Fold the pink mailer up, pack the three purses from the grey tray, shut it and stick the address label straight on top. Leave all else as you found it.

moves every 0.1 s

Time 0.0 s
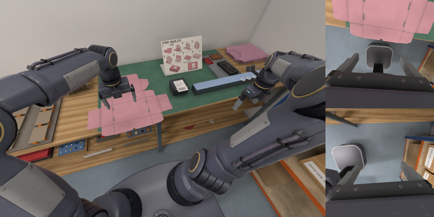C553 R599617348500600500593500536110e565530283 L451609342500600500593500536110e431532269

R499499499 L499499499
R499496499 L499496499
R500489499e500491500 L499490499e500491500
R500482498e500482500 L500483498e500482500
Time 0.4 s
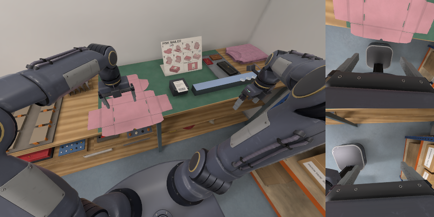C553 R599616348500600500593500536110e565531283 L451608342500600500593500536110e431533269

R500479498e500478500 L500479498e500478500
R499482498e500480501 L499482498e500481501
R499488499e500487501 L499488499e500487501
hold
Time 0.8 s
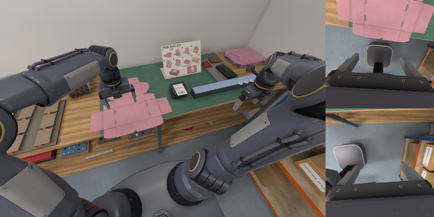C553 R599617348500600500593500536110e565530283 L451609342500600500593500536110e431532269

hold
hold
hold
hold
B504500498
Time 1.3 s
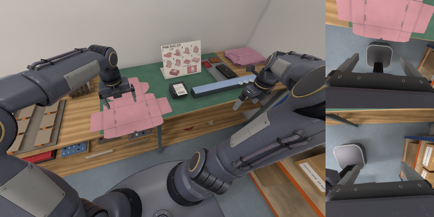C553 R599617348500600500593500536110e565530283 L451609342500600500593500536110e431532269

B515499491
L499500500 B528499483
B534499480
B528499484
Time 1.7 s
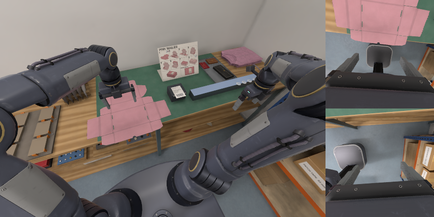C553 R599617348500600500593500536110e565530283 L451609342500600500593500536110e431532269

B514499492
hold
hold
hold
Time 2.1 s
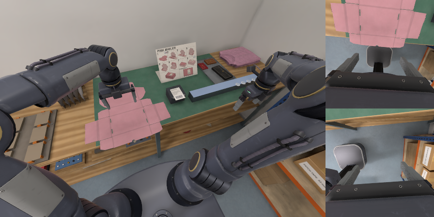C553 R599617347500600500593500536110e565529283 L451608342500600500593500536110e431532269

hold
hold
hold
hold
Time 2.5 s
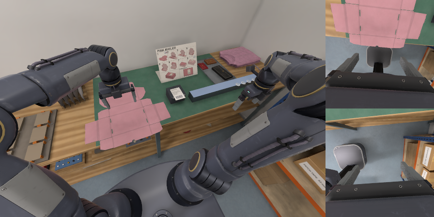C553 R599617348500600500593500536110e565530283 L451609342500600500593500536110e431532269

R480508501500500500460 L489510494500500500460
R461518505500500500460 L478522491500500500460
R453521505500500500460 L473525489500500500460
R453521504 L473525489
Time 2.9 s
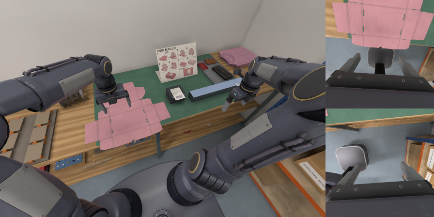C553 R586623350500600499593500536108e565529283 L444617339500600499593500536095e428532267

R455520504501500500460 L475524489500500500460
R455521505501500500460 L475524489501500500460
R456520505500500500460 L475524489501500500460
R456520505500500501460 L475524489500500500460
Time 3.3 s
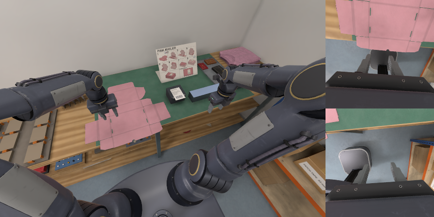C553 R566633352501600500593500536050e566530287 L433628335500600500593500536039e424533266

R455521505500500501460 L475524489500500500461
R454521505500500500464 L475525489
R456520505 L475524490
R455521504 L475525489
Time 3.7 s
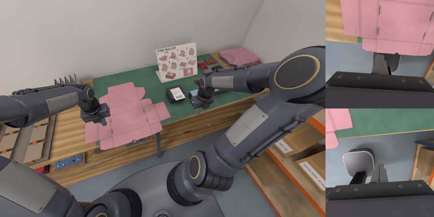C553 R546643354501600499593500536000e566533298 L422639331500600500593500536000e420534267

R456520505 L476524489
R455521505 L475524489
R456520505 L475524490
R454521505 L474525489
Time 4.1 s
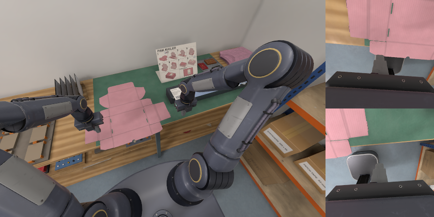C553 R526652357501600499593500536000e560538313 L411650326500600500593500536000e415537270

R455521505 L475524489
R456521504 L476524489
R456520505501500501500 L476524489
R459519505 L477523490
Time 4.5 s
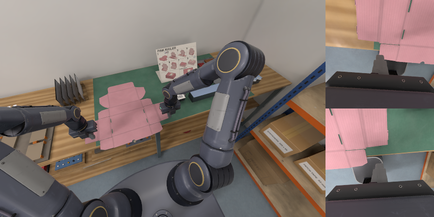C553 R506662359500600500593500536000e547545327 L400662321500600500593500536000e409542273

R476511502 L486513494
R492503500
hold
hold
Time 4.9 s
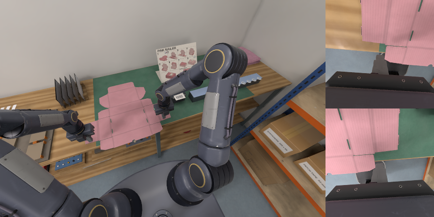C553 R500665360500600500593500536000e542547330 L397665320500600500593500536000e407543274

hold
hold
hold
R501499498
hold
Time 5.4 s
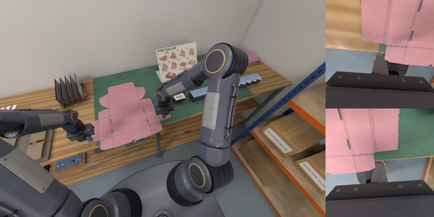C553 R500665359500600500593500536000e542547330 L397665320500600500593500536000e407543274

hold
hold
R501514501e497510511 L500515500
R501529501e491518519 L500530500
R501535502e487521520 L499534501
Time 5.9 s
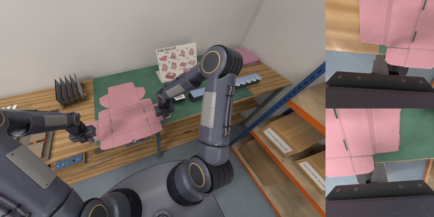C553 R500672360500600500593500536000e541551334 L396672320500600500593500536000e406547279

R501533501e486520517 L500532500
R501525500e489516513 L500525499
R500517499e492512509 L501517499
R498508498e494507505 L503508501
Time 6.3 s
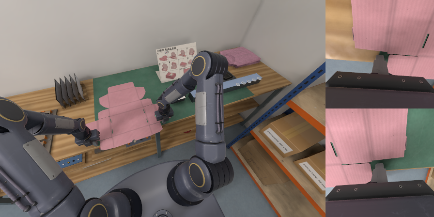C554 R500683360500600500593500536000e536557339 L396683320500600500593500536000e404554286

R501499499 L500500500500500500510
L500502500500500500505
hold
hold
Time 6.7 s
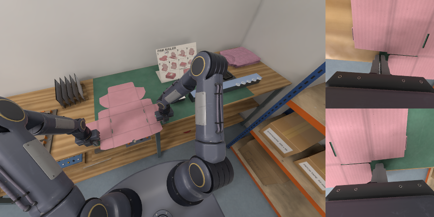C553 R501683360500600500593500536000e536557340 L396683321500600500593500536005e404554286

hold
R498500499 L502501499
R495501498 L505502500
R494502497 L507502501
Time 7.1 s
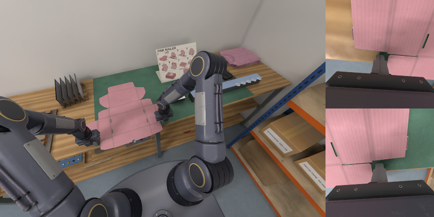C553 R500683360500600500593500536000e535558340 L396683321500600500593500536000e404554286

R494502497 L509502501
R493501496 L510502502
R492501496 L509501502
R495501497 L508501501
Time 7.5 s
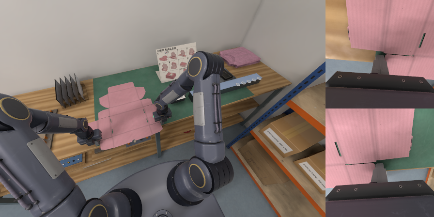C553 R497683359500600500593500536000e533557340 L399683322499600500593501536000e406554287

hold
L503501500
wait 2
R499499498 L502499500
R498497499 L502497500
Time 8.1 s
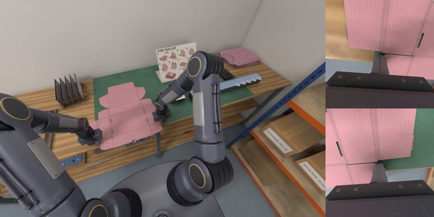C553 R497683359500600500593500536000e533557339 L399683322500600500593500536000e406554287

R498494499 L503494501
R498491498 L503492500
R498489498 L504490500
R497488498 L505488501
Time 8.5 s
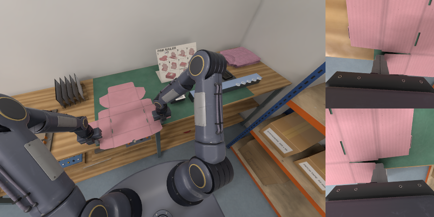C553 R497679359500600500593500536000e534555338 L400680322500600500593501536000e407552286

R495486497 L506485502
R493483496 L508483502
R490482496 L511482503
R487483495 L514483504
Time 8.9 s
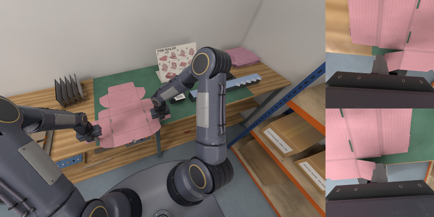C553 R494672358501600500593499536000e535552335 L402672323499600500593501536000e409548282

R483484493 L517484505
R480485492 L520485507
R478488492 L523488508
R476491491 L525491509
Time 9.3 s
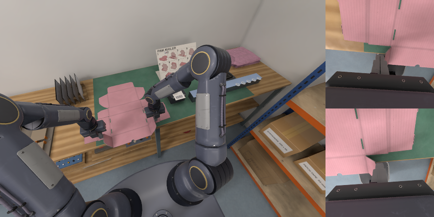C553 R486666355500600500593500536000e533549332 L411666326500600500593500536000e414544281

R474494489498500504500 L526493508501500496500
R473497489497500507500 L527496509503500493500
R474501490497500508500 L526501509503500492500
R475507490497500508500 L526507508503500491500
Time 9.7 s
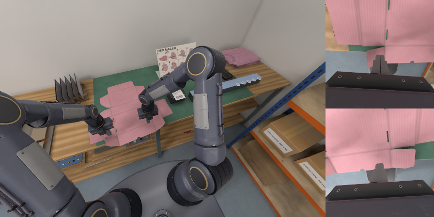C553 R474666351491600496593510536000e530550333 L422666330509600503593490536000e415544281

R478513491497500509500 L524513508504500491500
R481518492497500509500 L520518506503500492500
R485521493498500508500 L515521505503500492500
R489522495498500508500 L512522504503500492500
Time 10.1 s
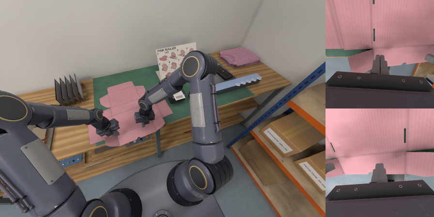C553 R466674348479597492591523535000e528556338 L430675333522597508591477535000e410551286

R494520496498500505500 L507520501
R498517498 L503517500
R500512499 L501512500501500500500
R500508499 L501508499
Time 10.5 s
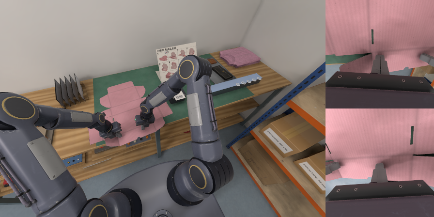C554 R465681347476597490590526534000e526562342 L431681334524597509590474535000e407557290

R500503499 L501503499
hold
hold
R507483502502500497500e506489493 L494483496499500503500
R514466505503500493500 L486467494497500507500
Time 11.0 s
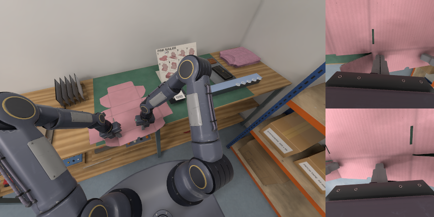C554 R466679347478597491591524535000e527561340 L430679333522597509591476535000e408555289

R523463509504500490500 L477463492496500510500
R529472515504500488500 L469471493496500511500
R526486524503500490500 L464485502496500510500
R522496533502500492500 L462496512497500508500
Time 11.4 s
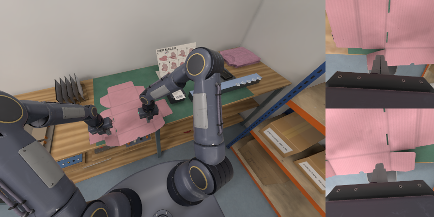C553 R477667355493600497593508536000e530552335 L417667332508600503593492536000e413546283

R517504539502500494500 L463504519498500506500
R513508542502500496500 L463508523498500505500
R509510543501500497500 L465510528
R504511543 L469511530
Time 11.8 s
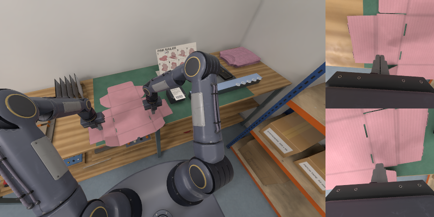C554 R482670373500600499593501536000e530559340 L401670342501600500593499536000e410554290

R501512544 L470513533500500501500
R499513542501500500500 L473513533
R499513543 L473513533
R500513543 L473513532
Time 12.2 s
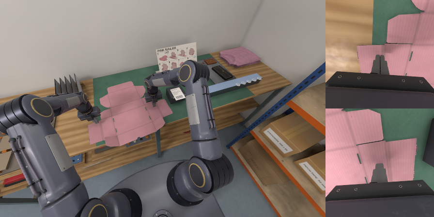C554 R482676393500600499593500535000e527572347 L388676357500600499593500536000e405568298

R500513543 L473512533
R499512539 L475512531
R499512525 L484512519
R499510507 L496510506
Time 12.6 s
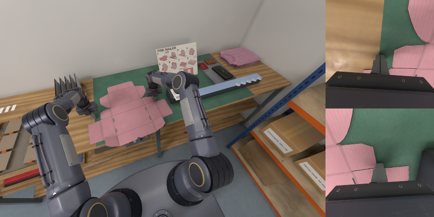C554 R482682409500600499593500535000e523587352 L378682369501600499593500536000e403585305

R498504498 L503504501
R497504497 L505502501
R494504496 L507502501
R493504495 L509502502
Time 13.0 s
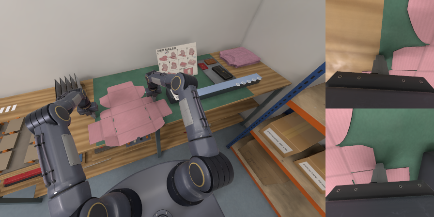C553 R481682410500600500594500535000e522588353 L378683370500600500593501536000e403586306

R492504495e497505500 L511501503
R493504495e499506501 L511501503
R495504495
hold
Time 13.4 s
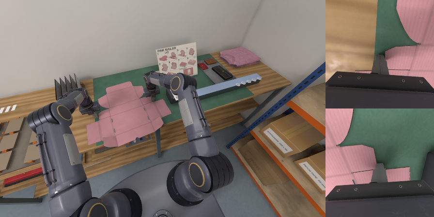C553 R478682409500600500594500535000e521589353 L380683371500600500593501536000e404586307

hold
hold
R499499497 L503496499
R499495499 L503492498
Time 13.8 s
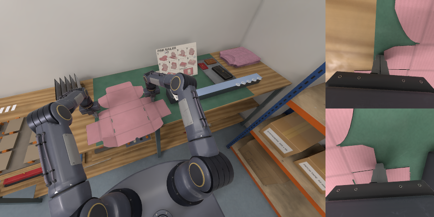C554 R478682408500600500593500536000e521589352 L381682371500600499593500536000e405586306

R503494512500496500500 L498492493501496500500
R507496523501492500500 L494497489501493500500
R506504517 L494504491500494500500
R502508505500498500500 L498508496
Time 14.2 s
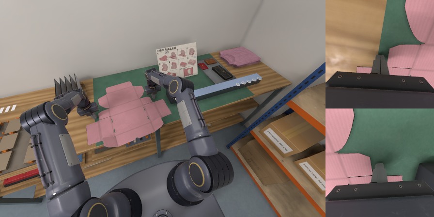C554 R480683415500600500591500542000e520595353 L379683368500600500590500543000e404582304

R499506499 L502506499
R497501497 L504502501
R494501496 L506502502
R492501495 L508502503
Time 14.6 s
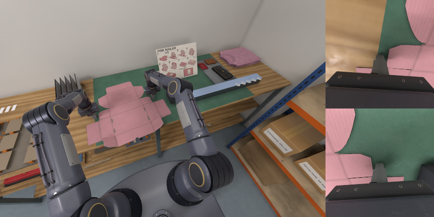C553 R479683415501600500591499542000e519596354 L380683368499600500590501543000e404584305

R492501495500500501500 L510501503
R493501495 L510501503
R495501496 L507501502
hold
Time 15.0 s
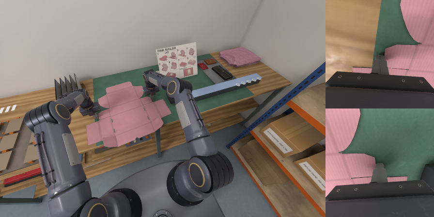C553 R477683414500600500591500542000e518596353 L382683369499600500590501543000e405583306

hold
hold
R499499498 L504499500
R499497498 L504497500
R499494498 L503494500
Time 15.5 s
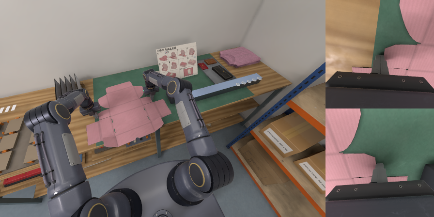C554 R477683414500600500591500543000e518595353 L382683369500600499590500543000e405583306

R499491497 L503491500
R498488497 L504489501
R497487497 L504487501
R495485496 L506485502
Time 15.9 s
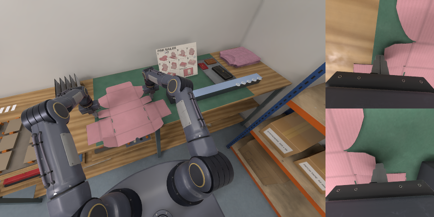C554 R476678413500600500591500542000e518592352 L383678369500600500590501543000e406580305

R493483495 L508483502
R490482494 L511482504
R488483493 L512483504
R491490495 L510490503
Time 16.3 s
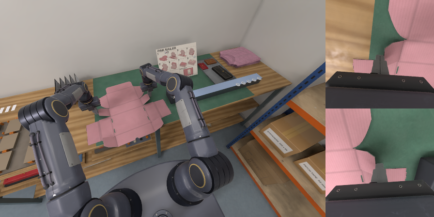C554 R473671412501600500591499542000e517588351 L386671371499600500590501543000e408576305

hold
hold
hold
R504506500 L497506497
R510513503 L490512495
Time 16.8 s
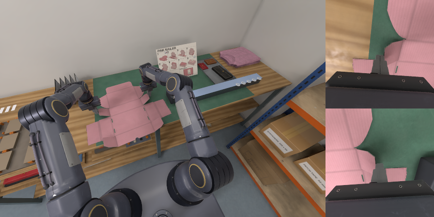C554 R473672412500600500591500542000e517588351 L386672371500600500590501543000e408576305

R513519504 L489519494
R511519504 L490519494
R507512502 L495512495
L498504498
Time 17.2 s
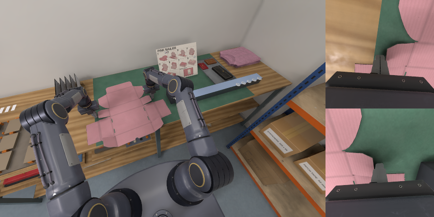C554 R477679414500600500590500543000e519593353 L382679368500600500590500543000e405581304

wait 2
R501499499
hold
L501498499
hold
L501498498
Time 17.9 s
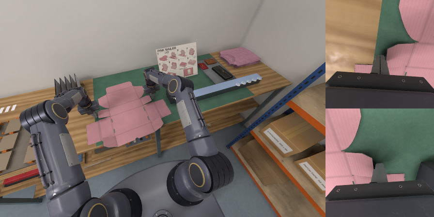C554 R478679414500600500591500542000e519593353 L382679369500600500590500543000e405581305

hold
hold
hold
R497499497 L504499501
R494498496 L507498502
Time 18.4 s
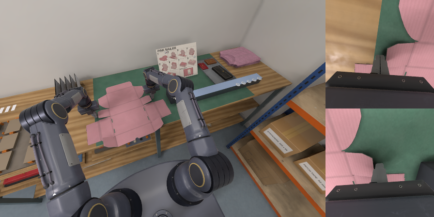C554 R477679414500600500591500542000e519592353 L382679369500600500590500543000e405580305

R493493496 L508493502
R494487496 L507487502
R491483494 L510483504
R489483493 L513483505
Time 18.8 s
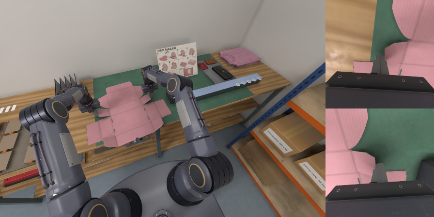C554 R474675413500600500591500542000e517590352 L385674370500600500590500543000e407578305

R486483491 L516483506
R483485490 L518484507
R479487489 L522486509
R476490487499500501500 L524490510501500499500
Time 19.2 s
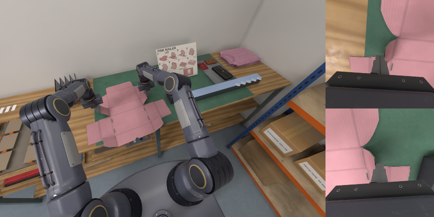C554 R468668410500600500591500542000e514586350 L391667373500600500590500543000e411574305

R474494486498500504500 L526494511502500496500
R475497487497500506500 L527497511503500493500
R476502487497500508500 L526502510503500492500
R477507488496500508500 L524507510504500492500
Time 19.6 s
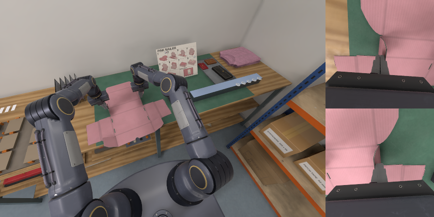C554 R456667404492600497590508542000e511587349 L403666378508600503590491543000e413575306

R480512489496500508500 L521512508504500493500
R482516491497500508500 L519516507504500493500
R486519492497500508500 L515519506504500492500
R489521494497500508500 L512520504504500492500
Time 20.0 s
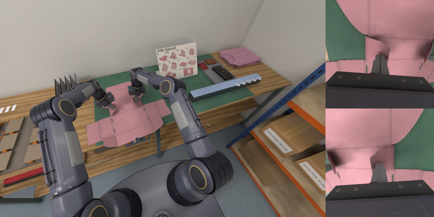C554 R448674400481598491588522541000e510592350 L411673382520598509588478542000e411580308

R493519496 L507519502
R497516497 L504516501
R499512498500500500500 L502512500
R501508499 L501507499500500500500
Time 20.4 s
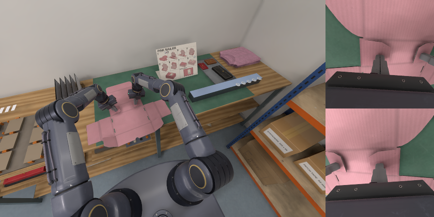C554 R446681399477597489587526541000e509597351 L413680383523597511587474541000e410585309

L501505499
hold
hold
R505487501501500497500 L496486497498500502500
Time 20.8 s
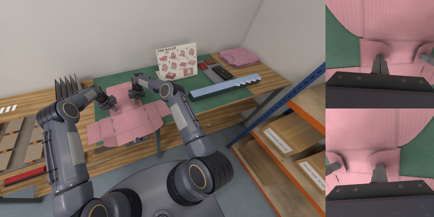C553 R446681400476597489587526541000e509598351 L413681384523597511587474541000e410586310

R511469503502500494500 L490469494497500506500
R522461508505500491500e504476498 L480461489496500510500
R531468511506500488500 L472468484495500512500
R535481514505500488500 L467481484495500512500
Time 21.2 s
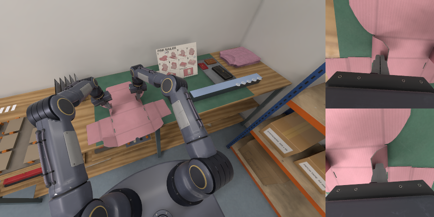C554 R455667403490599495590511542000e511588349 L404667379510599505590489542000e413575306

R534492512505500489500 L468492482495500511500
R536500499503500493500 L477500472496500507500
R539503483 L487503461
R539504476 L493504456
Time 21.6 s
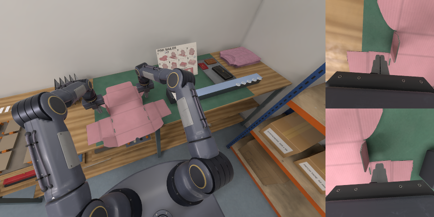C554 R471667403500600500591500542000e520578348 L394666367500600500590500543000e412567301

R536506474 L496505457
R531511471 L502507458
R528514467 L508509457
R526514466 L512509459
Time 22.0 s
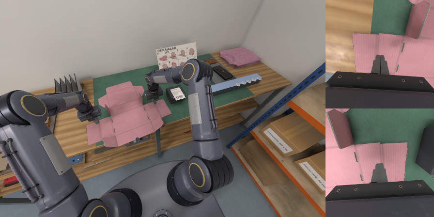C554 R485671391500600500591500542000e531567346 L395670349500600500590500543000e409557293

R525514465 L514509459
R523513464 L515508459
R522510462e513487492 L515506459
R521505461e512485490 L516503459
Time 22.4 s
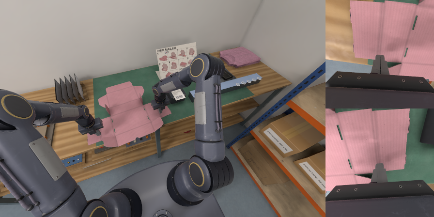C554 R496677376500600500591500542000e537561342 L401674331500600500590500543000e411550286

R518501462e508484488 L517500462
R510499476e504491493 L511499477
hold
R500500500 L500500499
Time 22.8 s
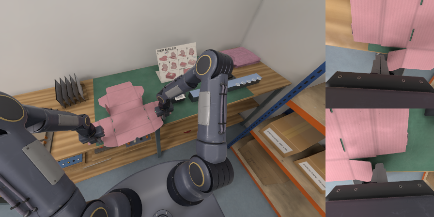C553 R500677366500600500591500542000e539556339 L406674321500600500590500543000e412546283

hold
R500499498 L501499499
R496499497 L505500502
R492498495 L509501505
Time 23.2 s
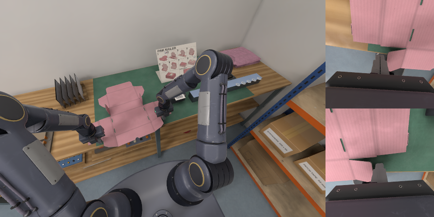C553 R500678365500600500591500542000e539556339 L407674321500600500590500543000e413547283

R490492495 L510497505
R490485494 L509491503
R486481492 L512488505
R482482491 L516487506
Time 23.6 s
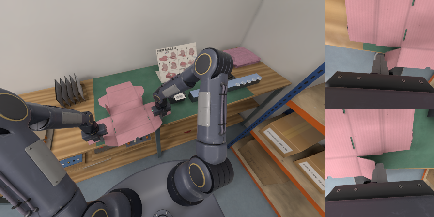C553 R495672363500600500591500542000e537553336 L411671323500600499590501543000e416545283

R478484489 L520488508501501499500
R475487488 L523490509
R473491487499500503500 L525492510502500496500
R474496487497500507500 L525496511503500493500
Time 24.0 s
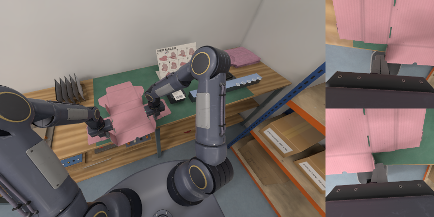C553 R485666358499600499590501543000e533550333 L420666327502600501591498542000e420543282

R475502488496500508500 L525501511503500492500
R477507489497501508500 L524507510504500492500
R479512490497500508500 L522512509504500492500
R482516491496500508500 L519516507504500492500
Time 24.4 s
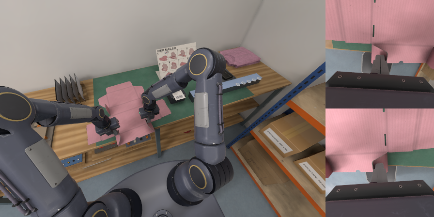C553 R475669353487599494590514542000e532554337 L430669332514599506590485541000e417546285

R485519493496500508500 L515519506504500492500
R489521494497500508500 L511521504503500493500
R493520495 L508520502502500496500
R497516497 L505516501
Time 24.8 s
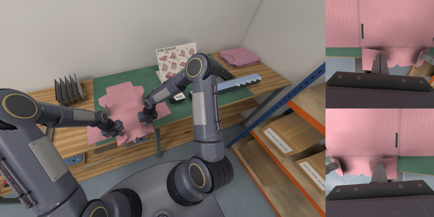C554 R470678351477597489588525541000e532562342 L436678335523597511588474541000e411554290

R498512498 L502512500
R500505499 L500504499
R504487501501500498500 L496487497499500502500
R511470504502500495500e508479486 L490470494497500505500
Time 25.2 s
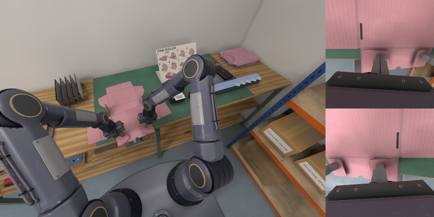C554 R470679351478597490588524541000e531561342 L435679334522597510588476541000e412554290

R522463508504500491500e509473480 L480463490496500510500
R531469512506500487500e506476480 L470469485495500513500
R534481514506500487500 L466481484494500512500e510486486
R530491517505500489540 L466491488495500511500e505494495
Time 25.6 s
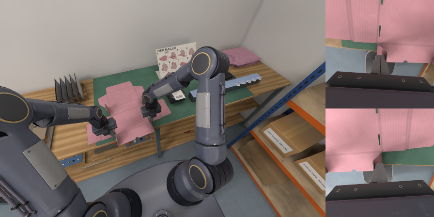C553 R482666357494600498591506542000e534551334 L423666329506600503591493542000e418543282

R507498527503500494540 L468497510497500507500
R484500536501500498540 L470499533
R469507534500500499540 L471501542
R462512525500500499540 L473500543
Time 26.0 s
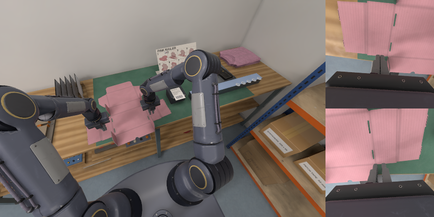C554 R478667370500600500591500542018e528557338 L410665340500600500591500542000e416548287

R456514513501500500540 L475500545502500501500
R453515503501500500540 L476501546503500501500
R452516497501500499540 L478502547504500502500
R452516495501500499540 L480503548505500502500
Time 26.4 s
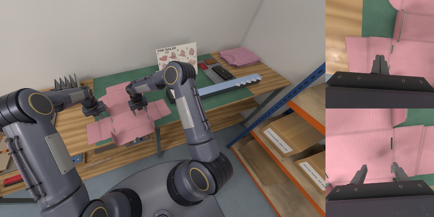C554 R457674373502600500591499542075e512568341 L399666360499600503591500542000e413560297

R452516493501500500535 L481503549505500502500
R457514494501500500500 L482503548505499502500
R474508496 L485504546505500502500
R493502498 L491505543505500503500
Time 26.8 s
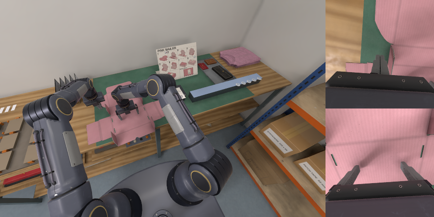C554 R440680370503600501591497542110e497579339 L391668382497600509591499542000e412577307

L504510537505500503500
L514513529505500503500
L513509517504500502500
R500499499 L505502505
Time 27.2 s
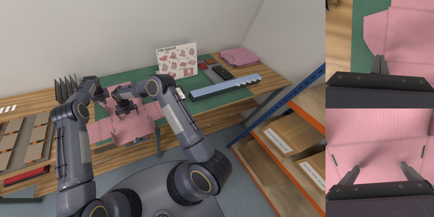C554 R440680370502600501591498542110e497578339 L393673394493599515591500542000e416590313

hold
hold
R500504500 L503499493
R500508501 L505499488
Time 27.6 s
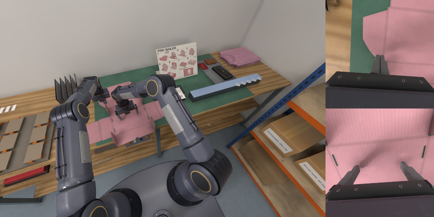C554 R440680370502600501591498542110e497579339 L394673394493599516591500542000e416588313

R501511501 L504498490
R501512500
R501511499 L503497494
L505495490
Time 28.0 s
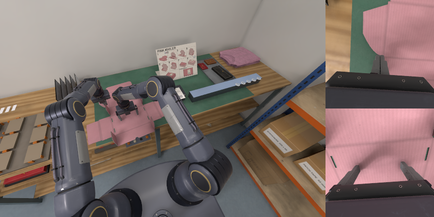C553 R439683371500600500591500542109e497581341 L395672391493598516591500542000e416584312

R502510499 L505489487
R502510499501500498500 L507487485500500500500
L508486482501500500500
L509487480501500501500
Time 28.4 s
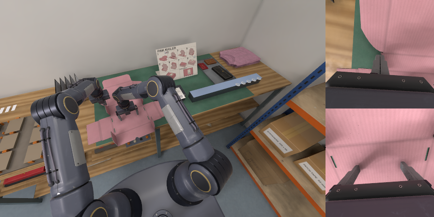C553 R439683371500600500591500542109e497581340 L397666386492598519591500542000e416572307

L510490477502500501500
L512493475504500502500
L512496473505500502500
L512499472504500502500
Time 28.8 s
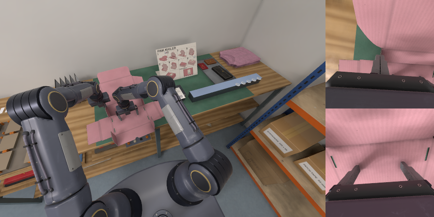C553 R439683371500600500591500542109e497581341 L401661378488596527591499542000e419559300

L512503471
L513504471
L512498465496500498500
L513490458493500497500
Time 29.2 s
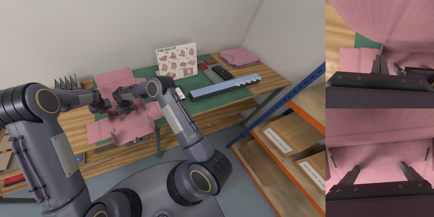C553 R439682371500600500591500542109e497581341 L406661365488596527591500542000e422551293

L515489456492500497500
L518494454492500496500
L520498454492500496500
L520500454492500497500
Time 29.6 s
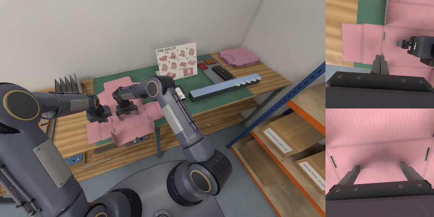C553 R439682372500600500591500542109e497581341 L414658346493598516591499542000e423542284

L520501453491500497500
L520501454492500496500
L521502454492500496500
L520505458493500497500
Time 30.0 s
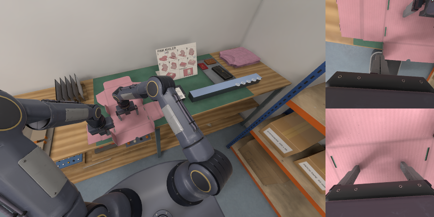C553 R439682372500600500591500542109e497581341 L423659325498600505591500542000e424537276

L519515464496500498500
L519525472498500499500
L511529488
L503528501
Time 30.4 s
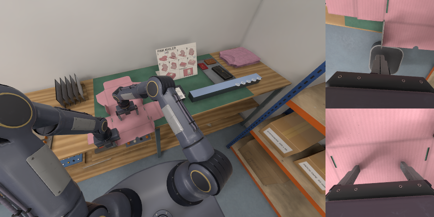C553 R439682372500600500591500542109e496581341 L430668314500600501591500542000e427539281

L497515508
L495499511
L494489512
L494485513
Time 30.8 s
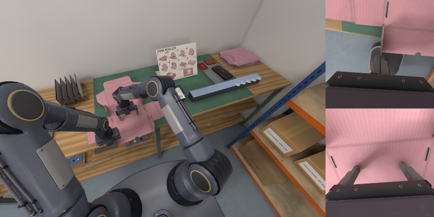C553 R439682372500600500591500542109e497581341 L429670318500600500591500542000e426541284

L493484516500500500500
L492486519499500499500
L490487522499500499500
L489489524499500499500
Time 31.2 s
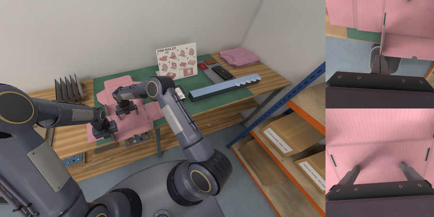C553 R438682372500600501591500542110e496581341 L426664325502600497591500542000e423541282

L489493525498500499500
L489497526498500499500
L488502526
L489506524499500500500
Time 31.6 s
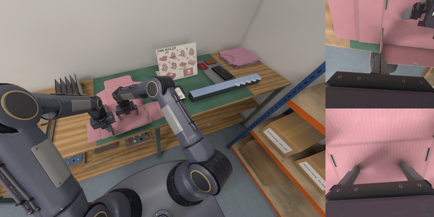C553 R438683372500600501591500542110e496581341 L421662336503600494591499542000e421545286

L491509519497500499500
L493511516
L494511511
L496510506499500500500
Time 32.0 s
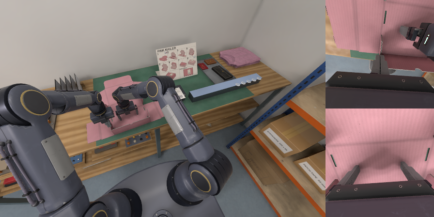C553 R438682372500600501591500542110e497581341 L417664343504600492591499542000e419551292

hold
L500505498
hold
hold
R506501501500500497500 L500504500499501500500
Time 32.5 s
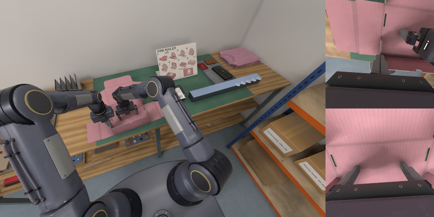C553 R438682372500600501591500542110e497581341 L417665345504600492591499542000e419552293

R511493505500501497500 L500504502499502500500
R524491511e517492506 L500503501499502500500
R535493515501501500500
R541496517502501501500 L501503500
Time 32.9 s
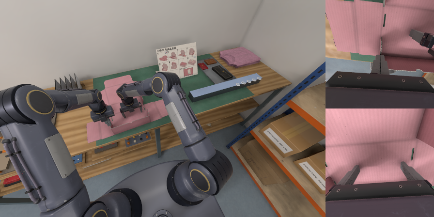C553 R448680376502600501591498541110e504578343 L417665345505599490591500541000e419552294

R540497515505500502500
R537498512509500505500
R532497509513500507500
R522497506514500507500
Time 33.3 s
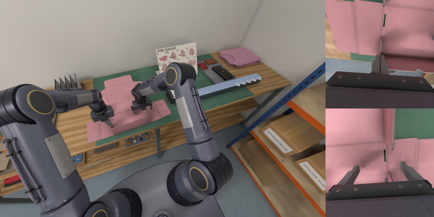C553 R464679382494599514592499540110e515567342 L417665345504599490591500540000e419553294

R510498502514500506500
R504500500515500506500
R501500499514500506500
R500503499508500504500
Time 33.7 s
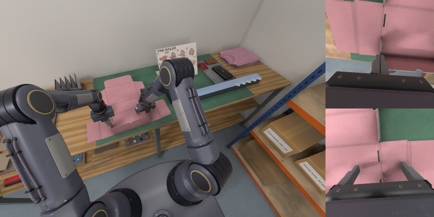C553 R467679383485593535592500540110e508559334 L417665345504599490591500540000e419553294

R500508499
R501511500501500500500
R500510500 L500501501501500500500
L494491508503500501500
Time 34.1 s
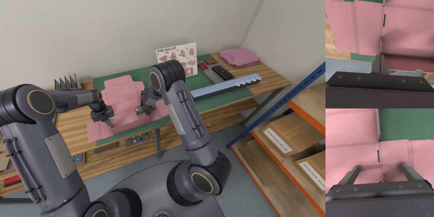C553 R467682383483591538592500540110e502560332 L416665346504599491591500541000e419553294

R501507499 L487480519506500503500
L481479533510500504500
L479486543513500505500
L479490546513500506500
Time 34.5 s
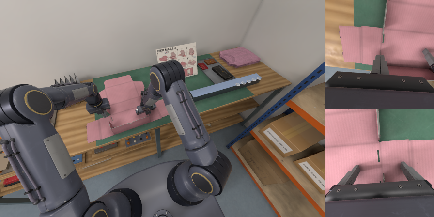C553 R467681383483591538592500540110e502560332 L409657359499600505591499541000e418553294

L480491547513500506500
L480495546509500504500
L481500546504500502500
L483506543
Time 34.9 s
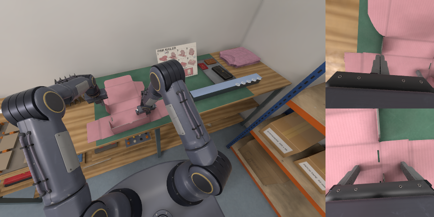C553 R467681383483591538592500540110e502560331 L400655380493598517591500540000e418562301

L486511537500500500500
L492524522
L498533506500500500500
L504520492
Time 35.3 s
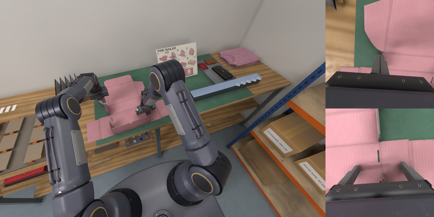C553 R467681383483591538592500540110e503560331 L396665390493598516591500540000e417578310

L507501483502500501500
L508493482503500501500
L507494484503500501500
L507496486503500501500
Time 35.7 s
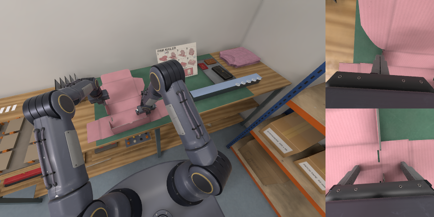C553 R467682383483591538592500540110e502560331 L398664384491597521591499540000e417568305

L507497486503500502500
L507498486502500502500
L507499485502500501500
L507500485503500501500
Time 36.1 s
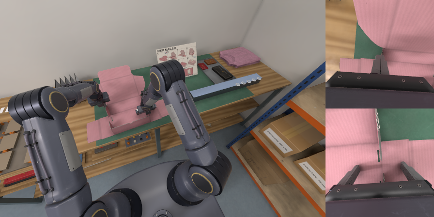C553 R467681383483591538592500540110e502560331 L400662379489596526591500541000e419560301

L507500484503500501500
L508502481
L510504478
L509506479
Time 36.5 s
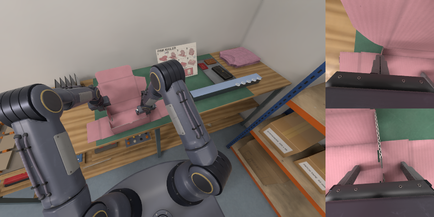C553 R467681383483591538592500540110e502560332 L404662372488595530591499541000e421554297

L508507482
R500506499 L506506488
R500504499 L504504492
hold
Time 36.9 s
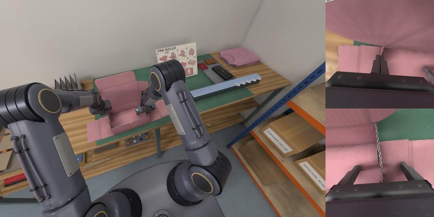C553 R467681383483591537592500540110e503560331 L406664367488595529591499541000e423552295

hold
R500504499500500500460 L501501498
R500504499500500500460
R500504499500500500460
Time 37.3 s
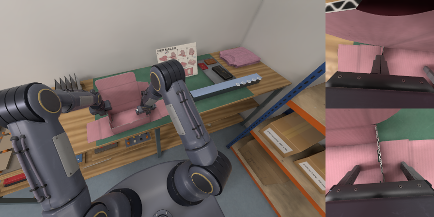C553 R467681383483591538592500540107e503560331 L406664366488595529591499541000e423552295

R500505499500500500460
R501504499500500500460 L500501499
R502505499500500500460
R502504499500500500460
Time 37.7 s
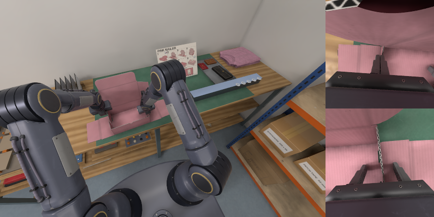C553 R467681383483591537591500540070e503560332 L406664366488595529591499541000e423552295

R502504499500500500460
R501505499500500500460
R502504499500500500460
R502505499500500500473
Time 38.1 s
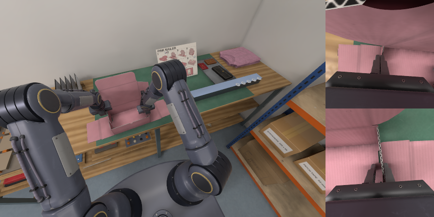C553 R467681383484592537591500541014e504560332 L406664366488595529591499541000e423552295

hold
hold
hold
hold
hold
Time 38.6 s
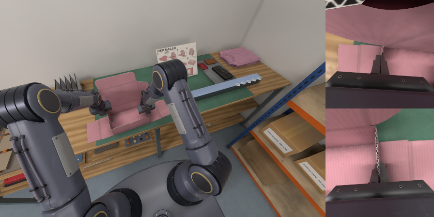C553 R467681383484592536592500540003e504560333 L406664366488595529591499541000e423552295

R500503498 L496493494499501496500
L492487488499503491500
L485490483500503487500
L482499480499503484500
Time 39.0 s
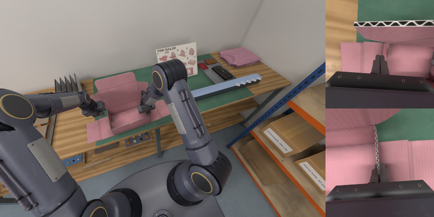C553 R467681383484592536591500540003e504560332 L401661360503596528592486538000e411551288

L480503478498503482500
R500503499500500501500 L480502478499502482500
R501503499498500506500 L480502477499502482500
R501502499496500511500 L481502478499503482500
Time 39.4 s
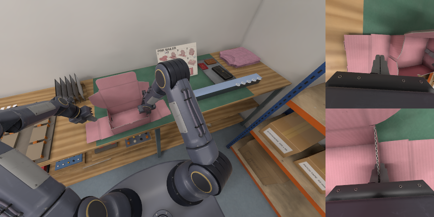C553 R467681383479592534591506541003e507560334 L393662351530592525586462535000e392558277

R501502500497500510500 L481503478499503481500
L480504478499502482500
L477509480501502483500
L473515482504501483500
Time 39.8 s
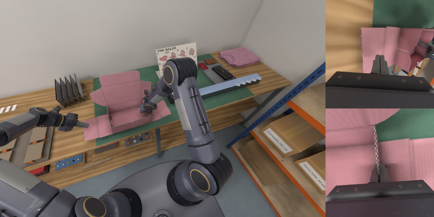C553 R467681383474591532591512540003e513561337 L383665342555580525574440531000e379569270

L471520485505501483500
L471523486506500484500
L480525491505500489500
L491524495503500494500
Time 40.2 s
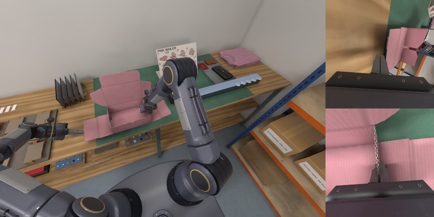C553 R467681383474591533591511540003e513561337 L372676337570565530560424525000e369589267

L498514498
L500504499
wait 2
L501499500500500500500
hold
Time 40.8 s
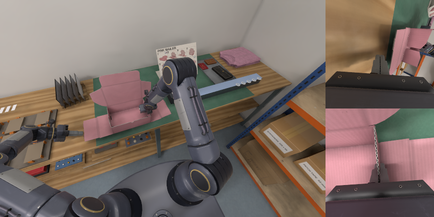C553 R467681383474591533591511540003e513561337 L372678336570564531559423525000e368594267

L507499502
L516499506499500500500
L522498509
L525497511500500500500
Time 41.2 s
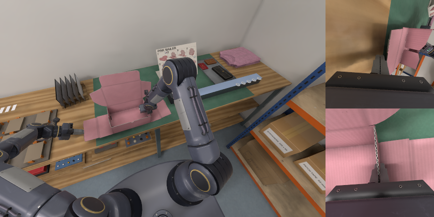C553 R467681383474591533591511540003e513561337 L378678339571564530559423526000e369592269

R501503500500500500500 L528495511
R500503499501500497500 L534493513
R496503498502500497500 L538489514500501499520
R496503497502499497500 L530484511
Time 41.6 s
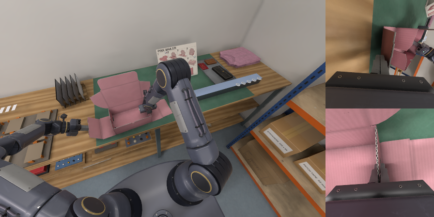C553 R468681384481591535592504540003e508560334 L390674345571564530559423526000e371587270

R496503497502499497500 L527482510500501500540
R498503498502499496500 L525482509500500500540
L529486511500500500540
R498503498501500498500 L533488512499501502534
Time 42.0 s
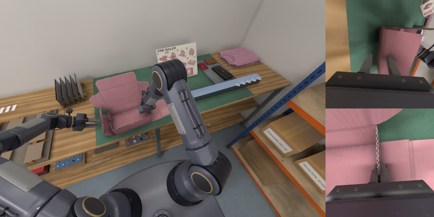C553 R468681383484592537591500541003e504560332 L400667349570565531559424526046e374580272

L530486511498501504500
L523482507498501505500
L519484506499500504500
L522492508
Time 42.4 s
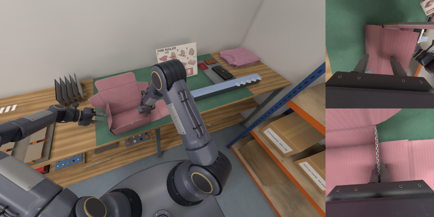C553 R467681383484592537591500541003e504560332 L410661353566569529563428528058e380572275

L522502509498500504500
L519509507495501511500
L513510504495500515500
L508507502496500515500
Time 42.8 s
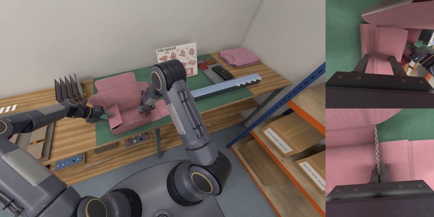C553 R467681383484592537591500541003e504560332 L417664356554580524574441532058e387567281

L504506500497500514500
L503506500498499515500
L502505499498499515500
L502504499498500515500
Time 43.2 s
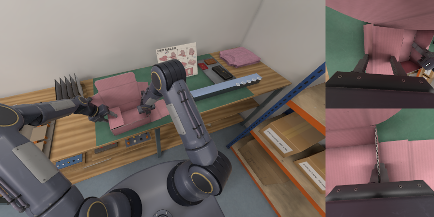C553 R467681383484592537591500541003e503560332 L418666357536591522584459534058e397560286

L502506500499499515500
L501508501501498514500
L500509501501498514500
L500509501501499514500
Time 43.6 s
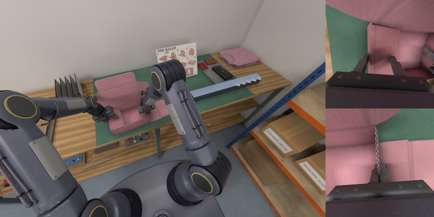C553 R467681383484591537591500541003e503560332 L418669357515596523590477536058e409555290

L500508502502498514500
L500508502502498514500
L498512502504498515490
L494518502507497514490
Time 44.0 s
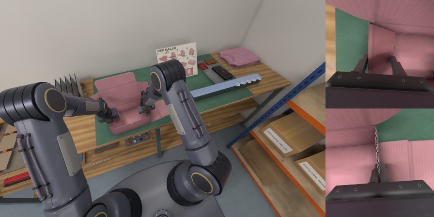C553 R467681383484591537591500541003e503560332 L418674358494596528592495538058e425553296

L491520501509498512472
L490516500508499507500
L491512498506500503468
L491510496
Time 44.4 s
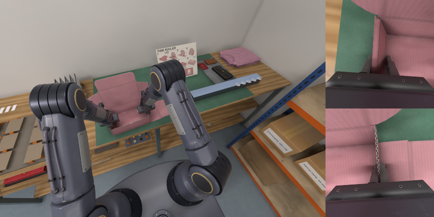C553 R467681383484591537591500541003e503560331 L414680358485591538592499539030e435557302

L494507497500500501468
L494508497
hold
L497507498
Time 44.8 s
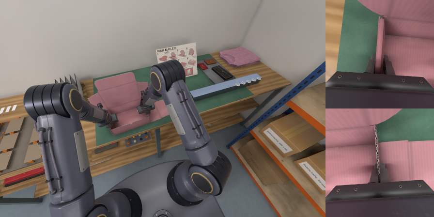C553 R467681383484591537591499541003e502560332 L412680358486591538592498540018e432557302

L498506498
hold
hold
hold
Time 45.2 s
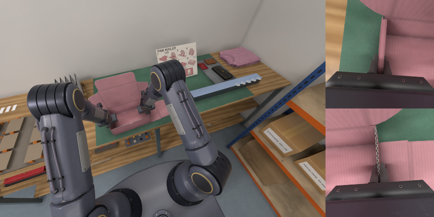C553 R467681383484592537591499541003e503560332 L411680358484592537592500540009e433557302

R501502499500501499528 L502505500
R502501499499501500500 L502504500
hold
R503497498499500499500
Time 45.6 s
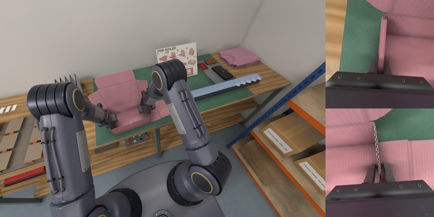C553 R467681383484592536592500540029e504560332 L411680358484592537592500540009e434556302

R505480492e516485496
R506461485
R507452482500500501500
R506457483498500501470 L500504499
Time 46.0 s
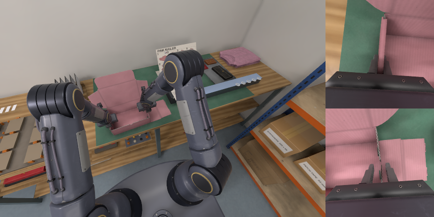C553 R470665377484592536592501540031e513550327 L411680358484592537592500540009e433556302

R503472488494499503500 L489504494
R498489494489498506500 L475504489
R494498499487497508500 L468504486
R492502501486497510500 L466504484
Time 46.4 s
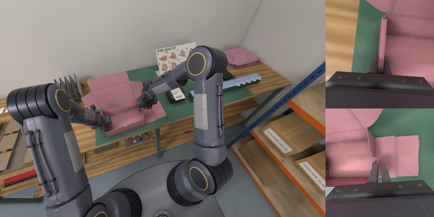C553 R469660375474595520590516542001e530549332 L401680353484592537592500539009e425556299

R492504500485497510500 L467504484
R492503500485497510500 L467504484
R492503501485497511500 L466504484
R492502501485497511500 L467504485
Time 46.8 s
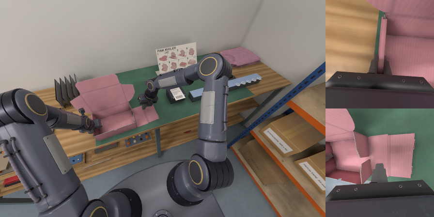C553 R465662375459591497584538539000e543562343 L388680347484591537592500539009e411556293

R493502501485497510500 L468504485501500499500
R495504501485497511500 L472504487501500497500
R504509504487498513500 L480505490503500493500
R516515508490499514500 L488504493504499490500
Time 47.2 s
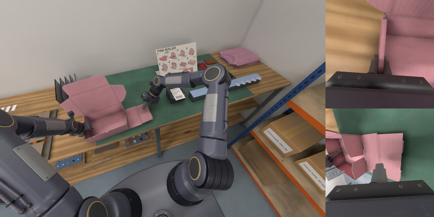C553 R466665377445580477574560532000e552578350 L378680343491591540592492539009e396558282

R525520510492499515500 L492504494503499493500
R529523511493500516500
R522525508496500512500
R511523504498500506500
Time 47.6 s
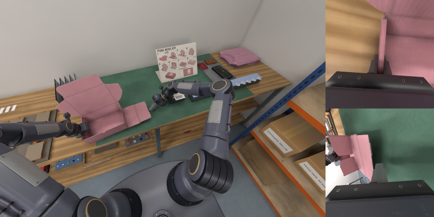C554 R476675381431565470560576526000e566597352 L377679343494591542591488540009e388560276

R503514500499500503500
hold
hold
R500499500500500499500
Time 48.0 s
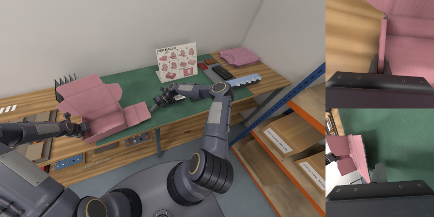C553 R476678382429564469559577526000e567601352 L377679343495591542591487539009e388560276

hold
hold
R489499495
R479499490e492503503
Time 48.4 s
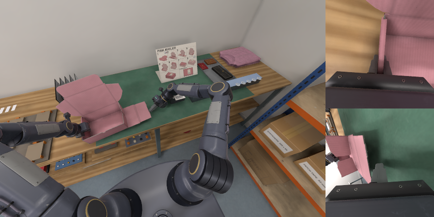C553 R473678380430564469559577525000e565601352 L377679343494591542591487539009e388560276

R475499488
R474498488
R470495487 L500505498499500503500
R464490483500500500520 L505505500498501504500
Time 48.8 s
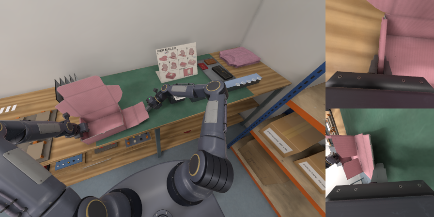C553 R463676376430564470559576525000e561601354 L375680342489591539591494541009e391559279

R465486482 L511505503498502503500
R500499499500500500505 L500500499500500500500
hold
hold
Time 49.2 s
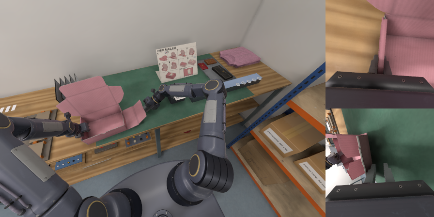C553 R461675375430565470560576525018e559599354 L375679341487591539591495541009e395558281

R500499499
hold
hold
R500494498499500504500 L500501499
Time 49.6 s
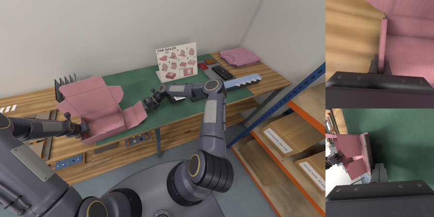C554 R461675375430564470559577525000e559599354 L375680341487591539591495541009e395558281

R498485497497500509500 L501504499500501500500
R492484495496500509500 L501505499
R483489492498500505520 L501505499500501501500
R480494491501500499500 L501505499499501502500
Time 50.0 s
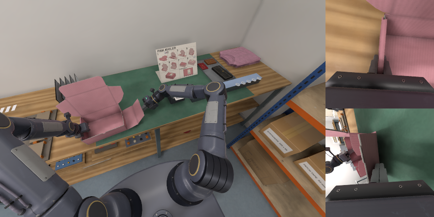C553 R456670373424556468552583522000e560602354 L374680341487591538591496541009e394558281

R481497491502500494500
R485498493502500494500
hold
L501505499501501499500
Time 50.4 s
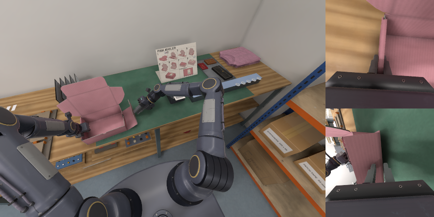C553 R452669371427561469556579524020e555597355 L374680342485591538591499541009e397558284

hold
hold
hold
R491497495501500498525 L502505499500501501500
R482493491502500496538 L502505499499501503500
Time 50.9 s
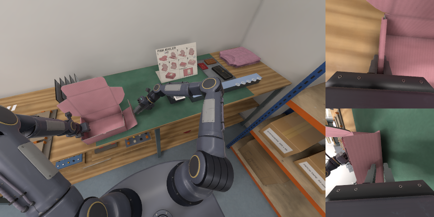C553 R451669371428562469557578524020e554596355 L374680342484591537591500541009e398557285

R476491488502500495500
R472491487502500495500
R473491488502500496500 L501505499
R475493489
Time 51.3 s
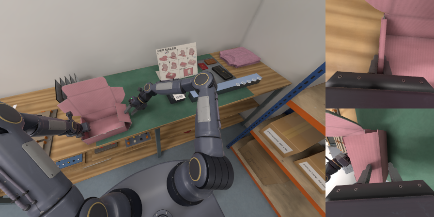C553 R440665366432567471562574526051e543589355 L375680342483591537592501540009e399557285

R477493490501500498500
R478494490502500496500
R482499492504500491500
R486504493506500487500
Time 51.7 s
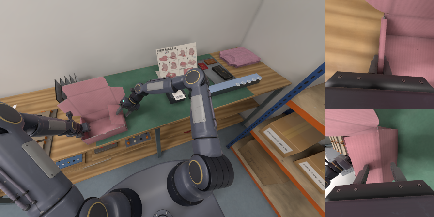C553 R431663362437573473567568529058e532583353 L375680342483591537592501540009e399557285

R491506495508500486500
R496506497509500487500
R498505498509501488500
R499505498509501489500
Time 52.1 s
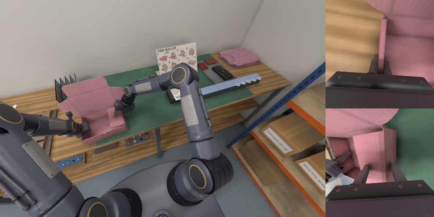C553 R428665361453586483579550536058e518573347 L375680342483591537592501540009e400557285

R499505498509501489500e474487485
R499505499509501488500
R499507500510501489500
R499508500511501491500
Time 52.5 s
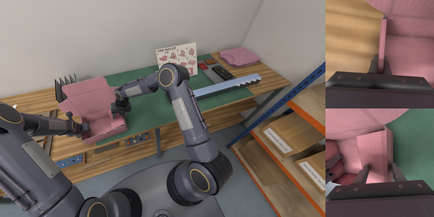C553 R427667361467594497586531540058e507568339 L375680342483591537592501540009e400557286

R500510501511502491500
R500510501511502491500
R500509501511502491500
R501510502512502491484
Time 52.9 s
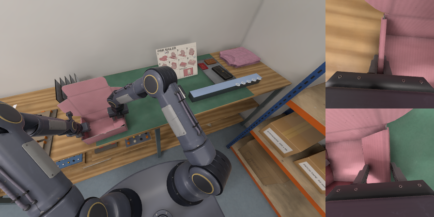C553 R427671361479597513590514542058e495565330 L375680342483591537592501540009e400557286

R503516505514503493500
R506520508516503497472
R507518507513502500500
R504515505509500502485
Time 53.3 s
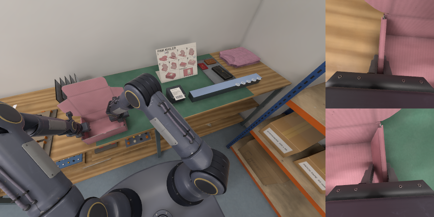C553 R429678365485593534592500539031e483565319 L374680342483591537592501540009e399557286

R505513504
R506510502501500500490
R507509502500501500490
R506509502500501499490
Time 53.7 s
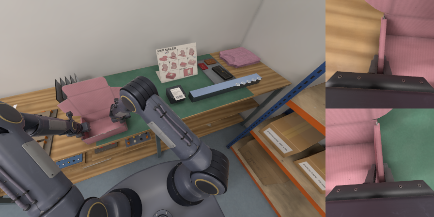C553 R430680366483591537592501540018e481565317 L375680342483591537592501540009e400557286

R505508501500500499491
R504508501501500499493
R503507500501501499494
R502507500501501499495
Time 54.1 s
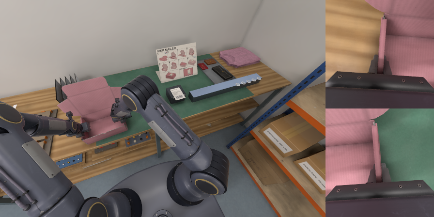C553 R431680366483591537592501540009e482565318 L375680342483591537592501540009e400557286

R502507500501501499495
hold
R501507500500501500500
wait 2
R502509500
R502511500500501500533
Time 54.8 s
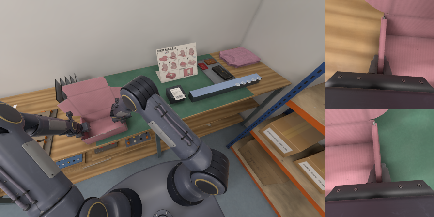C553 R431680366484591537592500540009e482565318 L374680342483591537592501540009e399557286

hold
hold
hold
hold
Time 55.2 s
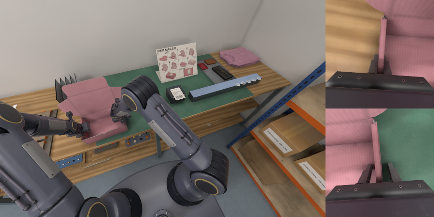C553 R431680366484592536592500540042e482566318 L375680342483591537592501540009e400557286

hold
R502509501503500499500
R505508503507500495500
R508508505510500490500
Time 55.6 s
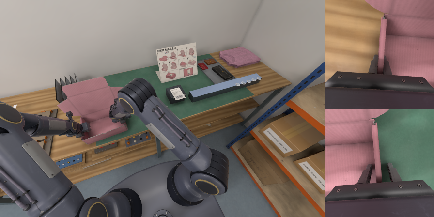C553 R432680367488591541591494540042e480566316 L375680342483591537592501540009e399557286

R508507506511500489500
R507508505510500491500
R505509504508500494500
hold
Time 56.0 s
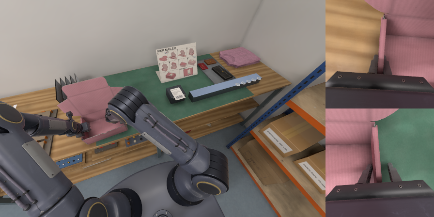C553 R433679369498587549590480539042e474568309 L374680342483591537592501540009e400557286

hold
R503509500
R503493492500501501500
R504475484498501503500
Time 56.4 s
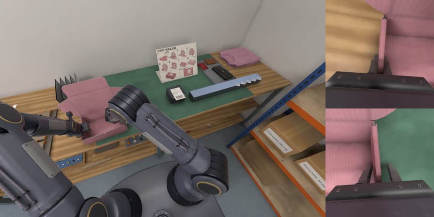C553 R434677366498588547590481539042e475566308 L375679342483591537592501540009e400557286

R503458480497500505500e525463494
R504455479495500506518 L504505500
R513463484495501504500 L517505505
R523472488495501503500 L532505512500501501500
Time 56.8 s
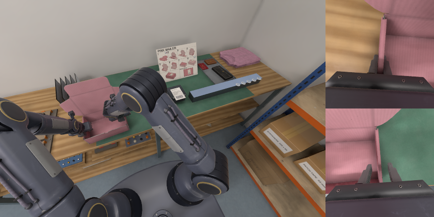C553 R438659358492591541591490540046e488551306 L379680344483591537592501540009e402557287

R536482492496501502500 L539505515
R546489496497501501500 L540505515500501501500
R548492497497501500500 L539505514
R549493497496501500500 L539505515500501500500
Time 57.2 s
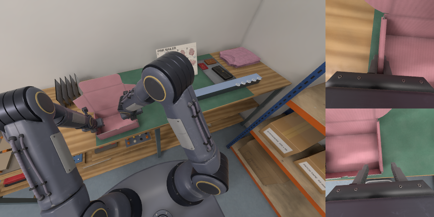C553 R457654356491593537592494539060e502541306 L395680350484591537592501538009e416556296

R549493498496501500500 L539505515
R550493498497501500500 L540505515500501500500
R549493497497501500500 L540505514
R549493497497501500500 L540505514500501500500
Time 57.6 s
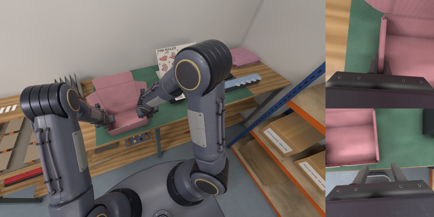C553 R479651356491594532592496538060e519534307 L410680357484591537593501538009e431556301

R548492497497501500500 L539505515500502500500
R544493497497500500500 L536505513
R527496498498500500500 L524505507
R508499499
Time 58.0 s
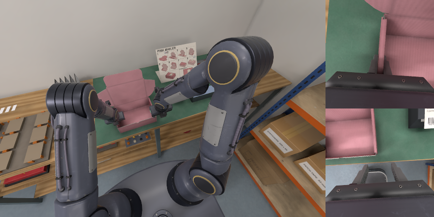C553 R493649355490595529593498538060e534531306 L422680362485591538593501536009e441558304

hold
L501505499
hold
hold
R521496499499501500500 L516505506
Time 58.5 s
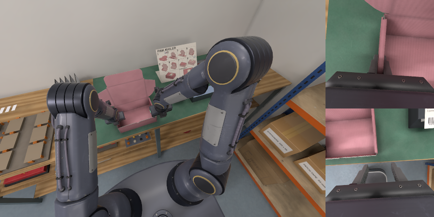C553 R493649355491595529593498538060e535531306 L422680362485591538593501536009e442558304

R542493498497501500500 L529506511500501500500
R551493497497501501500 L525509508
R546493497497500501500 L511512501500501500533
R526496498498500500500
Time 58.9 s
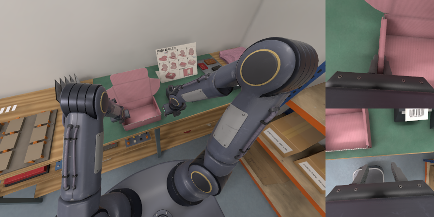C553 R512646355490596525593500537060e551530301 L429680366485591538593501536009e448559305

R507499499 L502512498500500500500
L500510499
R499499499
hold
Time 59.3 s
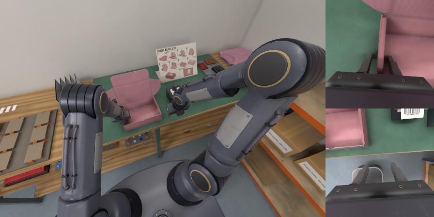C553 R515646354490597524593500537060e552530300 L430681366486592536594500535042e448559305

L499509500502500502500
L495508500502500508500
L492508499501500514500
L491508500501500516500
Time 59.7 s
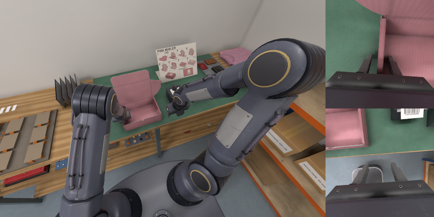C553 R515646354491597524593500537060e552530300 L428680366478591536593509535042e456561305

L492508500502500514500
L495508500503500509500
L497509500503500506500
L498510500
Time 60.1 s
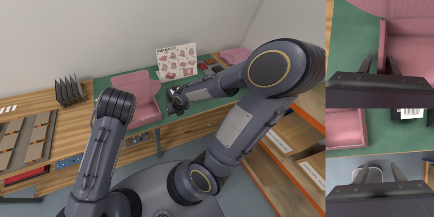C553 R515646354491597524593500537060e552530300 L426680366467587536592521534042e467565305

L500507499502500502500
L504491493502499499500
L510471485501499496500
L513456483501500494500
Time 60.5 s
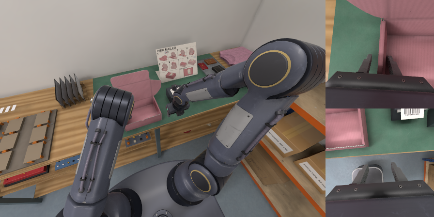C554 R515646354491597524593500537060e553530299 L429674362470589535592518535042e466558300

L512453480500499493518
L503463475499499493500
L492472469498500494500
L482480463497500495500
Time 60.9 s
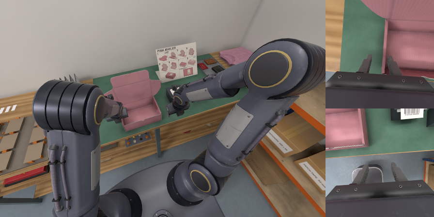C553 R515646354490597524593500537060e553530300 L430657351479592534593508535047e455541286

L477485459497499496500
L474488456497499496500
L474488456497500496500
L474488457496499496500
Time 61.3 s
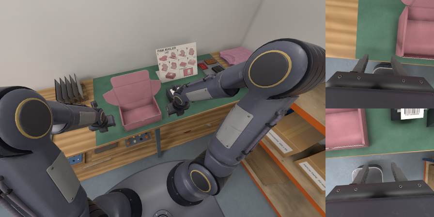C553 R515646354490597524593500537060e553530300 L420651333485594530593504536060e440532271

L474489457496499497500
L474488456496500497500
L477489460497500496500
L485493475498499498500
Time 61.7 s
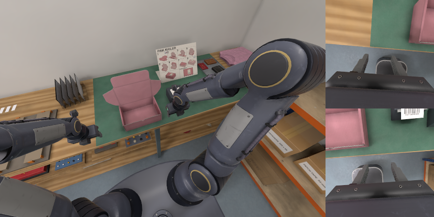C553 R515646354490597524593500537060e553530300 L409646314490596525593500536060e427528253

L495498492
hold
hold
hold
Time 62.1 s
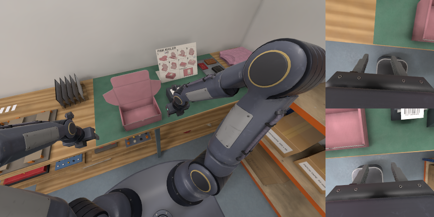C553 R515646354491597524593500537060e553530300 L408646312490597524593500537060e427528251

B499496504
B499489510
B498480517
L502499500500500500500 B497472524
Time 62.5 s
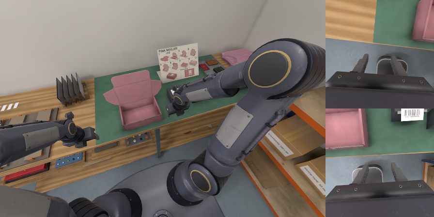C553 R515646354491597524593500537060e554530300 L408646313490597524593500537060e428528252

B496465530
B496458536
B495452542
B495447547
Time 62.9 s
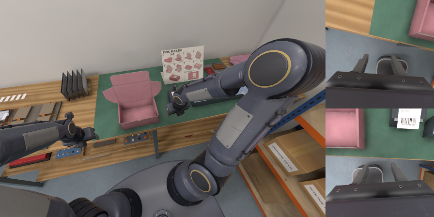C553 R515646354491597524593500537060e553530300 L408646313490597524593500537060e427528252

B495441552
B495438554
B495433558
B495431560
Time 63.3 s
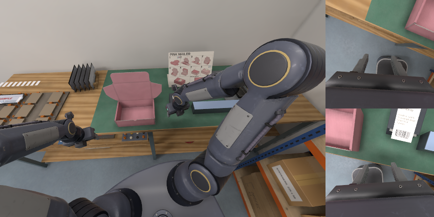C553 R515646354491597524593500537060e553530300 L408646313490597524593500537060e427528252

B495432560
B494430561
B494431560
B495434558
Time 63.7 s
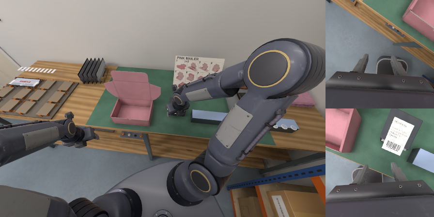C553 R515646354491597524593500537060e552530300 L407646313490597524593500537060e426528252

B495436556
B495440552
L500500499 B495444549
B495448545
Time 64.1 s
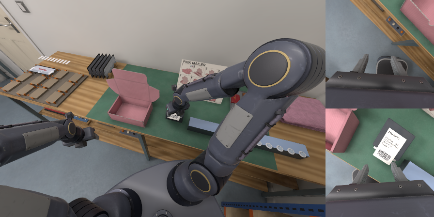C553 R515646354491597524593500537060e553530300 L408646313490597524593500537060e427528252

B496456538
B497462534
B497469528
B497476521
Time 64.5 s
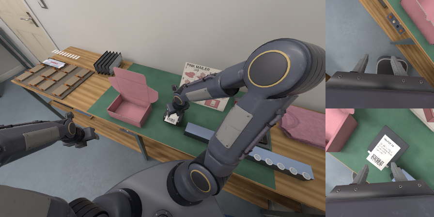C553 R515646354490597524593500537060e552530300 L408646313490597524593500537060e426528251

B498485513
B499493506
hold
hold
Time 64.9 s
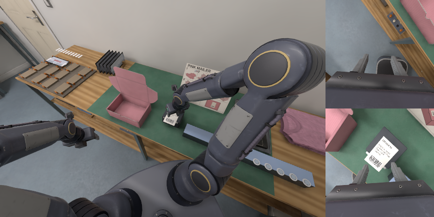C553 R515646354491597524593500537060e552530300 L408646312490597524593500537060e426528252

hold
hold
R522503497499503500540
R544507495498506500540
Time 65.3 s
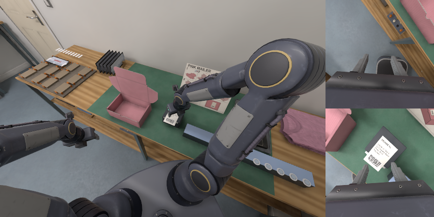C553 R519647354491597524594500535060e554530299 L408646313490597524593500537060e427528252

R552509493497508500540
R552508494497508500540
R551508494497507500540
R552508493497507500530
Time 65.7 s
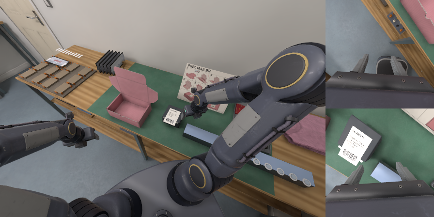C553 R541651352493598520597502524094e561531296 L408646313490597524593500537060e427528252

R552508494497508499500
R552508494497508499500
R551508494497507500500
R551508493497507500500
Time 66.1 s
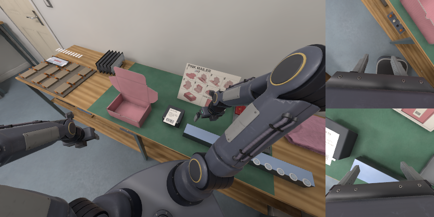C553 R564654350495599516599503513110e564532296 L408646313490597524593500537060e427528252

R551508494497507499500
R550508494497507499500
R551508493497508499500
R552508494498508499500
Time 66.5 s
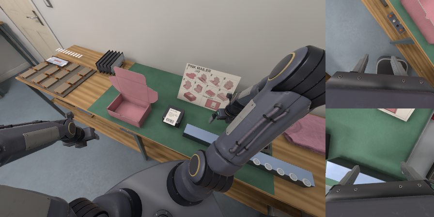C553 R587658348497599512600503501110e568535301 L408646313490597524593500537060e426528252

R550508494498507500500
R551508493497507500500
R550508493497507499500
R551508494497508499500
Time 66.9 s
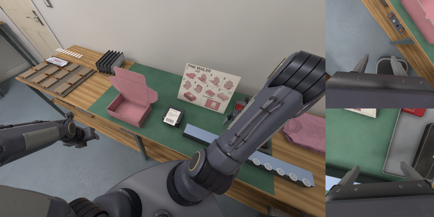C553 R609662345498600508599502490110e575541308 L408646313490597524593500537060e426528252

R551508494497508499500
R549507494497507499500
R550507493497507499500
R551508493498508500500
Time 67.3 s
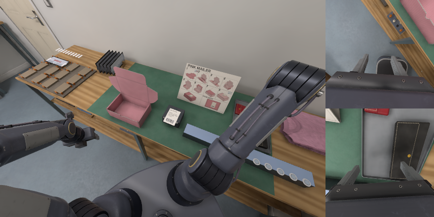C553 R632666343500600503598501478110e584551315 L408646313490597524593500537060e426528252

R549508493498507500500
R547507494498507499500
R529504496
hold
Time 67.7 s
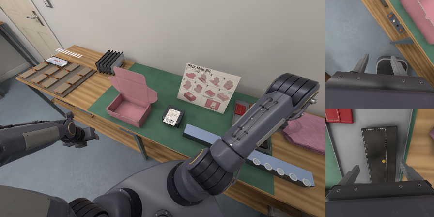C553 R650670341499600500595501469110e593562318 L407646313490597524593500537060e426528252

R499498499500500499500
hold
R500499499500500500500
R500499499
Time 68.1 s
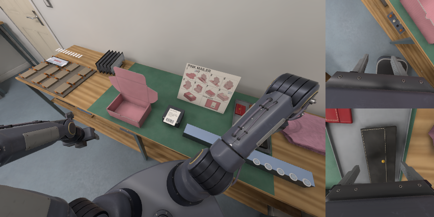C553 R650669342500600500595500469110e593562318 L408646313490597524593500537060e426528252

hold
hold
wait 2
R499498499
hold
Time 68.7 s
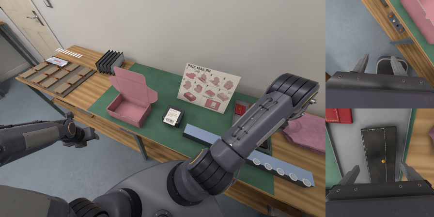C553 R650669342500600500595500469110e593562318 L408646313490597524593500537060e426528252

hold
hold
R501512499500501500500
R503524499500502500500
R502523499
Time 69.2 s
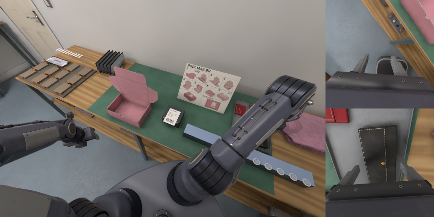C553 R650675342500600500595500468110e595566319 L408646313490597524593500537060e426528252

R500516499
R499513499
R499512499
R500506499
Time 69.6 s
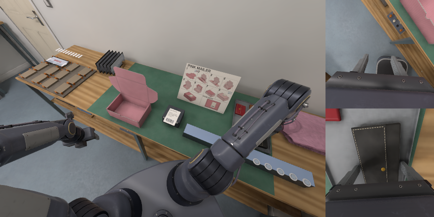C553 R651681342500600500595500468110e597570320 L408646313490597524593500537060e426528252

hold
hold
R499499499500500500473
hold
hold
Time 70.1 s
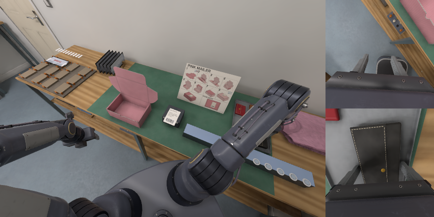C553 R651682342500600500595500467102e597570320 L408646313490597524593500537060e426528252

hold
hold
hold
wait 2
R496480500
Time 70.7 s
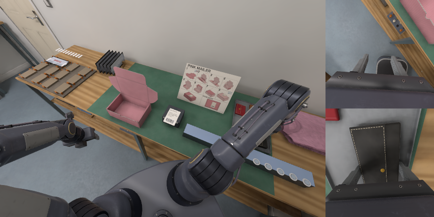C553 R650681342500600500595500467095e597570320 L407646313490597524593500537060e426528252

R489462501501498499500
R474462501501495499500
R460474502500493500500
R453480503499492501500
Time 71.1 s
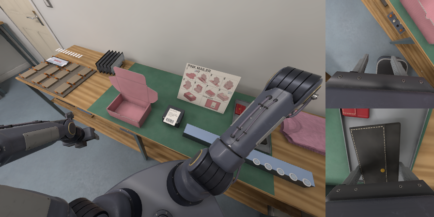C553 R637667343501600501597499475095e588556317 L408646313490597524593500537060e426528252

R451482503499491501500
R449482503500490500500
R450482503500490500500
R450483503500490501500
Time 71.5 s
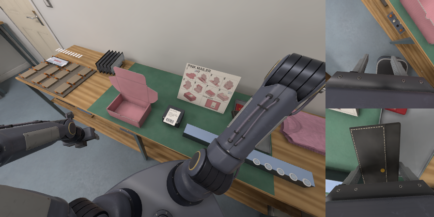C553 R615660345501600500600499490095e576544311 L408646313490597524593500537060e426528252

R450486502500490501500
R448491502500490500500
R447496502500490500500
R447498502500490501500
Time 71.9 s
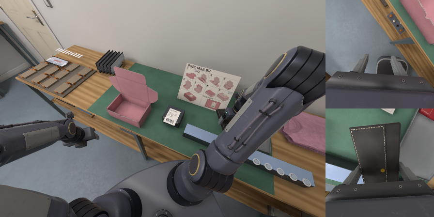C553 R592657346501600500600499506095e569537305 L408646313490597524593500537060e427528252

R446498502500490501500
R448499502500490500500
R447499502500490500500
R447499502500490500500
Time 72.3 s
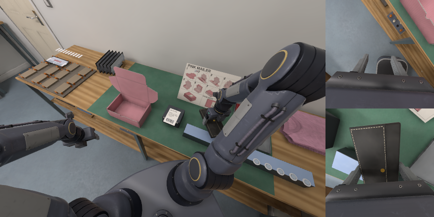C553 R569657347501600500598499521095e564534302 L408646313490597524593500537060e427528252

R447499501500490501500
R448499501500490501500
R447499502500489500500
R446499502500489500500
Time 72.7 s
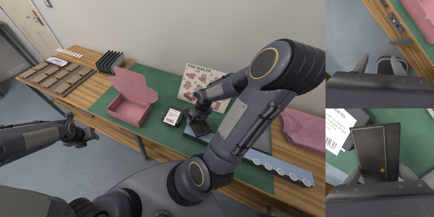C553 R546657348501600500593499537095e558533305 L408646313490597524593500537060e427528252

R447499501500490501500
R447499502500490501500
R448499502500490500500
R448499502500490500500
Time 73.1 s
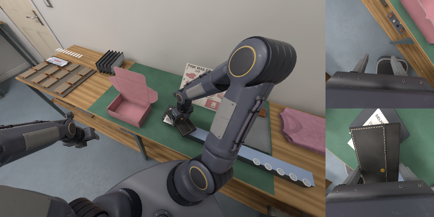C553 R522657348501600500586499551095e549534311 L408646312490597524593500537060e427528252

R448499502500490501500e470504513
R447499502500490501500e469505512
R447499502500490500500
R447499502500490500500
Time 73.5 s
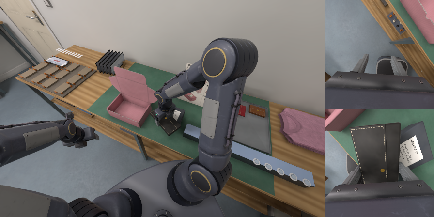C553 R499657349501600500578499563095e536536316 L408646312490597524593500537060e427528252

R448499503500489501500
R450500509500489501500
R453500516501490501500
R454500523501490501500
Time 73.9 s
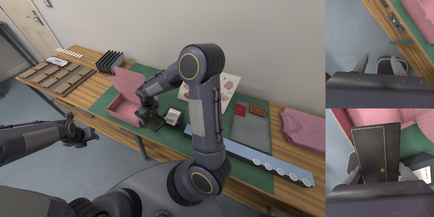C553 R477658355501600500566499575095e523542322 L408646312490597524593500537060e427528251

R458500528500490500500
R459501530500490500500
R459501530500490501500
R459501530501490501500
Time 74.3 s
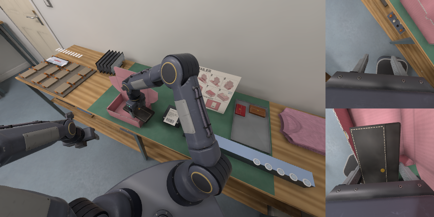C553 R458658368501600499554500584095e511553330 L408646312490597524593500537060e427528251

R458501530501490500500
R457501531501490500500
R460500529501490501500
R476499518501494501500
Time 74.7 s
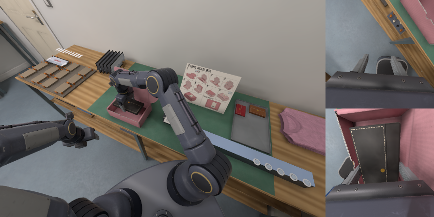C554 R441659380501600500541500591095e499569335 L408646312490597524593500537060e427528251

hold
hold
hold
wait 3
R502499499
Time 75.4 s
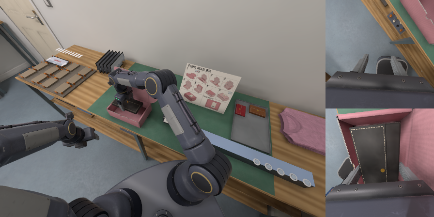C553 R440659381500600500540499591095e497571335 L408646312490597524593500537060e427528251

hold
hold
R501499500
hold
R501509499
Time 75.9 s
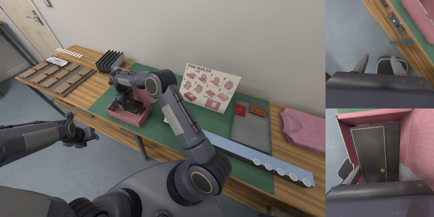C553 R440660381500600500540499591095e497571336 L408646312490597524593500537060e427528251

R501528498
R501541498
R501543499
R501536499500499501500
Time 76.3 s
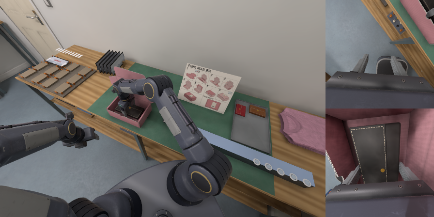C553 R440678380501600500540500592095e495579338 L408646312490597524593500537060e427528251

R501523499
R501510499500500500510
R501503499
hold
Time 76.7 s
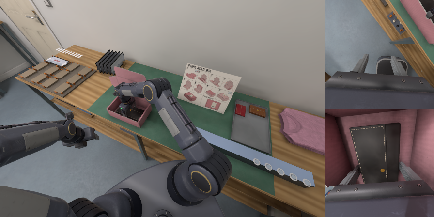C553 R440682380500600500540500592105e494583339 L408646312490597524593500537060e427528251

hold
hold
hold
R501476499
R501454499
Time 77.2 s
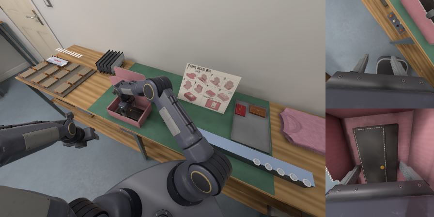C554 R440675380500600500540500592105e494581338 L408646312490597524593500537060e427528251

R502446498
R506454495500501500506
R517468488501504501500
R530482478501507501500
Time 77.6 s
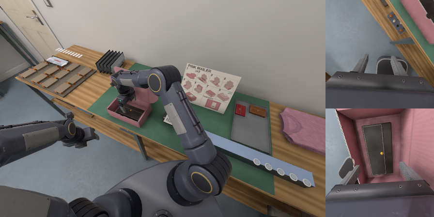C553 R446658376499600501544499590105e501566334 L408646312490597524593500537060e427528251

R539492472502509501500
R542498470502509500500
R544500468502510500500
R544500469502510501500
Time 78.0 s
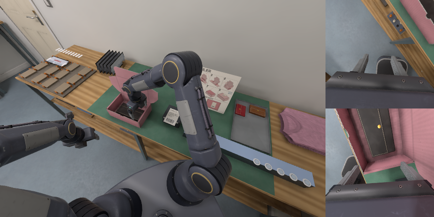C553 R464657364498600505557497582110e512550327 L408646312490597524593500537060e427528251

R543499469502510501500
R543499470502509500500
R545500473502509500500
R546500479502510501500
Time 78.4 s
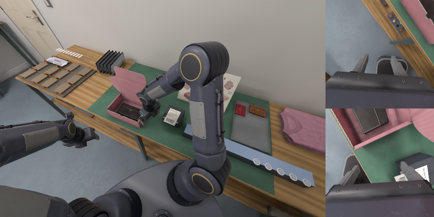C553 R483658352498600509568495573110e523539318 L408646312490597524593500537060e427528252

R548499489502510501500
R551499498502510500500
R554500502502510500500
R553500503502510501500
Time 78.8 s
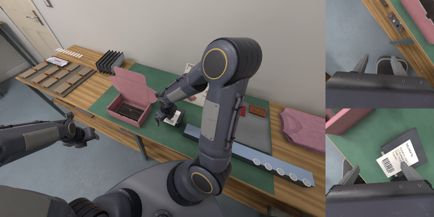C553 R506658352498599513579494561110e535534312 L408646312490597524593500537060e427528252

R553500503502510501500
R553500504503510500500
R553500503503510500500
R554499503503510500500
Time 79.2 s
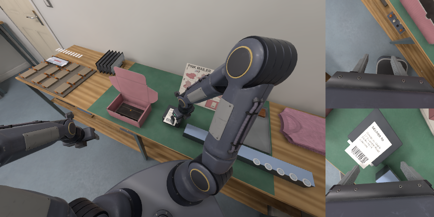C553 R529658354499599517587493548110e547533308 L408646312490597524593500537060e427528252

R554499503503510500500
R552500503502510501500
R552500503502510501500
R553499503503510500500
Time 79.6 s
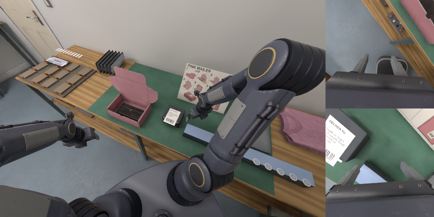C553 R552658356500598520594493534110e558533304 L408646313490597524593500537060e427528252

R553499503503510500500
R554499504503510500500
R553500503502510501500
R553500503502510501500
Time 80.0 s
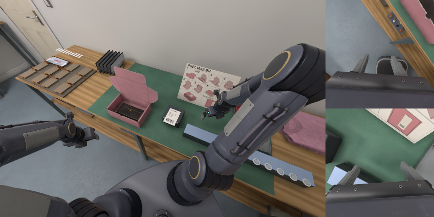C553 R576658358502597524598493519110e566535302 L408646313490597524593500537060e426528252

R552499503503509500500
R553499502503510500500
R553500502503510501500
R553500503503510501500
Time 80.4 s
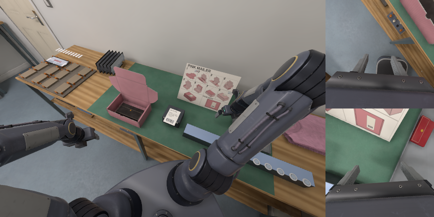C553 R600658360505596527600494504110e573538303 L408646313490597524593500537060e426528252

R553500505503510500500
R552501508503510500500
R549504512502510501500
R549507516502510501500
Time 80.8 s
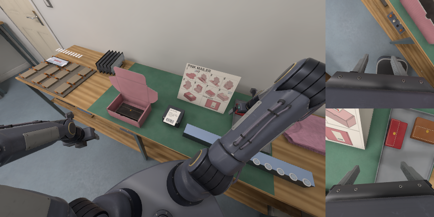C553 R622660365508595529599496488110e581545307 L408646313490597524593500537060e426528252

R547508519503510500500
R548508519503510500500
R547508519503510500500
R547508519503510500500
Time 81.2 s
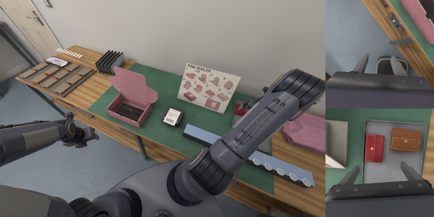C553 R643664374511594532596497473110e590557315 L408646313490597524593500537060e426528252

R547508519503510500500
R549508519503510500500
R548508520503510500500
R546507518503509500500
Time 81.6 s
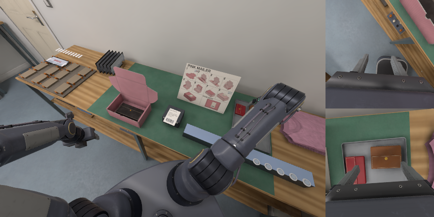C553 R665668383515593533591500459110e598576322 L408646313490597524593500537060e426528252

R526503510502505500500
hold
R500497500
R499498500
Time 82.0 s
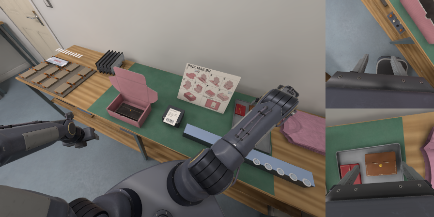C553 R669669385516593533590500456110e601584323 L407646312490597524593500537060e426528251

hold
hold
hold
R498498499
hold
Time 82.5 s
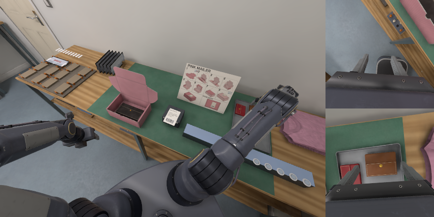C553 R669669385516593533590500456110e601583323 L407646312490597524593500537060e426528252

R499498498
R499498498
hold
hold
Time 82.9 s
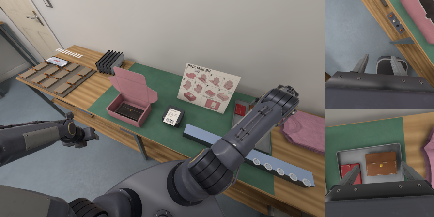C553 R669669385516593533590500456110e601583323 L408646312490597524593500537060e426528252

R501515500
R503530500
R503529500
R502519499
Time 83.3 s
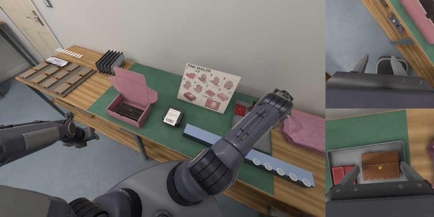C553 R670679386516593533590500456110e603591324 L407646312490597524593500537060e426528251

R500509498
hold
hold
R499498499501500500483
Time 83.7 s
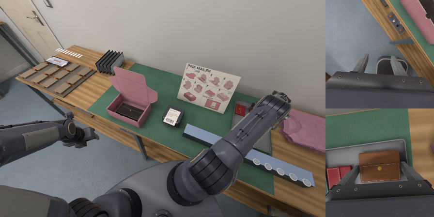C553 R670681385516593533590500456110e603592324 L407646312490597524593500537060e426528252

hold
hold
hold
hold
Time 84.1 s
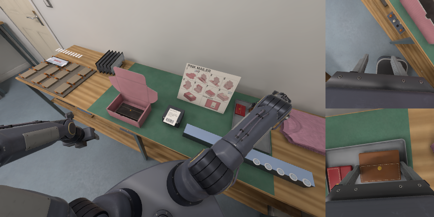C553 R670681385516593534590501456105e603592324 L408646312490597524593500537060e426528252

hold
hold
hold
R496480497500500499500
R491464494499500499500
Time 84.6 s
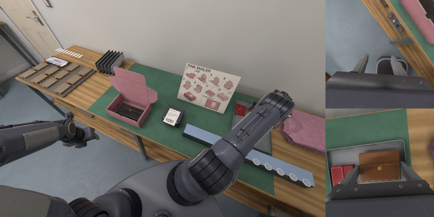C553 R669676385517592534590500456104e602589324 L407646312490597524593500537060e426528251

R479465487
R467479479
R460486475
R457489473
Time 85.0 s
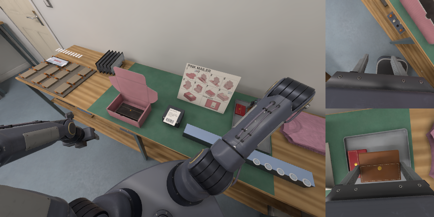C553 R655667376517593533590499456104e596568319 L408646312490597524593500537060e426528252

R455489473500499501500
R456489474
R456490473
R456490473
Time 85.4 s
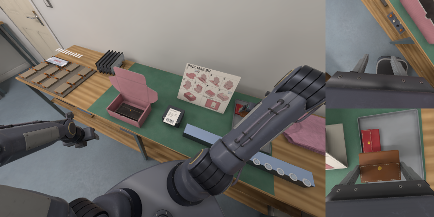C553 R635662364517593534590500457104e588551310 L408646313490597524593500537060e426528252

R456489473
R457489473
R457489473
R456490474
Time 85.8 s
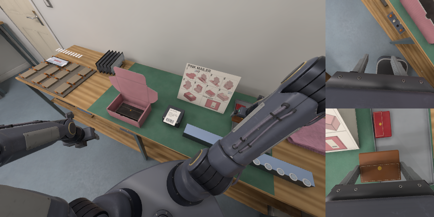C553 R616658353517593534590500457104e578540301 L408646313490597524593500537060e426528252

R454492479500499500500
R455494486
R460496493
R468498499
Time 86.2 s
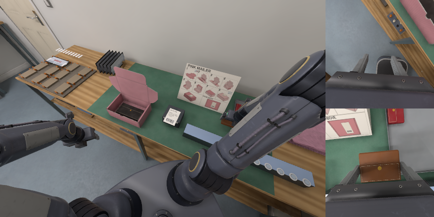C553 R598656348517593534591499458104e570534295 L408646313490597524593500537060e427528252

R470500501
R470500501e486496504
R469499501e484496505
R470499501e481496507
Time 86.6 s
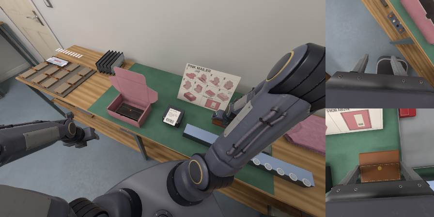C553 R585656348517593534591499458104e563532297 L408646313490597524593500537060e427528252

R469499502e476497508
R465500501e469497510
R460499501e463497510
R456498502500499500500e458497508
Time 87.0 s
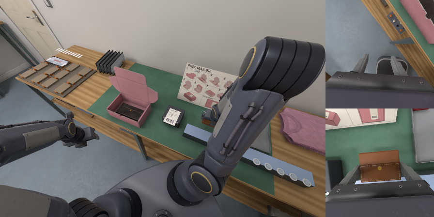C553 R569656349517593534591499458104e549530301 L408646313490597524593500537060e427528252

R451499502e453499505
R449500502e452501501
R449499502e454502496
R448499501
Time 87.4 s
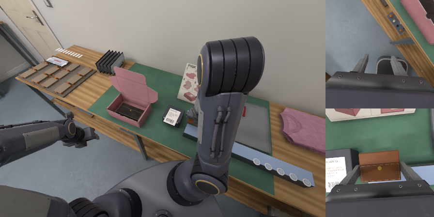C553 R547656350517593534591499458104e528530301 L408646313490597524593500537060e427528252

R448500501
R450500502
R448500502500499501500
R450500502
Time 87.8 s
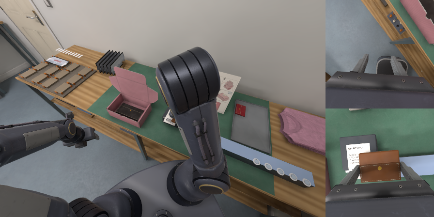C553 R524656351517593534591499458104e510533295 L408646313490597524593500537060e427528252

R450499502
R450499502
R450499502
R451500505
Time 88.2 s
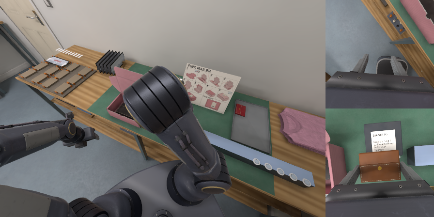C553 R502656352516593534591499459104e497537288 L408646313490597524593500537060e427528252

R451500510
R454501516
R455501521500499501500
R457501523
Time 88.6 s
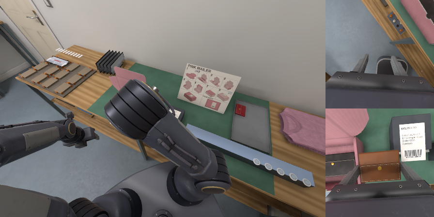C553 R481657359516593533591499459104e487544288 L408646313490597524593500537060e427528252

R457501523
R457501523
R457500523
R456501524
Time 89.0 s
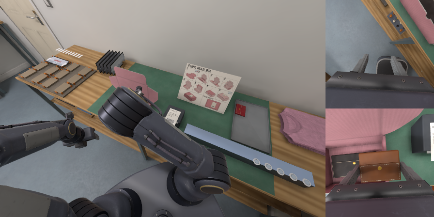C553 R461658370516593533591499459104e479554293 L408646312490597524593500537060e427528252

R457501524501499500500
R456500523
R457500523
R468500517
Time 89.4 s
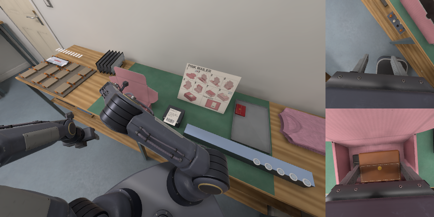C553 R442659380517593534591498459104e472567301 L408646312490597524593500537060e427528251

R488500507
hold
hold
hold
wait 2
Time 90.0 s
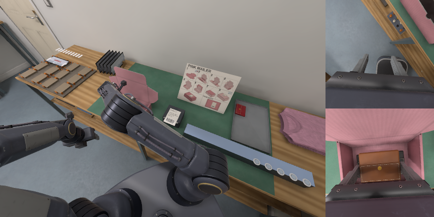C553 R440659381516593534592499460104e471569302 L408646312490597524593500537060e427528251

R502499500
hold
R502499500
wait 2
R501512499
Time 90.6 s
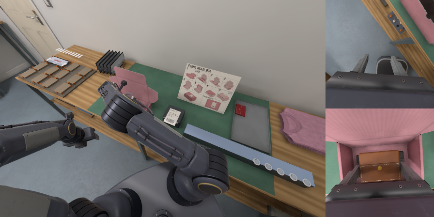C553 R440659381516593534592499460104e471569303 L408646312490597524593500537060e427528251

R501526498500500501500
R501531497
R501530496
R502523498
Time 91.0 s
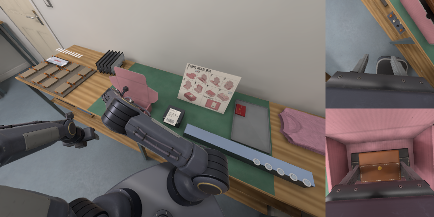C553 R440671380515593534592500460104e468576304 L408646312490597524593500537060e427528251

R502514499500500501510
R501506499
hold
hold
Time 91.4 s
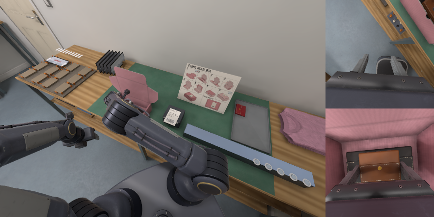C553 R440676380515593534592500460104e468578305 L408646312490597524593500537060e427528251

hold
hold
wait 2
R501476500
R503455499e507476490
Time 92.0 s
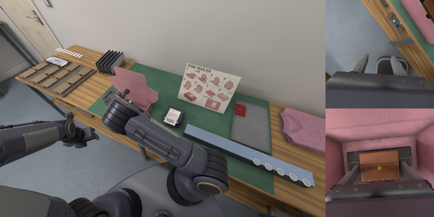C553 R440672380515593534592500460110e468575304 L408646312490597524593500537060e427528251

R510456494500498500500e510470487
R520470488499496499500
R533483483498493499500
R543494478498491499500
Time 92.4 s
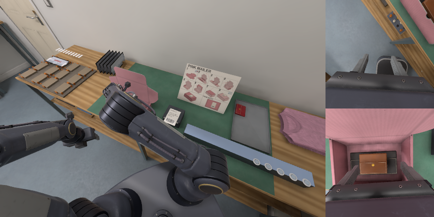C553 R448658376513593534594499466110e475561298 L408646312490597524593500537060e427528252

R547498475497490499500
R547499475497490499500
R547500474497490499500
R546500474497490498500
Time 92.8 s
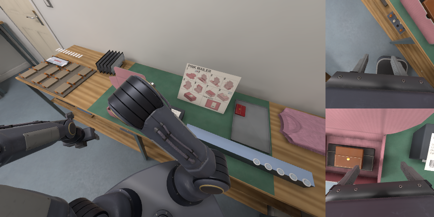C553 R469658365509594532598497481110e487547295 L408646312490597524593500537060e427528252

R546499475497491498500
R548499475497491499500
R548500477497491499500
R548500480497490498500
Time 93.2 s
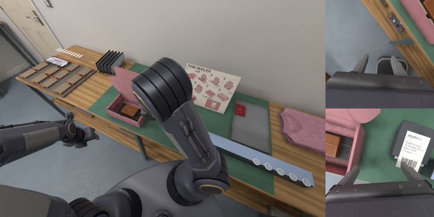C553 R490657354506596529600495496110e501537295 L408646313490597524593500537060e427528252

R549500487497490498500
R552499494497490499500
R552499498498491499500
R552500499498491499500
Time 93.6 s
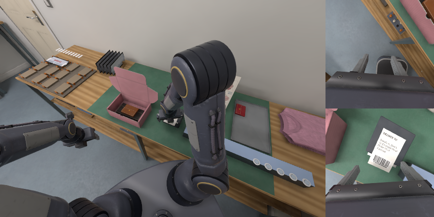C553 R511657351503597526599494512110e519532300 L408646312490597524593500537060e427528252

R553500499497490499500
R554499500497490498500
R553499500498491498500
R552500499498491499500
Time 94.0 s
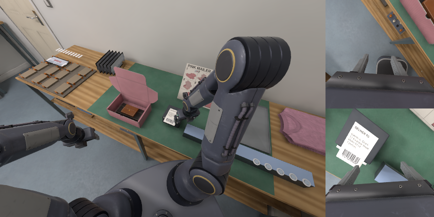C553 R535657352501597522596493527110e542530304 L408646312490597524593500537060e427528252

R551500499497490499500
R552499500497490498500
R553499499497490498500
R553499499497490499500
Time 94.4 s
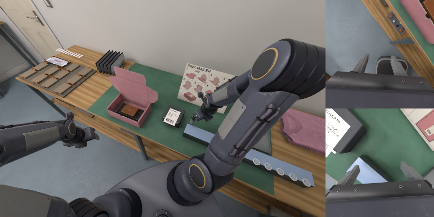C553 R558657352499598518590493542110e559532302 L408646313490597524593500537060e427528252

R554500499498490499500
R554500499498490498500
R552499499497490498500
R553499499497490498500
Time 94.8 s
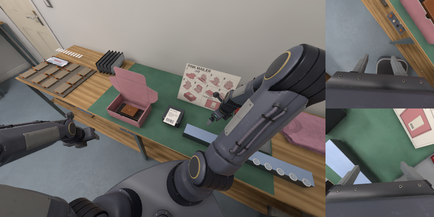C553 R581657352498599514583493556110e567535302 L408646313490597524593500537060e426528252

R553500498498490499500
R551500499498490499500
R552500503497490498500
R548502509497490498500
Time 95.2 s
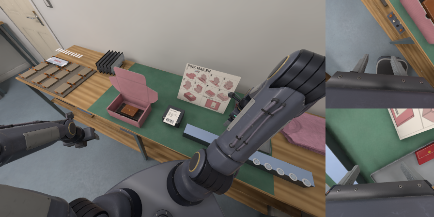C553 R604658353498600509573495568110e574540307 L408646313490597524593500537060e426528252

R541506520498490499500
R537509530498490499500e515529530
R534511534498491498500
R534511536498490498500
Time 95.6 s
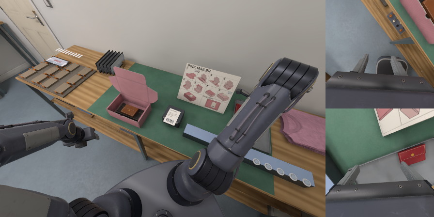C553 R621661366498600505562497579110e581552319 L408646313490597524593500537060e426528252

R533511536498490499500
R534511537498491499500
R532511535498491498500
R529509532499492498500
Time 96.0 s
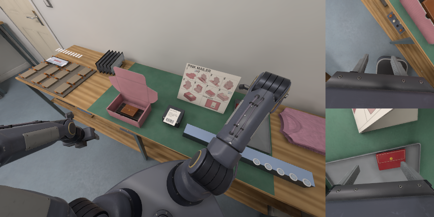C553 R636667382499600501549500587110e588573330 L408646312490597524593500537060e426528251

R520505522500495499500
R509502509500498499500
hold
hold
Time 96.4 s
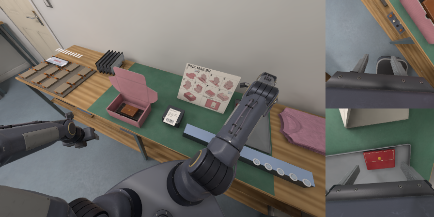C553 R641669388500600500545500589110e591583334 L408646312490597524593500537060e426528251

hold
hold
hold
R498498498
hold
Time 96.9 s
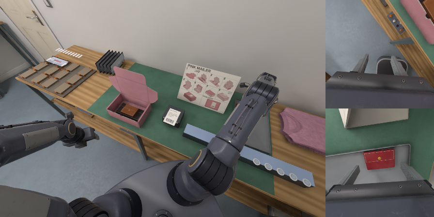C553 R641669388500600500545500589110e591583334 L408646312490597524593500537060e426528251

hold
hold
R500517500500498500500
R501534500500496500500
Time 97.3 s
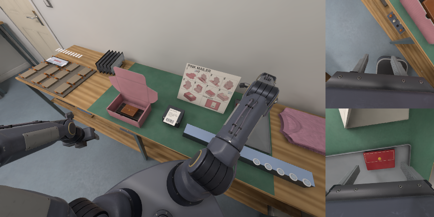C553 R641671388500600500544500590110e591584334 L408646312490597524593500537060e426528252

R501533499
R500519499
R499508499
R499502499
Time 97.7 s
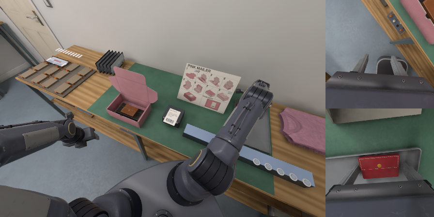C553 R641682388500600500542500591110e592591335 L408646312490597524593500537060e426528251

hold
R499499499500500500480
hold
hold
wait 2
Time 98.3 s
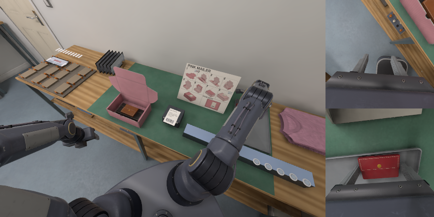C553 R641682388500600500542500591102e592591335 L408646312490597524593500537060e426528251

hold
hold
hold
R497479496
R493462491501502500500
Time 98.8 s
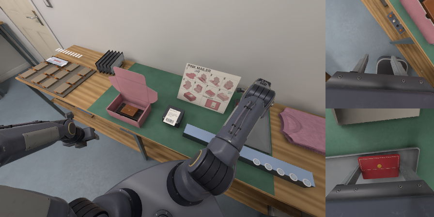C554 R640676387500600500542500591101e592588335 L407646312490597524593500537060e426528251

R484463481501505500500
R475475471500507500500
R470481466500509500500
R468483463499510500500
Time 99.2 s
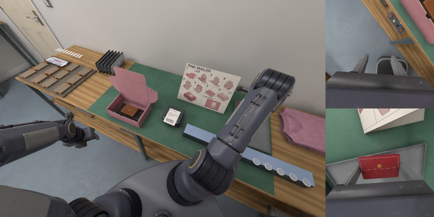C553 R630666375501600501553499585101e586565328 L408646312490597524593500537060e426528251

R467484462499509501500
R466484462500509501500e479463479
R466484463500510501500e479466477
R465485465499510500500
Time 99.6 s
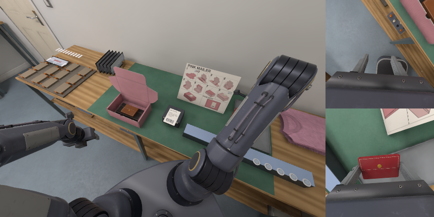C553 R615659359500600501565499576101e577548317 L408646312490597524593500537060e426528252

R461489473499510500500
R457493483499510501500
R453496491499510501500
R450498496500510500500
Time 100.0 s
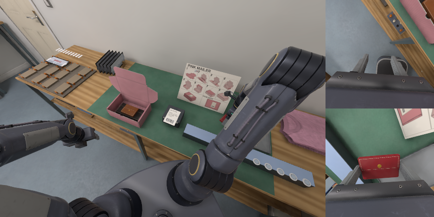C553 R595657352500600500576500565101e569539309 L408646313490597524593500537060e426528252

R449499498500510500500
R449499499500509500500
R449499499500510501500
R448499498500510501500
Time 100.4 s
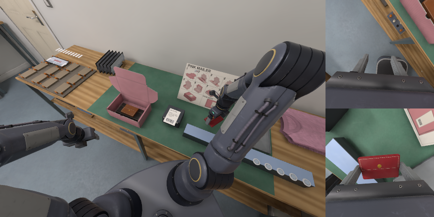C553 R573657352500600501585499553101e563535306 L408646313490597524593500537060e427528252

R449499498500510500500
R449499499500510500500
R449499499500511501500
R450499499500510501500
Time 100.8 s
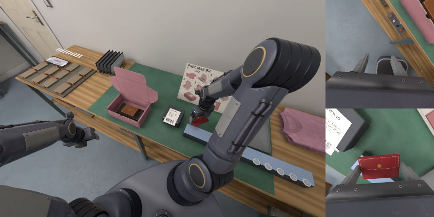C553 R550657351500600500592499539101e556533307 L408646313490597524593500537060e427528252

R450500498500510501500
R448500498500511501500
R449499498500510500500
R450499499500510500500
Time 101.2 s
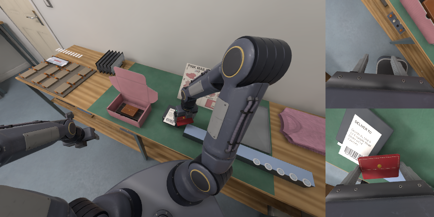C553 R528657351501600500597499524101e545533309 L408646313490597524593500537060e427528252

R449499499500510501500
R450499499500510501500e465502503
R449499498500510500500e462503501
R448500500501510500500
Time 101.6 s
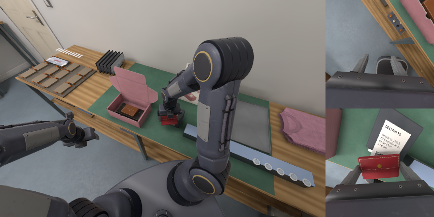C553 R505657350501600500600499509101e529534311 L408646312490597524593500537060e427528252

R451500505501510501500
R452500510500510501500
R454500516500510501500
R455500521500510501500
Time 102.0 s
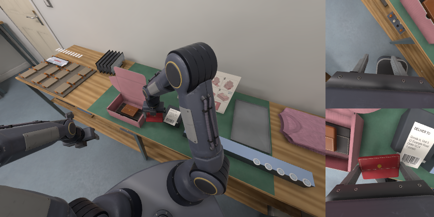C553 R484657356501600500600500493101e514538312 L408646312490597524593500537060e427528252

R456501523500510501500
R456501523501510500500
R456500523501509500500
R457500523500509501500
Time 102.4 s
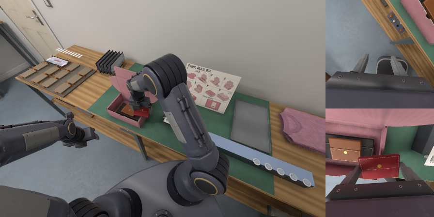C553 R464658366501600500598499478101e500548316 L408646312490597524593500537060e427528251

R457501523500510501500
R456501524501510501500
R455501524501510501500
R459500522500509501500
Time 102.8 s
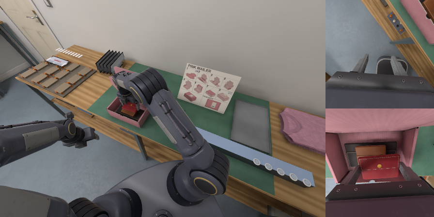C553 R444658376501600500593499463101e489562321 L408646312490597524593500537060e427528251

R476500513500506501500
R493499504
hold
hold
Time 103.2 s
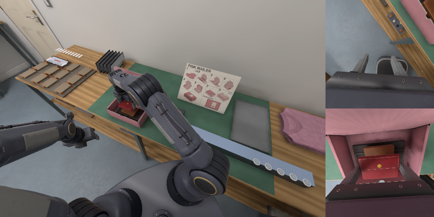C553 R440658379500600500592500460101e485568323 L408646312490597524593500537060e427528251

hold
hold
R502500500
R503500500
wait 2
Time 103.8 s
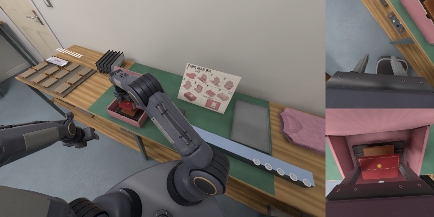C553 R440659379500600500592500460101e485568323 L408646312490597524593500537060e427528251

hold
R501519502
R501536504
R501532502
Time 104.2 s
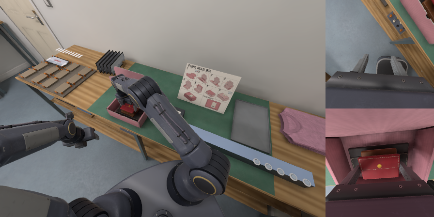C553 R440669380500600500592500460101e484572325 L408646312490597524593500537060e427528251

R500517500501500500510
R501506499
hold
hold
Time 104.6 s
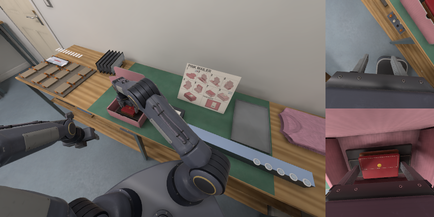C553 R440672380500600501592500460110e483575326 L408646312490597524593500537060e427528251

hold
hold
R502479499
R504461498500499500460
R513461495501496500460
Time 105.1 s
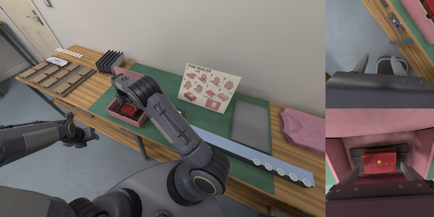C553 R441663380500600501592500460110e485570324 L408646312490597524593500537060e427528251

R526474491502493500460
R537483488504490500500
R542490485504487500500
R545493484504487499461
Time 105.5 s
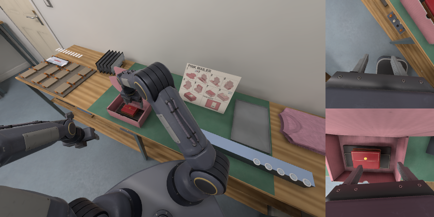C553 R455655375499600506597502474085e495554319 L408646312490597524593500537060e427528251

R546493484504487499500
R546492484504487499500
R545492484504487500500
R545493484504487500500
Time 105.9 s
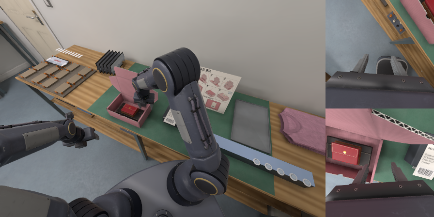C553 R475652369498599512600503495060e509541313 L408646312490597524593500537060e427528251

R545493485504487499500
R545493484505487499500
R544493484505487500500
R545492484504487500500
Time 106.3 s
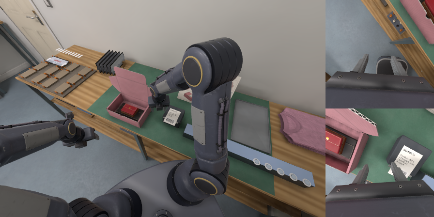C553 R494649362494598519599503516060e526533307 L408646312490597524593500537060e427528251

R545492484504488499500
R545493483504488499500
R540494485504488499500
R525496490502492499500
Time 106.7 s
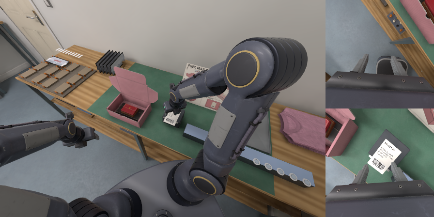C553 R514646356491597524594500534060e544529299 L408646313490597524593500537060e427528252

R508498496
R500500500500500500500
hold
R500499499
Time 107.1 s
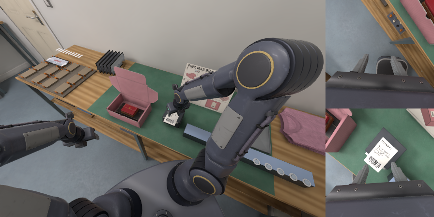C553 R515646355490597524593500537060e546529298 L408646313490597524593500537060e427528252

hold
B501504496
B503512488
B506521479
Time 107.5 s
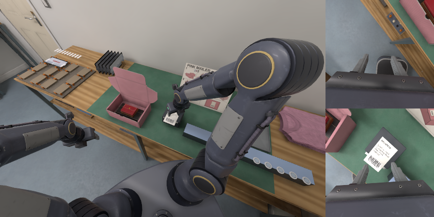C553 R515646355490597524593501537060e546529298 L407646313490597524593501537060e426528252

B509530471
B511537464
B513544456
B515549451
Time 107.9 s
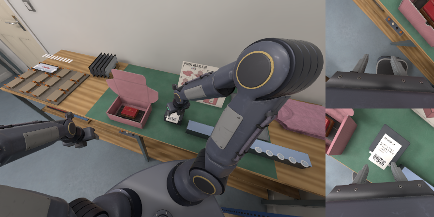C553 R515646355490597524593500537060e546529298 L408646313490597524593500537060e427528252

B518555445
B519559441
B520562438
B521563436
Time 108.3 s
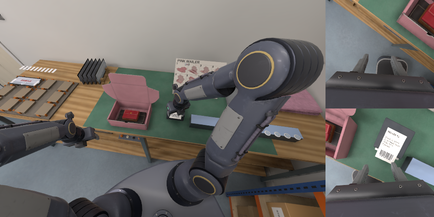C553 R515646355490597524593500537060e546529298 L408646313490597524593500537060e427528252

B521564435
B520564436
B520563437
B520560440
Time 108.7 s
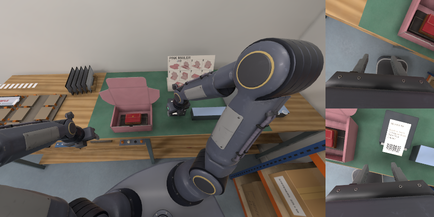C553 R515646355490597524593500537060e547529299 L408646313490597524593500537060e427528252

B518556444
B516552447
B515547452
B512540461
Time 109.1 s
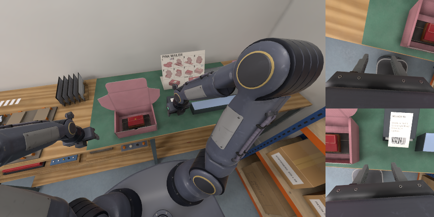C553 R516646355490597524593500537060e547529298 L408646313490597524593500537060e427528252

B509532468
B507524475
B505516484
B502508493
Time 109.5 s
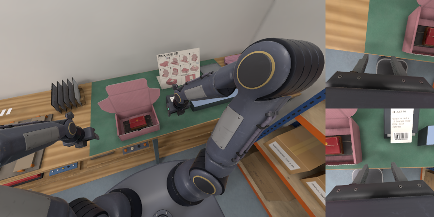C553 R516646355490597524593500536060e547529298 L408646313490597524593500537060e427528252

hold
hold
hold
hold
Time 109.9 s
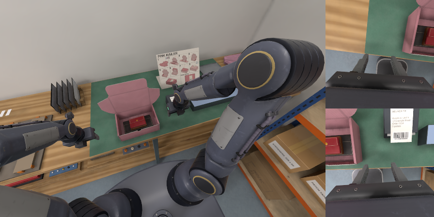C553 R515646355490597524593500537060e546529298 L408646312490597524593500537060e427528252

hold
hold
R486500494496499505540 L503487514498500494540
R471501488492499510540 L505474530496501488540
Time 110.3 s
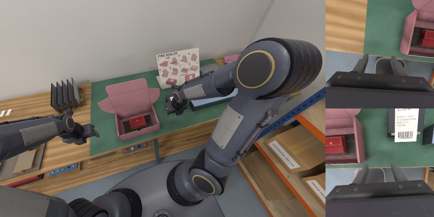C553 R511646354485597520593507537060e547529299 L408642317496597522593495537060e425528252

R465502487491499512540 L506468536495501486540
R465501487491499513540 L507469535495501486539
R466500487491498513540 L507469535495501486500
R466500486491498513534 L507468536495502486500
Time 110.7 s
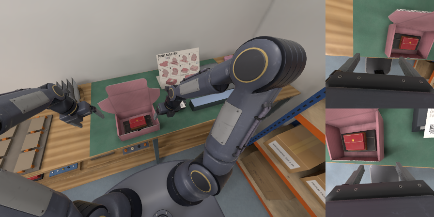C553 R496647348467594506589528536091e548531305 L411628333517597514591479536104e422531259

R466500486491499512500 L507469535495502486500
R466499487491499512500 L507469535495501485500
R466500487491498513500 L506469534495500486500
R466500487490498513500 L506470534495501487500
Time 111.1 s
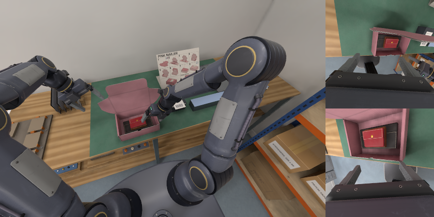C553 R481647342451587492581549532104e548535313 L414615349538592506585462537104e420537273

R467499487491499512500 L510474533496501488500
R467499487491499512500 L516480532496500490500
R467498487491499513500 L525490529498500494500
R470498488492499512500 L531500526499500497500
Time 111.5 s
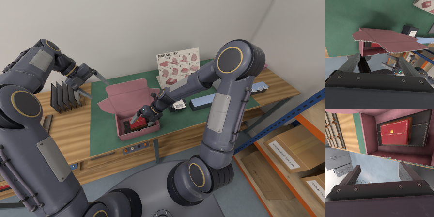C554 R466647336436574479570567525104e548542323 L422608363550587502580454538104e419547287

R482499492495499507500 L523502515
hold
R499499498500500501500
hold
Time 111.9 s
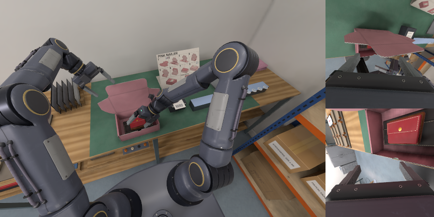C553 R463647335433571477567571524104e547545327 L426608365550587501580453538104e421549290

R501500500
hold
L500500499
R500500498
L500501499
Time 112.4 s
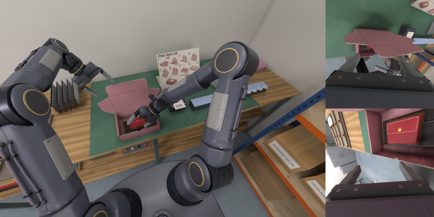C553 R463647335433571477567571524104e548545327 L426609365550587501580453538104e421549290

hold
hold
hold
R500508499 L500501499
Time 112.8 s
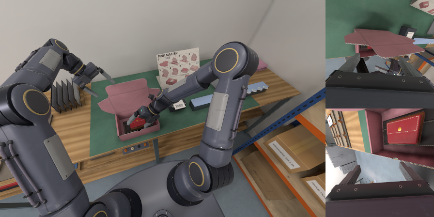C553 R463647335433571477567571524104e548545327 L426609365550587501580453538104e421549290

R501515499 L500503499
R501516499 L500507499
R500513499 L501508497
R500507499 L503505492502499501500
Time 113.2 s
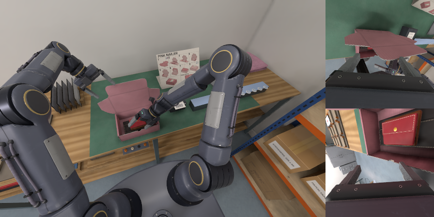C553 R463653335433571477567571524102e547549332 L426611365550586501580453538104e420549290

L505502487505497503500e507482481
L505502484507496504500e509477474
L505503484508495505500e506478471
L504505487508495505500
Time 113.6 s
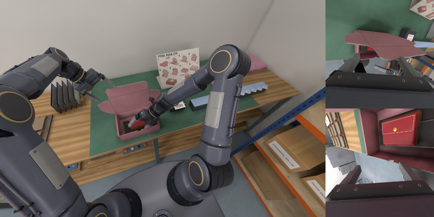C553 R463653336434571477567570524102e547549332 L428612360546588513580453538105e423540280

L503506489508495505500
L503507491508496505500
L503509490508496506500
L503513488509495506500
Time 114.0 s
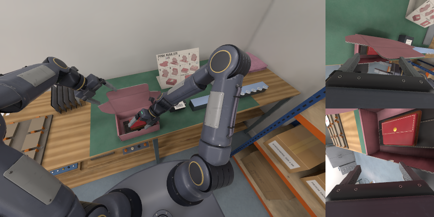C553 R463653336434571477567570524102e547549333 L429613356540587529579451536105e423534268

L505518485509494507500
L505524484507494507500
L504530486506494507500
L502531490506494507500
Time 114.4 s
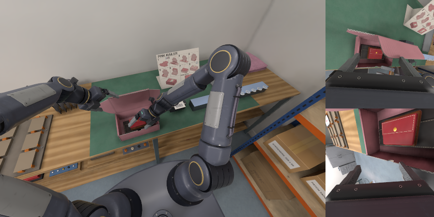C553 R463653336434571477567570524102e546549333 L431620350532583545579451536105e422530258

L502528492506495506500
L501526495504496505500
L499527498503497503500
L498526503501498502500
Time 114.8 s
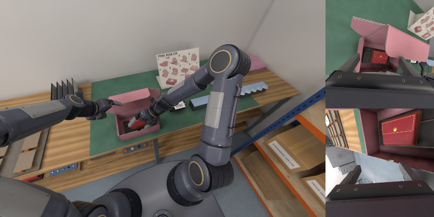C553 R463653336434571477567570524102e546549332 L432631348524581554580452536105e420531259

R501501499 L497521505499499501500
R504486502499500500500 L498495501495502499500
R510471506 L500468496491505497500
R521468512499501499500 L500456497489507496500
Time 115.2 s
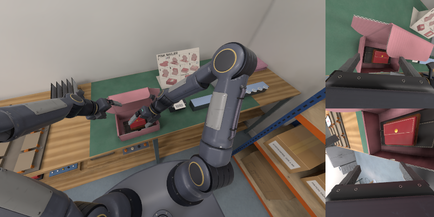C554 R465647337434571477567570523104e548545327 L432630348528584547580453537104e422531259

R531475520499502498500 L497458504488507496500
R535480526499503497500 L494469514488509498500
R535482526498503497500 L493480521490512500500
R528478525499502495500 L493489523491514500500
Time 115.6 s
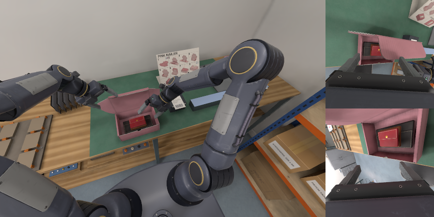C553 R479637348436573478571568519104e554539318 L429616354536589528584456533104e423533267

R519473524501502494500 L494495523493514501500
R507466524503502492500 L493499524494515502500
R499463525504502491500 L494503523494514502500
R493466528505499490500 L496516519496510502500
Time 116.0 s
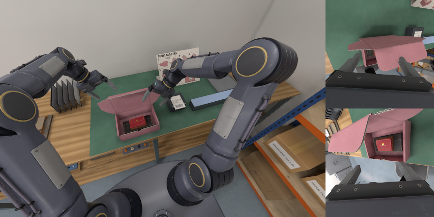C553 R484623359444581482579559519104e553536312 L426615365538592510590461518104e423543285

R491473532505496490500 L499526513498506502500e505520526
R489483536505493491500 L500519506499503502500e505512515
R488491537505490492500
R487498532504487493500 L500499499
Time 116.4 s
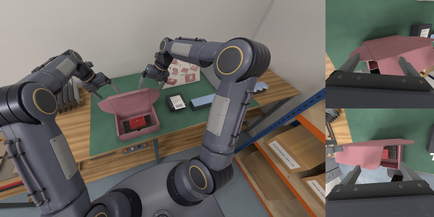C554 R479615375458589484583545531104e544539320 L426623368536593505592463513104e424548291

R487504528503486494500
R488517522503489495500
R491526514502494497500
R495518506501498498500
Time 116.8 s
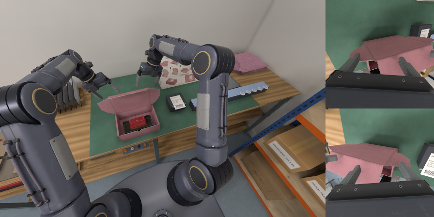C554 R474621385468593481580538546104e533548331 L426623368536593506592463514104e425548291

hold
hold
hold
hold
hold
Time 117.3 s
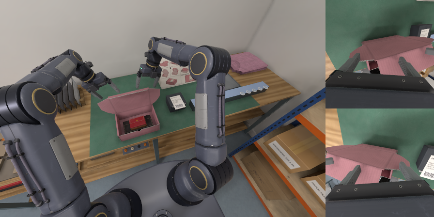C554 R473623385469593481581537547104e533549332 L426623368536593506592463514104e425548291

R501506499 L500506499499499499500
R501511499 L500512500
R501511499 L500512500499500500500
R501508498 L500508499
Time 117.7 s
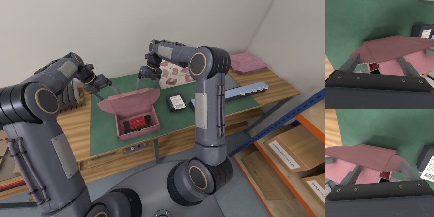C554 R474626385468593481580537546104e533550332 L426626368537593505592463515104e424550293

R500507498500500500500 L500507499
R500507499500501500500 L500507499500499500500
R501506496500506500500 L501505496500494500500
R503504492500511501500 L502504492501488500500
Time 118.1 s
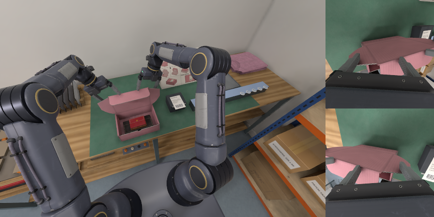C553 R474628385466592482582539543104e534549332 L426628368538592506590461518104e423550292

R502505491500514502500 L503505491502485498500
R501505492499516504500 L504505493502484496500
R500507493498515506500 L504506494502485494500
R499508492497514508500 L505508495503486492500
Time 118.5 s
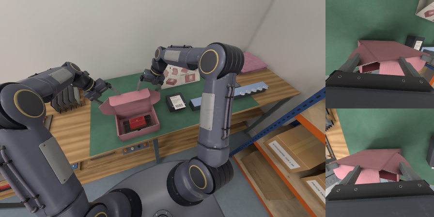C553 R474629383456589488585546525104e539545328 L427629366542589519582454535104e422544286

R498508492498514510500 L506508495504486491500
R497509493498513512500 L507508496505487490500
R496508494498511512500 L507508497506489490500
R495508495498509511500 L507508498505491490500
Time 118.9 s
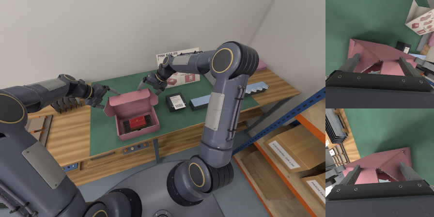C553 R474631381439579495578561509104e547545327 L428631365550580534567439543104e417542281

R495508495497507511500 L507508499505493489500
R494508495497505511500e510507507 L507508500505494488500
R494507496496504511500 L507507500504495489500
R495507494497502510500 L507507499504498490500
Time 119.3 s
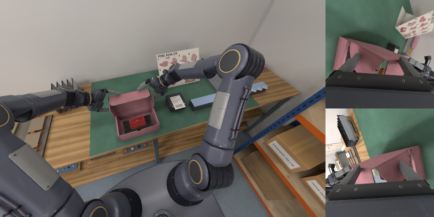C553 R472633380425566498566575500104e553548329 L430633365559566546551425543105e409545279

R499507488500496508500 L508506492505505493500
R502507482504489506500 L509506485506511498500
R504508480507486504500 L509508481508514501500
R505509479508485503500 L508509480509515503500
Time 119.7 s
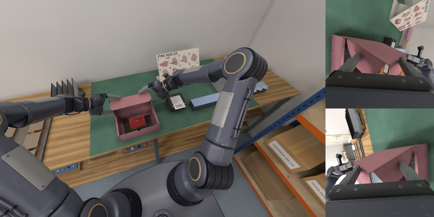C553 R473635374418557491556582511105e559552332 L433635360569558544551418527105e403548278

R506511480509485502500 L508510480509515504500
R506512481510485501500 L507511481508515505500e498504502
R506513482511486500500 L506513481508515506500e499503503
R506514483512487500500 L507514483509513507500
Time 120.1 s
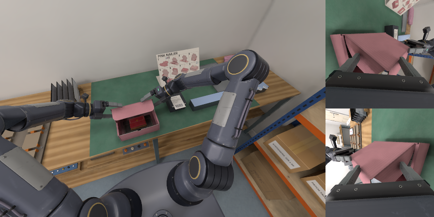C553 R476639366420557481548580535106e562554333 L436639352574557535560420504105e401549277

R505515484512487499500 L507515484509512507500
R504515485511488499500 L506515486508512507500
R502510490507493499500 L505509491505508505500
hold
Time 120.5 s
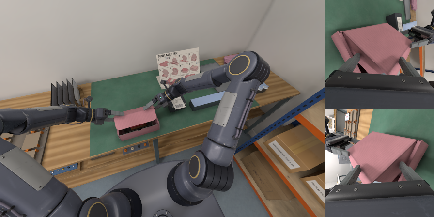C553 R478644360424561478542573554105e563555333 L438644346573561531567427486105e401549277

L503500499
hold
R499500497500500499506 L502497497500500500505
R501499494502502494500 L496485485495499503500
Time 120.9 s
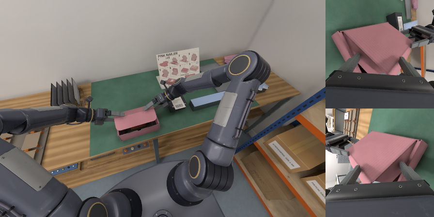C553 R479644360424561478543572554104e563554332 L437644345573562531567428486104e401549276

R504499490503506488500 L490473475490497507460
R506498488504508485500 L491472488487495509460
R507497488505508484500 L498478510486494509460
R506497490505507484500 L505488529486495510460
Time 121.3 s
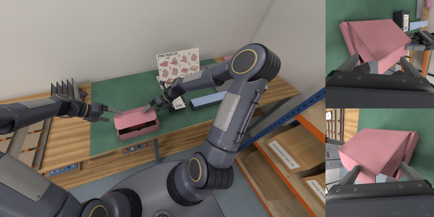C553 R481644356436576489562559552110e558544323 L435634343563574523576435503110e410540270

R506497489504507484500 L511497537486495510460
R506497488504507484500 L518511536486494509460
R505496487505508484500 L524522535486494510460
R504496487505508484500 L526527533487494510460
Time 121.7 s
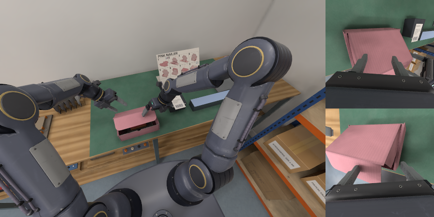C553 R483642351456590502579538548110e550534311 L442638359549586509583450523057e422545287

R504496488504507484500 L525526531488495509460
R503495488504507484500 L522525524489495508460
R503495487504508484500 L520524516492496506472
R503496486504508484500 L512519501496498503500
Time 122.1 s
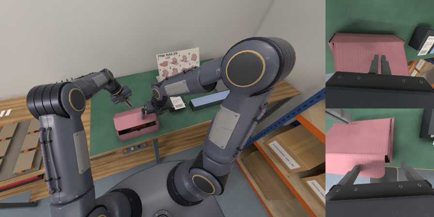C554 R485640346479597512591515539110e541530301 L452649370539592497586465536000e434558302

R502496487504507485500 L507514490
R501497492503504491500 L502508491
L501502496e504500500
Le504501501
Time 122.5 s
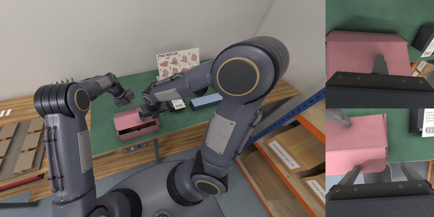C553 R486639343493598517594501534110e535528297 L454653368538592496586466537000e436558303

hold
R500500499
R499508499 L500501497
R498518500 L499502496
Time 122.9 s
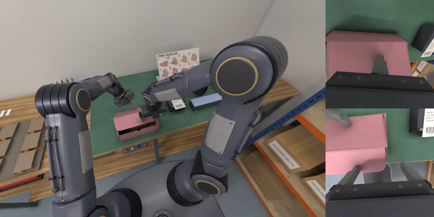C553 R486640343493598517594501534110e534528298 L453653368538592496586466537000e436558303

R497522503 L500502496
R497521505 L500503496
R497519506 L500504496
R497519506 L500504495
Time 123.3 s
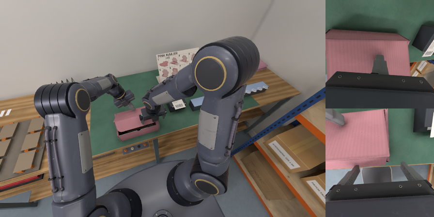C553 R485650345493598516594501534110e526531303 L454654367538592496586466537000e436557303

R498520504 L501507494
R500522500 L501510493
R501520497 L501511494
R501515495501501500500 L501512494
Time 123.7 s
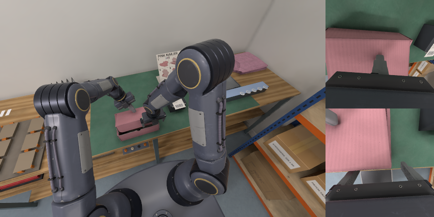C553 R484659345493598516594501534110e519535308 L454657365538592496586466537000e436557303

R504504486 L500510496
R508492476 L500508497
R520482483 L500508497
R532475497 L500510497
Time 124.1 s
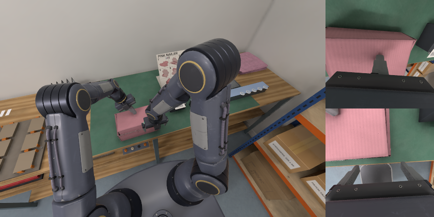C553 R489657339493598517594501534110e523532303 L455660364539592496586465537000e436558304

R538472510 L500510498
R537472517 L500509498
R532472521 L499508499
R529471524 L499507499
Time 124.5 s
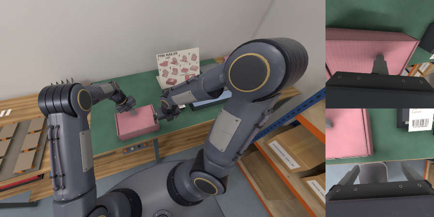C553 R504645346493598517594501534110e544528298 L454662364538592496586466537000e436560304

R518481517 L499506499
R507493506
R500499500
hold
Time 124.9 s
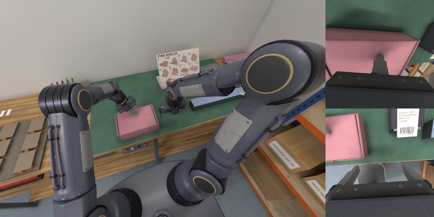C553 R509640350493598517594501534110e549528296 L454663364538592496586466537000e435560305

hold
hold
R499499500
R498499500
hold
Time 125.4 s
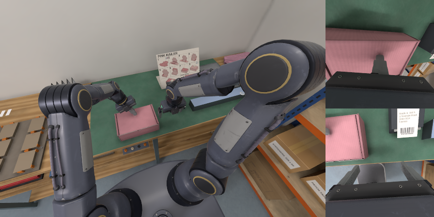C553 R509640351494598517594500533110e548528296 L454663364538592496586466537000e435560305

hold
L499506499500500501500
hold
R501500500501498499460 L499500499
R505502505504491498460 L497485498500500500500
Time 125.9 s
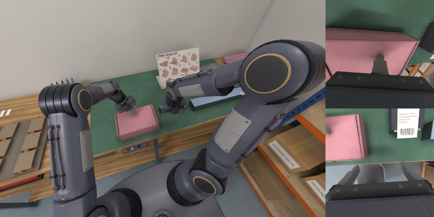C553 R509640351494598518593499537110e548528296 L454662364538592496587466537000e436560304

R508504508507486498460 L492474497502500498500
R509504508508484498500 L484476494504499494500
R508504508508484497460 L475486492506499491500
R507505509508484497468 L468495492507498489500
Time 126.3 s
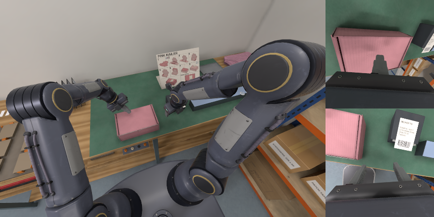C553 R513642355492596528581490558065e550529296 L446653361547588503582455535000e427554298

R508505509507484497500 L465499491508498488500
R508505509507484497500 L464500490509498488500
R508505509508484497500 L469500491507498490500
R508504509508484497500 L484500495504499495500
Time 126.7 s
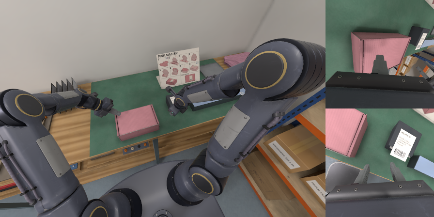C553 R516645360488593536564480574054e551529298 L432654358560579514573439532000e411555292

R509504510508483497500 L496500498501500498500
R509505509508484497500
R508505509508484497500
R507504509508484498500
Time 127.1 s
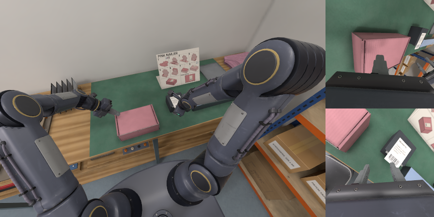C553 R520647365482588543542468585054e552530300 L432654358561578514572438532000e409556292

R508505508507484498500
R508505508507484497500
R508504509508484497500
R508504509508484497500
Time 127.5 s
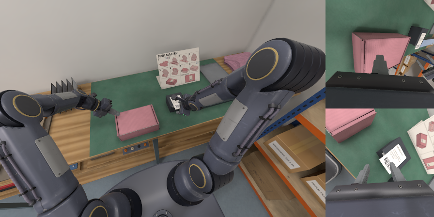C553 R523650369474584547518456588054e556533304 L432654358561578514572439532000e409556291

R508504508508484497500
R507504508507484498500
R507505508507484498500
R508505508508484497500
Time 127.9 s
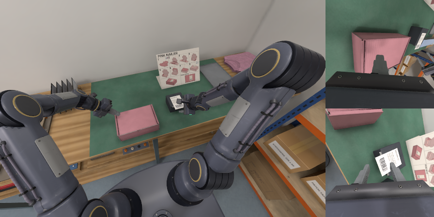C553 R526652373465580549495446584054e562536309 L432654358560578514572439532000e409556291

R507504508508484497500
R507504508507484497500
R507503506506486498500
R504502502504493499500
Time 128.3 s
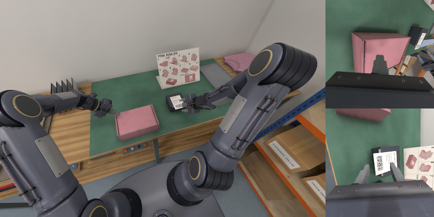C554 R529654376457577548475439575054e564539313 L432654358560578514572439532000e409556291

hold
hold
hold
R498504504
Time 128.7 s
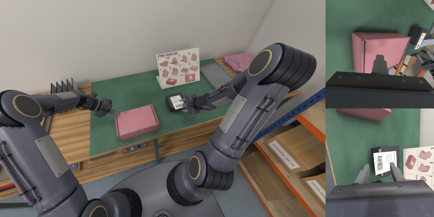C553 R529654376457576549475439575054e565539313 L432654358560578514572439532000e409556292

R497510509
R496513511500499500500
R496512511
R497511510
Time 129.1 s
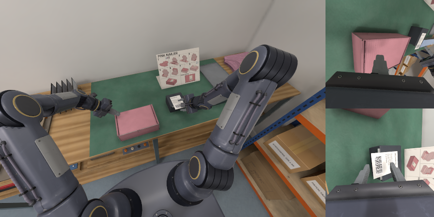C554 R527660381457576548475439575054e564544320 L432654358560578514572439532000e409556291

R497512509
R497513509
R497511508500500500460
R498500505500500500460
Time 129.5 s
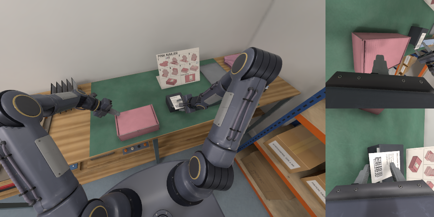C554 R526665385457576548475439575054e563549326 L432654357560578514572439532000e409556291

R499488500500500500460
R501484498
R501486499
R500491501501500500460
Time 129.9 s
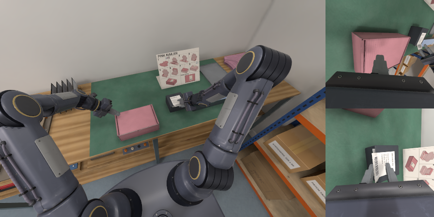C553 R526659386457576548475439575023e563545323 L432654358560578514572439532000e409556292

R500498501501500500470
hold
hold
hold
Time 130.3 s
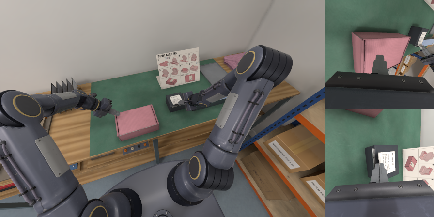C553 R526659386457576548475439575000e563545322 L432654358560578514572439532000e409556292

hold
hold
hold
hold
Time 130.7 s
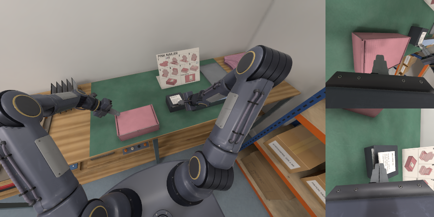C553 R526659386457576548475438575000e563545322 L432654358560578514572439532000e409556291

hold
R500499498
hold
hold
R501478495499500500500
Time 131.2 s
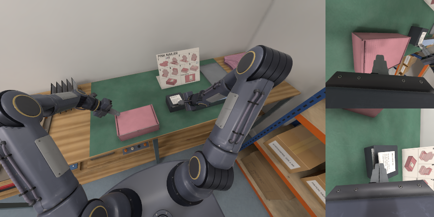C554 R526658385456576548475438575000e563545322 L432654357560578514572439532000e409556291

R501457493
R497451491
R490458492
R478466491
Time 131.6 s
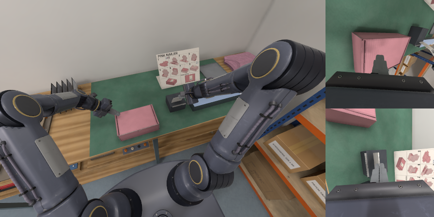C553 R523638382457576548475439575000e560534306 L432654358561578514572439532000e409556292

R467475488
R460484486
R455489485
R453494485
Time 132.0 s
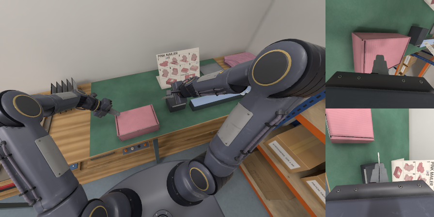C553 R505632376457576548475439575000e556531299 L432654358560578514572439532000e409556292

R453498485
R453499484500499501500
R452499484 L500499499
R452499484
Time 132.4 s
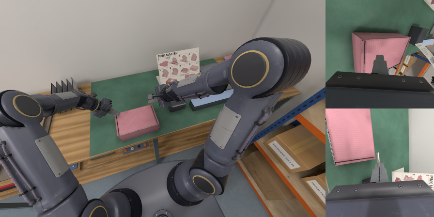C553 R484632369456576547475439575000e544529300 L432654358560578514572439532000e409556292

R453499484
R454503485
R455508485
R455513485
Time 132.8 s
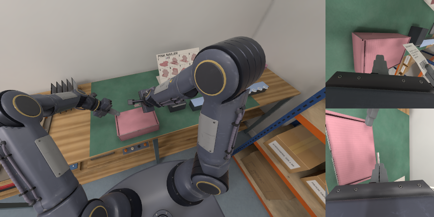C553 R464635363456576548475439575000e527529299 L432654358561578514572439532000e409556292

R460515486500499500500
R475510491
hold
hold
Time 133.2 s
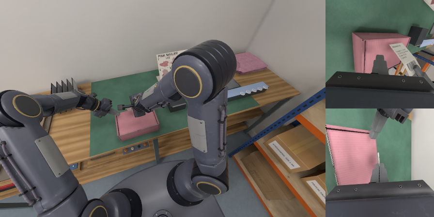C553 R455639360456576547474439575000e518532300 L432654358561578514572438532000e409556292

hold
hold
hold
hold
R501499500
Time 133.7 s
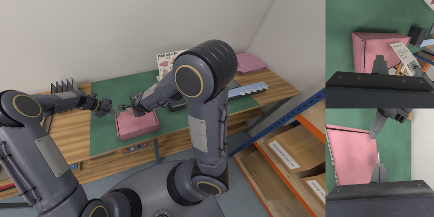C553 R455638360456576547474439575000e518532301 L432654358561578514572438532000e409556292

hold
hold
R501500499
hold
R502506495e499502506
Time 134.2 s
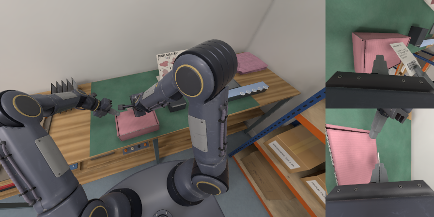C553 R455639360456576547474439575000e518532301 L432654358561578514572438532000e409556292

R505518488e504507520
R506524484e508510528
R506521483e506510524
R505517483e502509518 L510502502
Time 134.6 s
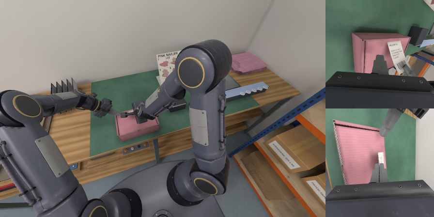C554 R457647354456576547474439575000e520535310 L432654358561578514572439532000e409556291

R505517485e498510517 L526506508
R505518489e496511517 L538509512
R504518492e494512517 L541510513501500501500
R502515494e494512515 L538509512
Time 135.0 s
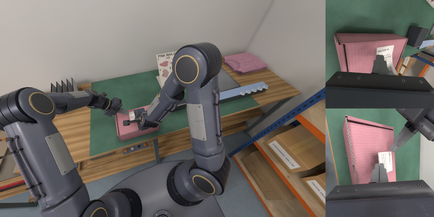C553 R459655349456576547474439575000e519540317 L446658363560579514573439531000e415558297

R501511496 L531507510500500500500
R501507497 L521508506
L509509502
R500499499500500500522 L502507499
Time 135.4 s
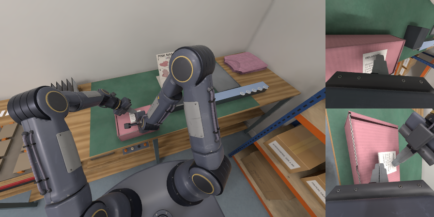C554 R459659349456576547474439575000e517543320 L455661366560579514573439531000e419561301

hold
hold
hold
hold
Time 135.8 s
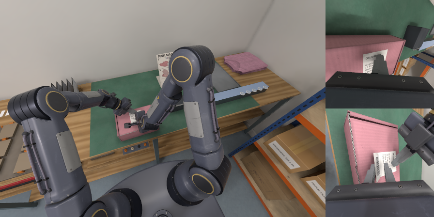C553 R459659349456576547474439575022e517543321 L455662366561578514572438531000e419561301

hold
R501499499
hold
hold
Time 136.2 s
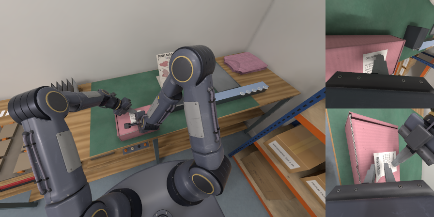C553 R459659349456576547474439575022e518543321 L455662366561578514572438531000e419561301

R502498494
R505497488501500499500
R506496484
R507495486500499501500
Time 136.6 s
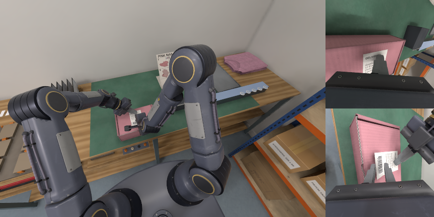C553 R461658344456576548474438574022e518541319 L455662366561578514572438531000e419561301

R513497502499496504500
R520499519498494506500
R521500522497495507500e558515530
R518500518497496506500e563523530
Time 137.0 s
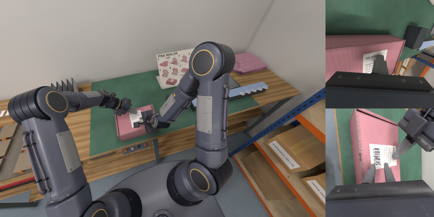C553 R468657349448574542473439574022e534544327 L455662366561578514572438531000e419561301

R515499517498496505500e563527525
R511503513499497504500e548528519
R506513506e527529520
R501514500e511524516 L501503495
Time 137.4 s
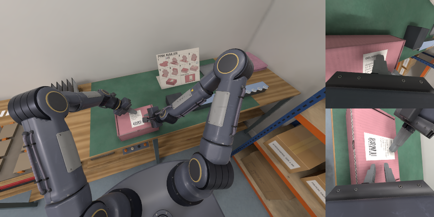C553 R472660355442572538473439574022e554556337 L455662366560578514572438531000e419561301

R500507499e503511508 L503502489
R500505499500500500500e499506504 L506502480
L509503474
L510504471e501490492
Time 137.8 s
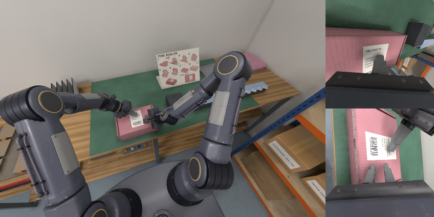C553 R472660354441571539473438574021e556558338 L457661361560579516572439531000e418558298

L510504471
L509504471
L509504470
L510504470
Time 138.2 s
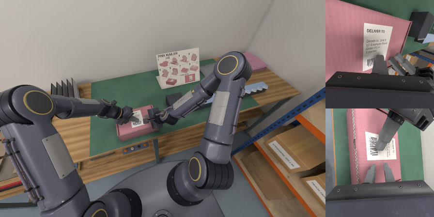C553 R472661354441571539473438574021e556558338 L461662350560578516572438531000e417553294

L510503470
L508503475
L505503485
hold
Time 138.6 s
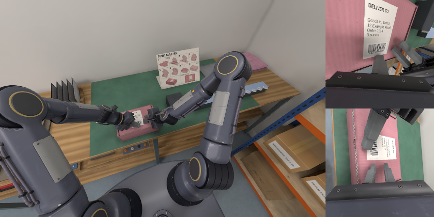C553 R472661355441571539473438574021e556558338 L463662342560578516572438531000e416551291

hold
hold
R500494500 L494487494498501502540
R500484500e505489489 L486474492497501505540
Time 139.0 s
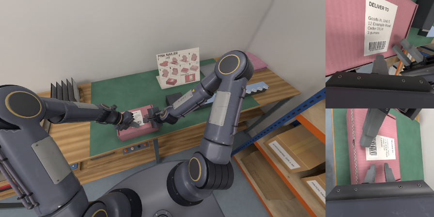C554 R472658354442572538473438574022e556557337 L462659341558580514574441532000e417549289

R503479499e510487486 L482474493497501509540
R507480498499500500528e512485483 L482482493495502513540
R511483499e513486481 L481488494494502516540
R513485499499500499500e514487481 L481490495494501517533
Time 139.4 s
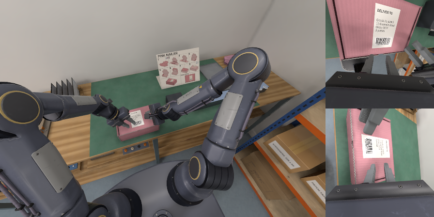C553 R476651355442572538473439575022e561551330 L453651338541591506585459534039e427540282

R516487499498500499500e514487480 L480489495494501517500
R519488499498500499500e514487478 L480489495495502517500
R520489499498500499500e512487477 L480490495495502516500
R520489499498500500500e509486475 L481489495494501516500
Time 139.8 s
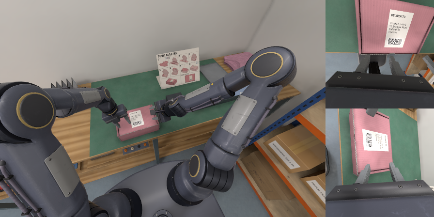C553 R484645355443574535472442577050e567545320 L445647336518598497593484534050e437537279

R521490499497500499500e504484473 L480489495494501517500
R521490498497500499500 L480489494495502517500
R520490499498500499500 L480488494494502517500
R521490498498500499500e494485474 L480488494494502516500
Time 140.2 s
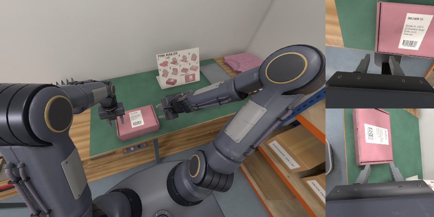C553 R493641355444576532472446579050e567537307 L436641334492599488594511532050e447536279

R521489499498500499500e497488475 L480488495494501516500
R522490499497500499500 L480487494495501517500
R521491498497500499500 L481487494495502517500
R519491498498500499500 L482488494495502515500
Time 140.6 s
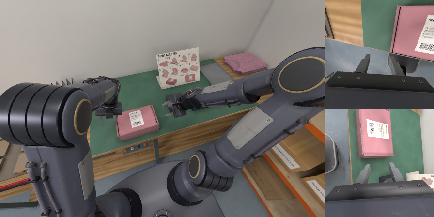C553 R503637354445578529471449581050e566533296 L427636332468593481589537528050e455537279

R511494499 L488492497497501510500
hold
R500500499
hold
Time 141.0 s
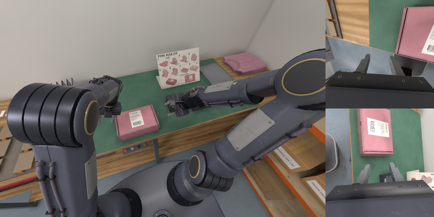C553 R505636355445578529471450581050e566532293 L425635332462590479587542527050e458538280

hold
hold
hold
hold
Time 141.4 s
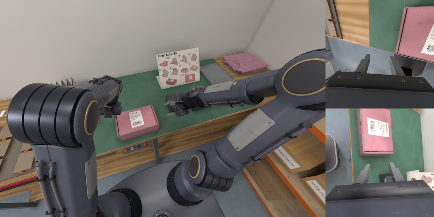C553 R505636355445578529471450581050e566532293 L425635332462590479587542527050e458538280

hold
hold
hold
hold
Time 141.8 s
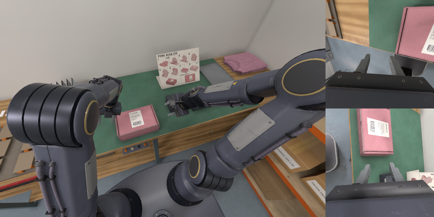C553 R505636355445578529471450581050e566532293 L425635332462590479587542527050e458538280

done
